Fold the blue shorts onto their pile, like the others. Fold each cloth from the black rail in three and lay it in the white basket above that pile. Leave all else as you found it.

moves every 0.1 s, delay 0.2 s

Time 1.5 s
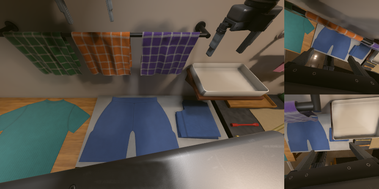C554 R570551335500600500598500518110e612480287 L458529341500600500598500518110e439471278 E491554

hold
E510497
E536488
R500500500 E569477
E596467
E607463
E598466
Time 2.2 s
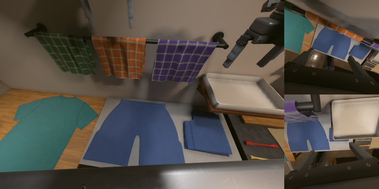C549 R592552314500600500600500494110e621481258 L484530347500600500600500494110e451473290 E504549

E569476
hold
hold
hold
hold
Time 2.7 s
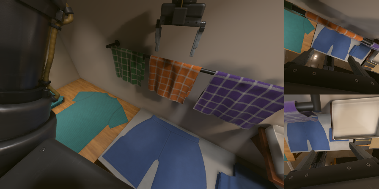C542 R615554275500600500592500460110e623483211 L526533342500600500591500460110e475475301 E525542

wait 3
E492501
E470504
E439508
E406512
E379515
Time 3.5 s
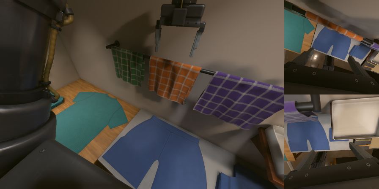C543 R610554286500600500595500469110e624483225 L514532345500600500595500469110e467475298 E519543

E361516
E354517
E360516
E378515
E406511
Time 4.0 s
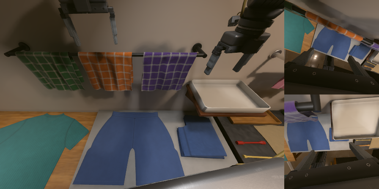C547 R554553343500600500595500533110e602482303 L442531332500600500595500533110e433473267 E482547

E441507
hold
hold
hold
hold
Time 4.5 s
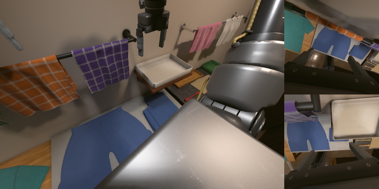C550 R504552357500600500574500568110e565481339 L406530302500600500574500568110e424472239 E458550

hold
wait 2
B497500492
B490500476
B483501458
R507499497 L507497498 B479501446
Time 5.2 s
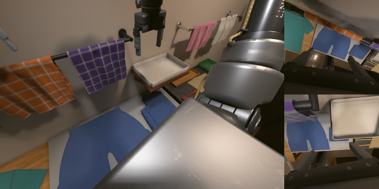C550 R504552357500600500573500568110e566481339 L406530302501600500573500568110e425472238 E458550

B477501441
B477501442
B481501452
B487500469
L491503500 B494500487
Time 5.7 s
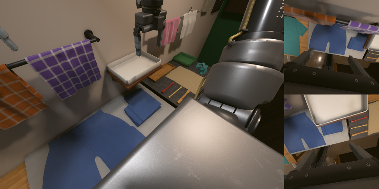C550 R503552357499600500573501568110e563481339 L406529302500600500573500568110e422472239 E458550

R492500501 L492503500
hold
hold
hold
hold
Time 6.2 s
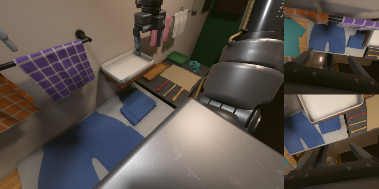C550 R503552357500600500573500568110e566481339 L406530301501600500573500568110e425472238 E458550

hold
hold
hold
hold
hold
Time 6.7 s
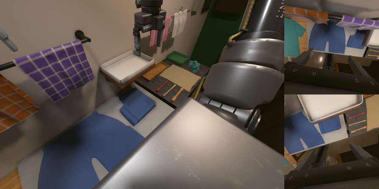C550 R503552357500600500573500568110e564481339 L406530302500600500573500568110e424472238 E458550

E508501
E531505
E564511
E596516
E619520
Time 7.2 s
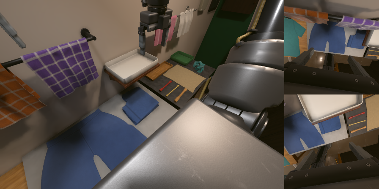C551 R517551356500600500580500560110e576480331 L414530312500600500580500559110e424472247 E464551

E627521
E619520
E594516
E558510
hold
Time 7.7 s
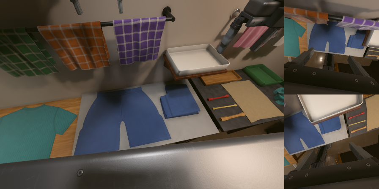C557 R586550322500600500600500501110e619479268 L477528347500600500600500501110e447470288 E500557

hold
hold
hold
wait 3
R501502500
R505506501501499501500
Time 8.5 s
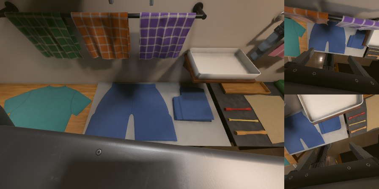C558 R595549313500600500600500491110e622478256 L488528349500600500600500491110e453470293 E506558

R511514502501498502500e510508497
R518523502501496502500e514511495
R523531502502495503500e519516493
R525540501503494505500e525523491
R525549499504494506500e528528489
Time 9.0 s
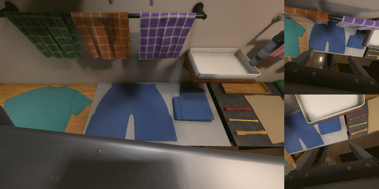C558 R603561315495600502600505498110e629484255 L488528349500600500600500491110e453470293 E506558

R523557496505493507500e530533487
R519564491506493508500e531538484
R512570487507493510500e532544482
R503574483508494511500e530549481
R493574479508495512500e527552481
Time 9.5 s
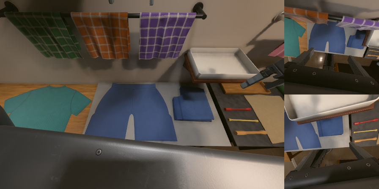C558 R612591312481598509598518510110e644502248 L488528349500600500600500491110e453470293 E506558

R482574475509496512500e524556480
R472568473509498512500e520557479
R463561471509501512500e515558478
R457554470508503512500e511558477
R454546470507504511500e506556479
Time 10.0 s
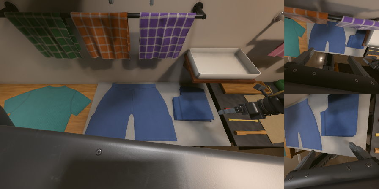C558 R601628298459588522591537519110e656532238 L488528349500600500600500491110e453470293 E506558

R454537472506504510500
R454531473504505509500
R457524475502506507500
R462517477501505506500e495536488
R467512480500505505500e495529492
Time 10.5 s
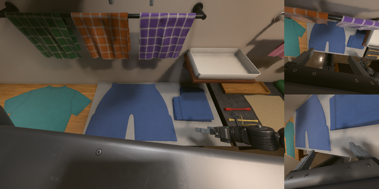C558 R578648283447578533584551516110e657560228 L488528349500600500600500491110e453470294 E506558

R474508485500504503500e495524493
R481505488499503503500e496517493
R488503492e498510495
Re498505499
R498500499
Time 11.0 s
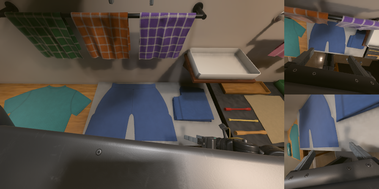C558 R565652275444574536582557510110e655571224 L488528349500600500600500491110e453470293 E506558

hold
hold
hold
R500500500500500501500 L500501500500503499500
R499500501501499502500 L501504501500507498500
R498501502502499502500 L502511501500511497500
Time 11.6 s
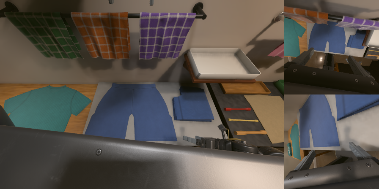C558 R565652275443574536581557510110e655571224 L488528349501600500599499489110e452470294 E506558

R497501504503499502500 L504518500500514495500
R495501505504498502500 L507526498501514492500
R494501507504498502500 L509531496502513490500
R493501507505499502500 L510535494502512488500
R493502507505499501500 L511539494503510487500e455526528
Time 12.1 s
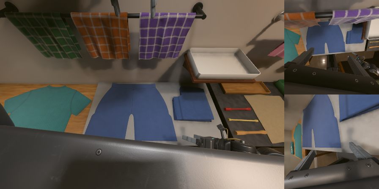C558 R563653277439569539579560516110e654574223 L491539348511599500594489466110e435475304 E506558

R494502507506499500500 L513543494503507486500e460530527
R494502509506500499500 L515544495504504486500
R494502509506501498500 L515545497504502487500
R494502509506502497495 L513546499504500487495
R495503509506502496500 L513548500505500487500
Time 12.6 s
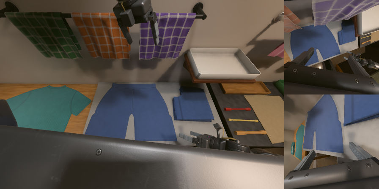C558 R560654282439565545579557523110e652581221 L499561346534594505584472454110e416491318 E506558

R496503509507503495488 L513547500506500487493e484538519
R496503509507504495500 L513547501505500487500e487540518
R496503509507504495493 L513545502505499487493e489544518
R496503508506503495500 L513547504505498488500e493546517
R496504507506502494493 L512547505505496490493
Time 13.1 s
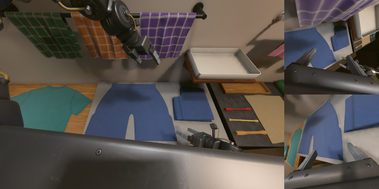C558 R557656287448564557584548525091e646591216 L506586347555582514576457451091e408513329 E506558

R495503505506501494500 L513546506504491492500
R495503503505501495494 L513545506504487493494
R496504501504501494500 L514546506504485495500
R496505500503502494494 L513546507504485497494e524537510
R495506500502503493500 L512547511504487500500
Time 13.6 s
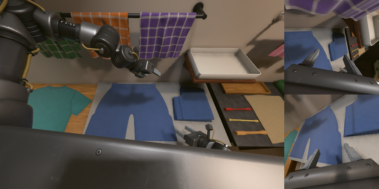C558 R555657289456563564589536527078e639600210 L513610350562572530577450461078e411536336 E506558

R495508500500503492494 L510546515505489503494
R495509498498503492500 L507546519507491506500e529537503
R496509498498503491495 L505545522508491508495e525547500
R497509499497504491500 L503542523509490510500e525553496
R497509499496504491494 L501540523509490511494e524552493
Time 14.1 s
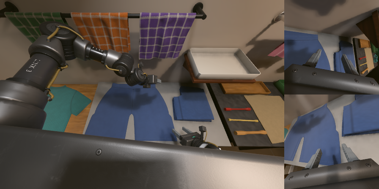C558 R552662288468568566595523522061e627612202 L518634359550571549587458473061e425557339 E506558

R497509499497504492500 L502539525508490511500e524549490
R497510497496503492496 L502541527507491511496e524547487
R497511495495502492500 L503541528504493511500
R497511493494502493497 L503540530500494511497
R498512489493501494500 L504538533498495512500
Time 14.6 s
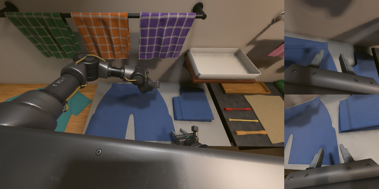C558 R551667287483577562598509516051e605623192 L519655372527572564596478484051e438581334 E506558

R499512487492500494500 L504535532496496512500
R499510489492500495500 L504527527496496511500
R499506491494501496500 L503519519496496509500
R499503494496501497500 L502511512497497506500
R500502496498500498500e475501496 L501506506498498504500
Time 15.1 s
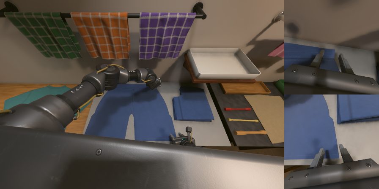C558 R550672281491585551599502514048e580627183 L520671387507579560600497493048e461587327 E506558

R500501499499500499500e491501500 L500502503
R501501500
hold
hold
R500507498 L501507499
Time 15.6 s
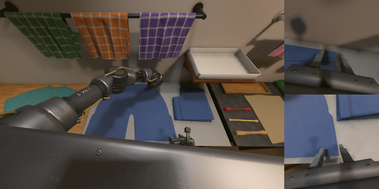C558 R550673280493587550599500514048e574628181 L520673389503581559600500495048e466587325 E506558

R501514495 L502514498
R502516496 L502516497
R502514498 L502513498
R500510500 L500510500
R499507500 L498508500
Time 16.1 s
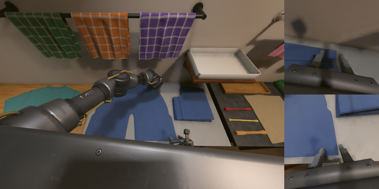C558 R550679279493587550599500514048e585627183 L521679388503581559600500495048e469591321 E506558

R499505500 L499506500
R499504500 L500504500
hold
hold
R498502500499500499493 L498502500499500500493
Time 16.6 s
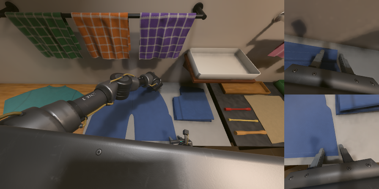C558 R551681280493586550599501514048e588627185 L521681389503580559600500495048e471593320 E506558

R496502499499500499486 L497502500499500500485
R495502499 L496502500e497498502
R497502499500500500490 L496502500500500499492e496498504
R497503499 L495502500e494499504
R497502500499499499492 L496502501499500500493e494500502
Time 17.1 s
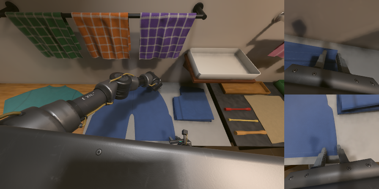C558 R549681279493586550599501514026e585627184 L520681389503581559600500495025e470592321 E506558

R495502499499499499500 L495502501e494501502
R496503499500500500493 L495502501500500500492e494500502
R495503499 L494502501500500500500
R496503499499500500494 L495502501500500500495
R495503499499500500494 L495502501499500500495
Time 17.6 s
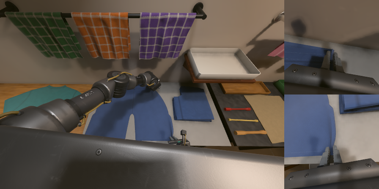C558 R547681279493586550599500514012e582627183 L518681389503581559600500495011e467592322 E506558

R495503499 L495502501
hold
L497502501
L499502501500500500490
L499502501
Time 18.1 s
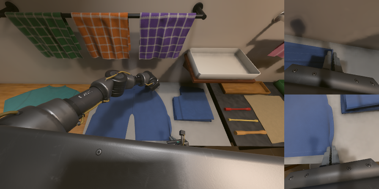C558 R546681279493586550599500514004e579628183 L516681389503581559600500495006e465592323 E506558

hold
hold
R497498501501500502500 L497500500
R493493502504500504500 L496497500
R490485503507501507500 L494494500501499500500
R487479503509501511500 L493491499
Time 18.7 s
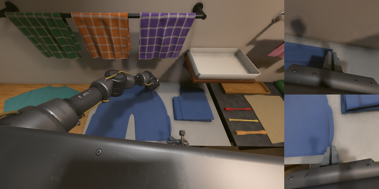C558 R545680279491585552599502514004e581627182 L516681389503581559600500495006e463591324 E506558

R485476504510500512500 L492489498502500500500
R485476504510500513500 L491489498
R483476504509499513500 L491490498501500500500
R482476504509499513500 L490489499501499500500
R482476504509499514500 L490489499502499500500
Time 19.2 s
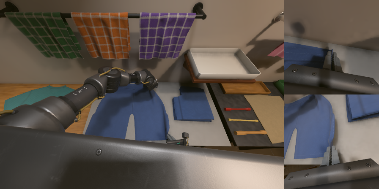C558 R538669281476572565597520514004e594623183 L511676388503579561600500495006e455589328 E506558

R483476504508498514500 L490489499502500499500
R482475503508497514500 L490490499502500499500e486492507
R481475503508497514500 L490490499
R481475503507497514500 L489489499502499500500
R481476503507497513500 L489489499502499500500
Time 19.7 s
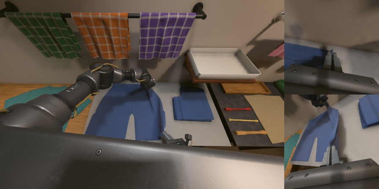C558 R528656283458554573589541522004e603621186 L506670387503577563600500496006e447585331 E506558

R479475503507496513500 L488490499502499500500
R476474503507496514500 L487489498503500500500
R475473504505495514500 L486488498503500499500
R474473503503493514500 L485488499503499499500
R475475502501492513500 L485489499504498500500
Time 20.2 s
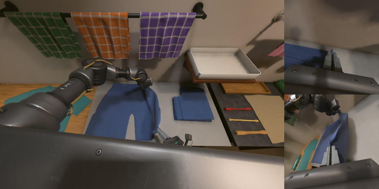C558 R516642284442532575574558533004e604623191 L500664386502574567600500497005e439582333 E506558

R476477501499491513500 L486491499504498500500e483505498
R477479501497490512500 L487491499504499500500e483506497
R477481501496489511500 L487492498503499501500
R477484501495489510500 L488493499503499501500
R477485500494489509500 L487494499503499500500e486503498
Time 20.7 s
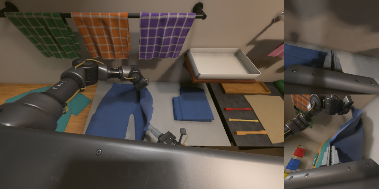C558 R503630285425518564553574541003e606628205 L492658385501570571600500499005e430583333 E506558

R473485500493488508500 L485494499503499500500e480505497
R467486499492488507500 L482494499
R463488499492489505500 L479495499501500500500
R461489500493490503500 L478495499
R462491500494491502500 L478496499
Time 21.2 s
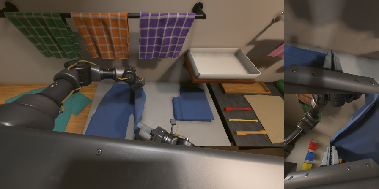C558 R488622285412513545533586539003e602635227 L484655384499567574600501500005e420584331 E506558

R463493499495493502500 L479497500
R468495499496495501500e474508527 L483499500
R476497499498497500500 L487499499e489494500
R484498500499498500500 L491499500e492494501
R490499499499498501500 L494499500
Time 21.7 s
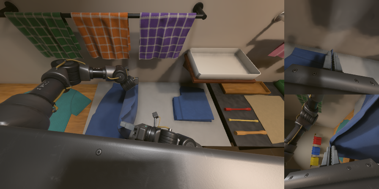C558 R470619285407514533526590534003e588640242 L474654384500567574600501500005e411581330 E506558

R495500499 L497500500
R499500500500500500500
hold
R500499500
hold
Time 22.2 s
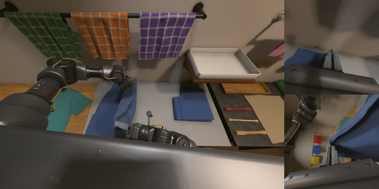C558 R466618284406514531525591534003e585641244 L472653384500567574600501500005e409580330 E506558

hold
hold
hold
hold
hold
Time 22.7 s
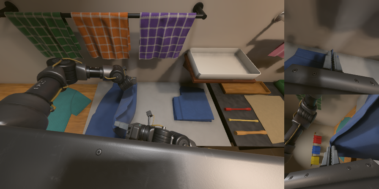C558 R466618284406514531525591534003e585641244 L472653384499567574600501500005e409580330 E506558

hold
hold
hold
hold
hold
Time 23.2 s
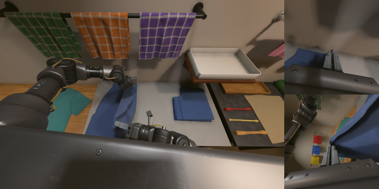C558 R466618284406514531525591534003e585641244 L472653384500567574600501500005e409580330 E506558

hold
hold
hold
hold
hold
hold
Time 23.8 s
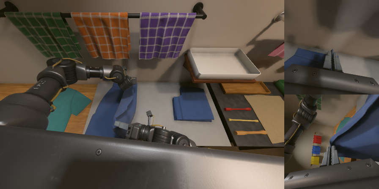C558 R466618284406514531525591534003e585641244 L472653384500567574600501500005e409580330 E506558

hold
hold
hold
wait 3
R501500500 L502500500500501500500 B500500501
L503500500 B500500503
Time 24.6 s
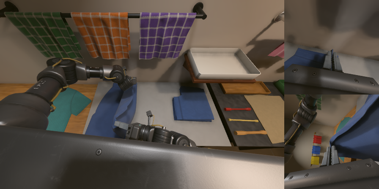C558 R466618284406514531525591534003e585641244 L472653384500567574600501500005e409580330 E506558

R501500500 L503500500 B500500506
R501500500500501500500 L503500500 B500500508
R502500501 L505499501500501500500 B500500510
R503499501500501500500 L508499501 B500500511
R504499501500502500500 L511500501500502500500 B500500513
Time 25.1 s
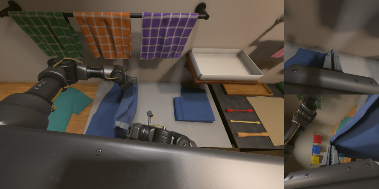C558 R466618285406514532525591533003e585641243 L473653384500567574600501498005e410580331 E506558

R505500501500502500500 L513500501500502500500 B500500515
R506500502500502501500 L514499501501503500500 B500500517
R506499503500503501500 L516500501500503500500e512497504 B500500517
R507500503500504500500 L519500501500503499500e515496504 B500500518
R508500502500504500500 L521500501500503500500 B500500520
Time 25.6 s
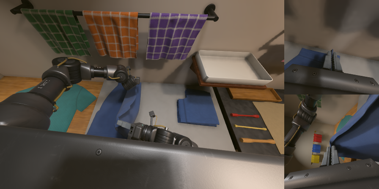C558 R469618286408514536526591532003e586641240 L481653385504567574600501494005e415580332 E506558

R509499503500504500500 L521499501500504500500 B500500522
R509499503500504500500 L522499500500504500500 B500500522
R509500503500504500500 L523499501500504499500 B500500523
R510500503500504500500 L525500500500504499500e519498502 B500500523
R511500503500504500500 L526500500500504500500 B500500524
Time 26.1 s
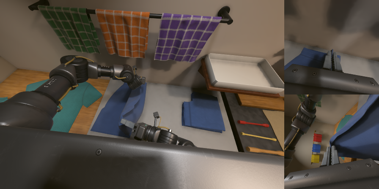C558 R474618288411514543529591530003e588640234 L492653386509567574599501487005e424580333 E506558

R511499503500505501500 L528499499500505500500 B500500523
R511499502501505501500 L528500498500505500500 B500500524
R511500502501505500500 L526500497500505500500 B500500523
R511500503500505500500 L526500497500505500500e520498500 B500500523
R511500502500504500500 L526499497500504500500e521497500 B500500522
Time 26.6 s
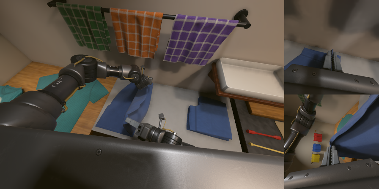C558 R480618290415514550531591528003e589640226 L507654385516567573598501478005e434580334 E506558

R511500502500504500500 L527499497500504500500e520499499 B500500522
R511500501500505500500 L526500497500504500500e519500498 B500500521
R510499501500505500500 L525500496500504499500e518499498 B500500520
R509500501500504500500 L524499495500504499500 B500500519
R509500501500504500500 L521500495500504500500 B500500517
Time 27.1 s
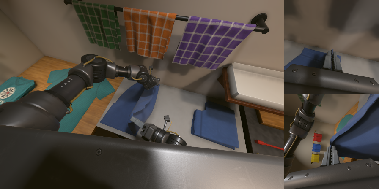C558 R486618291420514558534591525003e590639218 L522654384522567571595501470005e446579334 E506558

R510499501500504500500 L522500495500504500500 B500500516
R509499501500504501500 L520500496500504500500 B500500515
R508500500500503501500 L518499496500503500500 B500500513
R507500500500503500500 L516500496500503500500e513498498 B500500510
R506500500500503500500 L515500496500503499500e512498498 B500500509
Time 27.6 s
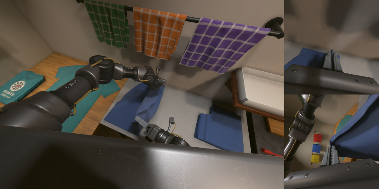C558 R490618291423514563535591522003e591637212 L532654382526567569593501464005e452580332 E506558

R505500500 L513499497 B500500507
R504499500500502500500 L510499497500501500500 B500500505
R504500500 L508500498500501500500
R503500500500501500500 L506500498500501500500
R502499500501501500500 L505500498500501500500
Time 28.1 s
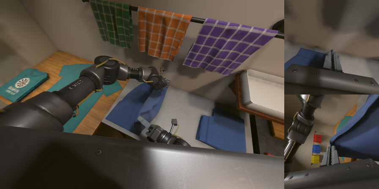C558 R493618292426515566536591521003e590636209 L538653381529567568592501460005e458579331 E506558

L503500499
L502500499
R500500500
hold
hold
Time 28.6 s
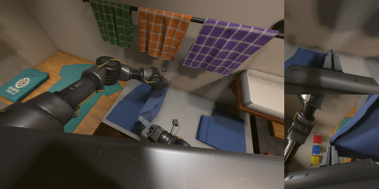C558 R494618292427514566536591521003e590636208 L540654380530567568591501459005e459580331 E506558

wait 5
R499500500499498502500
R497500500498495504500
R494501501495492505500 L498500501
R491503502492490505500 L497501502
R489506503490490503500 L495502503
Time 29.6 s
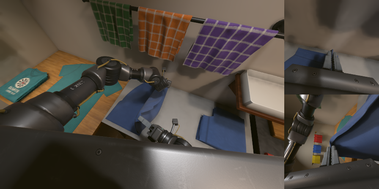C558 R493618292423513563532593520003e596636216 L540653380530567568591501459005e459580331 E506558

R486508503488490501500 L493502503
R483509503488490498500 L492503504499500500500
R481511504488490495500 L491504505
R480514506489492492500 L489505506499500500500
R479517507490495490500 L488507507499500500500
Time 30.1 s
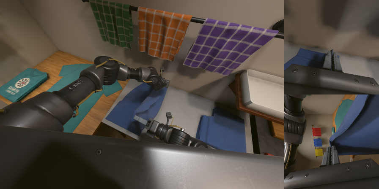C558 R486622293413523545528596506003e601635244 L537655382530567568591501459005e456580331 E506558

R478518507492498487500 L488507507498500500500
R478517507494500485500 L488507507
R480517507496502485500 L488507507499499500500
R481519507498503485500 L488509507e496500501
R481522507499504485500 L489510507498500501500
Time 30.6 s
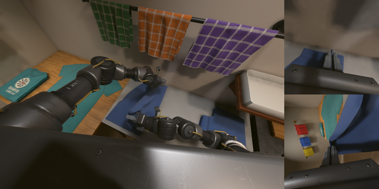C558 R475631297419547536548587494003e588632272 L530659385529569566591500459005e451581332 E506558

R480524507499504485500e457489535 L489510507
R479527508499504485500e453494522 L488512508498500501500
R478529508499504485500e452504500 L487513508498500501500
R478531507499504487500e460504496 L487513508497499501500
R478531506498503489500e469497505 L488514507497499501500
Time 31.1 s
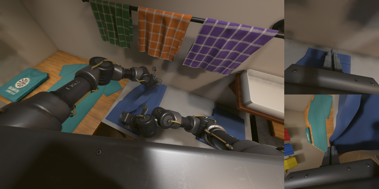C558 R464644301438567540570571489003e566629283 L524665389528572564591500459005e449582332 E506558

R478531507498502492500e474491512 L489514507497500501500
R478530507498501494500e477489515 L489514508497500501500
R478530507499501495500e478488514 L489514508497500502500
R478530507499501496500e477488511 L489513507496500502500
R478531506500501497500 L490513507
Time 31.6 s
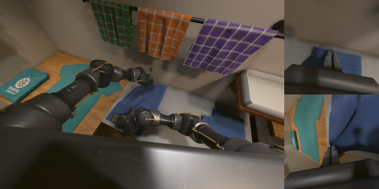C558 R452661305452578541580558484003e551624289 L518672393526576560592500460005e450585330 E506558

R479529505500501499500 L491513506498500501500
R482524505502501502500 L493511505
R487517503503501504500 L495508505
R492510502503501505500 L497506503
R495504500502501504500 L498503501
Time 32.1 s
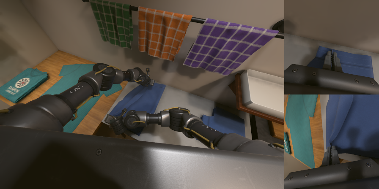C558 R441676309456578544581556482003e541619293 L513679397525579556591500459006e452589329 E506558

hold
R498500499
R499500499500499501500
hold
hold
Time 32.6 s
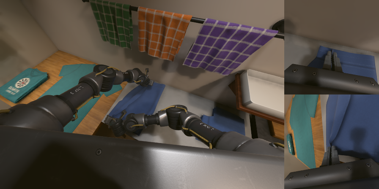C558 R440678310454575547579559483003e540618294 L512680397525579557591500459006e451589329 E506558

hold
R497498499500499502509 L498500502500500500510
R495496499500498503519 L496499503499500500521
R493495499500497504500 L494499503
R493495500500496505529 L493498504500500500529
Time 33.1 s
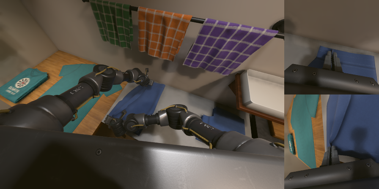C558 R439677310452574547577561484003e540618294 L511679398525579556591500459010e451589329 E506558

R494494501501496506500 L492498503
R495494501501496506504 L491498504500500500508
R494496501501496506500 L490499504
R492497503501497507500 L490500505
R490498504501497507500 L487500506
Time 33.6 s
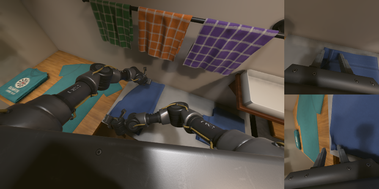C558 R435674310441568544572569490036e542616297 L507679400525579556591500459046e447588330 E506558

R489499505501496506500 L485500506
R489499505502496505500 L486499506
R489498505502497505500 L488499506
R491496503 L489497505e494495503
R494496502 L492496504
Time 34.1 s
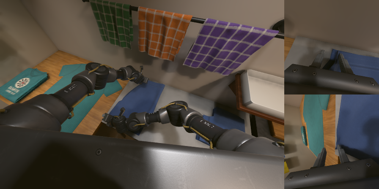C558 R430673313432560542564576496036e541615297 L500679403525579556591500459046e442588331 E506558

R497497501 L495497503
hold
hold
hold
hold
R502495500501499499503 L498493498502497497500
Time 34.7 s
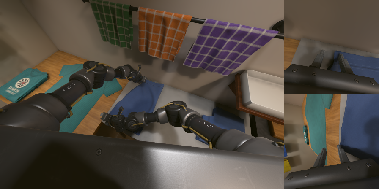C558 R428672313431559542564577496036e539615297 L497678404525579556591500459046e441586331 E506558

R503490499502498497508e502493509 L497486497503495495503
R505486498503497495500e503490512 L494481494503493492500
R507485496504496493504e504489511 L492479492503491489505
R510487496505495492500e505490511 L489480489503490487500
R513489495506494492503 L488482485503489487500
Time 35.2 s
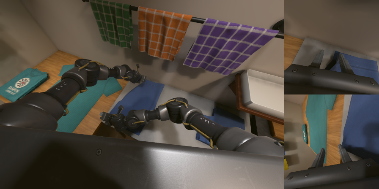C558 R430667312433562541569572502048e541611301 L495670401528573562595491469051e429584332 E506558

R516492494507493492500 L487485481502489487500
R519493494508493491500 L486487479502490487503e466503492
R522495492508493491500 L484490476501490487500e468504491
R523495491509492491504 L483491474500489487500e469505489
R523497491508491491500 L482492473499488489500
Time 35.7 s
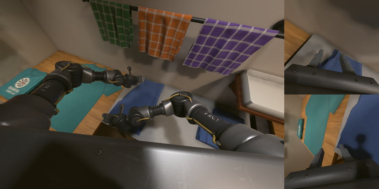C558 R440662309438566542578559520051e546606306 L488662391531564571594469487054e410585329 E506558

R523497491508491491500 L481493472498487490500
R521499490507490492500e510490509 L482494474497486492500
R519500490505489492500e509490509 L482496475497486494500
R518501491504489492500e508492507 L482497476497485495500
R516502490504489492500e507494505 L482498477496484496500
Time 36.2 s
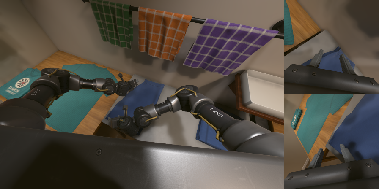C558 R451661304441570541580543542055e552601312 L478658377523562575588454511054e397589322 E506558

R516503490504489492500e505493504 L483498478496484496500
R516503490503489492500 L482498477496484496500
R516503491503490491500 L481499475495485496500
R516503491504489491500 L480500474495485496500
R518503491505489491500e500491505 L477501471495485494500
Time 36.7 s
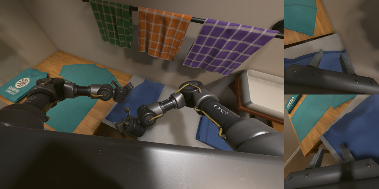C558 R460663299444575534575528560055e555597314 L468657364507567574577449539054e391599312 E506558

R520503490506489490500 L477502467494487493500
R520503490506489490500 L475505463493489493500
R520504491506490490500 L475509460492491493500
R520506492506491490500e493495502 L476512460491493494500
R518507492506491491500e491495502 L476515460489493497500
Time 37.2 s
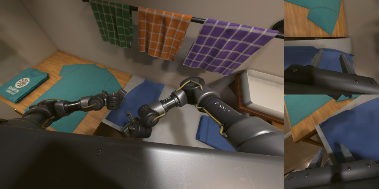C558 R471664294451581532564508577055e554594316 L456659346499575566559447561054e381614289 E506558

R516509493505491491500 L475516461487493500500
R515510495503492492500 L477516462486493501500
R513508496502494494500 L481513466486493501500
R511507497502495496500 L484511471486493501500
R509505498502496497500 L487509474485495500500
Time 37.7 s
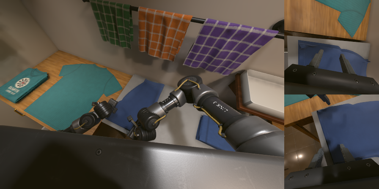C558 R479668292458585532551493586055e552592317 L443667325494589545548463579054e387631252 E506558

R508504500501497498500 L489508477484496499500
R505503500500498499500 L492507482487497500500
R504502500500499499500 L495505486490498501500
R503501500 L497503491493499501500
R501501500 L498502495495500500500
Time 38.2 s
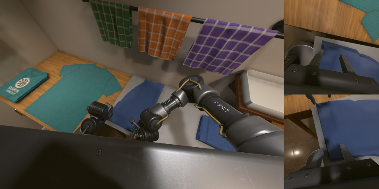C558 R483670291459586532546489588055e554592317 L437671312492598521542484589054e399637240 E506558

L499501498497500500500
hold
hold
L501500500
hold
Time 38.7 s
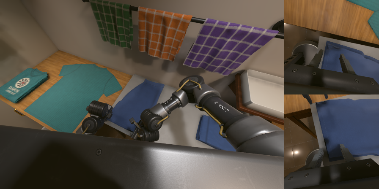C558 R483671291460586532546489588055e554593317 L437671311492598517542488590054e401638241 E506558

R498501501499499500500 L500501500
R495503502499499499500 L499503500499500500500
R492505504499500499500 L499505500
R490507504499500499500e491499500 L499508501499500501500
R490510505499500499500 L499510500499500501500
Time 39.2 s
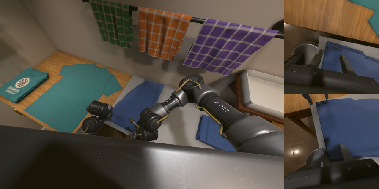C558 R481672292460587530546490588055e553593317 L437673311492598516542489590054e401638240 E506558

R491512504499499499500 L499512500499500501500
R495513502499499499500 L500513500
R499513501e506511495 L501513500
R500511500e510514493 L500512500
R501509499e509512493 L500509500
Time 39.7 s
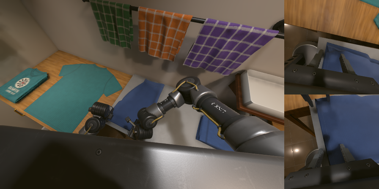C558 R478678293462588529545490589055e552595315 L437679311491599514542491590054e403638239 E506558

R501506500e505507496 L500506500
R500505500 L500504500
L500503500
hold
hold
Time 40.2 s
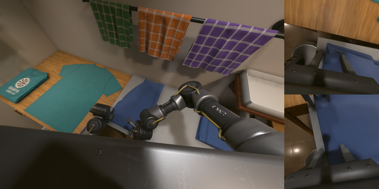C558 R478681293461588528545491589054e554598314 L436682312491598515542491590054e404639238 E506558

R500502502500501499494 L501503501500500499494
R501502503501501499487 L501502502501500499487
R501502504502501499500 L503502505503500499500
R502502506503501499485 L502502505502500499491
R502502507503501499500 L503502507503500498490
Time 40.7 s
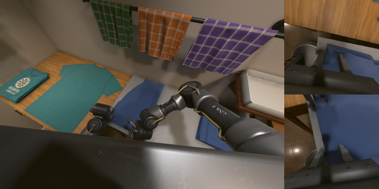C558 R478681294462588529545490589042e554599314 L437682312491598515542490590042e404639239 E506558

R503502507503502498490 L503502506503500498493
R503502507504503498490 L502502506504500499500
R502502506504502498494 L502502506504500498492
R502502506504503498500 L503502507505501497500
R503502508505504497490 L503502505506501497492
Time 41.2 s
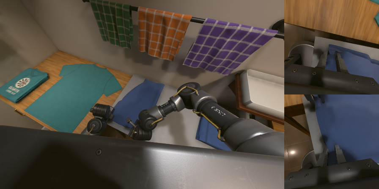C558 R479681296465587535547484587026e553600313 L438682315494598520542484589020e407639237 E506558

R503502508506503497492 L503502506508501497500
R503502506505502498492e493505495 L503502506507501497494
R502501506503502499494e496502498 L502502506505500498494
R502501505e499500500 L502503504
hold
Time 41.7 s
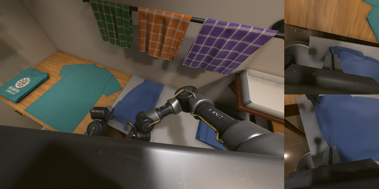C558 R480681298469585543551476583005e551603310 L439681317499595530542473586006e412640230 E506558

hold
hold
R501495502502499501500 L501495501503501499500
R501487503505499503500 L501486503506501498500
R502477505508499505500 L503476506509501497500
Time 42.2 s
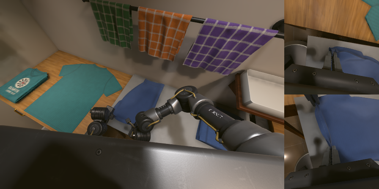C558 R480680299469584545551475582005e551603310 L439681317500595532543471586005e413640229 E506558

R502471507509499506500e507491506 L504469509512502497500
R504469512509500505500e507489507 L506468513512502497500
R505469517509501505500e508486509 L507470517511502497500
R507472520508501504500e511485509 L509473521510501497500e502502510
R509475522507501503500e515490507 L511475523509501498500e497503517
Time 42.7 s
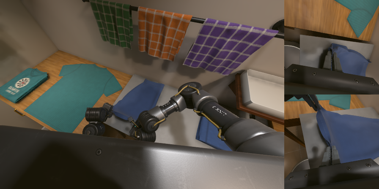C558 R482666304461573556553468578005e555598314 L442666323506586550543453577005e416640227 E506558

R509476523506502501500e524503499 L511476524508502498500e508505519
R509477524505503500500e531518489 L512477523506501497500e520506519
R512478524505504499500e534529480 L513477524506500496500e519505521
R513479525505504498500e530532475 L512478525506500497500
R513480526505504497500e524529475 L512479526506499497500
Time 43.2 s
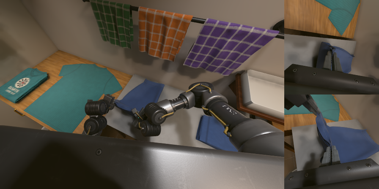C558 R487653317462566565557461573005e569602311 L447653335511578561541441569005e420642237 E506558

R512481526504503497500e517521479 L511481527506499497500
R511482527504503497500e512514484 L511483528506499497500
R512483526503503497500e510511489 L512484526505499497500
R512487522503502498500e505505493 L511487522504499497500
R509490517502501498500e503501498 L509490517
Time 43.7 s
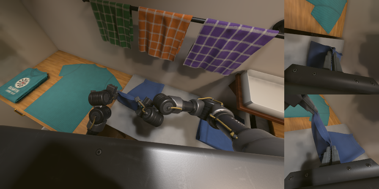C558 R493643331470564571558453567005e579614300 L453643350514571569537432563005e425643250 E506558

R505492512e502500499 L506494512501500499500
R502496508501501499500e501499500 L503496508501500499500
L501498504
R500499501
hold
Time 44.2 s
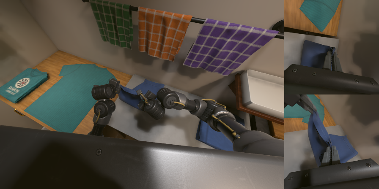C558 R496640337473563573558450565005e580615299 L456640356515569571535429562005e434643255 E506558

hold
hold
L500500500
hold
hold
R501500500
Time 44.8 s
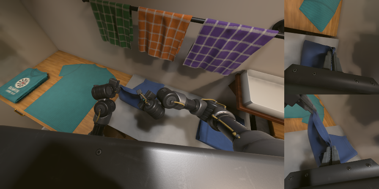C558 R496640337473563573558450565005e580615299 L456640356515569571535429561005e434643255 E506558

R503502504499500499500 L502501504
R505504509497500498500 L505504510501500501500
R507508515495500496500 L508508516500501501500
R510511519494501494500 L509511519497501501500
R512513520494502493500e484519482 L511512520496500501500
R512514520495502493500e488512487 L508513521496500502500
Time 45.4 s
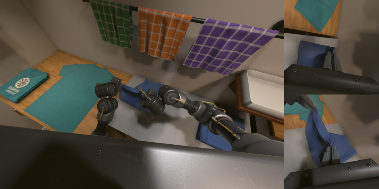C558 R499643344477569569555451568005e577621294 L459643362515570569536431562005e441642259 E506558

R511514520495502494500e491506495 L508514520495501501500
R511515519495501494500e494499503 L509514519494501501500
R511515519496501494500e502489512 L510515519494500501500
R511515520498502494500 L509516518493500502500
R510516519500503494500 L509517517493500502500
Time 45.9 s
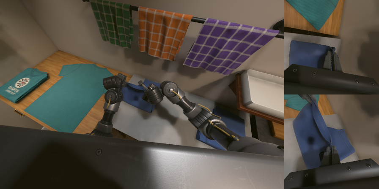C558 R505651354487577562551452571005e573622293 L464651373514577562538438568005e444639271 E506558

R510517519502504494500 L507518517493500502500
R510517518503504495500 L507519515492499502500
R510518517503503496500 L508519515492499503500
R510519516501502497500 L507519515493499503500
R509520515498500499500 L507519514493500503500
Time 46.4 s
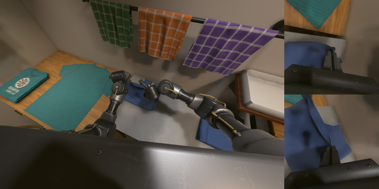C558 R510661364499576565551445566005e579610303 L468661382510586550540450577005e447634283 E506558

R507520514495499501500 L506520514493499503500
R507521514493498502500 L506521514492499504500
R506522512491496503500 L506521512490499504500
R505521511490496503500 L505520510488499504500
R503517508492497503500 L504516508489499503500
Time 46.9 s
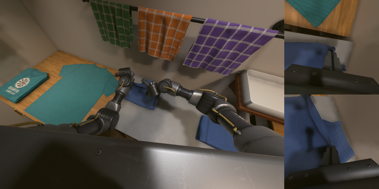C558 R513672373496582557549452572005e578607307 L472673390504593537542465584005e452626296 E506558

R502511506496497504500 L502511505492499502500
R501507503499497503500 L502506502494500501500
R501504502502498502500 L502504501496501500500
hold
hold
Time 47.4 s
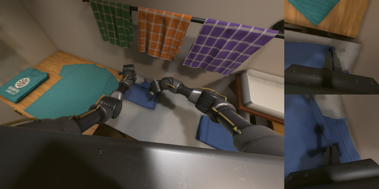C558 R514678376489585551548459578005e578606307 L473679393500597523542479588005e456618306 E506558

hold
hold
hold
R501500502500500500509 L501500502500500500509
R502499504500500500520 L502499504500500500520
R503498506 L503498506
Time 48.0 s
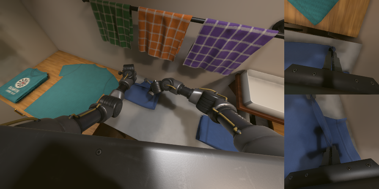C558 R514678376489585552548459578005e578606307 L473679393501597523542479588005e456617306 E506558

R504497506500500500515 L503498507500500500523
R505496507e500493505 L504497509
R505497508 L505497509
R504498509 L505498509
R504499509 L504500509
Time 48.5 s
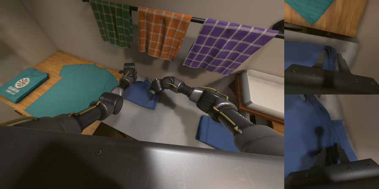C558 R517676379489585552548459578036e579604309 L475678396501597522542479588037e458612311 E506558

R504500510 L504500509
R504499509 L504499508
R504495507 L504494508
R503489505 L503488506
R502481504 L502481504
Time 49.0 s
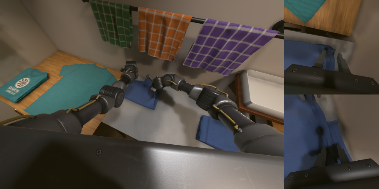C558 R519676384489585552548459578036e578602310 L477677401501597522542479588037e460605316 E506558

R501476503 L501476502
R500483501 L500483501
R500494500
hold
hold
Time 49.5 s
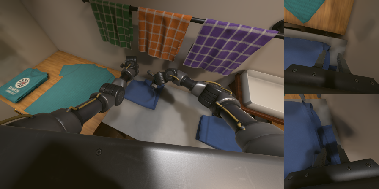C558 R519667386489585552548459578036e579599312 L478669403501597523542479588037e460605317 E506558

hold
Re497509495
Re495520488
Re493523485
Re492523484
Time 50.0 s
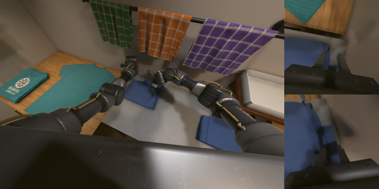C558 R519667386489585552548459578036e578603309 L478669403501597523542479588037e460605316 E506558

R499500500e490522484
Re489522484
Re488521484
Re489516486
hold
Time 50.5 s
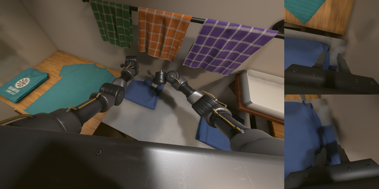C558 R519667386488585552548459578036e573615301 L478669403501597523542479588037e460605316 E506558

hold
hold
R500500491499500501505 L497499492501500502504
R498500480497500502512 L494498483503500504511
R496501467496500503500 L491498472506500507500
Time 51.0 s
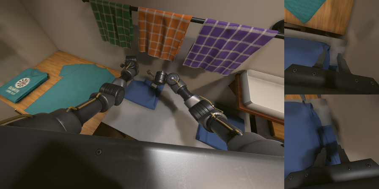C558 R519667384488585551548460578040e572617297 L477669402500597523542479588037e459607315 E506558

R494501459496500504500 L490497465507500508503
R494502456496499505500 L489499460506500509500
R493501456497499506503 L489500460505500509500
R493501457497498506500 L489501460504500508500
R492501457497498507500 L489501459504500507500
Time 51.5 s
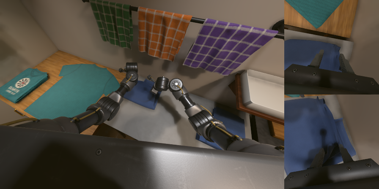C558 R517668366482587546550468581051e572629283 L473667386487594533545476586051e445624301 E506558

R492501457497498507500 L488501458503500507500
R492501458498497507500 L488501459502500506500
R493501465498497507500 L489501465501499505500
R495501474498498505500e498506485 L492502473500499504500
R496501482498499504500e505502494 L495501482500500503500
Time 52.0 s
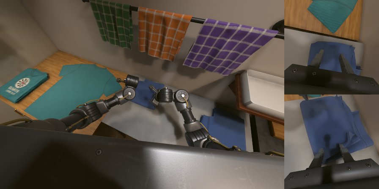C558 R514668344469586542550477584051e567638266 L467668365476589539548476584051e422625301 E506558

R497501488498499503500e507501498 L496501488
R499501494e504500500 L498500494
L499500498
hold
hold
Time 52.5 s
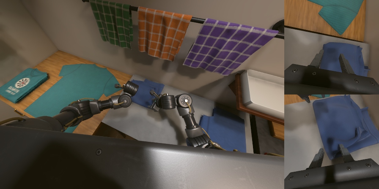C558 R512668336464585539549482585051e569638264 L465668357473588539549478584051e417623302 E506558

R497503500 L499503500499500501500
R495507501501500500500 L497507499499499501500
R493511501 L496512499499499501500
R493515501 L496516499499499501500
R495518501 L498518499
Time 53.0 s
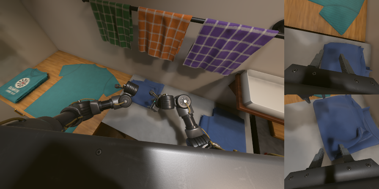C558 R511670337464585539549482585051e569639262 L464670357472588538548479585051e418624300 E506558

R498518500501501500500 L500518500499500500500
R500515500 L500515499
R501512499501500500500 L499512499
R501508499 L500508500
R500506499 L500505500
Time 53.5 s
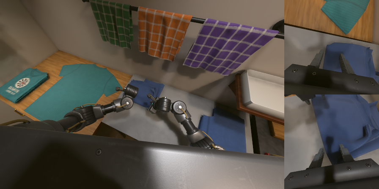C558 R509679337464584540550481585051e574639259 L463679357471589536548481586051e421629294 E506558

L500503500
hold
hold
hold
R500502501500500499495 L500501501501500499496
R501502502501501499489 L501501502502501499490
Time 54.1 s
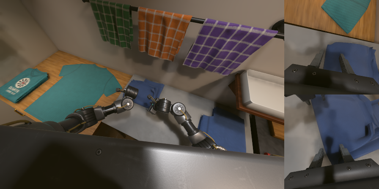C558 R509680337464584540550481585051e576639259 L463681357471589536548481586051e422629294 E506558

R501502504503502498500 L501502503503501499500
R501502505504502498490 L502502505504502498485
R502502505504503498500 L502501505504502498500
R502501504503503498494 L502501505504502498493
R503501505502502499500 L502501505503502498500
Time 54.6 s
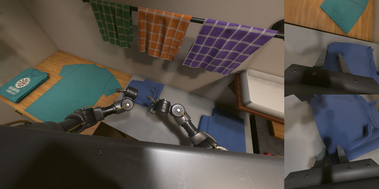C558 R509680338467583545551476582033e579639259 L464681358473587541549476584035e421630293 E506558

R503501505501500500493 L502500504502501499494
R502501504 L502500504
R503501503500500500492 L502500504500500500492
R503500504 L502500504
R503500504500501499493 L502500503500500500493
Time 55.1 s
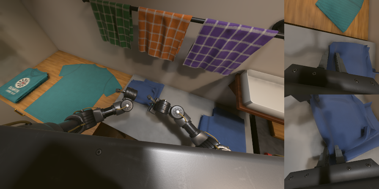C558 R510680340468582547552473581016e580639259 L465680360475586545551472582015e422631291 E506558

R503501504500501499493 L501500503500500500493
R503502503 L500500503500500500495
R502502502499500500500 L500501503500500500495
L500501502500500500495
R502502501 L500501501500500500495
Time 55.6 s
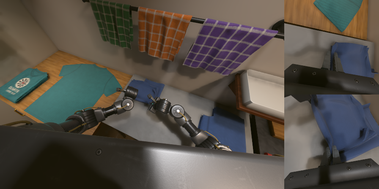C558 R511679341469582548553473581008e580638260 L466680361476586544550472582009e423631292 E506558

hold
L499502501
hold
hold
R502494501502501501500 L500494501502502499500
R502486502504501502500 L501486501504504498500
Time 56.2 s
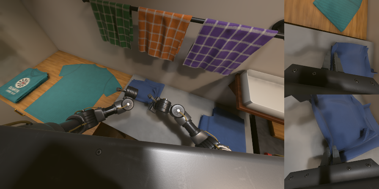C558 R511679341468582548553473581008e580638260 L466680362476586545550472582009e423631292 E506558

R501475501506502504500 L502476501506507498500
R500467500507502507500 L502468501508508497500
R499464499507502508500 L501464502508508498500
R497464498505503508500 L501464502508509500500
R495465496503503509500 L500465503507509503500
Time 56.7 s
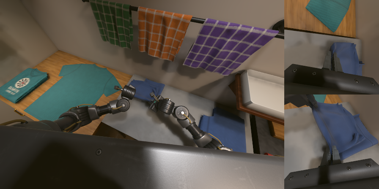C558 R511666341462573557558471576008e583639256 L467666362485581557558461571006e412625297 E506558

R492466493501503511500 L499466503506509505500
R490468490499504510500 L498468503505509506500
R488469488498505510500 L497469503505509508500
R487470487498507508500 L496469503506510509500
R486472486498508506500 L496471503506511509500
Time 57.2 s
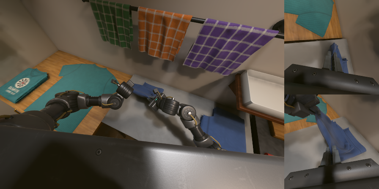C558 R507648337454565560568482571008e579640255 L467649363488573567573460556006e402608311 E506558

R484473486499509505500 L495473503506512508500
R481475487499510504500e487500507 L494474503506512508500
R479478488499509504500e518487537 L493477502506511507500
R482482489500508504500e531477555 L493480502505510505500
R483485489500507504500e515477550 L494482502504509505500
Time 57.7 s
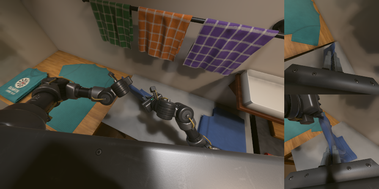C558 R498634330459563566580490559008e574639262 L464635365493564577588467535006e395594318 E506558

R478485488500506505500e494483538 L492482501504509505500e482485498
R472483487501506506500e480488529 L489482500505508505500e480485497
R470484486501505506500e473492521 L487484499504508505500e481488495
R470486486500504506500 L487486499503507506500e484490494
R470489486499504506500 L488488499502506506500e485494492
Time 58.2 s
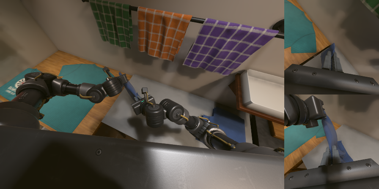C558 R485626324462559571587498549008e570630282 L460626365501558581594473519006e385587317 E506558

R473492488499503506500 L489491500502504506500
R478494490499502504500 L491494500501503504500
R484495493499501503500 L492495501501502503500
R489497494499501502500 L495497501500501502500
R494498496 L497497502501500502500
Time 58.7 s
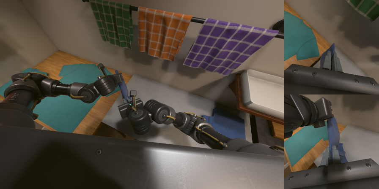C558 R472622318461557572590506544008e557627286 L455622363502557582597480511006e379586313 E506558

R499500497500500501500
hold
R501500499
hold
hold
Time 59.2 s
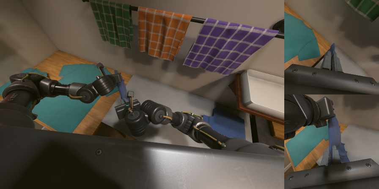C558 R470622317460556572590508543008e555626287 L454622363502557582598482511006e379585313 E506558

L499500502
hold
hold
hold
hold
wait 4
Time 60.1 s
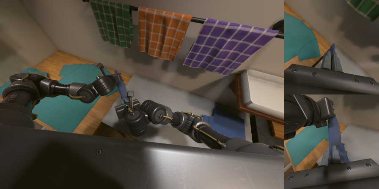C558 R470622317460556572590508543008e555626287 L454622363502557582598482510006e379585313 E506558

L501498500497500499500
L501499498494500498500
L500501497493500498500
L500500498494499498500
L501501498
L500500500499500500500
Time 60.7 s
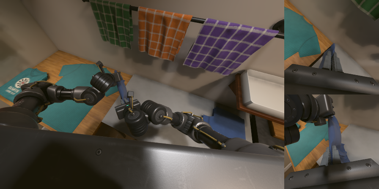C558 R470622317460556572590508544008e555626287 L455622362504565576597479512006e383597309 E506558

L500500500
hold
hold
hold
L501499499
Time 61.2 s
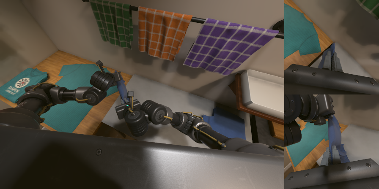C558 R470622317460556572590508544008e555626287 L455622362504566575597479513006e384598309 E506558

hold
hold
hold
hold
hold
hold
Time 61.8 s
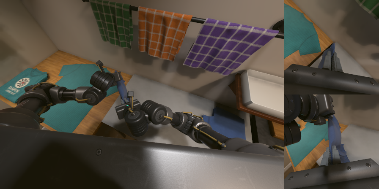C558 R470622317460556572590508544008e555626287 L455622362504566575597479513006e384597309 E506558

hold
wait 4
B500500497
B500500490
B500500478
B500500465
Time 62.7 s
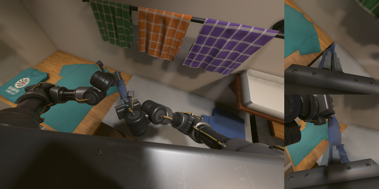C558 R470622317460556572590508544008e556626287 L455622362504566575597479513006e385597310 E506558

R502499500 L502499500 B500500455
L503499500 B500500446
B500500438
B500500431
R502499499 B500500428
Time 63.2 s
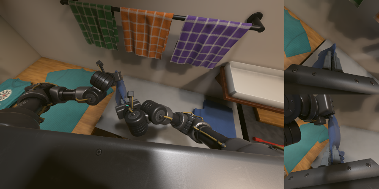C558 R470621317460556572590508544008e557626285 L455622362504566575597479513006e387597312 E506558

B500500425
L501499500 B500500424
B500500423
B500500426
B500500431
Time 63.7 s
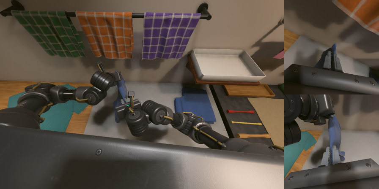C558 R471621317460556572590508544008e558627285 L455622362504566575597479513006e387597313 E506558

B500500436
L500500499 B500500446
R499500499 B500500454
L499500499 B500500464
B500500475
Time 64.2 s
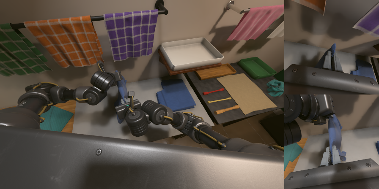C558 R471621317460556572590508544008e556627286 L455622362504566575597480513006e385597311 E506558

R499499500 L499499499 B500500487
L498499499
hold
hold
hold
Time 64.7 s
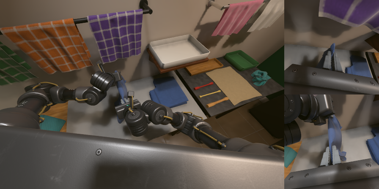C558 R470621317460556572590508544008e555626287 L455622362504566575597479513006e384597309 E506558

hold
hold
hold
hold
hold
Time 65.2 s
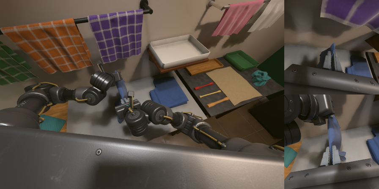C558 R470621317460556572590508544008e555626287 L455622362504566575597479513006e384597309 E506558

hold
hold
hold
hold
hold
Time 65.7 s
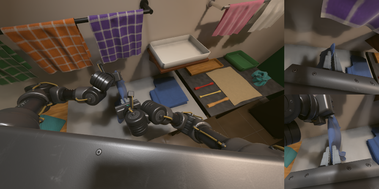C558 R470621317460556572590508544008e555626287 L455622362504566575597479513006e384597309 E506558

hold
hold
hold
hold
hold
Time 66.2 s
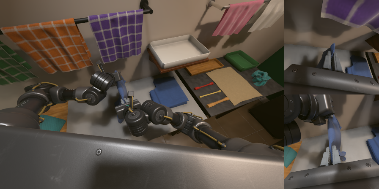C558 R470621317460556572590508544008e555626287 L455622362504566575597479513006e384597309 E506558

hold
hold
hold
hold
hold
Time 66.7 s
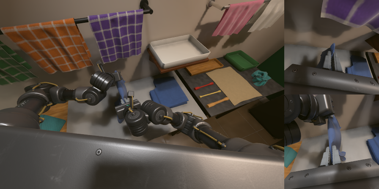C558 R470621317460556572590508544008e555626287 L455622362504566575597479513006e384597309 E506558

hold
hold
hold
hold
hold
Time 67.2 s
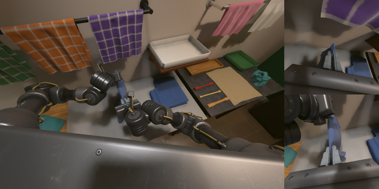C558 R470621317460556572590508544008e555626287 L455622362504566575597479513006e384597309 E506558

R505503502499500500500 L505503503502501500500
R510508505498499501500 L511508506503501500500
R517514509498499500500 L518513510503501499500
R523517512497500499500 L523516513503502499500
R525519512496501498500 L525519514503502499500
R525520510496501498500 L524519513
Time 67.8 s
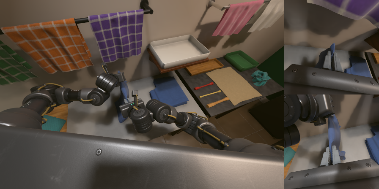C558 R477627321460559570589509544008e564627286 L461627366506563577597478510006e390603309 E506558

R524520509497500499500 L524519510502501499500
R524520509497499499500 L524519509503501499500
R525520509496499498500 L525521509
R525521508496500498500 L525521509501501499500
R524521507496501498500 L524521507
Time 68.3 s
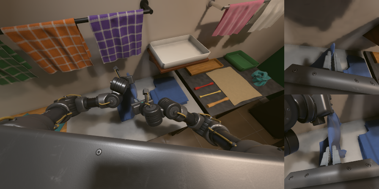C558 R490638326462565565589509544008e578629281 L474638372508560579597477508006e406619302 E506558

R525520508496501498500 L524520507500501499500
R525521507496501497500e519499492 L525519508499501499500
R527520509497502497500e520495497 L526519508498501499500
R527519510497502496500e516497495 L526518509498501500500
R527518509497503495500e513499493 L526518508498501500500
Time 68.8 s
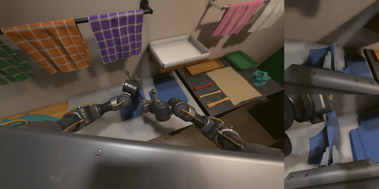C558 R503649331466571561591508541008e590628279 L488649377509562578597476508006e422629295 E506558

R523513507498503496500e509498496 L523513506498501500500
R518510505499504496500e506499498 L517510504498500499500
R513507504499504496500e501500499 L512506503497500499500
R509505503500504496500e498501499 L507504502
Re498501499 L504502501499501500500
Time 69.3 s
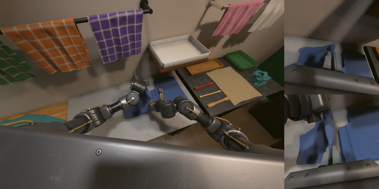C558 R514656335475576560593502536008e594627277 L498656380510565575597475509006e434630294 E506558

hold
hold
L500500499500500500500
hold
hold
hold
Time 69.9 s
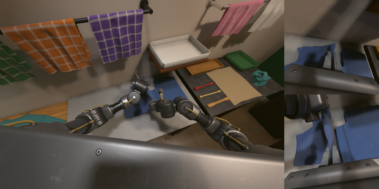C558 R515656336478576561594500534008e594627277 L499657380510566574597476509006e435630293 E506558

L499499500 B500500499
R499500500 L498499500 B500500497
R498500500 L497499500 B500500494
R498500500500499500500 L497500500500499500500 B500500492
R496499500 L495500500 B500500491
R495499501500498500500 L492499500500499500500 B500500489
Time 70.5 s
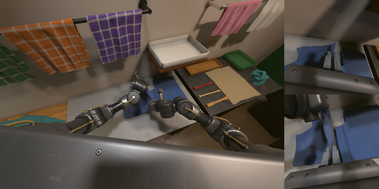C558 R514657336478576561594500534008e594627277 L498657381510566574597476509006e435630293 E506558

R492500501500498500500 L489499500500498500500 B500500488
R491500501500498500500 L488500500500498500500 B500500486
R490500501500498500500 L486500500500498500500 B500500484
R489500501500497500500 L484500500500497500500 B500500483
R487499501500497500500 L482500500501497500500 B500500481
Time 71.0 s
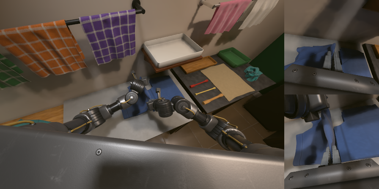C558 R510657336475576560593500538008e592627279 L492656380507567574596476513006e431630293 E506558

R486499501500497500500 L481500499501496500500 B500500480
R485500501500496500500e492497509 L480500498500496500500 B500500479
R484500501500496500500e492496511 L478500498500496501500 B500500479
R483500501500496500500 L476500498500496501500 B500500478
R482499501500495500500 L475499498500496500500 B500500477
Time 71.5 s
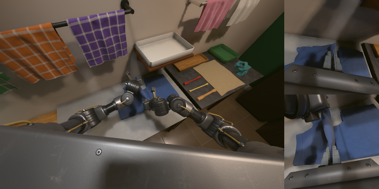C558 R503657337471576558590500544008e587626283 L482657380502566575595476519006e424630292 E506558

R482500500500495500500 L475500497500496500500 B500500476
R481500499500495500500 L474500497500495500500 B500500476
R481499499500496500500 L474499496500495500500 B500500476
R481499499500495500500 L474500495500495500500 B500500477
R480500499500495500500 L473500495500495500500 B500500477
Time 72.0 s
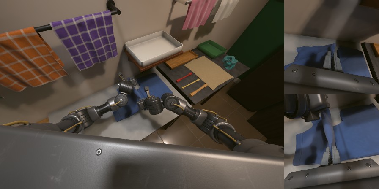C558 R492656337467576556586500551008e581625287 L468656378495567574593476528006e415630291 E506558

R480500499500495500500 L473500495500495500500 B500500477
R481499498500495500500e489495509 L474500494500495500500 B500500477
R482499498500496500500 L475500494501496500500 B500500479
R482499498500496500500 L476499494501496500500 B500500480
R482500497500495500500 L476500493500495501500 B500500481
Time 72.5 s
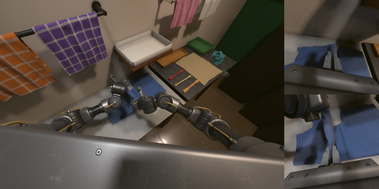C558 R482657336462576552581500559008e574623291 L454657375489566574590475536006e405628288 E506558

R483500497500495500500 L477500493500495501500 B500500482
R485500497500496500500 L479500494500496500500 B500500484
R486499497500497500500 L481500494500497500500e485494498 B500500485
R487499497500497500500 L482499494500497500500 B500500486
R488500497500497500500 L484499494500497500500 B500500488
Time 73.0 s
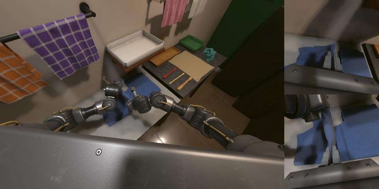C558 R473657335458576549576500565008e568622293 L442657371483566573587476543006e397625288 E506558

R489500497500497500500 L485500494500497500500 B500500490
R490500497500497500500 L487500495500498500500 B500500492
R492499498 L489500496500498500500 B500500494
R493499498500498501500 L491500496500498500500 B500500496
R495500498 L493500497 B500500497
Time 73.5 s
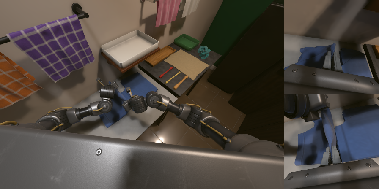C558 R467657333456576547572500569007e564622294 L435657368479567572585476547006e392623287 E506558

R497500499500499500500 L495500498500499501500
R497499499 L496499498
R497499499 L496499499
R499500500
hold
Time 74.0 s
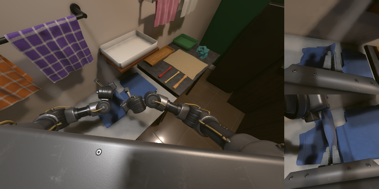C558 R465656333454576546571500570007e563621294 L432657367478567571584476549006e390621288 E506558

R500500500
hold
hold
hold
hold
R505501503500500499500 L505501503501501500500
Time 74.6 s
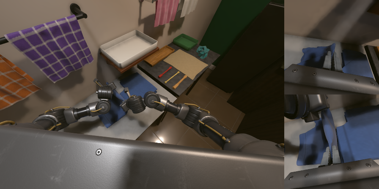C558 R465657333454576546571500570007e563621294 L431657367478566571584476549006e390621287 E506558

R511502508 L511502508503501499500
R518503513500501498500 L517503513504502499500
R522504516500502497500 L522504517505503499500
R523505518500501496500 L524504518505503499500
R523505519499501496500 L524504518504502499500
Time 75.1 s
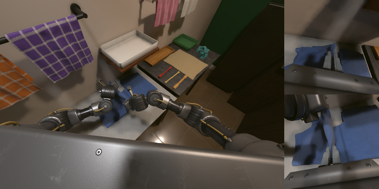C558 R471658338457578546572498569008e566621295 L438658372480563575585473545006e396625286 E506558

R523505518499502496500 L523504518504502499500
R523505518500502496500 L522505519503502499500
R523506519500501496500 L522504519503502499500
R522505519500501496500e510491508 L522504519e522501511
R522505519499502496500 L521504519e523499512
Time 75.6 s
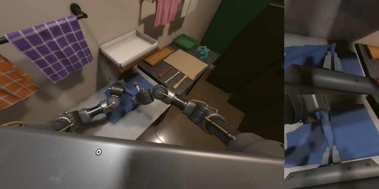C558 R484661348464581547573494568008e571618297 L450661383483559579586469541006e408629288 E506558

R522505520499502496500 L521504520e525499512
R522505520499502495500 L521504520500500500500e526499512
R521504519499502495500 L521504519499499500500e527498512
R521504520500502495500 L522504520498499499500e529496512
R521504520500501495500 L521505520498500499500e528494512
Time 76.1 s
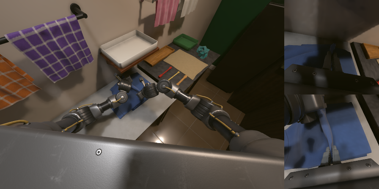C558 R495664359472584546575489566008e574614301 L461663393482559579585469542006e422628295 E506558

R521505519499501496500 L521505519497500499500
R522505520499502497500 L521506518497500500500
R522506520 L521506519497499500500
R522507520500501498500 L521507519497499499500
R521508519 L521507519497500499500
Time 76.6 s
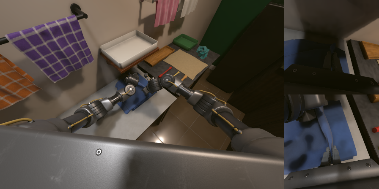C558 R506667370477586546575485564008e577610305 L472667404482563575584471545006e438624303 E506558

R520508519 L521508519497500499500
R518508516 L517508516
R515507513 L514508513
R511507510 L510508509499501500500
R508506507 L507507507
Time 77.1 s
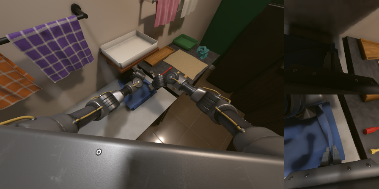C558 R514670379478586546575485564009e580607307 L481669413481566572584472547006e454615310 E506558

R505506505
hold
hold
hold
hold
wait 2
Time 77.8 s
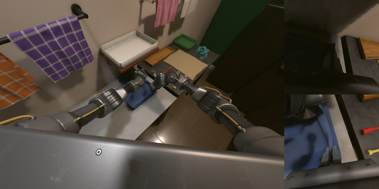C558 R516670381478586546575485564009e581607307 L483670415481567572584473547007e457612312 E506558

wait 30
R503504503499500499505 L502504503499500499508
R504502504499500499516 L504502504499500499519
R506500505 L506500506
R507499505500500499518 L505496506501500500512
R504496504 L505494504
R503495503 L504494502
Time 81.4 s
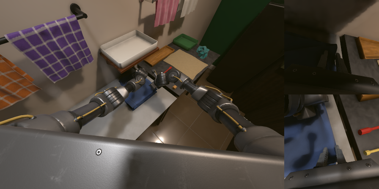C558 R518670381478586545575485564030e580605306 L484669415481567572584473547030e459610312 E506558

R504497504 L505496503
R505499505 L505499504
R506500505 L506500506
R505500505 L505500505
R504497504 L504496504
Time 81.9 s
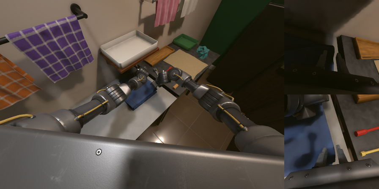C558 R520669384479586545575485564030e581604308 L487668418481567572584473547030e464605314 E506558

R503494502501500500500 L503495501
R502490496503498501500 L502492494500501499500
R501487489506495501500 L501489484501501499500
R501481483509492501500 L498486473503502499500
R502475478512490501500e537503483 L498482465504504500500e459536479
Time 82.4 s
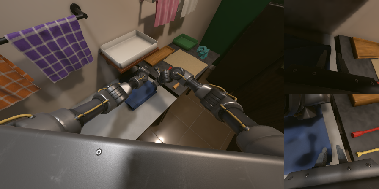C558 R522665383476584549573483566030e586604306 L489664416483567572584472547030e461609312 E506558

R506476479514490500500e539502481 L497482462504506502500
R508479483515491499500e536501479 L498483464504508505503
R510484489515492498500e531501480 L498487469503510508500
R511487493514493498503e527500481 L498490475503512511500
R510490495512494498500 L498493480504513512500
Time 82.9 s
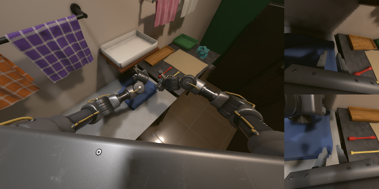C558 R525653374468570564561464571030e605605297 L488655398489561578591474533033e440622305 E506558

R509491497511495499505 L499493483504513512500
R507493497510497499500 L499494485503513513500
R507494498510498498507 L499495487503513513504
R506495499509498497500 L499496488504513512500
R505496499509499497500 L500495490504514511500
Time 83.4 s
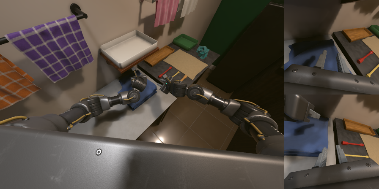C558 R530648372464557574554449566037e614606289 L488651389495554584599495509037e428620307 E506558

R504496499509499498500 L501495491503515510500
R504496499509500498500 L501495491504515509503
R505496499509500497500 L501495491505516508500
R505496499509500496504 L501494492505516507500e474494500
R504496499509499496500 L501494493506515507500e474492501
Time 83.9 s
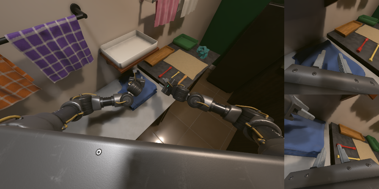C558 R533646371466547582551436558037e616609285 L489649383510548587597514482040e416618307 E506558

R503496498510499496504 L500494492507515507500
R504495499511500495500 L500494491507515506500
R504496498511500495500 L500494491508515507504
R504496497510500495500 L499494492509514508500
R504495497510500495500e497506495 L498494492510513508505
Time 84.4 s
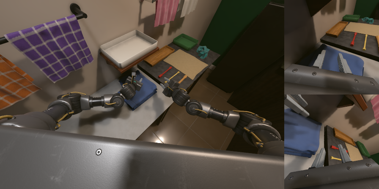C558 R535644371468534589544422545042e615612280 L489645379528539587586530459040e403613307 E506558

R504496496510501494503e496506496 L498494492511511509500
R505496497510501494500 L497494493512508510500
R504496496509502494500 L496495493513505511500
R504496496508503494500 L495496493513504512500
R503497496507503493500 L495497494512503514500
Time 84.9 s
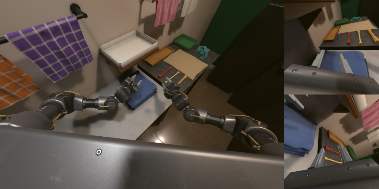C558 R537641369472520594536411530045e614616277 L487642375538528588570554453045e398612306 E506558

R504497497507504493500 L494496495512501514503e504503499
R503498496507505493503 L494496495512500513500
R502497496506505493500 L494496496512500513500
R502497497506505492500 L494497495512499514500
R503498497506506492500 L494497495512499514500
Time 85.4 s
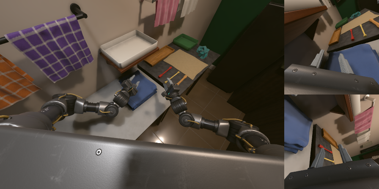C558 R539640367481511598525405516048e609621275 L484640372535517592552578466048e399614305 E506558

R503499497506506492500 L494498496511499514500
R502498497505505493500 L494497497511499514500
R502498497505505493500 L494497496512499514500e502510489
R502498496505505492500 L495498496512499514503e501513484
R502499496505505492500 L495498496511500514500e499512485
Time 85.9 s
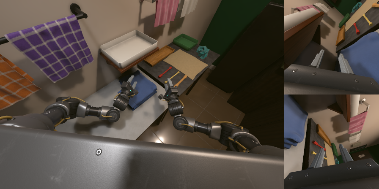C558 R541639365492503600512401504048e602626273 L481638370530506595528595485048e401618301 E506558

R502498496505505492500 L496497496511500514500e498510486
R501498497504504494500e489509492 L497498497510501512500e498508487
R501499498503503495503 L498499498508501509500e497507488
R500500498502501496500e494507491 L498499499505501506500
R500499499502501498500 L499500499503501503500
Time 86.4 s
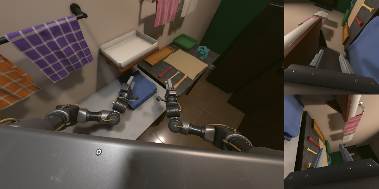C558 R541638364499496600499400496048e596629270 L479637368531496595505600503051e401623294 E506558

R501500499501501499500 L500499500502500502500
L500500500501500501500
hold
hold
hold
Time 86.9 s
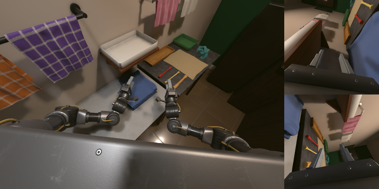C558 R542638363500494600497400494051e595631269 L479637368532494595502600506051e400623293 E506558

hold
E495499
E479496
E453492
E422486
E393481
E368477
E351474
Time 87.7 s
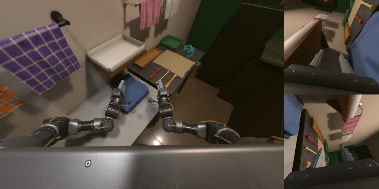C556 R512638369478494597498400494051e585631289 L450638360510494599500600506051e389624269 E493556

R500500499 E341473
E340472
E347473
E363476
E384480
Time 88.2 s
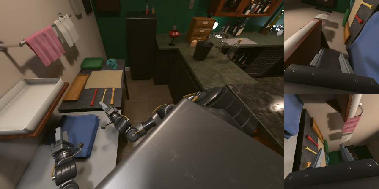C548 R407641333413494550504400495051e516634333 L372640281434494575496600504051e398626176 E446548

E413485
E445491
hold
hold
hold
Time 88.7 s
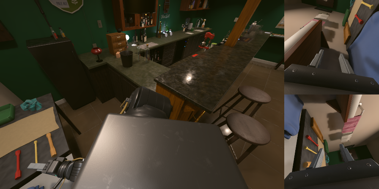C542 R368643272400494499506400497051e462636327 L364642210405494531494600501051e440628132 E415542

hold
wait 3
E509500
E530501
E559502
E590504
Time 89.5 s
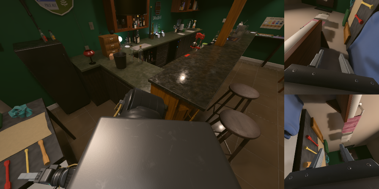C542 R368643272400494499506400497051e462636327 L364642209405494531494600501051e440628131 E415542

E617506
E639507
E653507
E657507
E653507
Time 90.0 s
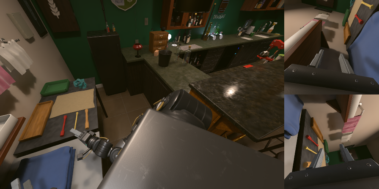C544 R411642335415494553503400494051e519635331 L374642285436494577496600504051e396628178 E448544

E640507
E618506
E590504
E556502
hold
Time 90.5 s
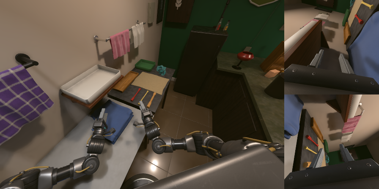C546 R509642367476494597498400494051e584635288 L447641356508494600500600506051e389627264 E492546

hold
hold
hold
hold
hold
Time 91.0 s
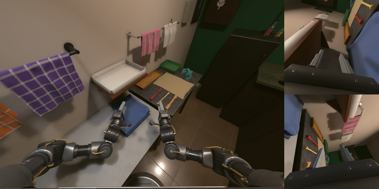C546 R528642364490494599498400494051e591635276 L465641362522494597501600506051e394627280 E500546

hold
B498500504
B494500514
B489500528
R498498499 L498499498 B484499540
B480499551
L498499498 B476499559
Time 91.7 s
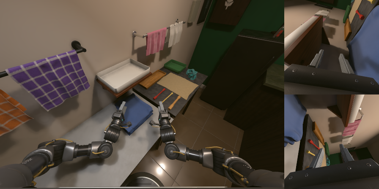C546 R527642364490494599498400494051e590634275 L465641362522494597501600506051e394627279 E500546

R499500499500499500500 L499499499 B473498567
B471498573
B470498575
B470498573
B471498572
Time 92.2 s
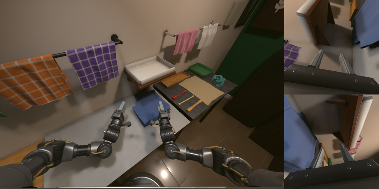C546 R527642364489494599498400494051e591634276 L465641362522494597501600506051e394627279 E500546

L501500500 B473498568
B475498562
B478499552
B482499543
R502500500 L502500501 B487499532
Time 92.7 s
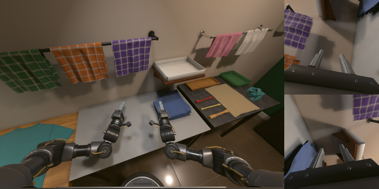C546 R527641364489494599498400494051e591634276 L465641362522494597501600506051e394627280 E500546

B492499520
B497499508
R502501501500501500500 L502501502
hold
L500500500
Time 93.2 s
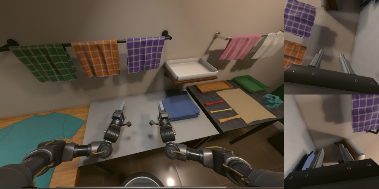C546 R528641364489494599498400494051e591634276 L465641362522494597501600506051e394627280 E500546

hold
hold
hold
hold
R499494505503501501500e495503498 L502495503503499501500 B500500500
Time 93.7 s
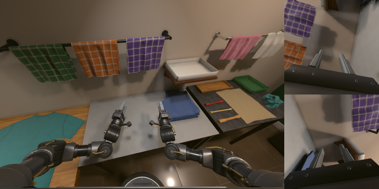C546 R528641364490494599498400494051e591635276 L465641362522494597501600506051e394627280 E500546

R498487510507501503500e489505497 L503489505507498502500e509505498
R497480516511502504500 L505482509511498502500e514508497
R496475521513503505500 L507478513514497503500e518509498
R496472525514503506500 L507476516515497504500
R496471527515503506503 L507474518515497504503
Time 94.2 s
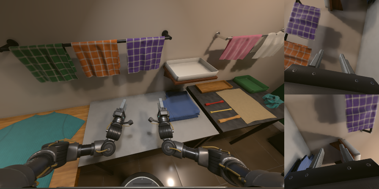C546 R526634371493479598503402480051e584636278 L467634366519480596497598520051e400630280 E500546

R496470527515503505500 L508472520515497503500
R495470527514503505500 L508473521514497502500e523502509
R495470528512503505500e464496513 L508473522513498502500
R495472529510503504500e464494512 L508474522511498503500
R495474529508502503500 L507473523509498502500
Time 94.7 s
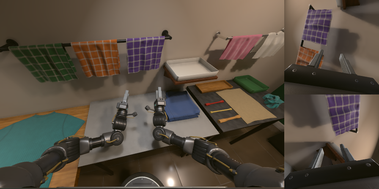C546 R524618385502455589511412455054e568633286 L471620377516457589489589545054e411630285 E500546

R495474530507502503500 L507475525507499501500
R495475531505502502500 L508475527505500500500
R495476532502501501500 L508476528503500500500
R498476532 L508476529
R500477531500500500500 L507478529
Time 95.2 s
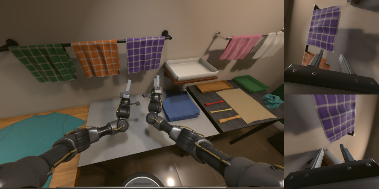C546 R521604402507445583513418444054e552625297 L475606391516446583487582555054e421624296 E500546

R502481527 L506481526
R503487520 L504487521
R503491514 L502491515
R502494509 L501493509
R501497504 L501496504
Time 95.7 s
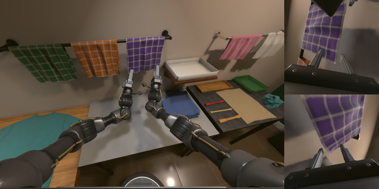C546 R522595415507445583513418444054e546615306 L477597404516446583487582556054e426618303 E500546

hold
hold
R500500500500500500486 L500500499500500500486
hold
hold
L500500500
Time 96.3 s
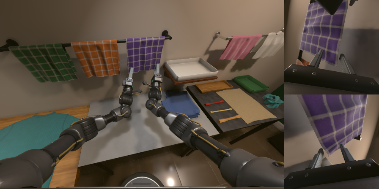C546 R522595416507445583513418444047e546614307 L477597405516447583487582555041e427617304 E500546

R500499500500500500486 L500500500500500500486
hold
hold
hold
R500500499500500500488 L500500500500500500490
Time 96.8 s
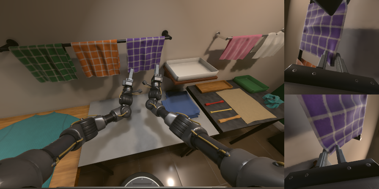C546 R522594416507445583513418444026e546614307 L477597405516447583487582555026e427617304 E500546

L500500500500500500490
L501500500501500500497
hold
hold
hold
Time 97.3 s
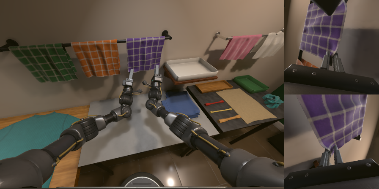C546 R522594416507445583513418444014e546615307 L478597405516446583487582556013e428617304 E500546

R500500500500500500486 L499500499499500500494
L499500499499500500494
L500499500500500500495
hold
hold
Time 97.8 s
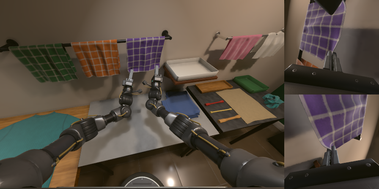C546 R522595416507445583513418444002e546615307 L478597405516446583487582556004e427617304 E500546

hold
hold
hold
hold
hold
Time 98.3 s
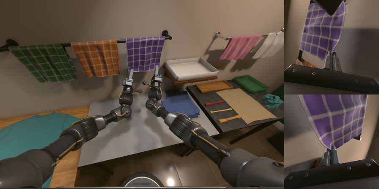C546 R522595416507445583513418444002e546615307 L478597405516446583487582556002e427617304 E500546

R502495491 L502495491499501500500
R503490482499501500500 L503489482498501499500
R504483472498500500500 L505480473496502499500
R504474466498499499500 L507470468496503499500e470494500
R505468468498497498500 L506463470496504500500
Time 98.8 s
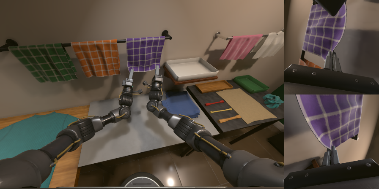C546 R523591409508447584513417446002e556619304 L479592398516449585489584553002e420618302 E500546

R504463474499496497500e540497501 L505460475496505500500
R502459481499494496500 L503457482496506501500
R501456487499492495500 L502455487495506501500
R500454490499491495500 L501454489496506501500
R500452491499490494500 L501453490496506501500e482471515
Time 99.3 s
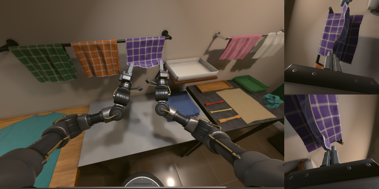C546 R525571397497450586512414450002e577618304 L481571387524457587492588546002e407610306 E500546

R500451492499489493500 L501453492496506501500
R500451493500489493500e536465513 L501453493496505502500
R499453493500491495500e531464513 L501454493497504502500
R500453492500492496500 L500454492498503501500
R500452491499493496500 L499453491498503500500
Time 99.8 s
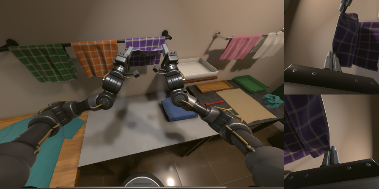C546 R524546392476452584512412453002e594602311 L482546382533463587494591541002e399594313 E500546

R500451490499494496500 L500451490
R500452490500494497500 L501452490500502500500e492460511
R501452490500494497500 L501452490e491457509
R501453490500495497500 L500452490501502500500e491457507
R500452490500495497500 L501452489502502500500e493459505
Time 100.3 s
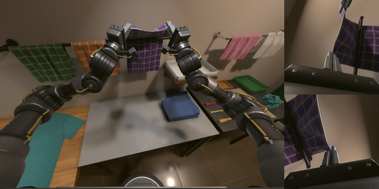C546 R524520388464454581511411455002e605583316 L482520378536464586496592540002e395574319 E500546

R499452489500495498500 L500452489503502500500
R500453490500495498500 L500452489504501499500
R501453490500496498500 L501452490504501499500
R501453490500496498500 L502452490504502499500
R501453490501496498500e505457500 L501452490504502499500e502465500
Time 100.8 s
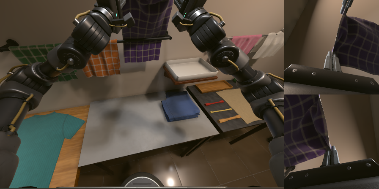C546 R525495382456455578511411455002e611561318 L482495372538459583497589545002e394555321 E500546

R500452489501496498500 L500452489504502500500
R500452489501497499500 L500451488504501500500
R500454489501497499500 L500453489504501500500
R500462492501498499500 L500462491
R501470494501498499500 L500470493502501500500
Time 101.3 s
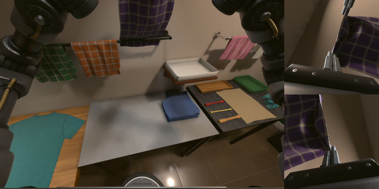C546 R525469377450455574512412454002e611541318 L483469367540453579499585552002e397537321 E500546

R501480496 L500480496501501500500
R500486497 L500486497
R499493499 L500492498
R500498500 L500497499
hold
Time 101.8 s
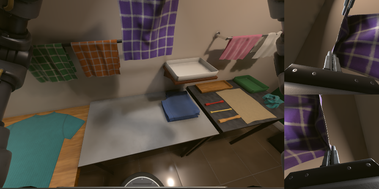C546 R525459375448454572512412453002e609533317 L483458364541452577499585553002e399530320 E500546

hold
R500500500
hold
hold
L499500500
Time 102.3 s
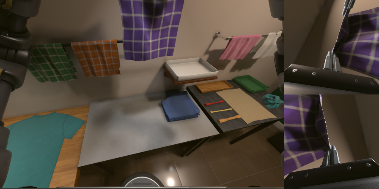C546 R525459375448454572512412453002e609533317 L483458365541452578499585553002e399530320 E500546

hold
hold
hold
L500500499
hold
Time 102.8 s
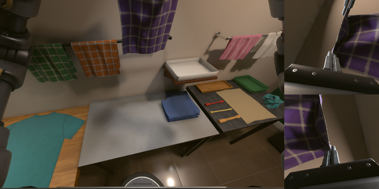C546 R525459375448454572512412453002e609533317 L483459365541452578499585553002e399530320 E500546

hold
hold
hold
hold
hold
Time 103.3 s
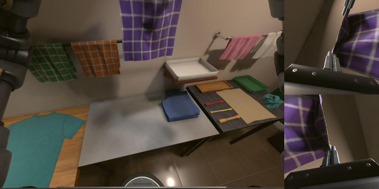C546 R525459375448454572512412453002e609533317 L483459365541452578499585553002e399530320 E500546

hold
hold
hold
hold
hold
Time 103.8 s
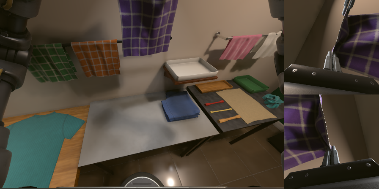C546 R525459375448454572512412453002e609533317 L483459365541452578499585553002e399530320 E500546

hold
hold
hold
hold
hold
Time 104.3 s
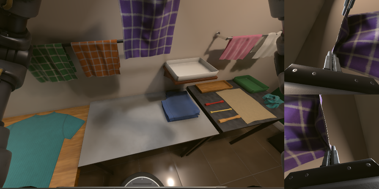C546 R525459375448454572512412453002e609533317 L483459365541452578499585553002e399530320 E500546

hold
hold
hold
hold
hold
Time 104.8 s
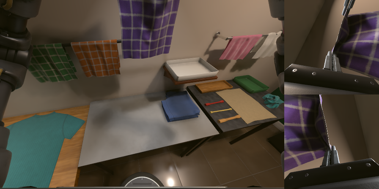C546 R525459375448454572512412453002e609533317 L483459365541452578499585553002e399530320 E500546

hold
hold
hold
hold
hold
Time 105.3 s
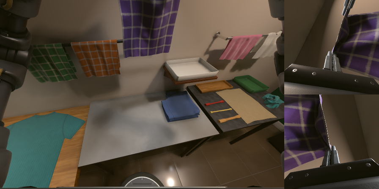C546 R525459375448454572512412453002e609533317 L483459365541452578499585553002e399530320 E500546

hold
hold
hold
hold
hold
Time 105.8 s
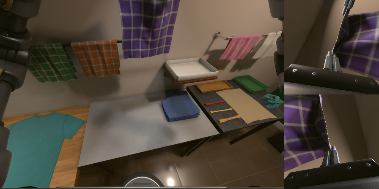C546 R525459375448454572512412453002e609533317 L483459365541452578499585553002e399530320 E500546

hold
hold
hold
hold
hold
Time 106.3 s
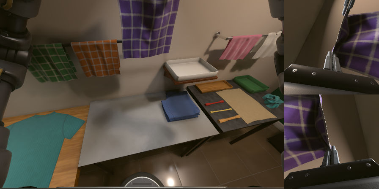C546 R525459375448454572512412453002e609533317 L483459365541452578499585553002e399530320 E500546

hold
hold
hold
R500501500 L499501500
R497509501498500500500 L496509502498500500500
R494520503495500499500 L493520504495500500500
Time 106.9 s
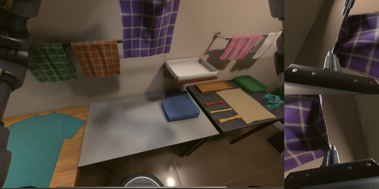C546 R525459375448454572512412453002e609533317 L483459365541452578499585553002e399530320 E500546

R489532506492500498500 L490532506491499501500e489506497
R487541508490500497500e502506500 L487541508488499501500
R486545508489500497500 L486545508486499500500
R487545508489500497500 L487546508486499500500
R488546507489500497500 L488546508486499501500
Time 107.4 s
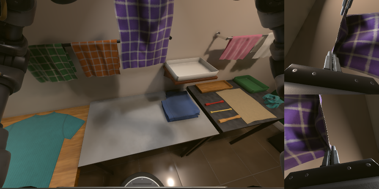C546 R520476378447467578509406466002e610537318 L478476368540465585499592538002e394535319 E500546

R489546507489500497500 L489546509487499501500
R489546507489500497500 L488546509487498500500
R489546507489500497500 L489547507488499500500
R489547506489500497500 L489547507488499500500
R490546506490500497500e497509503 L490546507488499499500
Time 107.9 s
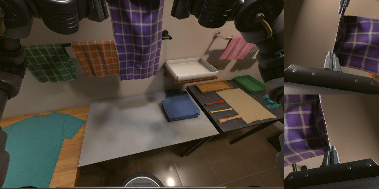C546 R513501382446486583504401485002e608543320 L471501372538486591498599516002e388540318 E500546

R491546506490500498500e498509502 L491547506489499499500
R492546506490500498500e496513503 L492546506490499499500
R492546505490500498500e495514503 L492546506490500499500
R491547506491500498500 L492546506490500499500
R491547506491500497500 L491547506491500498500
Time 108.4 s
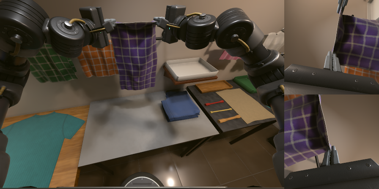C546 R509526385445503584500400504002e606550322 L466526375537503593501600497002e383550316 E500546

R492546506491500498500 L492547506491500498500
R493546505491500498500 L492546505491500498500e489527490
R493547504491500498500 L493546504491499498500
R495547503491500498500 L494547504491499498500
R496547503491500498500 L496546503491500498500
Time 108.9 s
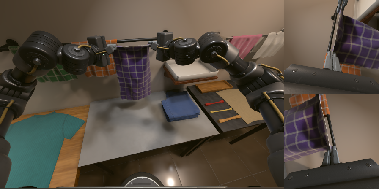C546 R504552388446519582495402520002e602561323 L462552378537517591504598480002e378565311 E500546

R497548502490500498500e497515499 L497548502490500498500
R499547499490500498500e498513498 L498547499490499498500
R501545492490500498500e501513497 L501546492491499498500
R503545484490500498500 L503545485490499499500
R505540477491500498500 L505540478490499499500
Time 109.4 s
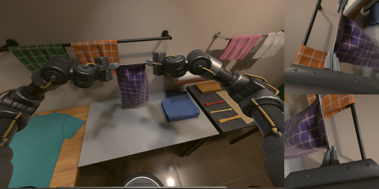C546 R503577387447535577492407537002e602570322 L461577377537531588509593464002e376579306 E500546

R507537472491500497500 L507537472491499498500
R508533467491500498500 L508533467491500498500
R508529464491500498500 L508529464492500499500
R508529463492500498500 L508529463492500499500e505484510
R508530465492500498500 L508530465492499499500e504473514
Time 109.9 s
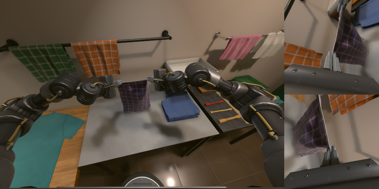C546 R507596372448549570489415551002e605576319 L465596362537543582512585449002e378583305 E500546

R507532466492500498500 L507531467491499499500e507466517
R507532467492500498500 L507532467491500499500e513464519
R507534467492500498500 L507534467491500499500e522461523
R507533467492500498500 L507534468492500500500e536459526
R507532468492500498500 L508533468492500500500e551456529
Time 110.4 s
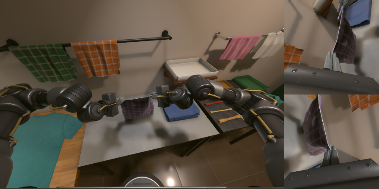C546 R511613354450560563486423562002e608580316 L469613343538553576515577438002e383567314 E500546

R508532467493500498500 L508533467492500499500e563454529
R508531468493499499500 L506532469492499499500e558464521
R507533467492499499500 L505532469492499500500e542486512
R506533467492500498500e505517489 L505533467492500500500e514521503
R505534467492500498500e503516490 L505535466491501498500e492554495
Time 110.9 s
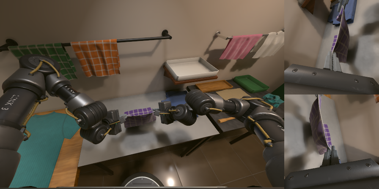C546 R515631336452569554484432572002e610589310 L473630326538562568517568429002e409551327 E500546

R505535469491500497500e502516490 L505535468490500497500e487563490
R505536470489500497500e501516490 L506536469489500498500e496561488
R506531476490500497500 L506531475490500499500e510549491
R506526481491501497500 L506525480491499499500e520540494
R505518487493501498500 L506519485492499499500e546512503
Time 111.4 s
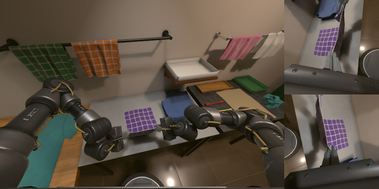C546 R519648320456579542481446582002e612597305 L477648310541572556519553418002e410579323 E500546

R502512492495500498500 L502514491495499500500e567485514
R501506496497500499500 L498507500e551478512
Le521488506
hold
hold
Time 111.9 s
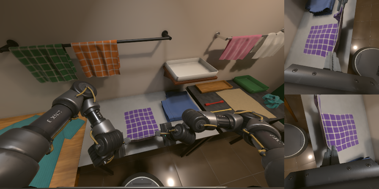C546 R519655316458583536480453586002e610599304 L477655306541576551520547414002e430578326 E500546

hold
R500500500
hold
R500501501499500500500 L500500501498499502500
R500501503498500499500 L500501502494496506500e520468507
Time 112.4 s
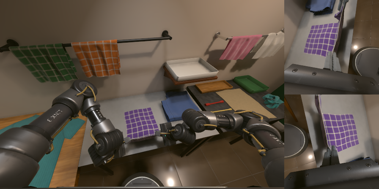C546 R519655316458584536480453586002e611599305 L477655306541576551520547414002e430578326 E500546

R500501505496500498500 L500502504491493508500e517459510
R501502508494501497500 L500502507489493507500e477482503
R501504510492501496500 L499502509488494505500e449500499
R499504512491501495500 L497503511489496503500
R498504513492501495500 L497504512490497500500
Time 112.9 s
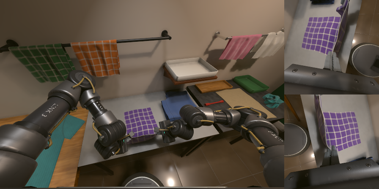C546 R519656319462588529479461590002e606594310 L476656310527587542525536410002e425568328 E500546

R499504513492501495500 L499505512492499498500
R501505513492501495500e487483516 L501504513494500496500
R501505514493501495500e487480516 L500505515495500496500
R499506515493501495500e486486513 L499506516495500496500
R498507516493501495500e485491511 L498507517494501496500
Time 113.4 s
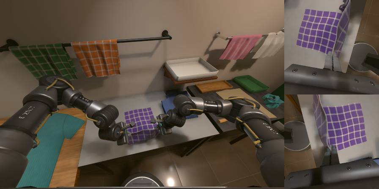C546 R519658327471594516478477595002e600587317 L476658317529591530528523407002e404571323 E500546

R499508517493500495500e482486513 L498508517494500497500
R499509518493500495500e480486513 L498508517493500497500
R499510518493501495500 L499510516492501497500
R499511517493501494500 L499512517493501497500
R499513516493500494500 L499513516493502497500
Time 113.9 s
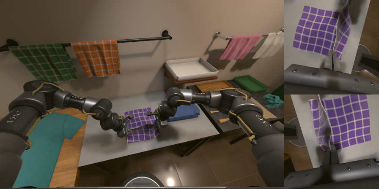C546 R519663336480598504478492597002e590581323 L475663326534592519528509404002e394573319 E500546

R499516516493500494500 L498516516493503496500
R499518515494500494500 L498518516493502497500
R498520515494500494500 L497520515493501499500
R498522514495500494500 L498521513493501500500
R499523512496499495500 L498523512494501502500
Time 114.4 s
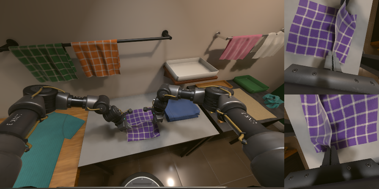C546 R518672344491599491478506597002e575583326 L475672334539592506524495403002e394578318 E500546

R499522510497499495500 L498523510495501503500
R499518507498500496500 L499518507496501502500
R499513504499500497500 L499513504497501501500
R499509502 L499509501497501501500
R500505501500500499500 L499506500
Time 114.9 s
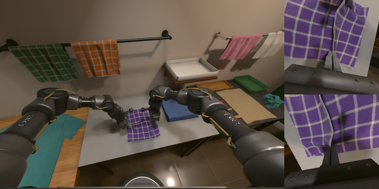C546 R517682349499599486478514597002e560586325 L474682339537593496523487403002e402583319 E500546

hold
R500501500
hold
hold
hold
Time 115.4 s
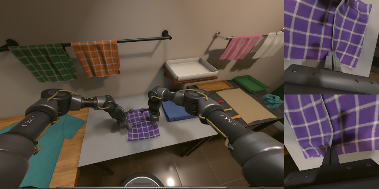C546 R517684350500599486478514597002e558587325 L473684339536593495522486404002e403584319 E500546

L499498505
R500499501500500500512 L498497509e503494503
R500500503 L498498511
R499501505500500500518 L498499511500500500512
R498501508 L498500510
R497500510500500500509 L498500508500500500520
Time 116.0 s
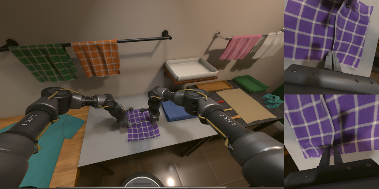C546 R517684350500599486478514597021e556587325 L473683343536593495522486404002e404582320 E500546

R497500511 L498500508
R497500512 L498499510500500500509
R498500511 L497500512
R498500510 L497500514
R498500508 L497500513
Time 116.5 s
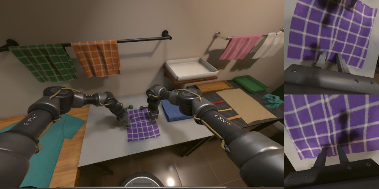C546 R515684356500599486478514597034e547586324 L471683348536593495522486404034e406582321 E500546

R499499506 L498499512
R499497505 L498500509
R500494505500500500503 L499498506
R503489505502500503500 L499492501503500502500
R507484506504500507504 L500484497505500504504
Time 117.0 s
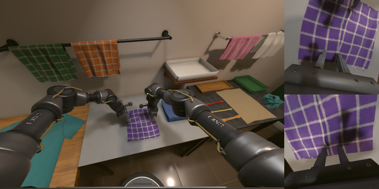C546 R514684360500599486478514597034e540586323 L470683354536593495522486404034e409582322 E500546

R510480509506501509500 L501480494506500505500
R509481508505501508500 L502481494506500505500e494483503
R505488504503500505500 L501488496
R501496501501500502500
R498500500 L498501500500500500500
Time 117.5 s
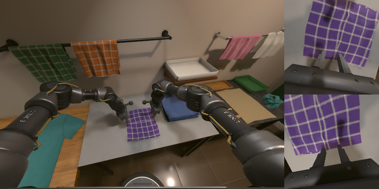C546 R517675364488599493477504597038e563582327 L470675353530595503523496403038e405575323 E500546

L499501500
hold
hold
hold
hold
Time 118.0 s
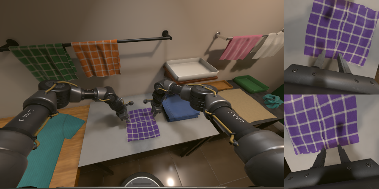C546 R518675364487599493477504597038e564582327 L470675352529596504523497403038e405575323 E500546

hold
B501500500
B509500504
B523500509
B536500514
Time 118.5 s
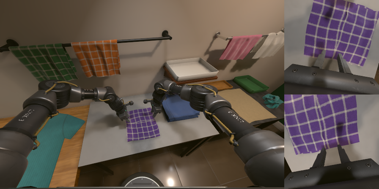C546 R518675364487599493477504597038e564582329 L470675353529595504523497403038e405575324 E500546

B544501517
B545501518
B537501514
B523500508
hold
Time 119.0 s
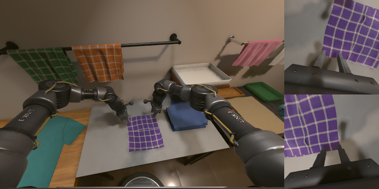C546 R518676363487599493477504597038e564582327 L470676351530596503523496403038e405575322 E500546

R502495491
hold
hold
hold
hold
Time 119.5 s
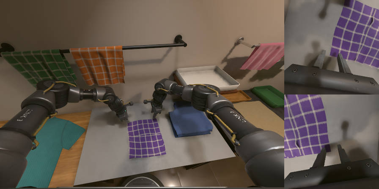C546 R518674362487599494477503597038e565582326 L470674351529595504523497403038e404574322 E500546

hold
hold
hold
hold
R501500495500501500500 L500501497500501502500
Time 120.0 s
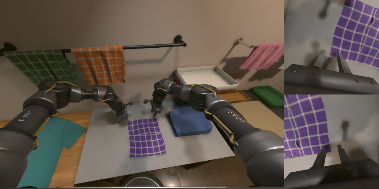C546 R518676363487599493477504597038e564582325 L470676352529596503523496403038e405575321 E500546

R504506496500502500500 L500506499499503504500
R506511493500504500500 L502509499499504507500
R507513490501504500500 L502511497499504508500
R506514490501503500500 L502514496500503506500
R503515493 L501516496500502504500
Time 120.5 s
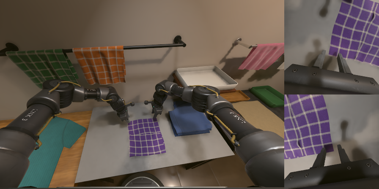C546 R520678360487599494481504598038e569585325 L471678351523597501519497402038e412575324 E500546

R501514497500501500500 L499515498
R499512500 L499512501
R500509501 L499509501
R500505500 L501505500
R501502500
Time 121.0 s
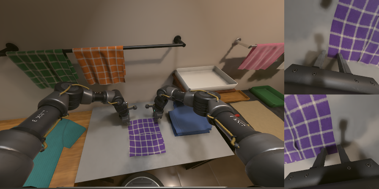C546 R521685359487599495484503599038e569589324 L471685351518598500517497401038e417580324 E500546

L500500499
hold
R499500500
hold
hold
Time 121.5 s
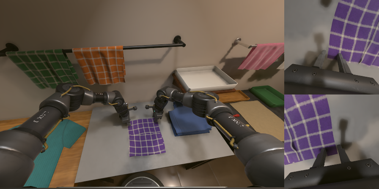C546 R521686359487599495484503599038e568590324 L471686351518598500517497401038e417580324 E500546

hold
L501499501
hold
L500500500
hold
hold
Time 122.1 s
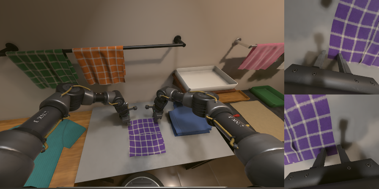C546 R521686359487599495484503599038e568590324 L471686351518598500517497401038e417580324 E500546

R500500499500500500494 L500500499500501500494
R500500498500500500489 L500500498499501500489
R501500497 L501500498
R501500497499500500493 L501499498499500500494
R501500497 L501500497
R500500497499500500496 L500500497499500500495
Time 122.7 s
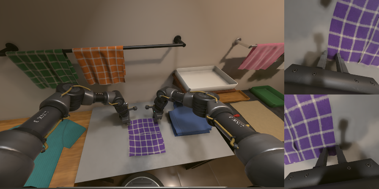C546 R521686358487599495484503599021e569590324 L471686350518598499516496401022e417580324 E500546

R500500497499500500500 L500500496
R500500497498500500494 L501500497499500500495
R501500496 L501500497498500500500
R501500496498500499495 L501500497497500499494
R501500496495500499495 L501500496495500499494
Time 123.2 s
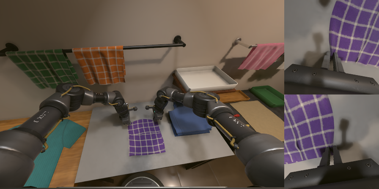C546 R521686357487599492484506599011e569590324 L471686349518598497516495401011e417580324 E500546

R500500496492500499500 L500499495493500499500
R500500497494500499500
L500500499498499500500
hold
L501500500500500500500
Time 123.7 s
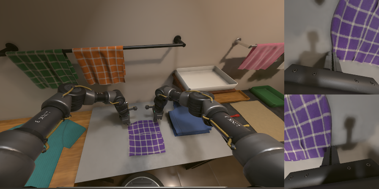C546 R522686355489598484484514598003e563589324 L472686347519598489516486402003e419581324 E500546

L500500500
hold
R500499500 L499499500
R500495498502500500500 L500494498502500500500
R500488495505500501500 L501489495505500501500
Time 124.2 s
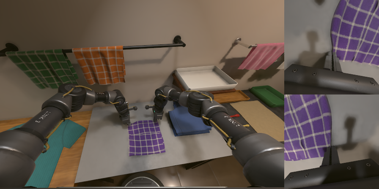C546 R522686355489598484484514598003e563589324 L472686347519597489516486402003e419581324 E500546

R502480490508500501500 L502482490508500501500e485484502
R502475486509500502500 L503477487509500501500e485482502
R503474483509500502500 L503476484508500501500
R502476481508500502500 L502478483508500501500
R502478479507500501500 L503479481508500501500
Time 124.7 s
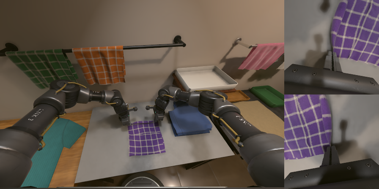C546 R522677350487599496484502599003e581587323 L472678342518598501516498401003e411574325 E500546

R502480478507500501500 L503481480508500502500
R503483476508500501500 L504484478508500502500
R504484474508500502500e518491497 L504485477508500501500
R504487473507500502500e514486500 L504488475507500501500
R504491472506500501500e510492499 L504492474507500501500
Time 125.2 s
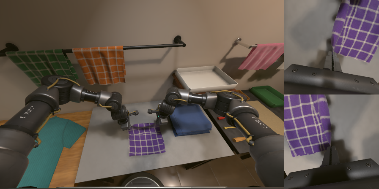C546 R524666338485598511484486598003e594584321 L474667332515598516516513402003e410570325 E500546

R503498471506500501500e506503496 L504498473506500501500
R504505472506500501500 L505504473505500501500
R505511472504499500500 L505510474505501501500
R504515472503499500500 L505514475504501501500
R503518474 L504517476e523517498
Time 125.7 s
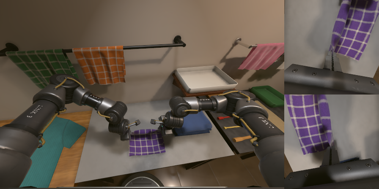C546 R527664323482596523485474595003e598586319 L477666318514595527516525404003e420573326 E500546

R503521477 L503519478
R503524479498500500500 L502522481498499500500
R503525481496500500500 L502524483496499500500
R502522486495500499500 L502521487495500500500
R501518490495500499500 L501516491495501499500
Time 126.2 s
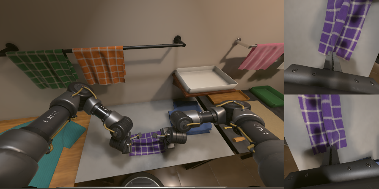C546 R528675311482596523484474595003e599597312 L479676306513595528516526405003e426584324 E500546

R500512493495500499500 L501511494495500499500
R500508496 L501507496496500499500
R500503498498500500500
R501501499
hold
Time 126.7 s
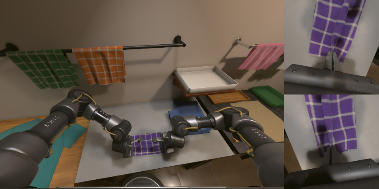C546 R529683307484597516484482597003e600600310 L480683302514597520516518403003e423589322 E500546

hold
hold
R500501497497500500511 L500502498497500499511
R501502494494500499522 L500503495494500499522
R501503494493500499500 L500503493493500499500
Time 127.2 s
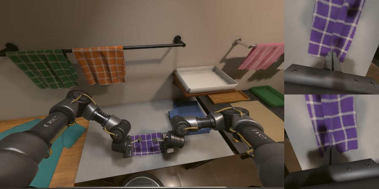C546 R529683306484598513484484597006e600600310 L480683302515597518516516403003e422589322 E500546

R501503493493500499514 L501503492493500499519
R502502491494500499500 L502502490494500499500
R502501489495500499500 L502501489495500499500
R501501487e498500501 L502501487e503502500
R501501487 L502501487
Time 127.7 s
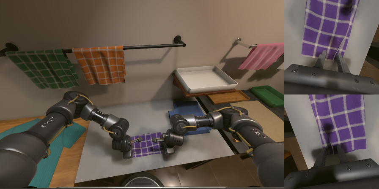C546 R530684302486599502484496599034e599600311 L480684297517598507516504401035e419590321 E500546

R502500487 L502500487
R502500487500500500503 L502500487
R502499489 L502499489
R501498491500500500506 L501498491500500500506
R501494494501500500500 L500494494501500500500
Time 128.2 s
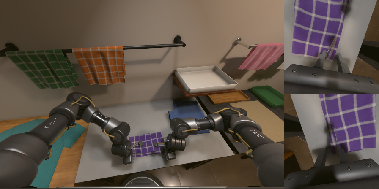C546 R531684295486599502484496599037e599601310 L481684291517598507516504401035e422592320 E500546

R500490499502500500505 L500490499502500500511
R499489505503500501500 L500489505503500501500
R499491508504500501500 L499490509504500501500
R499493510503500500500 L498494510503500501500
R498496511503500500500 L498497510503500500500
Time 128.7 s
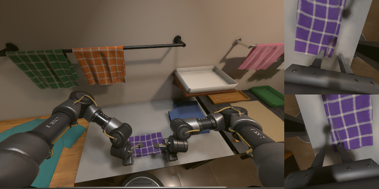C546 R531680295485599506484492598045e599599311 L481680291516598511516508402046e426589322 E500546

R498499507 L499499507
R499500502
hold
hold
R499500506499500499500 L499500505499500500500
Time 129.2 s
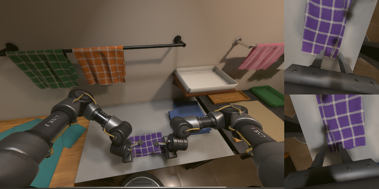C546 R530679298485598508484489598045e598598312 L481679294516598513516511402046e425588322 E500546

R498500514497500499500 L498500511497500499500
R496500522496500498500 L496500519496500497500e474492500
R495500528495500497500 L496500525495500496500
R494500531495500497500 L496500527495500496500
R495500531495500497500 L496499527495500496500
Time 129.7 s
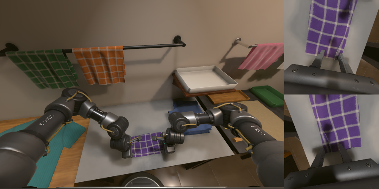C546 R529679307488599503484495599045e596595315 L480679301519598508516505401046e416585322 E500546

R496500530495500497500 L497499526495500495500
R496500530495500497500e484489511 L497500526495500495500
R496503528495500497500e482491510 L496503525495500496500
R496507525496500498500e483496507 L497506522496500497500
R498511515498500499500 L499510513498500498500
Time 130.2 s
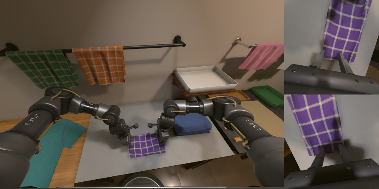C546 R526680323493600493484506598045e587590320 L478680315527596499516494401046e405582320 E500546

R500514505 L500514504
R501513499 L500513500
R500509499 L500509499
R500505500 L500505500
hold
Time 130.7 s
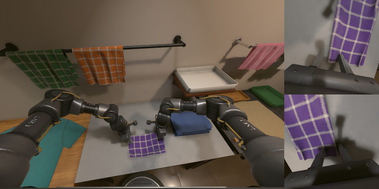C546 R525686327494599491484508598045e583593320 L477685319528596497516492402046e405586319 E500546

hold
R500502499499500500495 L500502499499500500495
R500502498498500500489 L500502497499500500489
R500502496 L500502496498500500500
R501502494498500499493 L500501495497500500488
R501502493497500499500 L501501494
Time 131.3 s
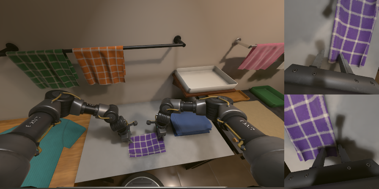C546 R526686327494599491484508598034e584593320 L477686318528596497516492402035e405586319 E500546

R501502494497500500494 L501501494497500499493
R501502494496500500500 L501501495496500499500e501499501
R501502495496500500495 L500501497497500500495
R501502495496500499500 L500502495497500500500
R501502495497500499495 L501501495498500500494
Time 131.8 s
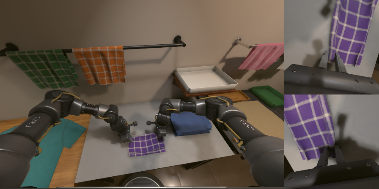C546 R526686325495599487484512598016e583593321 L478685317529595492516487402017e405586319 E500546

R501502493 L501501494498500500500
R501501494499500500494 L501501495499500500494
R501501494499500501494 L501501496500500500494
R501501497499500500495 L499503496
R501501498500500500495
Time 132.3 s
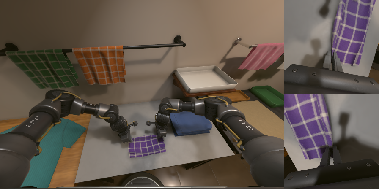C546 R526686323496599484484515598010e583593320 L478685315530595490516485402005e405586319 E500546

R500501499500500500495
L499502499499500500490
hold
hold
hold
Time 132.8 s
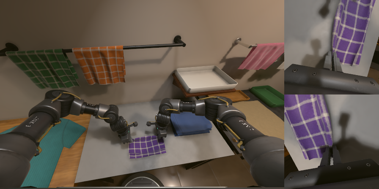C546 R526686322496599484484516597009e583593320 L478685314530595489516484403004e405586319 E500546

R501496496503500501500 L499499495503500502500
R501489492507500502500 L500494490506500503500
R501480490510500503500 L501485488509500503500
R502473491513499504500e520487499 L502476490511501503500
R501468496514499505500e518476504 L501469496512501502500
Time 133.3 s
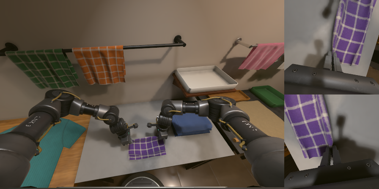C546 R527681319493599492484507598009e588592319 L478682311527596496516492402004e405585319 E500546

R499465502514499506500e515472506 L500465501513501501500
R498462507513499506500 L499463507513501500500
R498460511513499507500 L499461511513501499500e504469510
R498458514513499507500 L499457514513501499500
R499457515513499506500 L500456515513501499500
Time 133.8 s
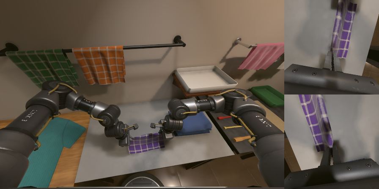C546 R526662321482597517483479596009e597580321 L478663312526595518514515402004e407572324 E500546

R499458518512499506500 L500458518512501499500
R499459523512499505500 L500459522511501499500
R499460527511499504500 L501460526511501499500
R500462528510500504500 L501463527511501500500
R501461528510500504500 L502462528511501500500e500466498
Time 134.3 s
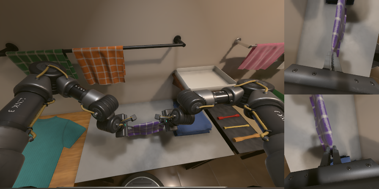C546 R526640332471588538484457589009e604567321 L478640323529588538513535407004e409553327 E500546

R502462527510500503500e512477496 L502462527510501499500e496467495
R503461526510500503500e510475496 L503461527510501499500
R504460524509500502500e511478496 L503460525510502499500
R504458521508500501500e508474497 L504458523510502499500
R505458519507501501500e506475497 L505458522510501499500
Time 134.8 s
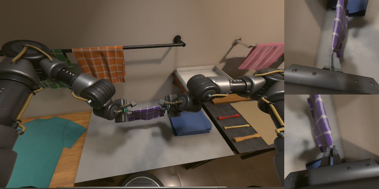C546 R527619346466578552487441580009e610555319 L479619337531579553511552415004e408536325 E500546

R506458517507501501500e507476495 L507457520510501500500
R508457517507501502500e510477492 L508456519510502500500
R510458515507502502500e510478491 L509458518510502499500
R510457514507502501500e510476490 L510457518509502499500
R511456513507502501500e509467487 L511457517509502500500
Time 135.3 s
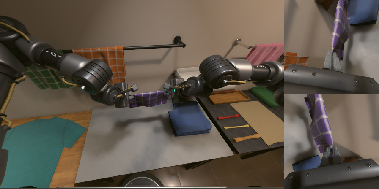C546 R530596355466570562491431572009e614542316 L483597348533569565509566425004e407521321 E500546

R512457512506502501500e509467485 L512457516509502500500
R513458510506503500500e509472486 L513458515508503500500
R514460509506503500500 L513459514507503500500
R512466508505503500500 L511465512505502500500
R509473506503503500500e503483491 L509474509503502500500
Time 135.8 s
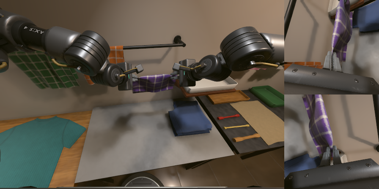C546 R537573362468562572494423564009e619527309 L489574357536559572506576435004e408510316 E500546

R506482504502502500500e502482491 L506482507502502500500
R503488503e501487493 L503488504502501500500
R502494501501501500500e501493496 L502493502
R501498500
hold
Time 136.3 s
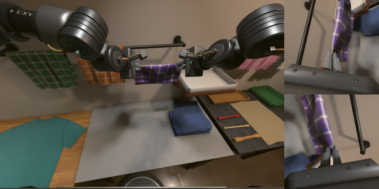C546 R540564364470559575497421561009e621520305 L492565360538556574504578438004e408507314 E500546

hold
hold
hold
hold
hold
B502500496
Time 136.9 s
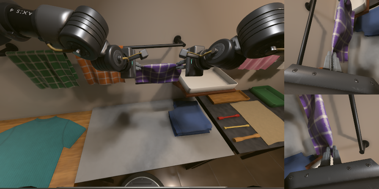C546 R540564364470559575497421561009e621520305 L492565360538556574504578438004e408507314 E500546

B506500483
B510500467
R503501502 L503501502500500501500 B514499452
R505501502 B518499443
B520499438
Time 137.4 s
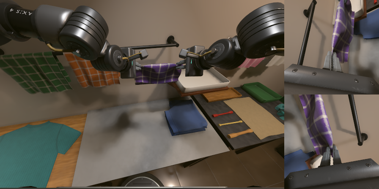C546 R540564364471559575496421561009e622520305 L493565360538556574504579438004e409507314 E500546

B519499440
B517499444
B514499453
R498499497 B509500467
B504500484
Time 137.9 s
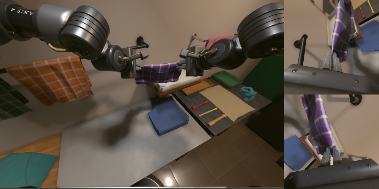C546 R540564364470559575497421561009e621520304 L493565360537556574504578438004e408507314 E500546

R497499499 L497499498
hold
hold
hold
hold
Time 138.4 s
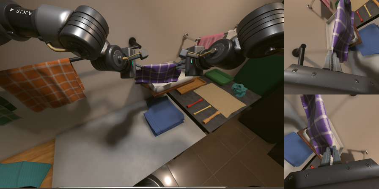C546 R540564364470559575497421561009e621520305 L492565360537556574504579438004e409507314 E500546

hold
hold
hold
hold
hold
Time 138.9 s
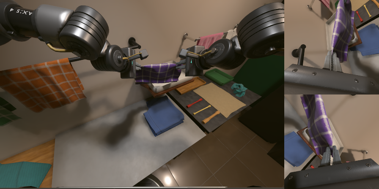C546 R540564364470559575497421561009e620520305 L492565360537556574504579438004e408507314 E500546

R500500500 L500500500
R500500500 L500500500
hold
hold
hold
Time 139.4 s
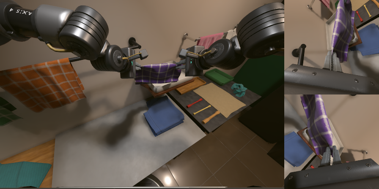C546 R540564364470559575497421561009e620520305 L492565360537556574504579438004e408507314 E500546

hold
hold
hold
R505500506500500499500 L505499504500499500500
R510500512501500498500 L510499508501497500500
R516500519501501497500 L516499513501495501500
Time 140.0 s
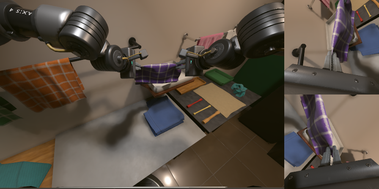C546 R540564364470559575496421561009e621520305 L492565361537556574504579438004e409507314 E500546

R521501525501501496500 L520499517501494502500
R521500529502500496500 L521499519501494501500
R519500529502500496500 L519499520501493501500
R517499530502499496500 L517499520501492501500
R515499530503499496500 L515499520502492502500
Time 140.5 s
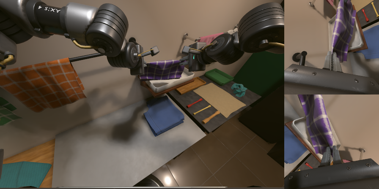C546 R548565376475559576492420560009e623526304 L501564369529556578509579440004e424506317 E500546

R513499530503499497500e500506502 L515499520502493502500
R512499532502498497500e498504503 L514499521502492501500
R511500533502497498500e497506505 L512500522502491501500
R508500533502497498500 L511500522502491502500
R505500533502496498500 L509500522502491502500
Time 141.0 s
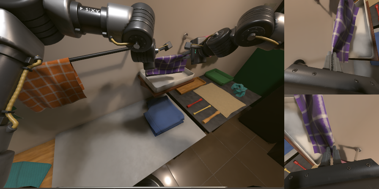C546 R556564393476558577485419556009e623529306 L509564381516555582515581443004e442508318 E500546

R503501532502495498500 L507501522502490502500
R502503533503494500500 L505503521502489502500
R499506532503493501500 L504506520502489503500
R498509532503493501500 L503509520502489503500
R495511531503493501500 L501511521502490503500
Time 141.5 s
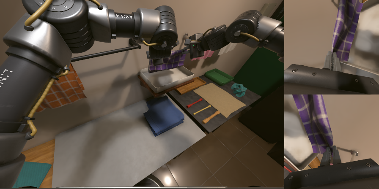C546 R558566411470556577478417552009e618534312 L513565392498553585522583448004e461514316 E500546

R492512530502495501500 L497512521502493502500
R488514529502496501500 L493514521501495501500
R485516526 L488517522e505515503
R486519522500500500500 L487519521
R492521510497500498500 L493521510498500498500
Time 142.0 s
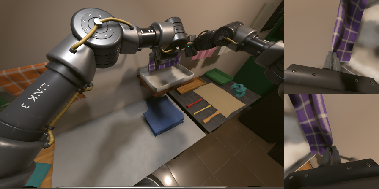C546 R555572428461553575474415546009e607540320 L512572404484552584526585453004e471524316 E500546

R500522497495500497500e493499504 L501522498495500497500
R508521485492500495500e501495499 L508521486492500495500
R513518477489500494500 L512518477489500494500
R513518474488500494500 L513519474488500494500
R512521475488500494500 L512522475488500494500
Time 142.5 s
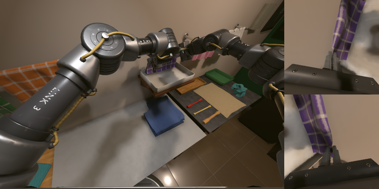C546 R554584428465562570470422554009e604540321 L512583404487559579530579446004e470528318 E500546

R510522479488500493500 L510522479488500493500
R508520484487500493500 L508520484488500493500
R506517487487500493500 L507517487487500493500
R506514488487500493500 L506514489487500493500
R505514489488500493500 L505513489488500493500
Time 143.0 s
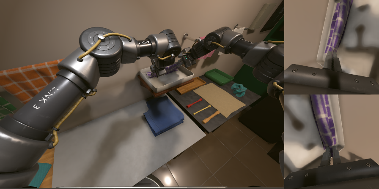C546 R560595417473579555461439569009e601537322 L518594393496576564539561431004e469531320 E500546

R505514489488500493500 L505515489488500494500
R505514491490500494500 L504514491490500495500
R503511494492500496500 L504512494492500496500
R502509495495500497500 L503509496494500497500
R502506496497500498500 L502506496496500498500
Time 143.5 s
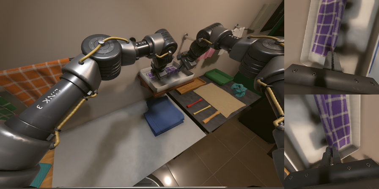C546 R563602412483591537455459580009e589536327 L521602388504588548544541420004e469535321 E500546

R501503498498500499500
R500500499 L500500499500500499500
hold
hold
hold
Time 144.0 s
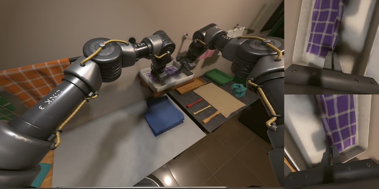C546 R564604411485593533454464581009e586536327 L521604387507590544546536419004e468536321 E500546

R501500499500500499510 L500501499499500500511
R502501497497500498506 L502501496497500499500
R502502495495501497513 L503502493495500497513
R501501494494501496500 L503502492494500497500
R503501493494500496500 L503502492494500497500
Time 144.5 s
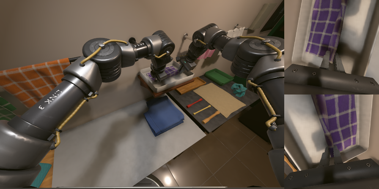C546 R564605410487594530454467582019e582536328 L522604386508591541546533418021e468537321 E500546

R503500492495500497500 L505501491494500497500
R505499491496500498500 L505500491495500497500e499494499
R506499490497500498500 L505499491497500498500
R505499490497500499500e509493497 L504499491498500499500
R505499491e513492496 L504499491
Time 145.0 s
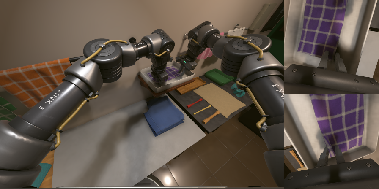C546 R566605406492597522453477585022e577535329 L524605382513594532548522415022e468535321 E500546

R504498492e515494496 L504498492
R502494495e511493496 L503493495
R501489497500500500503 L501488498500500500503
R500482499502500501500 L500482499502500501500e502485496
R499478500505500502500 L499479499504500503500e502480493
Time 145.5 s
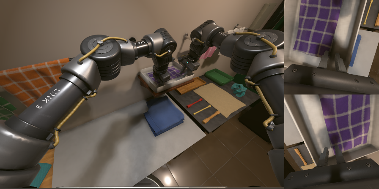C546 R568603402493598520453479586022e582531327 L526603378514594531548521415022e468533321 E500546

R500484499504500502500 L500485499504500502500e502485495
L501494499
hold
hold
hold
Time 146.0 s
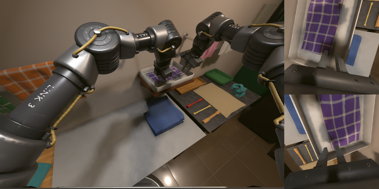C546 R568596403491597525453474585025e587527326 L526596378512593535547526416025e468527320 E500546

hold
hold
hold
hold
R498494500502499502500 L499494500503501501500
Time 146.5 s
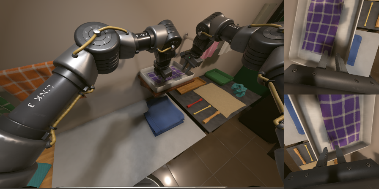C546 R568596402491597524453474585025e587527325 L526596378512593535547526416025e468527319 E500546

R497487500505498505506 L498487500506501502506
R497480498508498508500 L497478499510501503500
R496475497510498511510 L497473498514502504510
R495476495511498512500 L496475498515503503500
R493481495511498512504 L494482499514504501504
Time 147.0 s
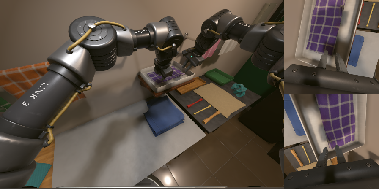C546 R567590402482593532454463581035e600526320 L525590378509589545545537418033e466521318 E500546

R490487495511499511500 L492489500514506499500
R488492495511500511504 L490493500514508497503
R487494492511501510500 L489495499513509497500
R487495490510502510503 L489495499512509498504
R486495488510502510500 L488496498512510499500
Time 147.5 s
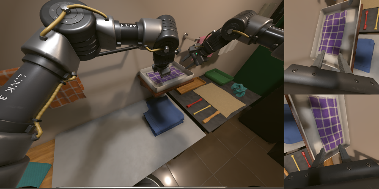C546 R563582399464579549463439570043e619532310 L521582377516574566537557427042e451517320 E500546

R486495488509503509503 L487497498512511500503
R483496487509503508500 L484497498511511501500e468498503
R480496487509503508500 L482497498510511502500e467497501
R479497486509504508500 L480497498510512503500e464499501
R479496485508505507504 L480497498510512504504
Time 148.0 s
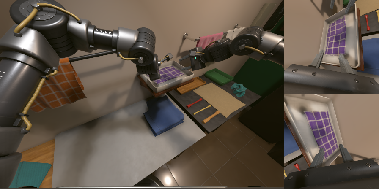C546 R555580393455563564477423560049e629540303 L514580377529558576523573435049e435516322 E500546

R479496484508505506500 L480498498509513504500
R480498484507505505500 L481498498508513504500
R483498487506504504500 L483499499506511503500
R487498491504503504500 L488499499505508502500
R492499494503502503500 L492499499504506501500
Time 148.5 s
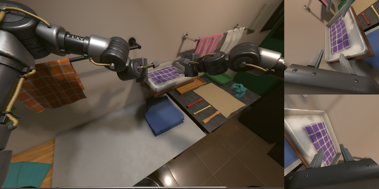C546 R544578385455547576492413549053e631546302 L504579375543548577504584445053e414519322 E500546

R496500495 L496499499502504501500
R499500497501501500500
L500500500500501500500
L500500500
hold
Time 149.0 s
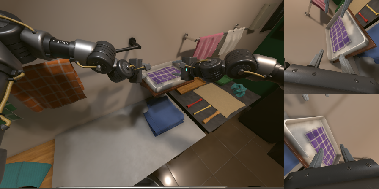C546 R541578382456543579496411546053e631547303 L501579375548546575498586449053e408521321 E500546

R500500500 B500500501
B497500507
B492500519
L499499498 B486500532
R497498497500500500500 B481499544
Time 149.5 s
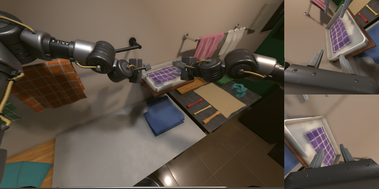C546 R541578382456543579496411546053e629547303 L501579375548546575498586449053e407521319 E500546

R496498497 L496498497 B476499555
R496498498e499496500 B472498562
B469498570
L500499498 B468498573
R500499499 B467498574
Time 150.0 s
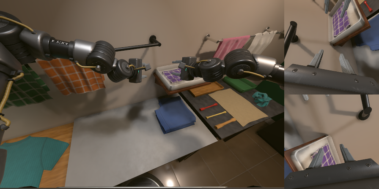C546 R541578382456543579496411546053e628545305 L501579375548546575498586449053e405521316 E500546

B467498574
B467498573
B470498567
B474498558
R502500500 B478499549
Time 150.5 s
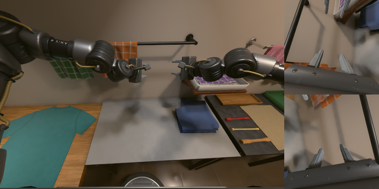C546 R541577382456543579496411546053e628545305 L501578375548546575498586449053e405521317 E500546

R503501501 L503501502 B483499537
R504501501 B488499525
B494499513
R503501501 L503501501
hold
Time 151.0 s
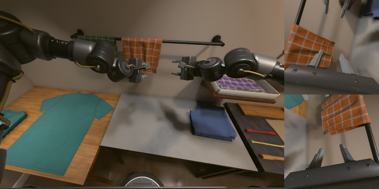C546 R541577382456543579496411546053e631545304 L501578375548546575498586449053e408521321 E500546

R501501501
hold
L499499499
hold
hold
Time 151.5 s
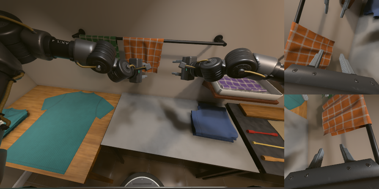C546 R541578382456543579497411546053e631545303 L501579375548546575498586449053e408521321 E500546

hold
R500501501 L499501501 B500500500
R496504501502499500500 L493504503501501500500
R491508501504497501500 L485508506503503500500
R484514502507496501500 L476513511505504499500
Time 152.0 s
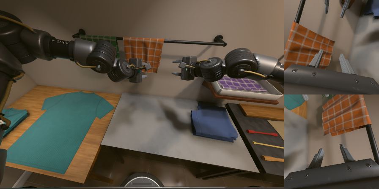C546 R541578382456543579497411546053e630546303 L501579375548546575498586449053e406522321 E500546

R479518504509496501500 L469518515507505499500
R478521505510496502500 L465520517508505498500e457538490
R479520505511496502500 L465519517509504498500
R481520504513497502500 L467518517512503498500
R482520504514498503500 L469518517513503497500
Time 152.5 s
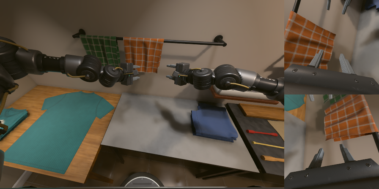C546 R532586384450530581496406533053e628562305 L487587382554537576496591459053e387539316 E500546

R483520505515500502500 L469517517515503497500
R484518505516501502500 L471517516516502497500e486539490
R487516504515502501500 L477515515517500497500
R491513504515504501500 L483512513518499497500
R495511503515505501500e477533502 L490511510518499497500
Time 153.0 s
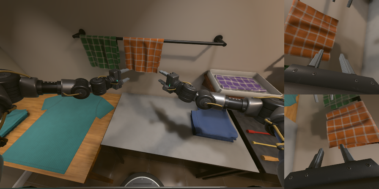C546 R523597386448507585499400508053e619585306 L470597391558514580498599484053e377561311 E500546

R497510502514505500500 L494508508517498497500
R498508503514505499500 L497507508517498497500
R500506503514505499500 L500505507517498497500
R501505502515505500500 L501505505517497496500e525534503
R501505502515505500500 L502504504517496496500e528534503
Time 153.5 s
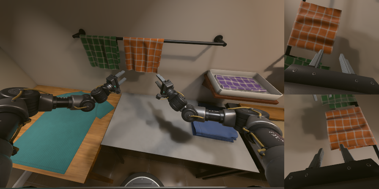C546 R520602388455485588498402482053e608599306 L465601396556486582502599515053e383580311 E500546

R502505503516505499500 L501504503517496496500e530535501
R502504505517504499500 L500504504517496495500
R501503508516504500500 L501503506516496495500
R501501512515504500500 L503501510515496495500
R497494522511503500500 L508493519510497496500e543525500
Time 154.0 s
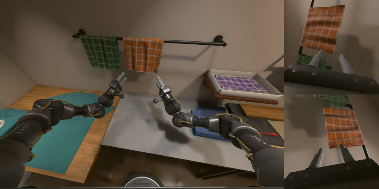C546 R521604390462460583494411454053e595610305 L465604398549458576506589545053e399598311 E500546

R493487531506502500500 L514487528505498498500
R491484529 L514484527
R491486521 L512485520
R493489513 L509488512
R495491508 L507491507
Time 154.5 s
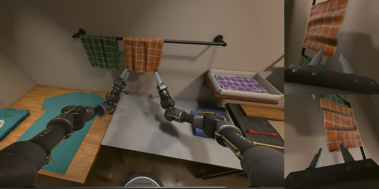C546 R518600403465448578493418443053e582610310 L470598409545446571508582557053e418603313 E500546

R497496504 L503495504
hold
hold
hold
R500499500500501500487 L501499500500500500487
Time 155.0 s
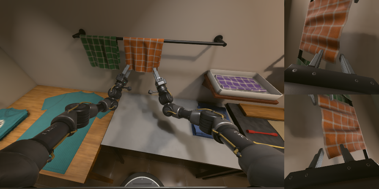C546 R516597406465449578493418443053e580609311 L472595413545446572508582557053e420602315 E500546

R499498501500501500473 L501499500500500500473
R499499501500500500500 L501499501
hold
hold
hold
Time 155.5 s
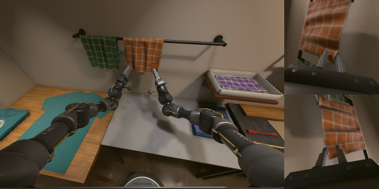C546 R516597406465449579492418443026e580608312 L473595413545446572508582557026e421602315 E500546

R500500499500500500488 L500499499500500500488
hold
hold
hold
R500499500500500500486 L500500500500500500493
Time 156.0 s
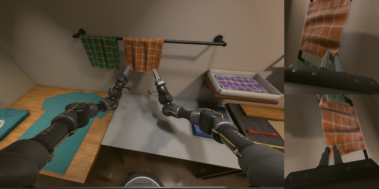C546 R516597406465449579492418443014e580608312 L473595413545446572508582557014e420602315 E500546

L500500500500500500493
L500500499500500500495
R500500500
L500500500
hold
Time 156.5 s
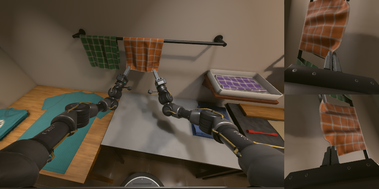C546 R516597406465449579492418443002e580608312 L473595413545446572508582557002e420602315 E500546

L500500500
hold
hold
hold
hold
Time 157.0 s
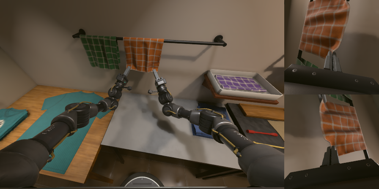C546 R516597406465449579492418443002e580608312 L473595413545446572508582557002e420602315 E500546

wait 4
R500499498 L500499498
R500494492499500500500 L498495492499500500500
R499488483497500500500 L496489484498500500500
R497479474496500501500e527488500 L494481474496500501500
R496472469495500501500 L494475467495500501500
R497466470495500501500 L494469468495501501500
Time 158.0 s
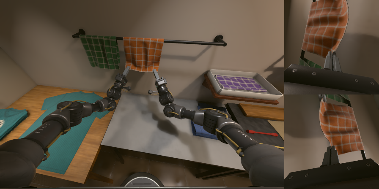C546 R516592400466452581493416447002e587606311 L471591406544449574507584553002e407596314 E500546

R498462473495499500500 L495464473495501501500e462465499
R499459480495498500500 L497460481495501501500
R500455485495498500500e518474507 L498456486494501501500
R499454489495497500500e516470509 L499454489495501502500
R499454491495497500500e514468509 L499454490496501502500
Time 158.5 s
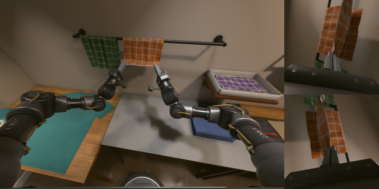C546 R515569387464461585494410456002e599596313 L469569393545459579506590543002e387578313 E500546

R498454491495497500500e514467508 L499454491496501501500
R499453492496498499500e512465508 L499453492496501501500
R500454492497498499500e510465507 L500453492
R500453491e509464506 L500452491498501500500
R500454490499499500500e508463505 L500453490
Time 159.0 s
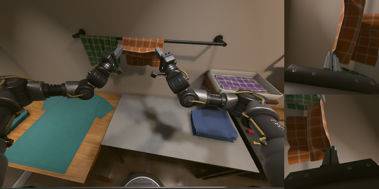C546 R514546383460467586495408462002e606578318 L469546389547464581505592538002e378559312 E500546

R499453490e507461504 L499452490
R499453490499499500500 L499453490
R500453490 L499454490
R500453490 L500452489e493460488
R500452490 L500452489499500501500e496460487
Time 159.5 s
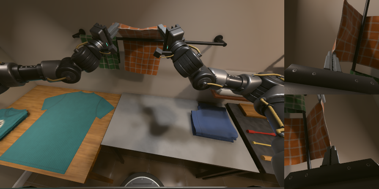C546 R514521378459468586495407463002e610557319 L469521384547465581506593537002e374541308 E500546

R500452489499499499500 L500451489e495461485
R500453489 L500452489e498464486
R501454490 L500453489e501465486
R500453490 L500452490e502466485
R500455491 L501454491500501500500e503468485
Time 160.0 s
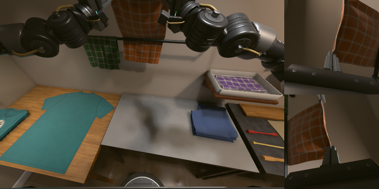C546 R514495372458468585495407463002e612531315 L469496379548465581505593537002e373521301 E500546

R500454491499499500500 L501453490
R501454491e492464488 L500453490
R501454491e492466487 L500453490
R501460491500500499500 L501460491
R500469493 L501469493
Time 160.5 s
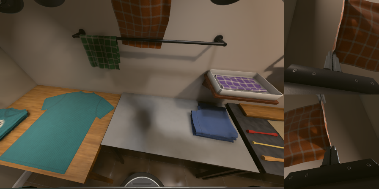C546 R515470367457469585495407464002e607511309 L469470374549465580505593537002e375505293 E500546

R500479497 L501480497
R500486499 L500486499
R500493500 L500493500
hold
R500500500501499500500
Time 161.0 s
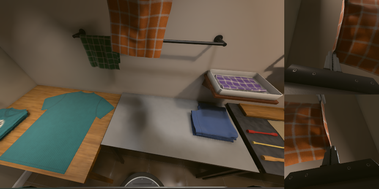C546 R515459365457469585494407464002e605504307 L469460372548465580505593537002e378500291 E500546

hold
hold
hold
hold
hold
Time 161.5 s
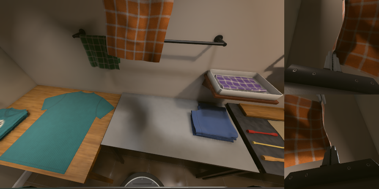C546 R515459365456469584495407463002e605505307 L469459371548465580505593537002e378500291 E500546

hold
hold
hold
hold
hold
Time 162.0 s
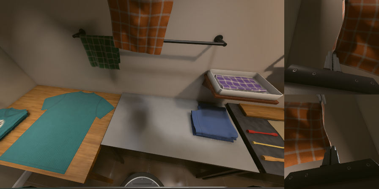C546 R515460365456469584495407463002e605505307 L469459371548465580505593537002e378500291 E500546

hold
hold
hold
hold
hold
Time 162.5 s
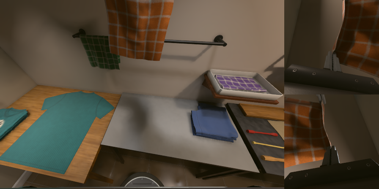C546 R515459365456469584495407463002e605505307 L469459371548465580505593537002e378500291 E500546

hold
hold
hold
hold
hold
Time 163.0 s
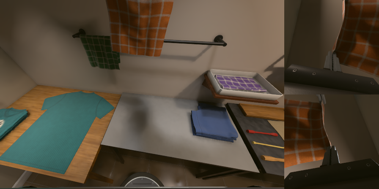C546 R515459365456469584495407463002e605505307 L469459371548465580505593537002e378500291 E500546

hold
hold
hold
hold
hold
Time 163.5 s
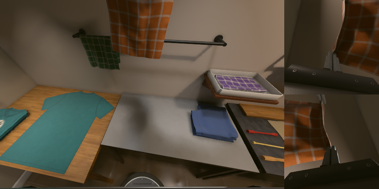C546 R515459365456468584495407463002e605505307 L469459371548465580505593537002e378500291 E500546

hold
hold
hold
hold
hold
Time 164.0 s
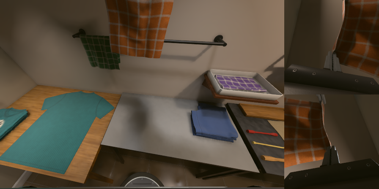C546 R515459365456469584495407463002e605505307 L469459371548465580505593537002e378500291 E500546

hold
hold
hold
hold
hold
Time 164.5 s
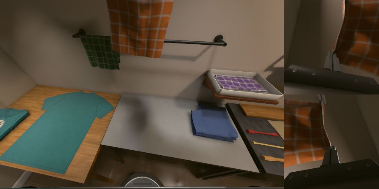C546 R515460365456469584495407463002e605505307 L469459371548465580505593537002e378500291 E500546

hold
hold
R502509502498501501500 L501509503499500501500
R503520506496501501500 L503520507497500501500e499503503
R504532511494500501500 L504532511494500501500e499506505
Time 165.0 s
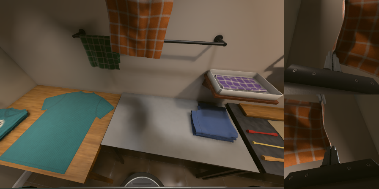C546 R515461366457469585495407464002e605505307 L469461372549466580505593536002e378500292 E500546

R505541514493500501500 L505541513493500501500e499510508
R506545515492501501500 L506546515492500501500e500513510
R505545514492501501500 L506546514492500501500e500512510
R504546512492500501500 L505545512492500502500e501512510
R504545511492500501500 L504545511492500502500e501513510
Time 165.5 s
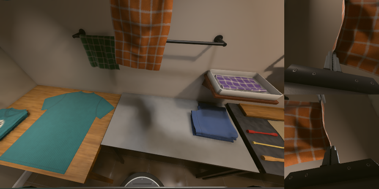C546 R517482372458479588496403476002e609514310 L472482378549477584504597525002e377505296 E500546

R504546510492500501500 L504546510491500501500e501513510
R504546510491501501500 L504546510491500501500e501513509
R503546510491500502500 L504546510491500502500e501513509
R503546510491500502500 L503546510492500502500e501514509
R502547509491500501500 L502546509492500501500e501514509
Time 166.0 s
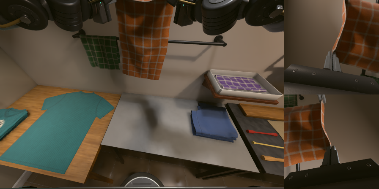C546 R519507378459492591499400491002e612525313 L474507384549491586501600509002e378513301 E500546

R502547508491500501500 L501547508491500501500e501515509
R502546507491500501500 L502547508491500501500e502515509
R502546507491500501500 L502547508491500502500e503514509
R502547507491500501500 L502547507491500502500e503516509
R502547507491500502500 L502547507490500501500e503515508
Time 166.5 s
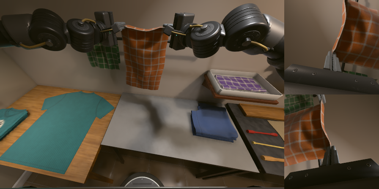C546 R520532382459506591501400507002e614537315 L475532389550506587499600494002e379521306 E500546

R501547507491500502500 L501547506490500501500e504514508
R501547506491500501500 L501547505490500502500e506514509
R501547504491500501500 L501547504490500502500e505514508
R501547503490500502500 L501548503490500501500e505516508
R501546502490500502500 L500546502491500501500e504516507
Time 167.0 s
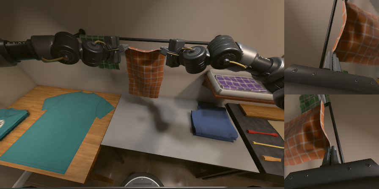C546 R521557386459520589503403524002e615550316 L475557392549523584497597476002e381529311 E500546

R501547499490500501500 L500547499490500502500e504514506
R499546491490500501500 L499545492490500502500e501515504
R497544483490500501500 L497544484490500502500e500514503
R496540476490500501500 L496540476491500501500e495511499
R495537471491500502500 L495537470491500501500e493508497
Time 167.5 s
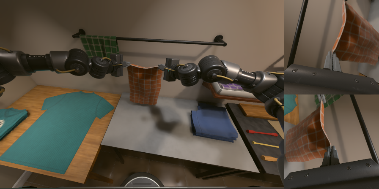C546 R521584381458537583506410543002e615560315 L475584388548540578494590458002e382537313 E500546

R494532466492500501500 L495532466491500502500e494505497
R494528463492500501500 L494529463491500502500e494505497
R495528463492500501500 L494529463492500501500e493505496
R495530465492500501500 L495530465492500501500
R494532466492500501500 L495532466492500501500
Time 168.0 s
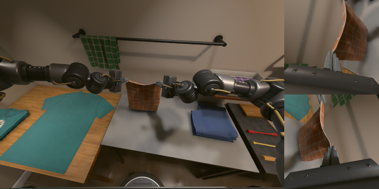C546 R518599365457546578508416554002e614565316 L472600371548551572493584446002e379541312 E500546

R494533467492500501500 L495532466492500501500
R495534467492500501500 L495533466492500501500
R495533467492500501500e491511504 L495533467493500502500
R495533466492500501500e489511504 L495533466492501502500
R495532467492500501500e489514503 L495533466492501501500
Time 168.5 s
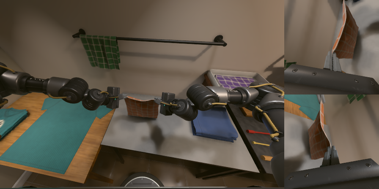C546 R516617346456556570509425565002e609571317 L470617353546561564491575434002e377549311 E500546

R495533466492500501500e490519500 L495533466492500501500
R495533466492500501500e492524497 L495532467492500501500
R495533467491499501500e496532491 L495533467491500501500
R495535467490499501500e502541482 L495535468490500502500
R496536468489500502500 L495536468489500502500
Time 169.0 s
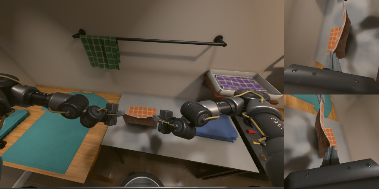C546 R513634328455565561510436576002e605583316 L468635335545571554490564424002e375560309 E500546

R496535470488500502500 L496535470488500502500e504515501
R497529476489500502500 L497530476489500502500e506510503
R497523483490500502500 L497524483490500502500e506506504
R498516489493500501500 L497517489493500501500e504504502
R499510493495500501500 L498511493495500501500
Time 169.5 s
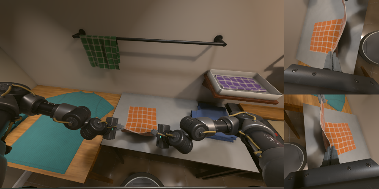C546 R511651315453575547512452587002e609603303 L466651321543582539488548413002e377568310 E500546

R499505496 L499505496
R500502498
hold
hold
hold
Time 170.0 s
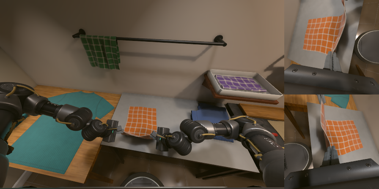C546 R511654312453576544512456589002e609604301 L465654319542583535488544411002e378568310 E500546

hold
R501501505497500499500 L502501503497500500500
R504503510494501498500 L503503507495500501500
R506506517491502497500 L503506513492499503500
R507510521488502497500 L504509516489499504500
R508512523486501497500 L504512518487500504500
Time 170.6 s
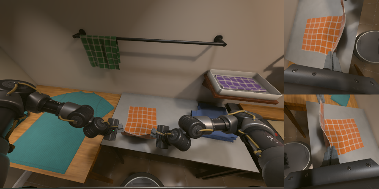C546 R512655316455580539513462592002e607598308 L466656322541586530488538408002e382565314 E500546

R507514523486501499500 L504514519486500504500
R505516521486501500500 L503516519487500503500
R503520519487500501500 L503519519487500503500e521502510
R502521518488500502500 L503521518488500502500e522506509
R503522518489500503500 L503521519489500502500e523510508
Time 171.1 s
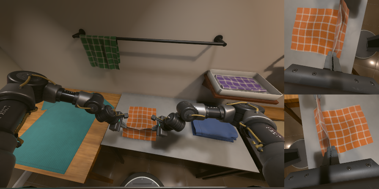C546 R515664328457589518514486598002e606592311 L468664332536593508486514402002e393563320 E500546

R503522518489500502500 L502522518489500502500e523512507
R503522517490500502500 L503522518490500502500e525514506
R503522518491500501500 L503523518491499501500e527516506
R503522517492500501500 L503522517492499501500
R503519514494500501500 L502518514494500501500
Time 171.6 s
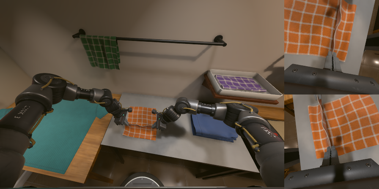C546 R516676338454589501513506599002e601595313 L469676342533594489486493401002e406570324 E500546

R502514511496500500500 L501514511496500501500
R501510507497500500500 L501510507498500501500
R500506504 L501507504
R501503502
L500501501
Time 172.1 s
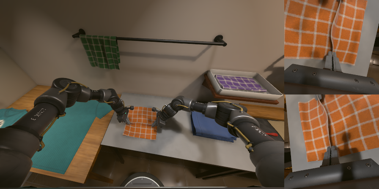C546 R517683343453588494513514598002e595597314 L470683347532593483486486402002e415575325 E500546

R500500500
hold
R500500501500500500512 L500500500499500500512
R500500503 L500499503
R501500506500501500523 L501499505500500500523
R501500508501501500500 L501499508501500500500
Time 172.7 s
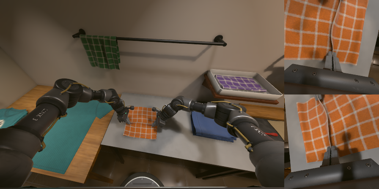C546 R517683344453588494513514598010e595597315 L470684348532593482487486402013e416576325 E500546

R501500509502500500510 L502500509502500499509
R502500512502500500500 L502500512502500499500
R503500514502500499500 L502500514502500500500
R502500514503500499500 L502500514502500500500
R502500512 L502500512502500500500
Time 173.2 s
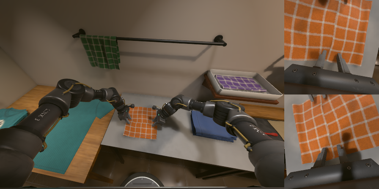C546 R518684350454589497514511598034e593596316 L471683354533593485486489402034e419576326 E500546

R502499510 L502499510502500500500
R501496508501500499503 L501497509502500500503
R502490505501500494500 L500490508502500503500
R503483501501499490504 L500484506504500506500
R503480499502499487500e491478513 L501480505505501507500
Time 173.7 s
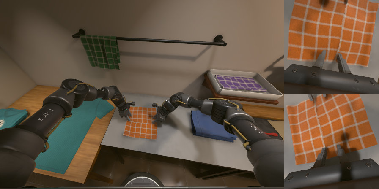C546 R519682354457590499514508599037e590594318 L471682359531594488486492401037e422575326 E500546

R503482499502499487500 L500481504504501507500
R502488500501500492500 L500488502502500505500
R501496500500500497500
L500500500500500500500
hold
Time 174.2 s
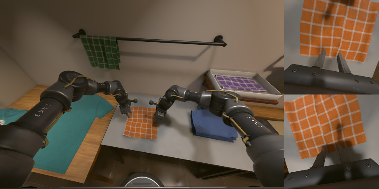C546 R520675355472596501514503599038e587586322 L472675361522597493487496401037e424568328 E500546

R500500499 B501500500
B509500500
B523500501
L500502503 B536500501
B544500501
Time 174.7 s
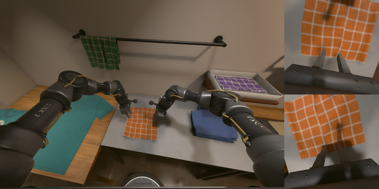C546 R520674356472596501514503599038e587586325 L472674362522597494486497401037e424568330 E500546

B547500501
B542500501
B532500501
B517500500
hold
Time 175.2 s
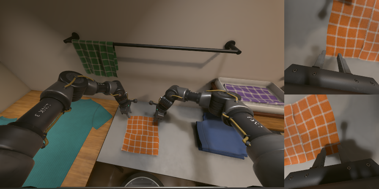C546 R520675353472596500514504599038e587586320 L472675360522597492486495401037e424568325 E500546

hold
hold
hold
hold
hold
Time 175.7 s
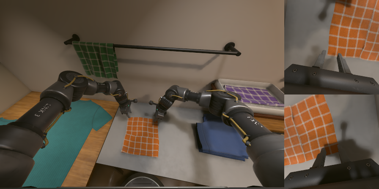C546 R520674355472596501514503599038e587586324 L472674362522597494486496401037e424568329 E500546

hold
hold
hold
hold
R502504502500500499500 L500504500500500502500
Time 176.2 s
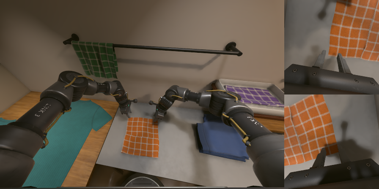C546 R520675355472596501514503599038e587586323 L472674361522597493486496401037e424568328 E500546

R503507503500500498500 L501508499501500504500
R504511502499500497500 L502511496501501505500
R505513501499500497500 L503514494502501505500
R504515500500500497500 L501516496501500504500e509517497
R502516500 L500517499501500503500e506520495
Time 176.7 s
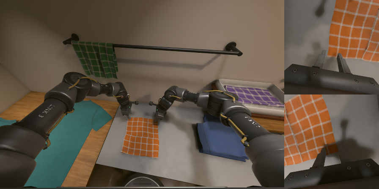C546 R522679355476597500514504599038e584588322 L472679360516599494486497401037e428571328 E500546

R500514501 L500514499
R500511501 L500511499
R500507500 L500507500
R500504499 L500505500
R500502500
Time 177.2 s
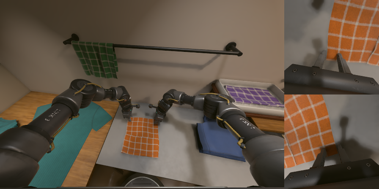C546 R522686355477597500514503599038e581591321 L472686359513599495486497401037e431578326 E500546

hold
R500502500
hold
R500502500500500500494 L500501500500500500495
R500502499 L500501499
R500502498500500500489 L500501498500500500492
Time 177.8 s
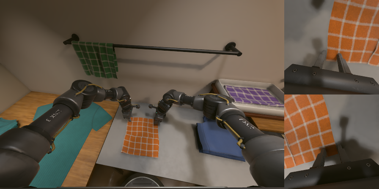C546 R522686356477597500514503599038e581591322 L472686359513599495486497401035e431578326 E500546

R500502497499500500500 L500501498499500500500
R500502497499500500484 L500501498499500500495
R499502496 L500501497
R500502497499500500494 L499502497499500500495
R500502497 L499501497
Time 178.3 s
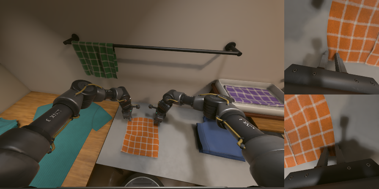C546 R522686354477597499514504599022e581591322 L472686358513599494486496401022e431578326 E500546

R500502497499500500495 L499501497499500500495
R500502496498500500500 L499501497498500500500
R500502497497500500495 L499502497497500500494
R500502496495500501495 L499501496495500501494
R499502495493500502500 L499501495492500502500
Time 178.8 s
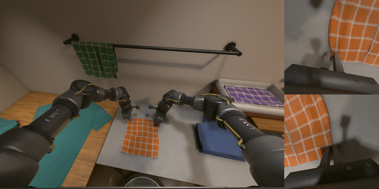C546 R522686353477597496514507599004e581591322 L472686357513599491486493401003e431578326 E500546

R499502496494500501500 L500501497494500501500
hold
hold
hold
hold
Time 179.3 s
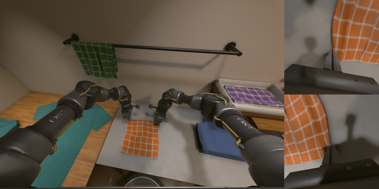C546 R522686352476596490514514598003e579591322 L472686356512598484486486402003e435579326 E500546

R500498497502500502500 L500497497501500500500
R500492496504500503500 L500491496504500499500
R500481493507500504500 L499481493507500499500
R499474488509501504500 L498475489508500499500
R498473484508501503500 L498473485508500498500
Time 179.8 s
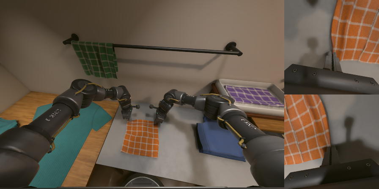C546 R522682350472596495514509599003e586591320 L472682353512599490486491401003e428575326 E500546

R498476481507500501500 L499476482508500498500
R498478480507500498500 L498479480507500499500
R498480478507500498500e510490500 L498481479506500499500
R498481477507500498500e508491500 L498481477507500499500e483486499
R498482475507499499500 L498482476507500499500e484488498
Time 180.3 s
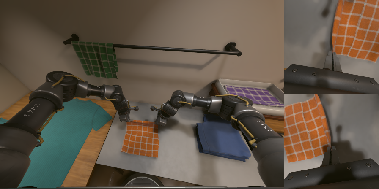C546 R521669340472595510514494599003e598587318 L471670344515599504486506401003e412566326 E500546

R498483474507499499500 L498484475507500499500e487491498
R498485473507500499500 L498486474507500499500e490492499
R497491472507500499500 L498491472506501499500
R497497471506500499500 L498497472505500499500
R497504471505500499500 L498504472505500499500
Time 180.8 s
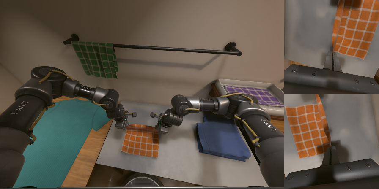C546 R520660326473594523514480597003e599585318 L470661331516597517486519403003e406561325 E500546

R497511471504500499500e484507503 L498511472505500499500
R498515472503500499500e482506503 L498515473504500500500
R498518474503500499500e484512500 L498517474502500500500
R499520475501500499500 L498519476
R498522476499500500500 L498521477
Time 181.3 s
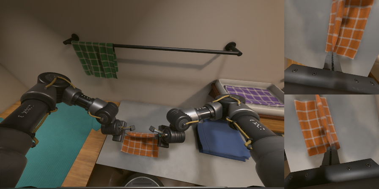C546 R519667311475592530514473595003e591591319 L469667316517595524487527405003e408570324 E500546

R499524477498500500500 L499523478498500500500
R499524480497500500500e509528480 L499523481497500501500
R499520483495500501500e513524480 L499520484496500501500
R500516488495500501500e512516484 L499516488495501501500
R499512491495500501500e510509490 L499512491495500501500
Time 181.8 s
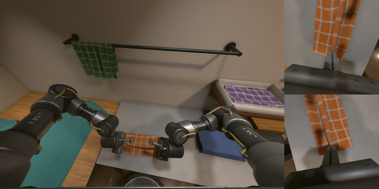C546 R518679299474593525514478597003e593604311 L469679304517597520486522403003e409582322 E500546

R499508494496500501500e507504494 L499507495496500500500
L500504497
L500501499
hold
hold
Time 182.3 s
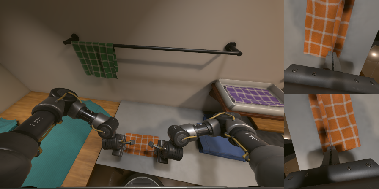C546 R518682297474594521514483597003e596606308 L469682302516597515486518403003e408585320 E500546

hold
R499502497497500499511 L499501497497500500511
R499503494494500498522 L499502495494500500522
R499504493492500497500 L499503494492500499500
R499504493492500497514 L499503493492500499519e495498499
R498502491493501497500 L498503490494500499500e496499499
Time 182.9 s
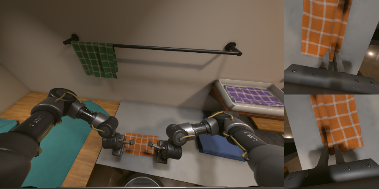C546 R518683295476596514514489599025e593606309 L468683301517598508486510402025e406585320 E500546

R498501489495501496500 L498502488495500499500
R499501487497500496500 L498501487
R498500487 L498500488499500499500
R497500488499500498500e484500505 L498500488
R498500488499500498503e481497508 L499499488500500499500
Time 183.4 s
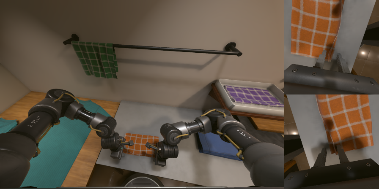C546 R517684289481598506514496599034e585606312 L467684295519598501486503401035e404586319 E500546

R498499489500500498500e480495509 L498499489
R499497491500500498506e481493509 L498498491500500499506
R499493495500500498500e481488511 L499493494
R500489499499500498503e482483512 L499489499500500499508
R501489506499500498500e489480513 L501489506
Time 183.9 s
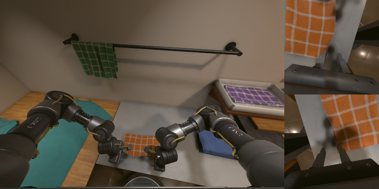C546 R517683284485599506514496599040e576603316 L467682290520598501486503401041e403586318 E500546

R502493514500500499503e497478512 L502492513499500500503
R503494522e508479510 L504494522
R504494529 L505494529
R504496531499500500500 L505496531
R504499531498500500500 L504499530498500500500
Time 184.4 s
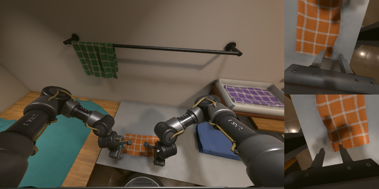C546 R518678293487599506514496599046e576592322 L468678298521598500486503401046e402580320 E500546

R504500532497500501500 L504500531497500500500
R504500532496500501500 L504500531497500500500e506489505
R504501531496500501500 L504500530496500501500
R504501531496500501500 L504501530496500501500
R504504528496500501500 L504505528496500500500
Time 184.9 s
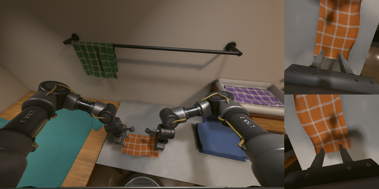C546 R519678310486599499514502599046e585587322 L470678315520598495486497401046e405575322 E500546

R503508524496500501500 L504508524496500500500
R501513513 L502513514
R500516504e496506499 L500516504
R500514500 L499514499
R500509500 L500509499
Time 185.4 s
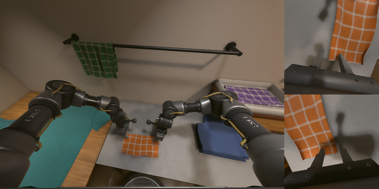C546 R520684319485599494513508599046e586587322 L471684324520597489486492401046e409577323 E500546

R500504499 L500504500
hold
hold
R500502498499500500494 L500502499499500501495
R500502497498500500488 L499502498499500501489
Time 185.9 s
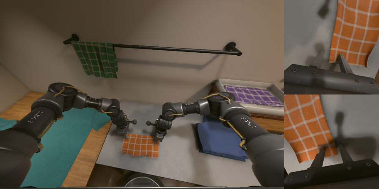C546 R520685320485599495514507599046e585588322 L471685325520597490486492401045e410579323 E500546

R500502495 L499502496498500500500
R499503494497500500486 L499502495497500500483
R499502494497500500500 L499501494
R499502494497500501492 L499501494497500500492
R499502493496500501500 L499501495496500501500
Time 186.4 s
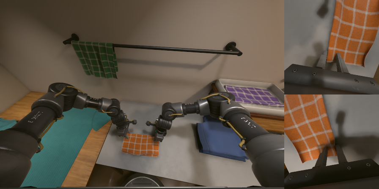C546 R520685319485599492514510599028e585589322 L471685324519597487486490401028e410579323 E500546

R500502494496500501496 L499501496496500501496
R500502494 L499501495
R500502495497500500494 L499501495498500500494
R499502494 L499501495
R499502495499500500494 L499501496499500500494
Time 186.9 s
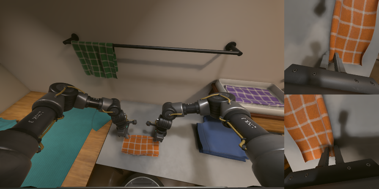C546 R520685317484598487514515598012e585589321 L470685321519597483486485402012e410579323 E500546

R500502495500500500494 L499501496499500500494
R501501496500500500495 L499500497500500500495
R501501497499500500495 L500500498500500500495
R500502499500500500495 L500501500500500501495
hold
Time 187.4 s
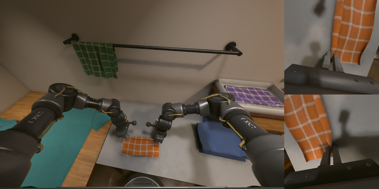C546 R519685315483598487513516598004e585589321 L470685320519596482486484402008e410580323 E500546

L499501500500500500500
hold
R501502499499500499490
hold
R501502500500500500500
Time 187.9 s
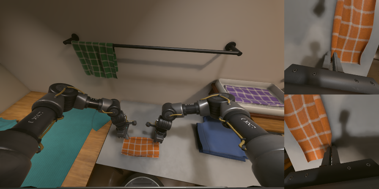C546 R519685315484598486513516598004e585589322 L470685320519596481486484402008e410580323 E500546

hold
hold
R500496494503500499500 L499495497504500500500
R499489489507500498500 L499488493507500500500e492489501
R498479487511500497500 L499479492511500499500
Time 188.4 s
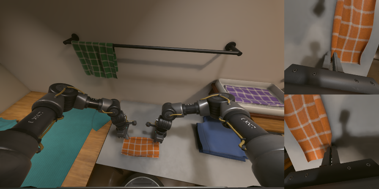C546 R519685314484598488513515598004e585589321 L470685319519597483486486402008e409579322 E500546

R498471489514501498500 L499471493514500497500
R499465494516500500500 L501465497515500496500
R500463500516500502500 L503463501514501495500
R503462505515500503500e495474510 L504462506513501494500
R504460509514499503500e491463513 L505460509513501494500
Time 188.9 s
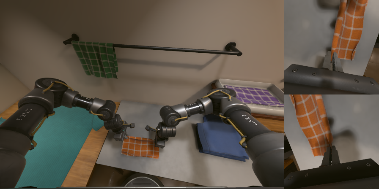C546 R519669310484598513514489598004e584582325 L471669317524597507486510402008e401571323 E500546

R503458513514498503500e486454513 L504458512513501494500
R502457517514498503500e484448511 L502457516512500495500
R501459522513498503500e491450507 L501460522511500495500
R501462528511498502500e502458502 L501462527511500496500
R500466533510497501500 L501465530510500497500
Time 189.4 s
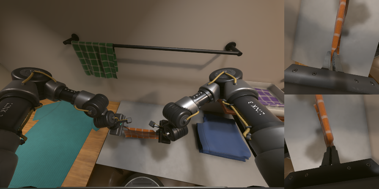C546 R520647318477590537513465593004e579558330 L472647325533590529488534407008e394557321 E500546

R501467537510497501500 L501467534509499497500e490477496
R501467537509497501500 L500468535508499497500
R500468536508497501500 L500468533508499497500
R500466535509498501500 L499466531508499498500
R500465533509498501500 L499465529508499498500
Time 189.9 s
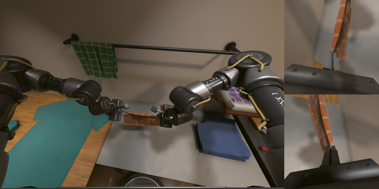C546 R520629337473582550508451587004e589545328 L472629342537582543491550414003e388546318 E500546

R502462529509498501500 L501462526508499498500
R504460524509498500500 L503460521508498498490e502476497
R507456520509498500500 L506456517509498499500e505470497
R510456516509498500500 L509456512509499499500e510470498
R514457513508499499500 L514457509509499499500
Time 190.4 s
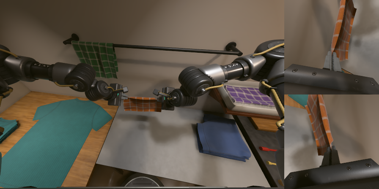C546 R521608352470573561506438578004e598534323 L473608355539573556495562422003e388534316 E500546

R519459510508499499500e521475482 L519458508508498499500
R523459509508499499500 L523459506507498500500
R526460508507499499500 L526460505507498500500
R528461506506500499500 L528461503507499500500
R529462503506500499500 L528462502507499500500
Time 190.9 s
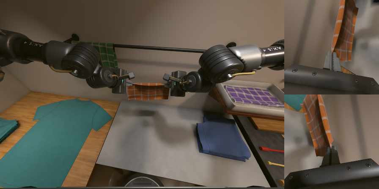C546 R532586358469564570503427568004e612523313 L483586360538564567497573431003e399518316 E500546

R528463501506500498500 L528463500506498500500e534468494
R528464501506501498500 L528464499506498500500e535468492
R524471499505501499500 L524470498505499500500e529475492
R519478499503500499500 L518477498503499500500e521482493
R513485500502500499500 L512485499502499500500
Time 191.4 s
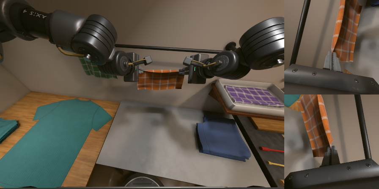C546 R546567359471557577502420560004e626518299 L497567360536557574498580439003e416502314 E500546

R508490500 L508490500
R503495500 L503495500
L500498500501500500500
hold
hold
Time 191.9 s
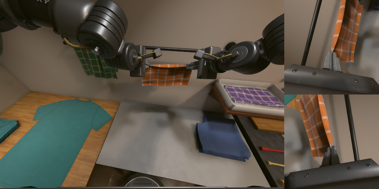C546 R550562358472556578501419559003e630518294 L502562360535556575499581441003e421499312 E500546

hold
hold
hold
hold
B500500496
B500500487
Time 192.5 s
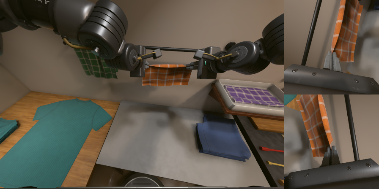C546 R550562358472556578501419559003e630518294 L502562360535555575499581441003e421499312 E500546

B500500475
R502499499 L502500499500500500500 B500500464
R504499499 B500500454
L503499499 B500500444
B500500436
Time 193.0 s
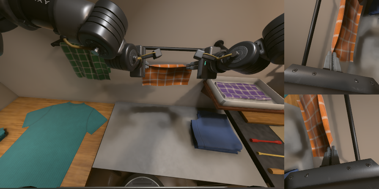C546 R551562358472556578501419559003e630518294 L502562360535555575499581441003e421499312 E500546

B500500432
L500500499 B500500428
R500500499 L500500499 B500500424
R501500499501501500500 B500500423
B500500424
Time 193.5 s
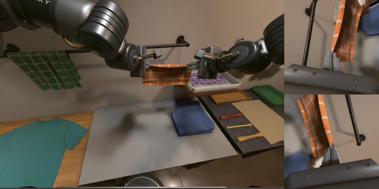C546 R551562358472556578501419559003e630518294 L502562360535555575499581441003e422499312 E500546

B500500428
R499499499 B500500432
B500500439
B500500446
R498499500 B500500456
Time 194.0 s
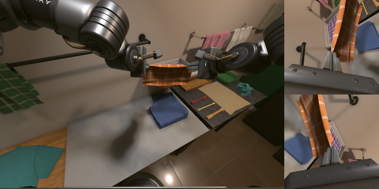C546 R551562358472556578502419558003e630518294 L502562360535555575499581441003e421499312 E500546

L498500500 B500500467
R498500501 B500500477
L497500500 B500500489
R497500501 B506500498
B520500501
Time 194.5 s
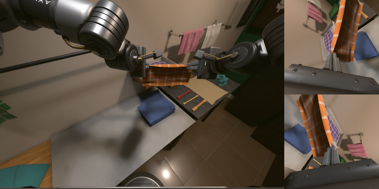C546 R550562358472556578502419558003e629518295 L502562360535555575499581441003e421499312 E500546

R499501503499500500500 L498501503 B534500500
B540500500
B537500500
B525500501
hold
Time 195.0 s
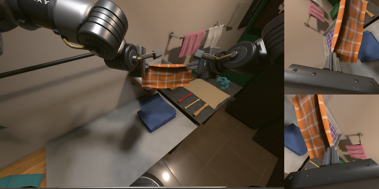C546 R550563358472557578501419559003e629517293 L502563359535556575499581441003e421499310 E500546

hold
hold
hold
hold
R500504509499500500500
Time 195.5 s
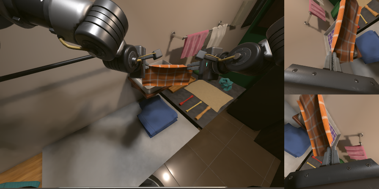C546 R550561357472556578501419558003e630517295 L502561358536555576499581442003e422498312 E500546

hold
hold
hold
hold
R500496492 L500496492
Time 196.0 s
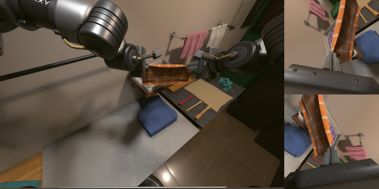C546 R550563358472557577501420560003e629517292 L502563359535556575499580440003e421499310 E500546

hold
hold
hold
hold
hold
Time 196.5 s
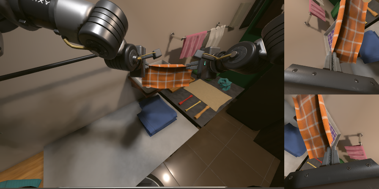C546 R550562358472556578501419559003e629518294 L502563360535556575499581441003e421499311 E500546

hold
hold
hold
hold
hold
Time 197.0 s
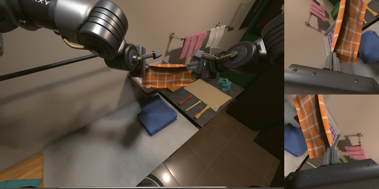C546 R550562359472556578501419559003e629518295 L502562360535555576499581441003e421499313 E500546

hold
hold
hold
hold
hold
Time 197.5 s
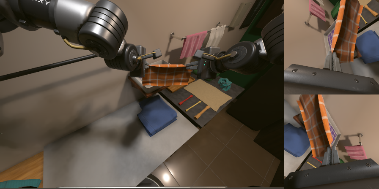C546 R550562359472556578501419559003e629518295 L502562360535555575499581441003e421499312 E500546

hold
hold
hold
hold
hold
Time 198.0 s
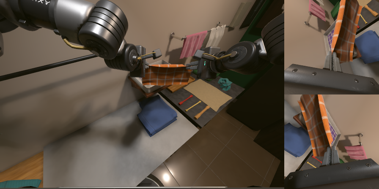C546 R550562359472556578501419559003e629518295 L502562360535555575499581441003e421499312 E500546

hold
hold
hold
hold
hold
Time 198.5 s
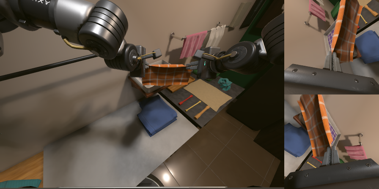C546 R550562359472556578501419559003e629518295 L502562360535555575499581441003e421499312 E500546

hold
hold
hold
hold
R500499507500500498500 L500499503500497500500
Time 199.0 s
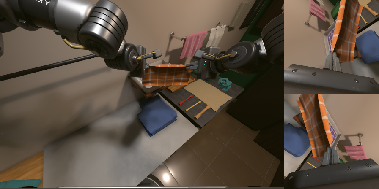C546 R550562359472556578501419559003e629518295 L502562360535555575499581441003e421499312 E500546

R500499517500500496500 L500499507500494500500
R500499527501500494500 L500498513500492501500
R500498535502500493500 L500498518500489501500
R499498539502499493500 L499498520500488501500
R498498539502499494500 L499499520500488501500
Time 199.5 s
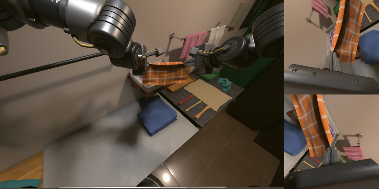C546 R550562369476558578494419558003e625518300 L502561365526556579506581441003e428498312 E500546

R497499538502498495500e486503514 L499499519501488501500
R495498537502497495500e486502513 L498499519501488501500e527495495
R494498537503496496500e486505514 L497499519501488501500e528492491
R493499537503496497500 L497498520502489501500e526497494
R492499537502495497500 L497499520502489502500e525503498
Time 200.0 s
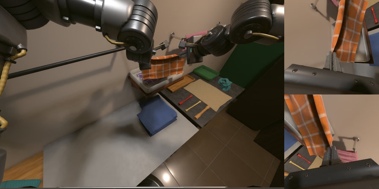C546 R548561390478558579483418555003e618520307 L501561376507555583517581444003e442496310 E500546

R491500538502494498500 L496501521502488502500e528504497
R490501538503492499500 L496502522502488502500e532504495
R490503537503491500500 L497503522503488502500e531509496
R490504536504490501500 L497504522503488502500e529515500
R489505535504490502500 L495506521503489502500
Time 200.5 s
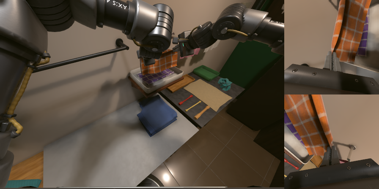C546 R542562410470556577474417550003e609525315 L499562387487552584525584452003e457499309 E500546

R486507535504491503500 L492507522503490503500
R483509534504492503500 L490509523503492503500
R482513531503495502500 L487513523502495502500
R481516527503497502500 L484517522502498502500
R485516520503499502500 L486517518502499501500
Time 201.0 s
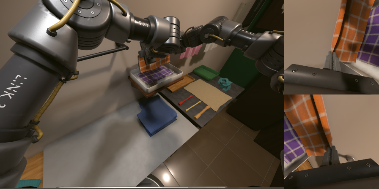C546 R534567428456550575471413541003e598533323 L494567400471548583529587460003e467510312 E500546

R490515513 L489515514502500501500e492518512
R495511508502501501500 L494511509e491515511
R497507505 L496507505e493510507
R498503502 L498503502501500500500
hold
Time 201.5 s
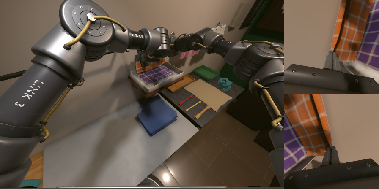C546 R529574435455546576473411538003e590540327 L489574407470546584527588462003e464518317 E500546

hold
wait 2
L500500500
hold
R500503501500500499500 L500502501
R500507503499500499500 L500506503499500499500
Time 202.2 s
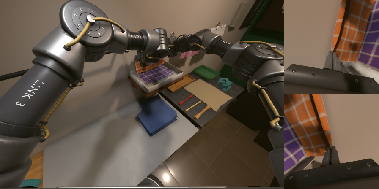C546 R529574435455546576473411538003e590540327 L489574407470545584527588462003e464518317 E500546

R503511501496500498500 L502511501496500498500
R506514495494500496500 L505514495494500496500
R510513488493500494500 L510513487493500495500
R513510482492500494500 L512510481492500495500
R514508479491500494500 L514508479492500494500
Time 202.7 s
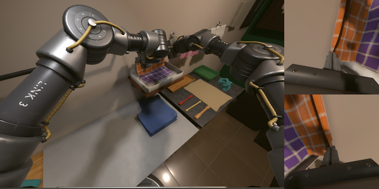C546 R532580434458555572468416544003e589539327 L492580405473553580532584456003e464520318 E500546

R515509478490500494500 L514509479491500493500
R514511480490500493500 L513512480489500493500
R513514481489500492500e498486498 L512514481489500493500
R512516482489500492500 L511516482489500493500
R511516483489500492500 L510517483489500493500
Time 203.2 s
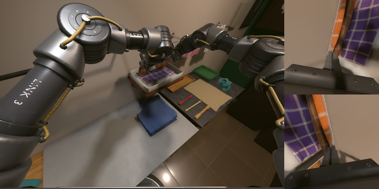C546 R539585423465571562459429558003e592534325 L499585395481569570541571442003e462520319 E500546

R510517485489500492500 L510517484489500492500
R509517487489500492500 L509516486489500492500
R507518489488500492500 L507517489488500492500
R506518490488500492500 L506518491488500493500
R504516493490500493500 L504516493490500494500
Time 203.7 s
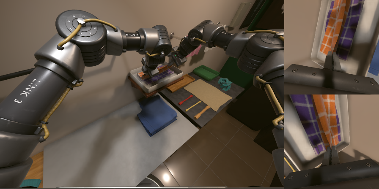C546 R545596415478587544449451571003e585531327 L505595387493585553550549429003e459523321 E500546

R503513495493500495500 L503512495493500494500
R503509496495500496500 L502509496494500496500
R502506497496500497500 L501507497496500498500
R501503498497501498500 L501503498498500498500
L500501499499500499500
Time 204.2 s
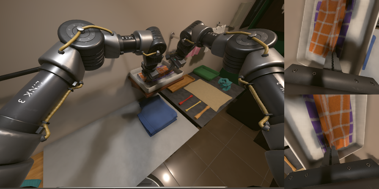C546 R547601413484593534446463575003e574533329 L506601385499590544554537424003e457527323 E500546

hold
R500500500
hold
R501499499 L501500499499500500500
R501499498499500499500 L502499497499500499500
R503498496498500498500 L503498495498500499500
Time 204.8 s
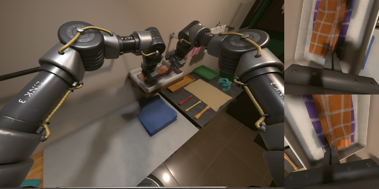C546 R547601413485593533446464576003e572533329 L506601384500590543554536424003e456528323 E500546

R504498494497500498500 L503498494497500498500
R505498492496500497500 L504499493496500497500e499495499
R505500492496500497500 L504500492495500497500e499497500
R504501493496500497500 L504500493495500497500
R504501495496500497500 L503501495496500497500
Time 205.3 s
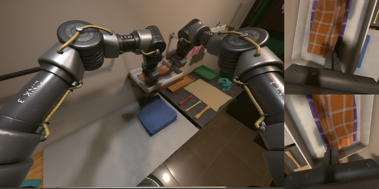C546 R548601410488595529445470578003e570532329 L508601382503592539555531422003e456526323 E500546

R502501497 L502501497
R501501498498500499500 L501501498498500499500
R501500498499500499500 L501500498
hold
hold
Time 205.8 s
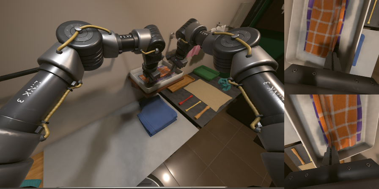C546 R550601408492597524444476579003e565532329 L510601380506594533556524421003e456527323 E500546

hold
hold
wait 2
L499500499
hold
hold
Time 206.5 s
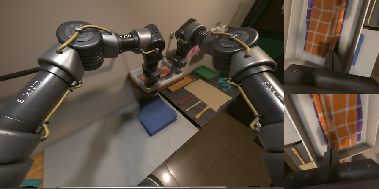C546 R550601408492597524444476579003e566532329 L510601379506594533556525421003e455527323 E500546

R501500499499500500511 L500500500499500500511
R502501497498500499500 L501501497498500499500
R503502495497500498513 L503502495497500498513
R503502495496500497500 L503502495496500497500
R502501496497500497500 L502501496496500497500
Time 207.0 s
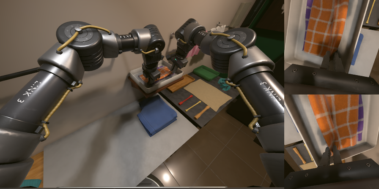C546 R551602407493597521444478580016e564533330 L510602379507595531556522420016e455528323 E500546

R501501496 L501500497499500499500
R502500496500500500500 L502500496e501495498
R504499495 L505499494500500500500e502493497
R505498494500500500500 L505498494e501495498
R503493496 L503493496e501493498
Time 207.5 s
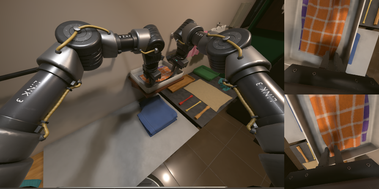C546 R552602405495598519443482580016e564532329 L512602376510595529557518420016e455526323 E500546

R500488498501500501503 L500489498501500501503
R499481499 L499482499502500501500
R500477498502500501500 L500478499
R500484499 L500484499501500501500
hold
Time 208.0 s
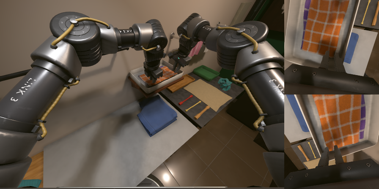C546 R553595404494598521443480580019e568527328 L512595375509595530557520420019e456522321 E500546

R500500500 L501500500
hold
hold
hold
hold
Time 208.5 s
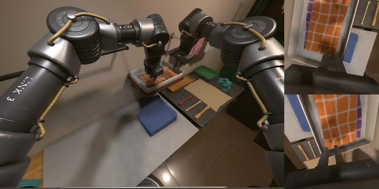C546 R553593404494598521443479580019e569526327 L512594375508595531557521420019e456521321 E500546

hold
hold
hold
hold
R499500500
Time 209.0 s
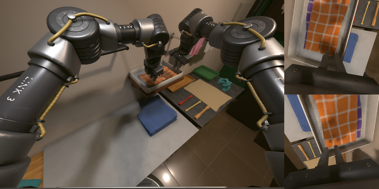C546 R553593404494598521443479580019e568526328 L512594375508595531557521420019e456521321 E500546

R499500501
hold
R500500500
hold
hold
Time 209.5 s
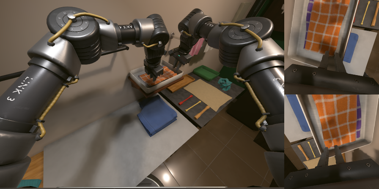C546 R553593404494598521443479580019e568526328 L512594375508595531557521420019e456521321 E500546

R499493500501499503503 L500492499503500501504
R498485499503498507510 L499484498507500503510e501484493
R497479497506498511500 L499478497511501504500e499478491
R496477495508498513514 L499476496514502504506e495478491
R496481494510499514500 L498480497516504502500
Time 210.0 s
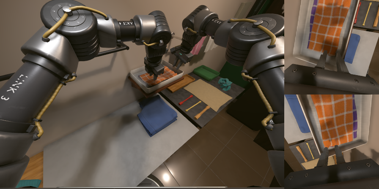C546 R552587404483595526445468577035e578523326 L512587375504591542555533423035e456515318 E500546

R494487493511500514505 L496487499516505500505
R493492492511501514500 L493493500515507499500
R492495490510502513504 L493495499515508499505
R492497487509503512500 L493497498514509500500
R493498485509503511503 L494497497513511500503
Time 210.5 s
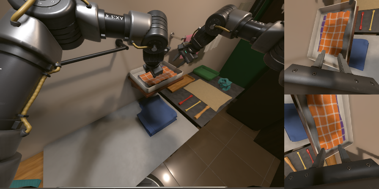C546 R549582400463583542455444570045e606528317 L510581374509577563547553429045e447509317 E500546

R493498483509504511500 L493497496513512501500
R492498482509505510503 L492498496512512501503
R491498481509505509500 L492499497511513502500e477499501
R491499480508505509500 L491499497510513502500
R492499479508506509500 L491498496509514503500
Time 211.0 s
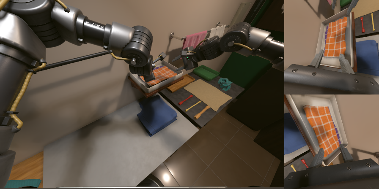C546 R545580391454566558473426562051e623538309 L506580372523561576530570435051e436508319 E500546

R492499478507507508503 L491498496509515504503
R492499477507508507500 L491499496508515504500
R491499478507507506500 L491500497507514503500
R492500482505506505500 L491500498506513502500
R495500486503505504500 L493500498505510502500
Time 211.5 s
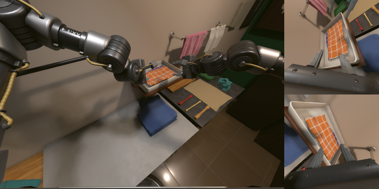C546 R541580379454551573492416554054e630545303 L502579370540551576509581442054e418512319 E500546

R497500491502504502500 L495500499503507501500
R499501493502503501500 L498500499502505501500e488503499
hold
hold
R500500500
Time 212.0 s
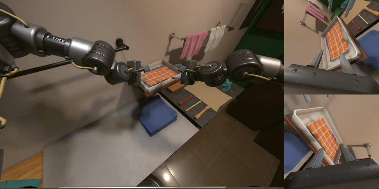C546 R540580374457546578499414550054e631546303 L500579369548548574500584446054e409516319 E500546

hold
L499500500
hold
B500500503
B498500510
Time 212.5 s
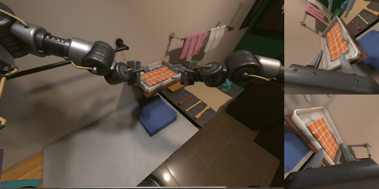C546 R540580374457546578499414550054e631546303 L499580369548548574500584446054e409516319 E500546

B495500521
R498499499 B492500533
L497499498 B489500543
L496499498 B487499552
R497499499 B485499560
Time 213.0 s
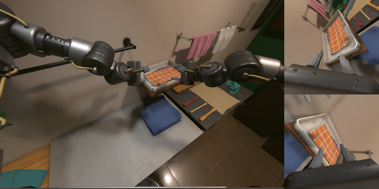C546 R539580374457546577499414551054e630546302 L499580369547548574500584445054e408516318 E500546

B483499566
B481499570
L500499499 B480499575
B480499577
L499499499 B481499577
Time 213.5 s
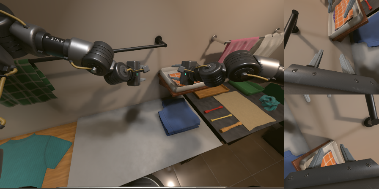C546 R539580374457546578499414551054e630546303 L499580369548548574500584445054e408516318 E500546

B480498577
R500500500 B481499573
B482499568
B484499562
B486499556
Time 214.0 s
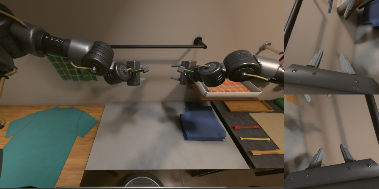C546 R539580374457546578498414550054e631546303 L499580369548548574500584446054e409516319 E500546

R501500500 L501500500 B488499546
B490499537
R502501500 B493499526
L502500500 B496500515
R503500500 L504500500
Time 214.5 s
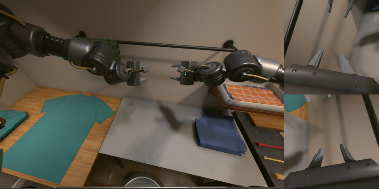C546 R539580374457546578498414550054e631546303 L499579370548548574500584446054e409516319 E500546

hold
hold
R500500500
hold
hold
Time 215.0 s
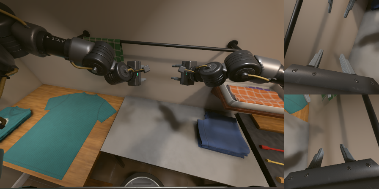C546 R539580374457546578499414550054e630546303 L499580369548548574500584445054e409516319 E500546

hold
L500500500
hold
hold
R491502501501500500500 L489502502501500500500
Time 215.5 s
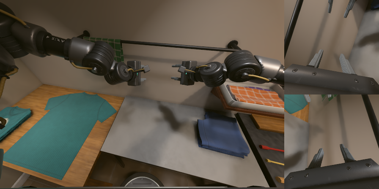C546 R539580374457546578499414550054e631546303 L499579369548548574500584446054e409516319 E500546

R481504502502499501500 L477505505502500500500
R468507505503498501500 L464509509504501501500
R460509507504497502500 L454512512506501501500e449527489
R457511508505497502500 L449514513506501501500e446532485
R458511507505497502500 L450514513507501500500e448534481
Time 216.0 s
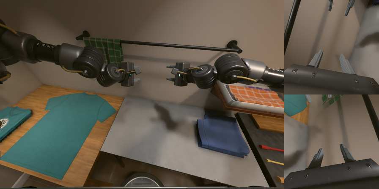C546 R528583376454542578499412547054e623551310 L486583373547544576498587450054e393524316 E500546

R459511506506497502500 L453513512508501500500e451536478
R461510506507498502500 L454512512508500500500
R460510507508498502500e471527515 L452512513509499500500
R460511507508498501500 L452512514509499499500
R459511507509497500500 L452513515510499499500
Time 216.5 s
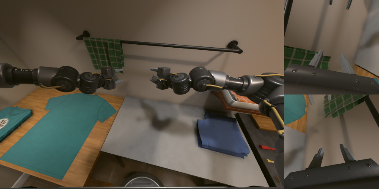C546 R505589380449531580500407537054e608563319 L460590379547534581498593463054e368542304 E500546

R459511507511497500500e482518506 L452513515512498499500e478529477
R461511508513498501500e464529508 L453513515513497498500e484528481
R461511508515498500500e459532507 L454513516515496498500e489529485
R462514507515498499500e457529505 L456513517516496498500
R464511508517498499500e456523504 L457512517517495497500
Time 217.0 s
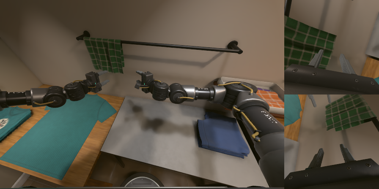C546 R484595383445515582499402517054e590578324 L434597387544514589501599484054e358558292 E500546

R470511506517499498500e461521501 L464512515517494496500
R477510504518499497500e465519499 L472511513517494496500
R485508503518500497500 L480508511517493496500
R490508503518500497500 L485507509517493496500
R491506504518501497500 L489506508517493495500
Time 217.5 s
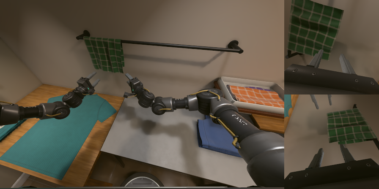C546 R469601386443492582494401486054e570588324 L416603394534484593506599515054e362575293 E500546

R491506505518501497500 L491505509517494494500
R493504507517502498500 L493503509516494494500
R494504508517502498500 L494502509516494495500e539544506
R496502507514502499500 L496501507514495496500e537540503
R498501505511501500500 L498502505511496496500e535533501
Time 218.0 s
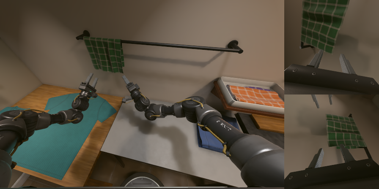C546 R465604390444468576489411455054e556598320 L410605399522454586510589545054e378597297 E500546

R499500504508501500500 L500501504507498497500e527523502
R500499503505501500500 L500500503505498498500e520515501
L500500501
R500500500501500500500
hold
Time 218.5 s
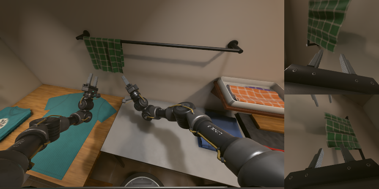C546 R464604392445459572488418444054e548602317 L409605401517443580511582556054e390608298 E500546

hold
L500500500
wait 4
R500498503 L501497504
R498497507 L503494509
R494495513 L504490515e509499506
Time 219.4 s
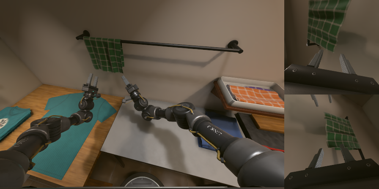C546 R464604392445458572488418444054e548602317 L409605401516443580511582556054e390608299 E500546

R492494516 L504488519e512499507
R490492517 L504487521e513498509
R490491517 L504486520e513496510
R490492515 L503488516
R492493511 L503491511
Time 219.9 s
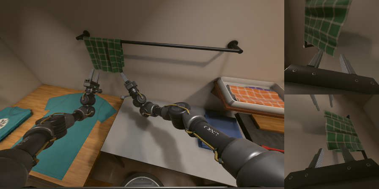C546 R460601399445458572488418443054e538600315 L411600410517442580511582557054e397607303 E500546

R494496507 L502494508
R496497505 L502495505
L501498503
hold
hold
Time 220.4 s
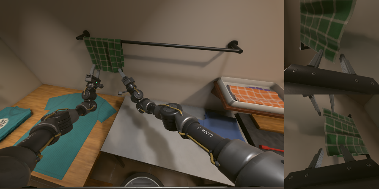C546 R456598404445458572488418443054e530600313 L412596415517442580511582556054e400606306 E500546

R500499500500500500486 L500500499500500500486
L500500499
hold
hold
R501500499500500500486 L501500500500500500486
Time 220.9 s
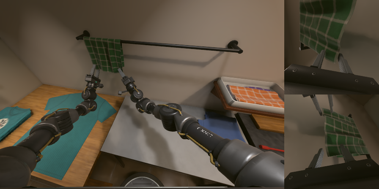C546 R456598404445458572488418444043e531599313 L412596415516443580511582556040e400606306 E500546

hold
hold
hold
R499500500500500500490 L500499500500500500490
R499500500500500500490 L500499500500500500490
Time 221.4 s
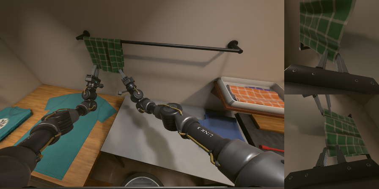C546 R456598404445458572488418444026e531599313 L412596415516443580511582556026e400606306 E500546

hold
hold
R501500500500500500484 L500500500500500500484
hold
hold
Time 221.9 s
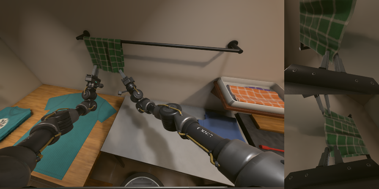C546 R456598404445458572488418444016e531600313 L412596415516443580511582556016e400606306 E500546

hold
hold
hold
hold
hold
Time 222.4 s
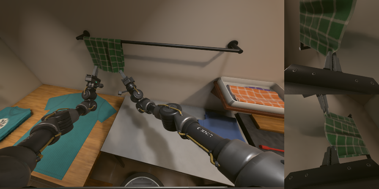C546 R456598404445458572488418444002e531600313 L412596415516443580511582556002e400606306 E500546

hold
hold
L501499499
hold
hold
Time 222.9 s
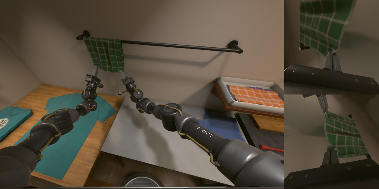C546 R456598404445458572488418444002e531600313 L412596415516443580511582556002e400606306 E500546

L500500499
hold
R500498498 L500499498
R498492492499499501500 L497493492
R497484484498498501500 L495486483499501500500
R496474474497497502500 L493477472498502501500
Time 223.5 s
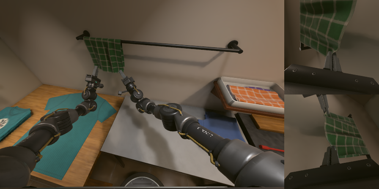C546 R456598403445458572488418444002e534598315 L412595414516443580511582556002e396605305 E500546

R495466466497496502500e536472522 L491469465497502502500
R495459465497496502500e530469519 L491463464497502503500
R496456470497496502500e522467516 L493460468498503503500
R497453477497497502500e518468513 L496455476498504503500
R499452484497497501500e515468511 L499452483498505503500e468461484
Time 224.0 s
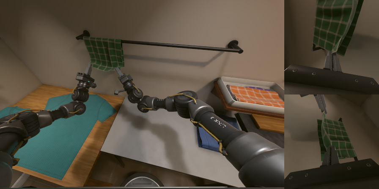C546 R454579388442461572495414449002e551584326 L408579398520448583510585552002e367589293 E500546

R500450488497498502500e514467510 L501450488498505504500e475460486
R500449489497498502500e512465508 L501449489498505504500
R500448490497499501500 L501448490498506504500
R501449491498499501500 L502449490499506504500
R501450491 L502449491499505504500
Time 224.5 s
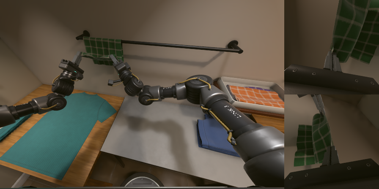C546 R454555381440464572498411454002e558566330 L407555391529452583509587548002e353569283 E500546

R502449491499499501500e509465502 L501448491498504503500
R501450490e507464500 L501450490497504502500
R501449489e507466500 L501449488497503502500
R501449488e507468499 L502449488498503502500
R502449488 L502449488498502502500
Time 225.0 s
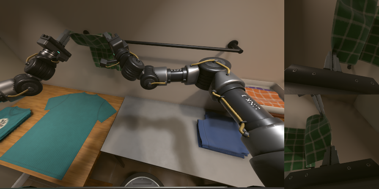C546 R454525375440465572500410456002e562549331 L408525385539457581509590544002e347555276 E500546

R502449489500499500500 L502449489498502502500e496475490
R503450490 L502450489498502501500
R503449489501499500500 L502448488498502501500
R502449488 L502449488498501501500
R502449488e497474494 L502449488498501501500
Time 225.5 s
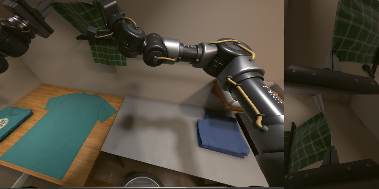C546 R455501370440464571500411455002e564535330 L409501380542460581508591541002e346543272 E500546

R503449488 L503450489499502501500
R503448488501500500500 L503448489e506474502
R503451490 L504451489500501501500
R503459491 L503459491500501501500
R503469493 L502468493500501500500
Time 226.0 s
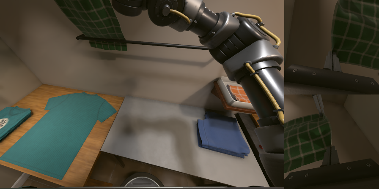C546 R456471364439463570500411454002e561521326 L411471374545462581508592539002e349531273 E500546

R501478495501500500500 L502477495
R501485498 L501485497
R501493499 L501493499
hold
hold
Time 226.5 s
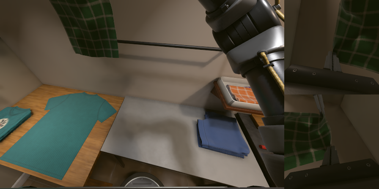C546 R457460361439463570500412453002e559515324 L411460371546462580508592539002e351525275 E500546

R500500500 L500500500
hold
hold
hold
hold
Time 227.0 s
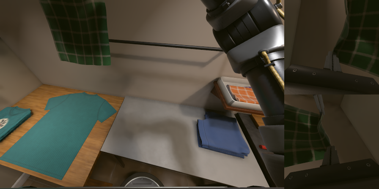C546 R457460361439463570500412453002e559515324 L412460371546462580508592539002e351525275 E500546

hold
hold
hold
hold
hold
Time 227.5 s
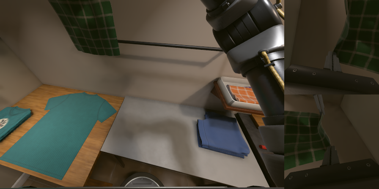C546 R457460361439463570500412453002e559515324 L411460371546462580508592539002e351525275 E500546

hold
hold
hold
hold
hold
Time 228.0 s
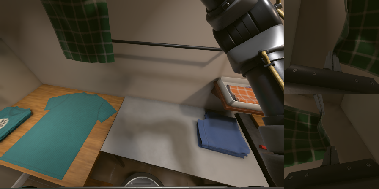C546 R457460361439463570500412453002e559515324 L411460371546462580508592539002e351525275 E500546

hold
hold
hold
hold
hold
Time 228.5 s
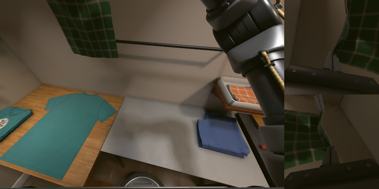C546 R457460361439463570500412453002e559515324 L411460371546462580508592539002e351525275 E500546

hold
hold
hold
hold
hold
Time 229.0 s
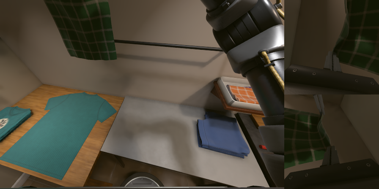C546 R457460361439463570500412453002e559515324 L411460371546462580508592539002e351525275 E500546

hold
hold
hold
hold
hold
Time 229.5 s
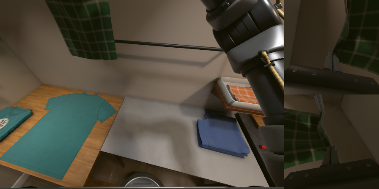C546 R457460361439463570500412453002e559515324 L411460371546462580508592539002e351525275 E500546

hold
hold
hold
hold
R509504500499500500500 L509504500499501500500
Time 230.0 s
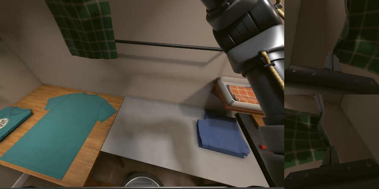C546 R457460361439463570500412453002e559515324 L411460371546462580508592539002e351525275 E500546

R520510500498501500500 L519510500498501501500
R532517502496501501500 L532517502496500501500
R540522503495501501500e531515504 L541522503495500501500e507495509
R543526505495502501500 L543526504495500502500e508494510
R541527505495502501500 L541528504495500502500
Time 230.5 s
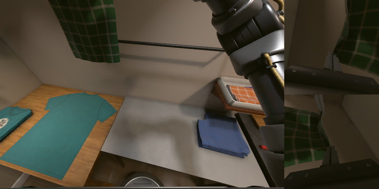C546 R467465362440465572500410456002e569521326 L421465372547465581508593535002e354524278 E500546

R537529506494502500500 L537530505494500501500
R535531507493503500500 L535531507494500501500
R534531509493503501500 L534531508494500501500
R534532510493503501500 L535533509494500502500
R534534511493503501500 L535534510493500502500e515497518
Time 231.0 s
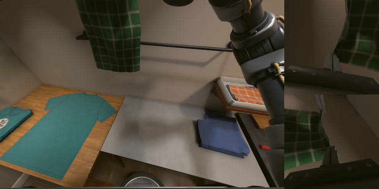C546 R489482366444473579499406467002e585532327 L443482376548475584506597525002e359523287 E500546

R533535511493502501500 L534535511493500502500e516497518
R531537511493502501500 L531537510493500501500e517500519
R528539510492502501500 L528539509493500501500e516504519
R525541509491502501500 L525541508492500502500e515505518
R523542508491502501500 L523543508492500502500e515506517
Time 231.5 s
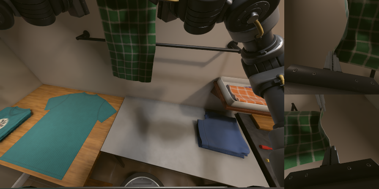C546 R505500371448481583500402478002e599544324 L459500381548486587503599514002e367523297 E500546

R522544507491501501500 L522544507492500502500e515506516
R521544507491501502500 L521544506492500502500e515507515
R519545506490500502500 L520545505491500502500e514510515
R517546505489500502500 L518547505491500502500e514512515
R515546505489500502500 L515546505491500502500e513510513
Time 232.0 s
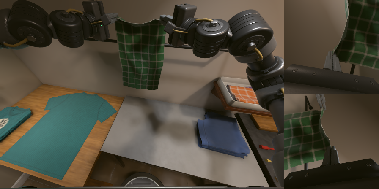C546 R517523375450494587502400494002e611557318 L471523385548500587500600499002e375527306 E500546

R513547504490500501500 L513547504491500502500e512511512
R512547503490500501500 L511547503491499502500e511513511
R511548503489500502500 L510547503491499502500e512513511
R509549502489500502500 L509549502490500502500e511514510
R508547502489500502500 L508547502490500502500e509514508
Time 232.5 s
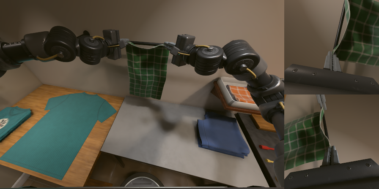C546 R524548377450510586505401514002e619570312 L478549387548516586497598483002e382534313 E500546

R505539501491500502500 L505540501492500502500e508512507
R503531501493500501500 L503531500494500502500
R502522500495500500500 L502521500495500501500
R501514500496500500500 L501514500496500501500
R501507500 L500507500
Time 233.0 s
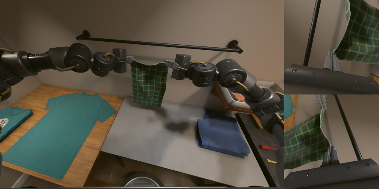C546 R527569378450522583507405530002e621579307 L482569388547530583494595469002e386541316 E500546

hold
hold
hold
hold
hold
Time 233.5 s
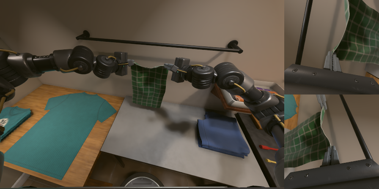C546 R528572378450524583507406532002e622579306 L482572388547533582493594467002e386541316 E500546

R499500499
hold
hold
hold
hold
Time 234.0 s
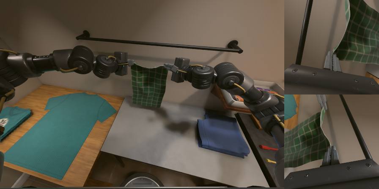C546 R528572378450524583507406532002e621579307 L482572388547532582493594467002e386541316 E500546

hold
hold
hold
hold
R500509497498500501500e502501497 L499509497498500500500
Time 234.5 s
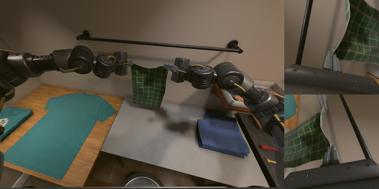C546 R528572378450524583507406532002e621579307 L482572388547532582493594467002e386541316 E500546

R499519493496500501500 L498520493496500500500
R498531488493500502500 L497531488494500501500
R496538483491499502500 L495538483492500502500
R495538476490499502500 L494539476490500502500e497507500
R494534471490499502500 L493535471490500502500e496504499
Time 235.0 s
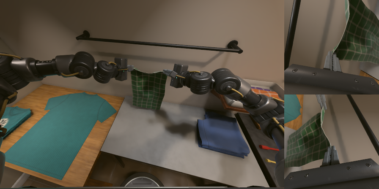C546 R527584373449531580510409541002e623584303 L481584383546540579492591459002e385546316 E500546

R493531467490498502500 L493530467492501502500e494504498
R492529464490498502500 L492529465492501502500
R492528464491498503500 L492528465492500502500
R492529465491498503500 L492529465492500502500
R492530467491498502500 L493531466492500502500
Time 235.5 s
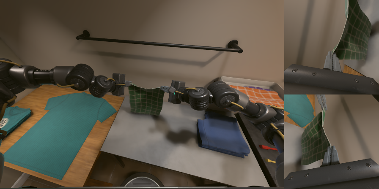C546 R523601356445542572512418556002e624589299 L477601366545553572490583445002e382549315 E500546

R493531467490498502500 L493531467492500502500
R492532467490498502500 L493532467492500502500e500508500
R493532467490498502500 L493532468492500502500
R493532467490497503500 L493533468492501502500
R493533468490497503500 L493533468492501502500
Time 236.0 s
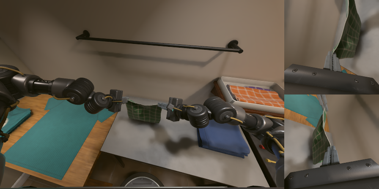C546 R520617338441552562513430570002e625597293 L473618348543564564487574434002e381554314 E500546

R493533468490498502500 L493533468492500502500
R493533468490498502500 L493533468491500503500
R493533468490498502500 L493533468491500503500
R493533468489498502500 L493533468490500502500e500517497
R493534468488498502500e500513481 L493535469489500502500e500518496
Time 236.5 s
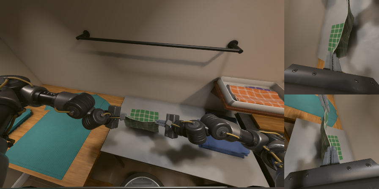C546 R516635321436559549512444582002e625609281 L470635331541574553484563424002e381564313 E500546

R493534471488497502500 L493534472489500503500e501518498
R495530477488498502500 L494529477490500503500e504513500
R496523483490499502500 L496523483490500502500e503508500
R498515489493499501500 L498516489492501501500e502503500
R499510492495499500500 L499511493495501501500e502501501
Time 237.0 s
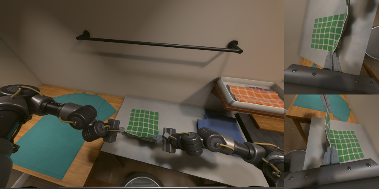C546 R513651307433566534511463592002e624615273 L467652317538584538482547413002e381573312 E500546

R500505497497500500500 L500505497498500501500e503501502
hold
hold
hold
hold
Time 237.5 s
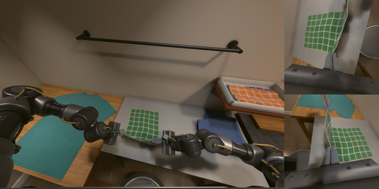C546 R513654305432567531510468594002e624615273 L467655315537587534481543412002e382573312 E500546

hold
R500501501499501498500 L500500500498500501500
R501501504499502497500 L500501501497499503500
R502503507497505494500 L500503503495498505500
R503506510496507492500 L501505506494498506500
R503508513495507490500 L500507508493498507500
R503509514493506490500 L500509509492498508500
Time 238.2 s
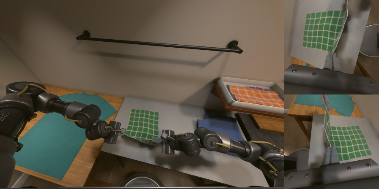C546 R514655307438572532513469594002e620614281 L467656316532590530481537409002e389569318 E500546

R504511515491505491500 L501511511491499507500
R505513516490504491500 L502512513490499506500
R505516517488503492500 L503515515490499504500
R505519517487503492500 L504518516490500503500
R504520517487502493500 L504520517489500502500
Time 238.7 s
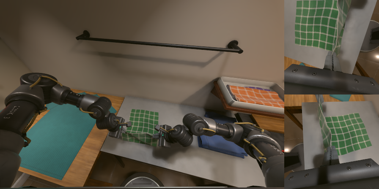C546 R515661315454585526518480596002e609606300 L468661322521597515480520404002e399566322 E500546

R504521517487501493500 L504520518489500502500
R504521517487501493500 L504521518490500502500
R505522517488501493500 L504522518490500502500e524509505
R505522518490500495500 L504522518491499502500
R505523518491500498500 L504522518492499502500
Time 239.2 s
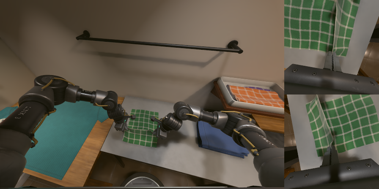C546 R518672325467594506520501598002e599604308 L470673331517598496480499402002e408571324 E500546

R504519515494500500500 L503519514494500502500
R503514510496500500500 L502515511496500501500
R501510507498500501500 L501510507498500501500
R501507505499500501500 L501507504499500501500
hold
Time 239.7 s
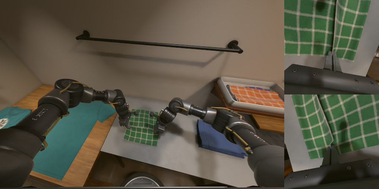C546 R519683332470595493520513597002e593605310 L471683339515598484480487403002e419577325 E500546

hold
R500500500
hold
R500500500500500500512 L500500501500500499512
R501499503 L500499503
R501499506500500500523 L501499505500500500523
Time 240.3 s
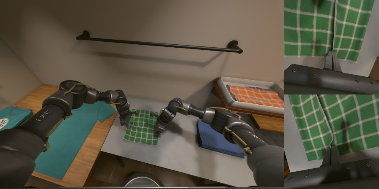C546 R520684333469595493520513597002e593605310 L471684340514598484480486403002e420578325 E500546

R501499508 L502499508
R502500509501500500511 L502500510501500500509
R503500512502501499500 L502500512502500500500
R503500513503500499500 L503500513503500499500
R502500513 L503500513503500499500
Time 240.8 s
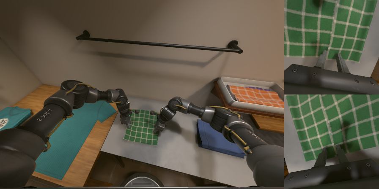C546 R520684337469595494520512597034e592604311 L472684344515598484480488403034e423578325 E500546

R503500512502500500500 L503500512
R502498510 L503499511501500500500
R503497509501500499503 L502497510501500500503
R501490508501500498500 L502490510502500500500
R501484506502500496504 L502484511503500499500
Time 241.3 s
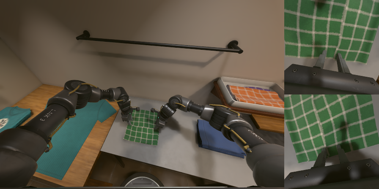C546 R522683343470595497520509598034e591602313 L473684351515598488480491402034e426578326 E500546

R501480505503500494500 L501480512504500499500
R500481504503500494500e496482512 L501482510503500499500
R500488502 L500488507502500500500
L500496502
hold
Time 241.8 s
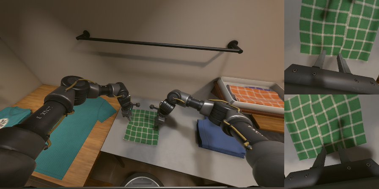C546 R522675347477597502520503598038e590595317 L474675357516598493480496402037e424572327 E500546

hold
R500500500 B504500500
B516500500
B529500500
B535500499
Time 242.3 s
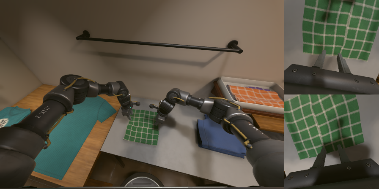C546 R522674347477597502520503598038e590595320 L474674357516598493480497402037e424572330 E500546

B531500499
B518500499
hold
hold
hold
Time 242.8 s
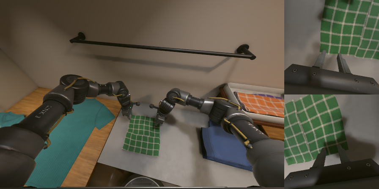C547 R522676344477597500520505598038e590595311 L474676354516598492480495402037e424571321 E500546

hold
hold
hold
hold
hold
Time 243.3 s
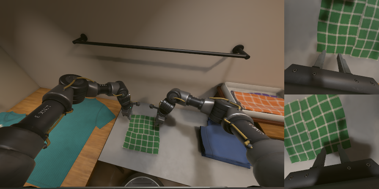C546 R522674348477597502520502598038e590595320 L474674358516599494480497402037e424572330 E500546

hold
hold
R501499502500500499500 L501499501
R503503511499500498500 L501502509500500499500
R505505517499500497500 L502505514
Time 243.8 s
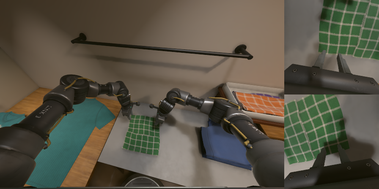C546 R522674347477597502520503598038e589595319 L474674358516598493480497402037e425572328 E500546

R506505518500500496500 L503505515500500498500
R506505517500500496500 L503506513500500498500
R506508516500500497500 L502508511
R505513513500500497500 L503513509500500499500
R503517509 L502516508
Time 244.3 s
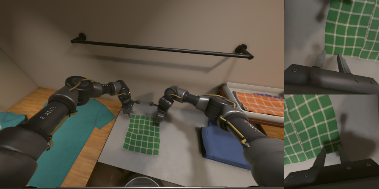C546 R525677355483599500520503598038e582593321 L475677363519598493480497402037e431575327 E500546

R501516505500500499500 L501516504
R500512501 L500512501501500500500
R500508499 L500508499
R500506499 L499505500
L500503500
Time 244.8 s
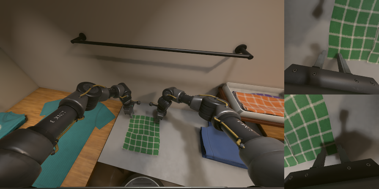C546 R526685358486599500520503598038e578595320 L476685366519598493480497402037e437581325 E500546

hold
hold
hold
R500501500 L500501500
R500502501500500500494 L500502501500500500495
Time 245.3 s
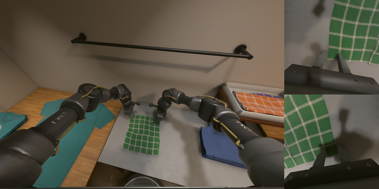C546 R526686358486599500520503598038e578596320 L476686366519598493480497402037e437582325 E500546

R500502499 L500502499499500500500
R500502498499500500493 L500501498499500500490
R500502497 L499501498
R499502497499500500495 L499501498499500500494
R499502497 L499501497
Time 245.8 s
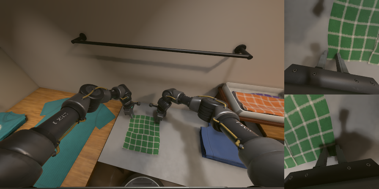C546 R526686358485599499520504598027e577596320 L476686366519598492480497402027e438583325 E500546

R499502497499500500495 L500501497499500500496
R500502496 L499501497
R499502497499500500495 L499501497499500500494
R500502497498500500500 L499501497498500500500
R499502497497500501494 L500501497497500501495
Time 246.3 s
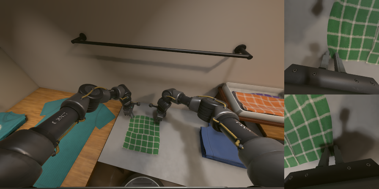C546 R526686357485599498520505598012e577596320 L475686364519598491480495402011e437582325 E500546

R499501495495500502494 L499501496495500502495
R500502494493500502500 L499501496493500502500
R500502496494500501500 L500501497494500501500
hold
hold
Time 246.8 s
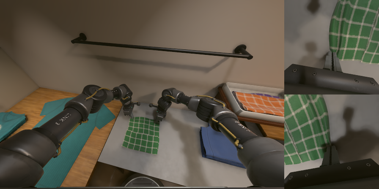C546 R525686355483598490520513597003e574595321 L475686363518597483480487403003e445584323 E500546

hold
R500496496502500500500 L499496497502500500500
R499489494504500500500 L499490495505500499500
R498480492507500500500 L498481493507500498500
R497475488508500500500 L498476488508500498500
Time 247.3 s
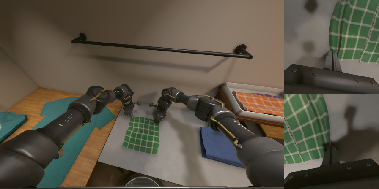C546 R525685354484598491520512597003e578595320 L475685361517597484480487403003e438582325 E500546

R498475484508500499500e525488499 L497474485508500498495e453478503
R497476481508500499500e519480504 L498476482508500498500e460480501
R497478479507500498500e513480505 L497479480507500498500
R496480479506500498500e508480506 L497481480506500498500
R495482478506500498500e504477508 L496482478506501498500
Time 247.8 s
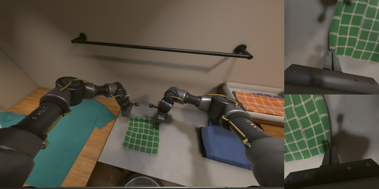C546 R524671345485599507521496598003e589589321 L473672353521598500480504402002e414571326 E500546

R495483477507500499500e500478508 L496483477507501498500
R496484475507500499500e496482507 L496485476507500498500
R496486474506500498500e489479510 L496487476507500498500
R495491473506499498500e481477512 L495492475506500499500
R494497472506499498500e475479513 L495497473506500499500
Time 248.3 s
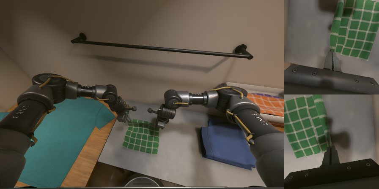C546 R522663334487597519521484597003e588578325 L472664342524597511480516403002e401567323 E500546

R494504472505500499500e471489509 L495504473505500499500
R495510473504500499500e472502505 L495510474504500499500
R496515474503500499500e472510502 L496514475503500499500
R496517475502500499500e470509502 L497516477503500499500
R496519476e474512500 L496519477
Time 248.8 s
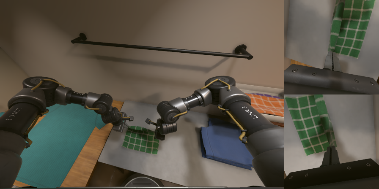C546 R519665318490595529520473594003e574574329 L469666327525594521481526405002e396572320 E500546

R496521477499500500500e483518496 L496521478500500500500
R496523478497500500500 L497521480498500501500
R497523480496500500500e502529490 L497522481496500501500
R498521484496500501500e510526491 L498520484495500501500
R499516488495500502500 L499515489495500501500
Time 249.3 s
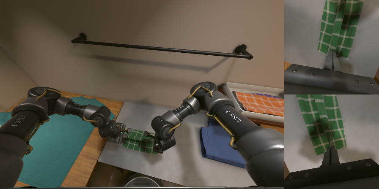C546 R518675307490596527519475595003e567585326 L468676317525595520481525405002e395583316 E500546

R499511492495500501500 L499511492496500501500
R499507495497500501500 L499507495497500501500
R499504497498500501500 L499504497
L499501499499500500500
hold
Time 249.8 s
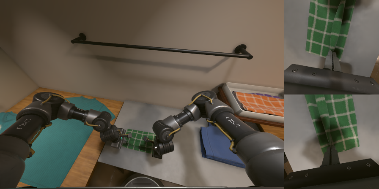C546 R517682302488597520520482596003e571590323 L467682312524596513480518404002e396586315 E500546

hold
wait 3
L500500501
hold
hold
hold
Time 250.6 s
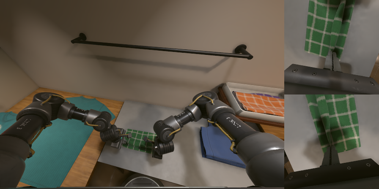C546 R517682302488597520520483596003e571590323 L467682312524596512480517404002e395586315 E500546

R499501497498500500511 L499501497497500501512
R499503494495500501522 L498502495494500501523
R499504493493500501500 L498503494493500501500
R499503493493500501529 L498503493494500502513
R497502491494500501500 L498503490494500502500
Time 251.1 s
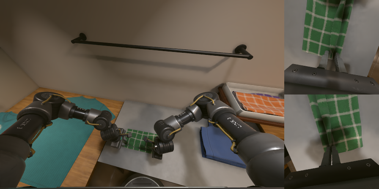C546 R517683300487598514520489597020e573591323 L466683310523597506480511403025e396585316 E500546

R497501489495500501500 L498502488495500501500
R497500488 L498501487
R497500487499500500500 L497500488
R497500487 L497500488
R498500488 L498500488500500500503
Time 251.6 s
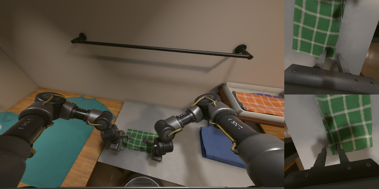C546 R515684294486599507520496598034e573593322 L465684304521598499480504402034e396587315 E500546

R498500490 L498499489
R498498492500500499506 L498498491500500500506
R499493495 L499494495
R500489498 L499490498
R500492500 L500492500
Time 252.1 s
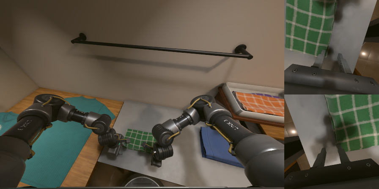C546 R514683289487599507520496598040e569594322 L464683299521598500480504402040e395587314 E500546

hold
hold
hold
hold
hold
R501497505500500500503 L501497506500500500503
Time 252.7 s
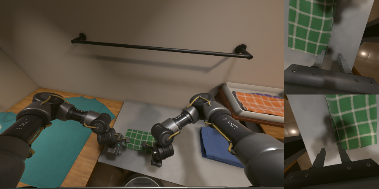C546 R514681289487599507520496598040e568592323 L464681299521598499480504402040e395586315 E500546

R503495512500500500507 L503494512500500500507e505490506
R505494521 L506493520
R506494528e518484505 L508494526
R507496531499500501500e521484503 L509496529499500500500
R507498531498500501500 L508498530498500501500
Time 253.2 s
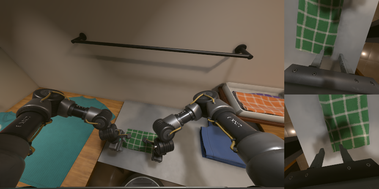C546 R516678297487599507520496598047e573588324 L466678307521598500480504402047e397581318 E500546

R507500531497500501500 L507500529497500501500
R507500531496500501500 L508500529496500501500
R507501529496500501500 L508500529496500501500
R507502530496500501500 L508501529496500501500
R506505527496500501500 L507505525496500501500
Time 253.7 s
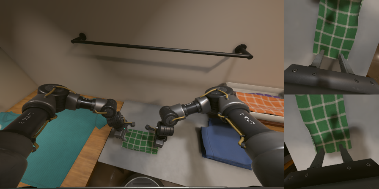C546 R519678314486599501520502598047e583582325 L470678323520598493480498402047e404578321 E500546

R505508523496500501500 L506509521496500501500
R504513513 L503513512
R501515505e497507498 L501515504e508507500
R500513499e496506499 L500513500e504506499
R500509499 L499509500e503505499
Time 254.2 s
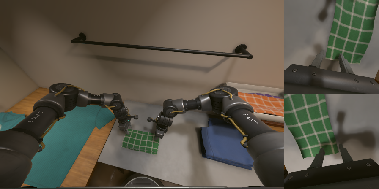C546 R521684323485599495520508598047e585583324 L472683332518598488480492402047e412580323 E500546

R500505499 L499505500
R500502500 L500502500
hold
hold
R500502499499500500494 L500501499499500500494
R499502497499500500488 L500501497499500500488
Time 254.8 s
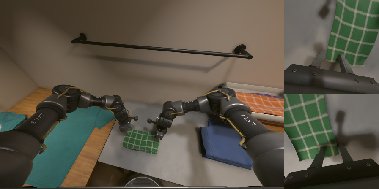C546 R521686324485599496520507598047e584584324 L473686333519598489480493402047e413582323 E500546

R499502496498500500500 L499501496498500500500
R499502495498500501492 L499501495498500500490
R499502494497500501500 L499501495498500500500
R499502494497500500494 L499501495497500501494
R499502494497500500500 L499501495497500501500
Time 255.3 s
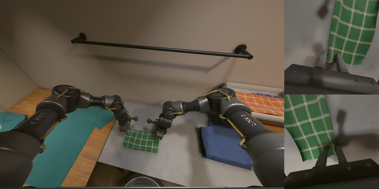C546 R521686322484599494520509597028e584585324 L472686331519597487480491402028e413582323 E500546

R499502494496500501493 L499501496497500501494
R499502494496500501500 L499501496496500501500
R499502494497500501494 L499501496497500500495
R499502494 L498501495
R499501495499500500494 L498501496499500500494
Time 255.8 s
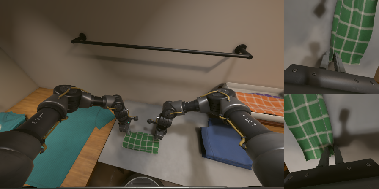C546 R520686320483598489520515597012e584585323 L472686329518597481480485403012e414582323 E500546

R500501496499500500494 L499501497500500501494
R501503497 L499501498
R502503498500500499500 L499501499
R502503498 L499501500500500500500
hold
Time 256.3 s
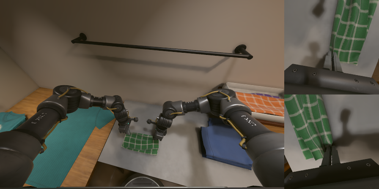C546 R520685319483598488520515597005e584585323 L472686327517597481480485403005e413582323 E500546

hold
L499501501
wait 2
R501498494503500498500 L498495497503500500500
R500491490506500497500 L497488494507500499500
R498480487510499497500 L497479491511500498500
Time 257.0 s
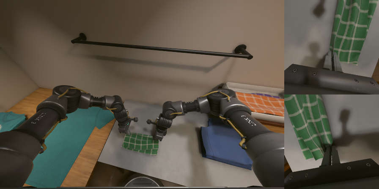C546 R520685319483598489520515597004e584585323 L472685327518597481480485403005e412582323 E500546

R497471488513499497500 L498472491513500497500
R499466493515500499500 L500466496514500496500e477479499
R501464500515500500500 L502464502514500494500
R504462506515499502500e496472508 L505462506513501493500
R505461509515499503500 L506460508512501493500
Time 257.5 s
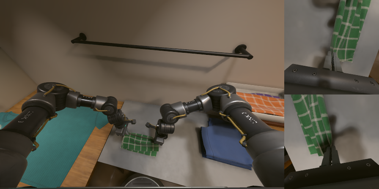C546 R520672314486598510520493598004e583577327 L471672324523597503480508402005e400573321 E500546

R504459510514499502500 L504459510512500493500
R502457513514498502500 L503457513513500494500
R500457519513497502500e490457506 L501458518512500495500
R500461525512497501500e494453504 L500460522510499495500e488476497
R499462531511496501500e503459500 L499462526510499496500e487476495
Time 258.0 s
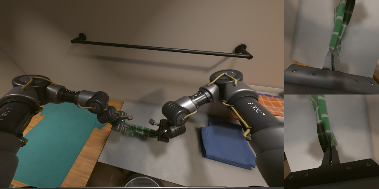C546 R521649320480591536518468593004e579559330 L473649330534591525481533407005e391563319 E500546

R499464533510496501500 L499464528509499496500e488478495
R499466533509496501500 L499466528509498497500
R499465532509496500500 L499465528508498497500
R500464531509496500500 L499464527508498497500
R500463530509497500500 L499463525508498497500
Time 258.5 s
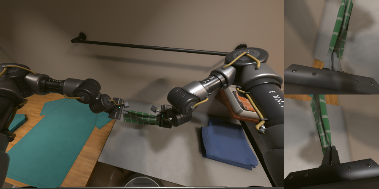C546 R520629336475583551513451586004e586542328 L472629344539582541486549414005e385550317 E500546

R501461527509497500500 L500461521509498498500
R503459522509497500500 L502459517509498498500
R508457518509498500500e517473488 L507457514508498498500e506471500
R512457515508498499500e519473486 L512457511508498499500
R516458513508498499500e523477483 L516458508508497499500
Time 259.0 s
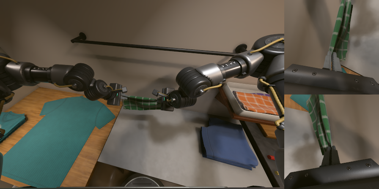C546 R521608350472573562508438578004e596530323 L472608356541573555492562422005e384539315 E500546

R519459511508498499500 L519460507508497499500
R522459510508499499500 L522459506507498499500
R524460508507499499500 L524460504507498500500
R526462505506499499500 L525462502506498500500
R528463503506499499500 L527462500506498500500
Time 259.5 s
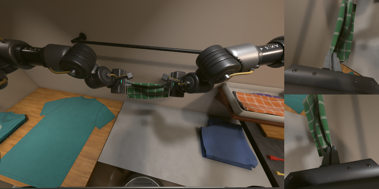C546 R530586357471564571505427568004e610520312 L482586360539564566496573431005e396523317 E500546

R529464502505499499500 L528463499506498500500
R528465500505500498500e527490471 L528465498505498500500e536467495
R523471499504500498500e521491475 L524471497504498500500
R517478498503500499500e516495480 L518478497503498500500
R512485500 L511485498502499500500
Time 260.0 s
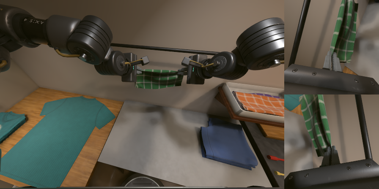C546 R545567358472558577502420561004e625516298 L496567360537557573498579439004e414507316 E500546

R507490500501500499500 L507490499502500500500
R503495501 L503496500501500500500
L501499500
R500500500
hold
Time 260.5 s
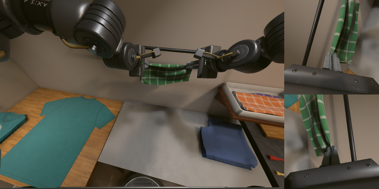C546 R550561358472556578501419559004e629515293 L501561359536555575499581441004e419503314 E500546

hold
hold
hold
hold
hold
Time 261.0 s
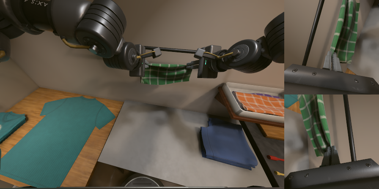C546 R550561358472556578501419559004e629515293 L501561359536555575499581441004e419503314 E500546

hold
hold
hold
hold
hold
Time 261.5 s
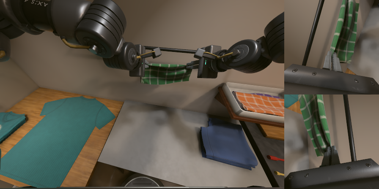C546 R550561358472556578501419559004e629515293 L501561359536555575499581441004e419503314 E500546

hold
hold
hold
B501500494
B501500484
B500500472
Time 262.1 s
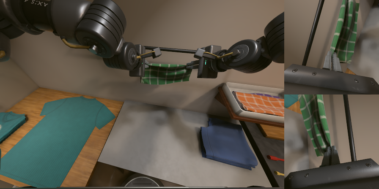C546 R550561358472556578501419559004e630515293 L501561359536555575499581441004e420503315 E500546

R503500499 B499500462
L503499499 B500500452
L503499498 B500500444
B500500437
L500500500 B500500431
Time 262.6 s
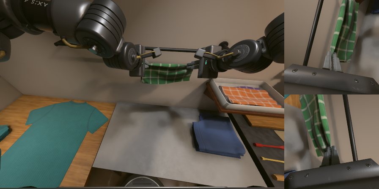C546 R551561358472556578501419559004e631515290 L502561359536555575499581441004e422503316 E500546

R500499499500501500500 B500500426
L501499499 B500500424
B500500423
B500500422
B500500427
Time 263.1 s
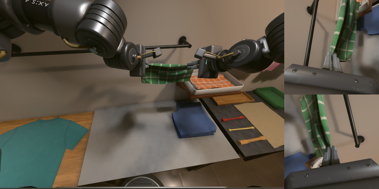C546 R551561358473557578501419559004e632515289 L502561359536555575499581441004e423503317 E500546

R499500500 B500500430
B500500435
B500500442
B500500451
B500500461
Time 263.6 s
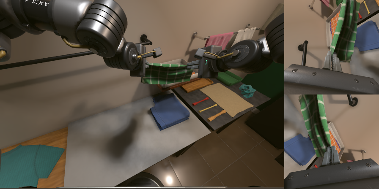C546 R551561358473556578501419559004e631515291 L502561359536555575499581441004e422503316 E500546

R498499500 L498500500 B500500470
L497500500 B500500482
R497500501 B501500492
R497500501 L497500500 B510500499
B524500501
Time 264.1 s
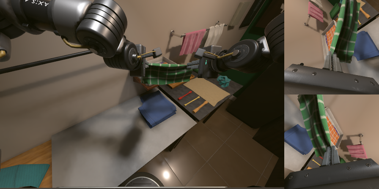C546 R551561358473556578501419559004e629515294 L501561359536555575499581441004e419503315 E500546

B535500501
B538500501
B531500501
B516500500
hold
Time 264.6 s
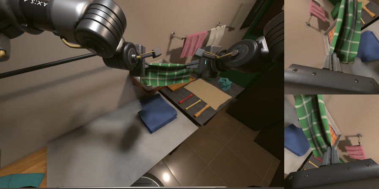C546 R550561358473557578501419559004e629515294 L501561359536555575499581441004e419503314 E500546

R499493483502499500500
hold
hold
hold
hold
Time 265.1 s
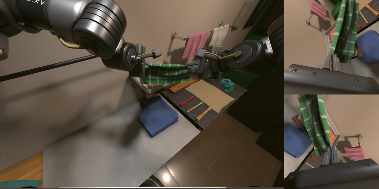C546 R550560358472555578501419558004e629515295 L501560359536554576499582442004e420502316 E500546

hold
hold
hold
hold
R500499497 L500499497
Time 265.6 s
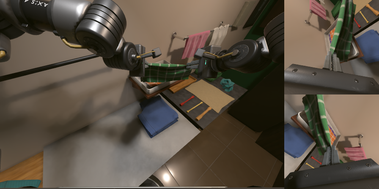C546 R550561358472557578501419559004e629515292 L501562359536556575499581441004e419503313 E500546

hold
hold
hold
hold
hold
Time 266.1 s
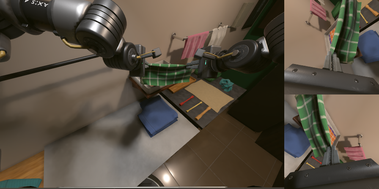C546 R550561358472556578501419559004e629515293 L501561359536555575499581441004e419503314 E500546

hold
hold
hold
hold
hold
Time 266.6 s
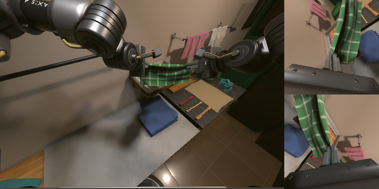C546 R550561358472556578501419559004e629516294 L501561359536555575499581441004e419503315 E500546

hold
hold
hold
hold
hold
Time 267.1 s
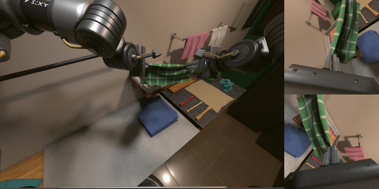C546 R550561358472556578501419559004e629516294 L501561359536555575499581441004e419503315 E500546

hold
hold
hold
hold
hold
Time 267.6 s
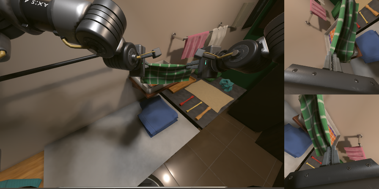C546 R550561358472556578501419559004e629515294 L501561359536555575499581441004e419503314 E500546

hold
hold
hold
hold
hold
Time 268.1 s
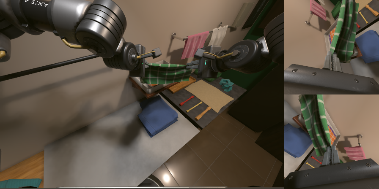C546 R550561358472556578501419559004e629515293 L501561359536555575499581441004e419503314 E500546

hold
hold
hold
hold
R500499501 L500500501
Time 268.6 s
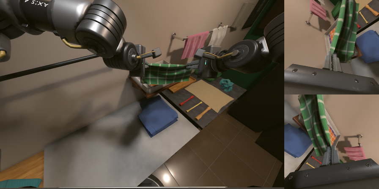C546 R550561358472556578501419559004e629515293 L501561359536555575499581441004e419503314 E500546

R500499508500500498500 L500499504500497500500
R500499518500500496500 L499498508500494500500
R501499530501500493500 L500498514500491501500
R500499538502500492500 L500499519500488501500e527489495
R499499542502500492500 L500499521500486501500e531484491
R497499542502499493500 L499499521500486501500e532484489
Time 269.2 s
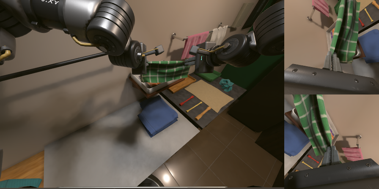C546 R550561370477558578493419558004e625516299 L501561365526555579506581441004e427500314 E500546

R496498541502498494500 L498499521501487501500e532487490
R495498540502497495500 L497498521501488501500
R493499541502496496500 L497498522501488502500
R492500541503495497500e485507514 L496500523502487502500e526511503
R491501541503493498500e487508513 L497501524502487502500
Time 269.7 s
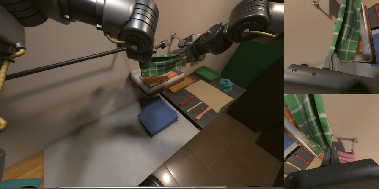C546 R547560392479558579482418555004e616519308 L500560377505555583518582445004e443497311 E500546

R491502541503491499500e489513513 L497502523502487502500
R490503540504490501500e489514513 L497504523503487503500
R490504539504489502500e488517514 L496505523503488503500
R488506538504489502500e485518515 L494506523503489503500
R485509537504491503500 L491510524503490502500
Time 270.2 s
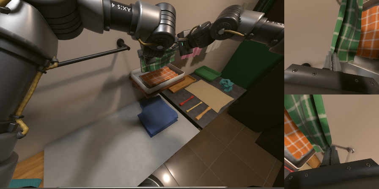C546 R541562414466554577473416547004e608525316 L498562390483552584526585453004e458504312 E500546

R481513535504494503500 L487514525503493502500
R480516531503497502500 L484517525503497503500
R484517523503499502500 L485517520503499502500
R489516515 L488516515502500501500
R494511509502500501500 L493512510
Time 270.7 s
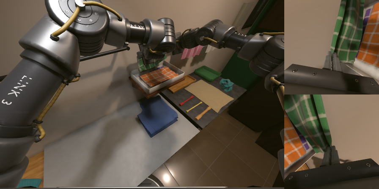C546 R533569430456548576473413540004e596535324 L492569402472547584527588461004e464514316 E500546

R497507505 L496508506501501501500
R500504502501501500500 L498503502
hold
hold
hold
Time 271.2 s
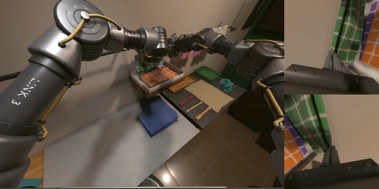C546 R531573434456547577473412538004e592538326 L490573406472545585526588461004e462517318 E500546

hold
hold
R500499501
L499500499
hold
hold
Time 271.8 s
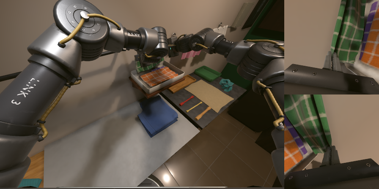C546 R531573434456547577473412538004e592538326 L490573406472545585526588461004e462517318 E500546

hold
hold
hold
R501505500 L500504501
R501510501499500500500 L500509501499499499500
R503517501497500499500 L502516501497499498500
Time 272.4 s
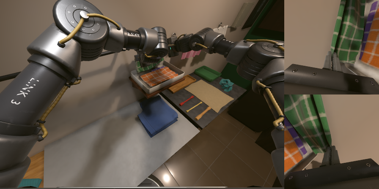C546 R531573434456547577473412538004e592539326 L489574406472545585526588461004e462518318 E500546

R505521499495500497500 L504519499496499497500
R508519492494500495500 L508518492494500496500
R511514485492500495500 L511514485492500495500
R513509480491501494500 L512509480491500494500
R513507478490501493500 L513507478490500493500e499494498
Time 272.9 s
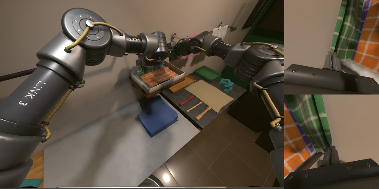C546 R534583431459556572469417546004e593539325 L493582403475555580532583454004e462521319 E500546

R513507479490500493500e501483497 L513508479489500493500
R513509481489500493500 L513509481489500493500
R512510482489500493500 L511511483489500493500
R511511483489500492500 L511512483489500493500
R510512484489500492500 L510511483489500493500
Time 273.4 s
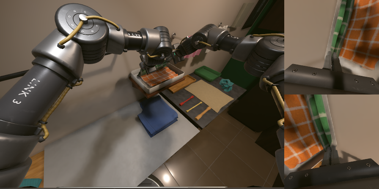C546 R541587421467573560459432561004e594532324 L500587393483571568542568439004e461520319 E500546

R510511484489500493500 L509511484489500493500
R509511485489500493500 L508511486489500493500
R508512487489500493500 L509512487489500493500
R507513488489500493500 L508513488490500493500
R507514489489500492500 L507513489490500493500e494504503
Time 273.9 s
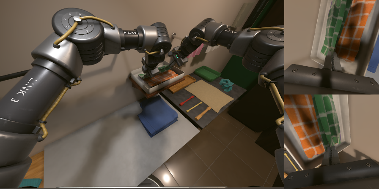C546 R546593413478587545451451572004e587529325 L505593385493585553549549428004e458522321 E500546

R506512491491500493500 L505512491491500494500e496502502
R504508493493500495500 L504509493493500496500e497500500
R503505495495500497500 L503506495495500497500
R502504496497500498500 L502504496497500498500
R501502498 L501502498498500499500
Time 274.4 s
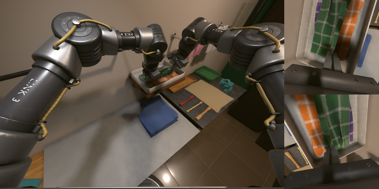C546 R550599408487594531447467578004e577529328 L508599381502592540554533422004e456523322 E500546

hold
hold
hold
hold
R500496501502500501500 L499495500503500501500
R499490502505500503500 L498489502506500503500
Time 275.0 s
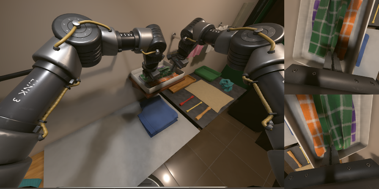C546 R550599408488595530447468578004e576529328 L508599380503592539554531422004e456524322 E500546

R497483504509500506500 L497483504509500506500
R496478506511500507500 L497479505511500508500
R496477508512500508500 L496477507512500509500
R494478509513500509500 L493478509512500509500
R492479511513500508500 L491479511512500508500
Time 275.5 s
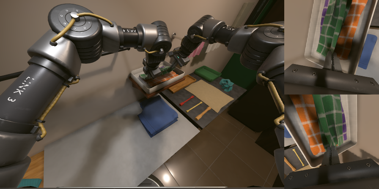C546 R548591411479587544451451572004e589527324 L507590383493584553549549428004e459518319 E500546

R490479514513500508500 L490479514513499508500
R488480516512500508500 L488481516513499508500
R488481518513500509500 L488481517513500509500
R487482520513500509500 L486481520512500509500e507494494
R486483522512500508500 L485483522512500508500
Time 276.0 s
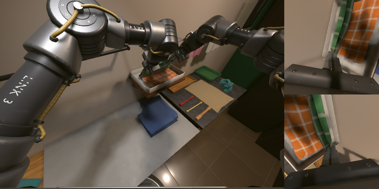C546 R543580418466570563460429558004e598530322 L501580390481568571540571442004e464514316 E500546

R484486525511500507500 L484486524511500507500
R482490526510500506500 L482490526510500506500
R484496522508500505500e487508507 L484496522507500505500
R488500517506500503500e488507506 L487500517505500503500
R493501511503500502500 L493501511503500502500
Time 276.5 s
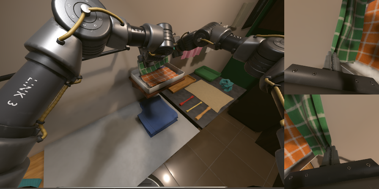C546 R534574431458553574470415544004e594535325 L493574403473552581530585456004e464515316 E500546

R496501507502500501500 L495501506502500501500
R498500503 L498500502
hold
hold
hold
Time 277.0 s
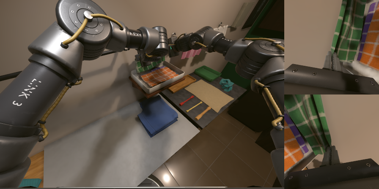C546 R532574434457550575472413541004e590537326 L490574406473548583528587459004e463517317 E500546

hold
hold
hold
hold
hold
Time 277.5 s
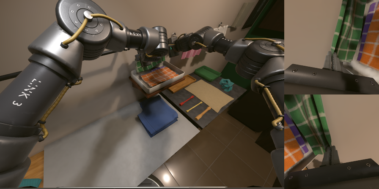C546 R532574434457550575472413541004e591537326 L490574406473548583528587459004e463517317 E500546

hold
hold
L500500500
R500500500 L500501500
R500504500501500501500 L500504500501500501500
R499509499 L499508499
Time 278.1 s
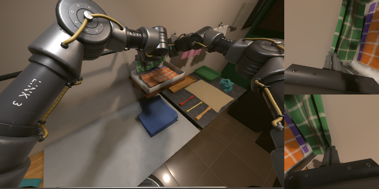C546 R532574434457550575472413541004e591537326 L490574406473549583528587459004e464517317 E500546

R500514499 L499514499
R501516499 L500517498
R503517494498500499500 L504517494498499499500
R506514489496500497500 L507514489496499497500
R509511486494500496500 L509512485494499496500
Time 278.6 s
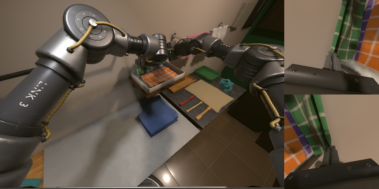C546 R532582433457550575472413542004e593541326 L491581405472549583528587459004e465521318 E500546

R510509484493499495500 L510510483493499495500
R509509485492499494500 L510509483492499494500
R509510485491498494500 L510509483491499494500
R508510486490498493500 L510510484490498494500
R509509486490499493500 L510510484490498493500
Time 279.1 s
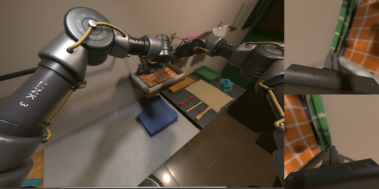C546 R537587426461563567463423552004e595538325 L496587397477561575537577449004e464521319 E500546

R508509487490499493500 L510509485490499493500
R508509487490499493500 L509509486490499493500
R507510488490499493500 L508510487490499493500
R507511488490499493500 L507511487490500493500
R507511489490500492500 L507512488490500493500
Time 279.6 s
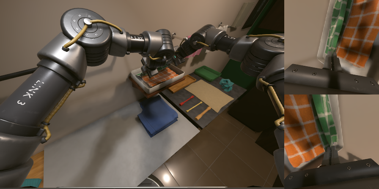C546 R542593419469579553453438563004e590533326 L502592389484577562548561437004e462522320 E500546

R507512490490500493500 L507512489491500493500
R505511492492500494500 L505510492492500494500
R504508494494500495500 L504508494494500496500
R503505495496500497500 L503506496496500497500
R503504497497500498500 L502504497497500498500
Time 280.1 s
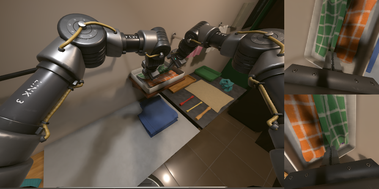C546 R545598414478589541447454571004e582532327 L505598384493586550554545429004e459524321 E500546

R501502498
hold
hold
hold
R502501497497503497511 L502501497497503497511
R504503495493505495516 L503502495493505495516
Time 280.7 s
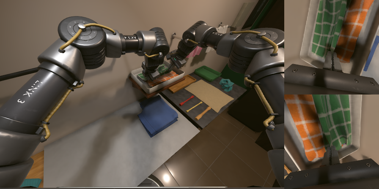C546 R546599413480590538446457572004e580532328 L506599384494588548554543428004e458525322 E500546

R503505494491503494500 L502503494491503494500
R502507494490501494500 L502504494491501494500
R504508494490501494500e454510504 L503504495491500494500
R503503495492500494500e457513503 L503503496492500494500
R504497494495500495500e473508501 L504501495494500496500
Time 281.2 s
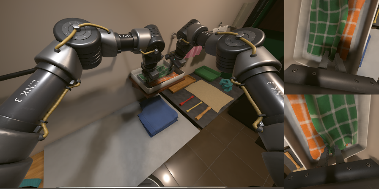C546 R548602411490596526446473580020e561534330 L508601381505593536554528421020e454527324 E500546

R504497491496500497500 L505500492495500497500
R508499488497500498500 L506499490497500498500
R509500487498500498497 L507499490498500499500
R509500488498500499509 L507499491
R507499489499500500500 L506498491
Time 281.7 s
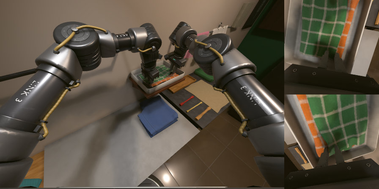C546 R551602407496598518445483582020e558534330 L510601378511596527556517419020e453528324 E500546

R503494493501500501500 L504494494e501490496
R501487497502500501510 L501489497502500501503e502486495
R500481498504500503503e525482493 L500482498505500503500e505480492
R500478498506500504500 L499478499506500504500e507477490
R500484498505500503500 L501484499504500503500e506484492
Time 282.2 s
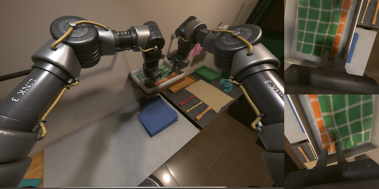C546 R553598403496598519445482581030e569527328 L512598374510595529556519419022e454522322 E500546

hold
hold
hold
hold
hold
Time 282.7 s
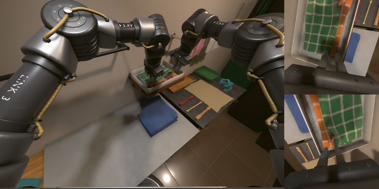C546 R553593403492597524446475580022e575524327 L512593375507594533555524420023e456518320 E500546

hold
hold
hold
R500500501
hold
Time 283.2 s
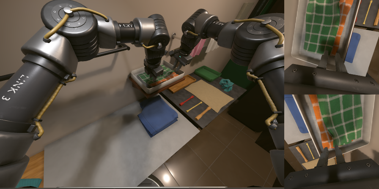C546 R553593403492597524446475580022e575524327 L512593375507594533555524420023e456518320 E500546

L499500500
L499500500
hold
hold
hold
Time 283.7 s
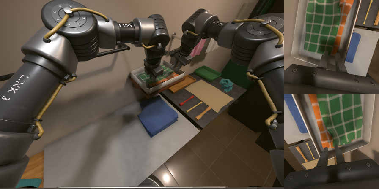C546 R553593403492597524446476580022e576524326 L512593375507594533555524420023e456518320 E500546

R499501501501500501500
R498502501503499503503
R497504501505499505500
R498505502506500506504
R497507503507500507500
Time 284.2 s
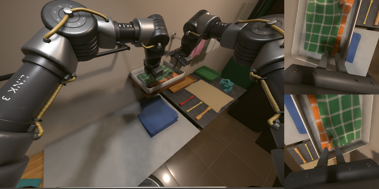C546 R552594403488595528446470579025e582525326 L512593375507594533555524420023e456518320 E500546

R495509504506499507500
R495510504504499504500
R496511505
R497510504
R498508503
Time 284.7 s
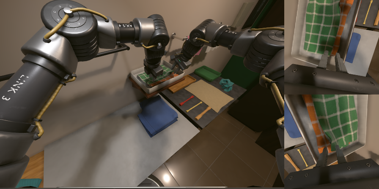C546 R550599406480591536449459575026e590530325 L512593375507594533555524420023e455518320 E500546

R499504502
R499503501
hold
hold
hold
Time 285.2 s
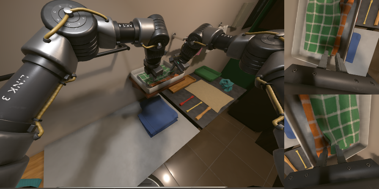C546 R549602407480591536449459575026e589532326 L512593375507594533555524420023e456518320 E500546

R499500501502500501494
R499499502503500502488
R499499502504500503500
R499499502504500503493
R499500502503500502500
R498499502502500502494
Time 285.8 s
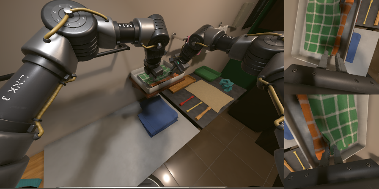C546 R549602407477589540450454573012e593533325 L512593375507594533555524420023e456518320 E500546

R497499502501500501494
R498499502
hold
hold
R500499500
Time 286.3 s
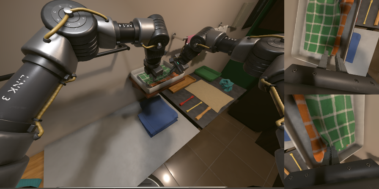C546 R548602409475587542451452572003e593534325 L512593375507594533555524420023e456518320 E500546

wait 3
R500498499
R501496498498500499500
R502495498496500497500
R502494497495500496500
R501496495494500496500
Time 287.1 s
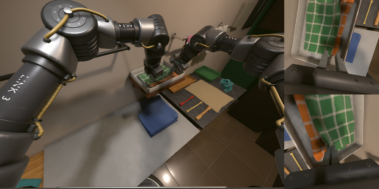C546 R548600408476589540450454573003e591532325 L512593375507594533555524420023e456518320 E500546

R502497494493500495500
R504499494492500495500
R504500494492500495500
R504502493492500495500
R504502493493500495500
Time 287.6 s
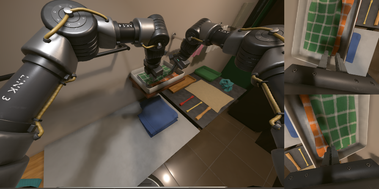C546 R550599406484594529447467578003e580529327 L512593375507594533555524420023e456518320 E500546

R504503494494500496500
R503503495496500497500
R502503497498500498500
R501502498498500498500
hold
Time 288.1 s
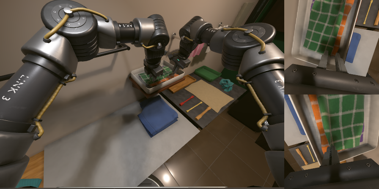C546 R552600403491598519445479581003e571529328 L512593375507594533555524420023e456518320 E500546

hold
hold
hold
hold
hold
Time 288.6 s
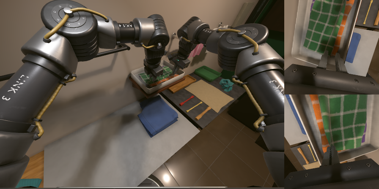C546 R552601403492598518445481581003e569530329 L512593375507594533555524420023e456518320 E500546

hold
R501501498500500500511
R502503497499500499512
R502503497498500499500
R501503498498500499500
R501502497498500498500
R501500497
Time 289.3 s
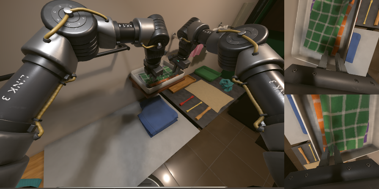C546 R553602402493598516444483581015e568531329 L512593375507594533555524420023e456518320 E500546

R501494497
R502488498501500501505
R502481498504501504500
R501476499507501505500
R500482499506500504500
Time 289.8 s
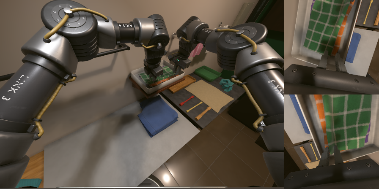C546 R554599400494599516444483581019e572527328 L512593375507594533555524420023e456518320 E500546

hold
hold
hold
R499500501 L499500501
hold
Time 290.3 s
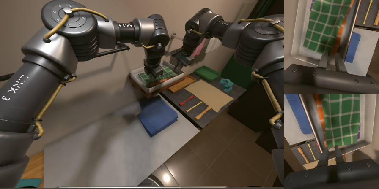C546 R553593400489597522446476580020e579524326 L512593375507594533555524420023e456518320 E500546

hold
hold
hold
R500495499502499502504 L500495496503500500503
R500488498505499504513 L501488491507500501510
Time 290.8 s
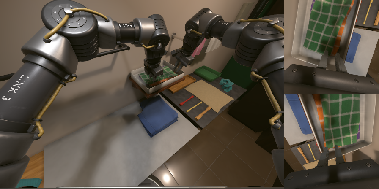C546 R553593400489597522446476580020e579524326 L512593375507594533555524420023e456518320 E500546

R502480494507499506500 L502481485511501502500
R504477489509499508523 L502477480513502503521e495474489
R506480484510500509500 L495481481514503502500e489475490
R508487480510501510512 L487488483514505501512
R509494476510503510500 L480495485512508500500
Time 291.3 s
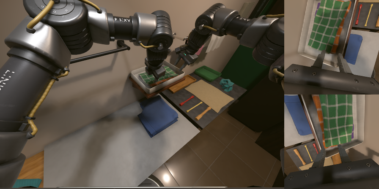C546 R555585398479592533448461576046e600522319 L512585368505587549552539424045e452508316 E500546

R510499473509505509511 L475498487511510500510
R512501469507507509500 L471500487510511501500
R514501466506508509509 L469501486509512502510
R515502463506508508500e538513466 L469503486508512503500e463496499
R516504462505509507509e534512465 L468504486507513503508e461499499
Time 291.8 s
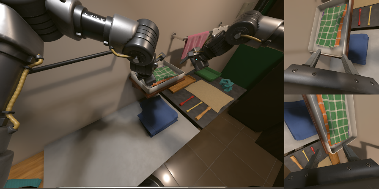C546 R561583383468581549463441572076e627530302 L500583360513575565539556427074e435504316 E500546

R516506463504510507500e530512466 L466506487505513503500e455504499
R516508463502510507507 L464508489504513504509
R515509464502510506500 L463509492504513504500
R515509465502510505504 L464509492504513504504
R513508470501508504500 L470508493502510503500
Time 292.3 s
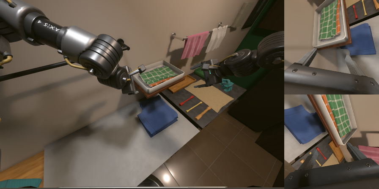C546 R570586363468572562485432572094e643537284 L483586353525568568518566427095e410507315 E500546

R511506476500506503500 L477506495501508503500
R508505484500505502500 L484505498501506502500
R506504490500503501500 L489504499501504501500
hold
R501501499499500500503
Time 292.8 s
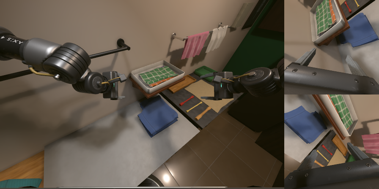C546 R576589351473569567498430571098e649541275 L469589351533567567503570428099e390516312 E500546

hold
L500499500
hold
hold
hold
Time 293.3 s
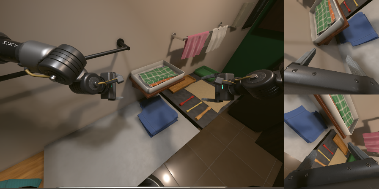C546 R577590350473570566499431572101e649541274 L469589350533567566502570428099e389516311 E500546

hold
hold
L501500499
hold
hold
L500500500
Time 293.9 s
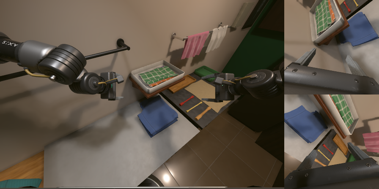C546 R577590350473570566498431572101e649541274 L469589350533567566502570428099e390516311 E500546

hold
hold
hold
hold
hold
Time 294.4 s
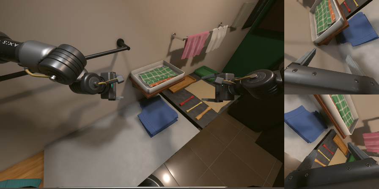C546 R577590350473570566498431572101e649541274 L469589350533567566502570428099e390516311 E500546

hold
hold
hold
hold
hold
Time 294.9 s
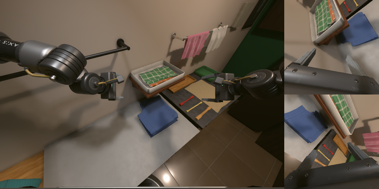C546 R577590350473570566498431572101e649541274 L469589350533567566502570428099e390516311 E500546

done
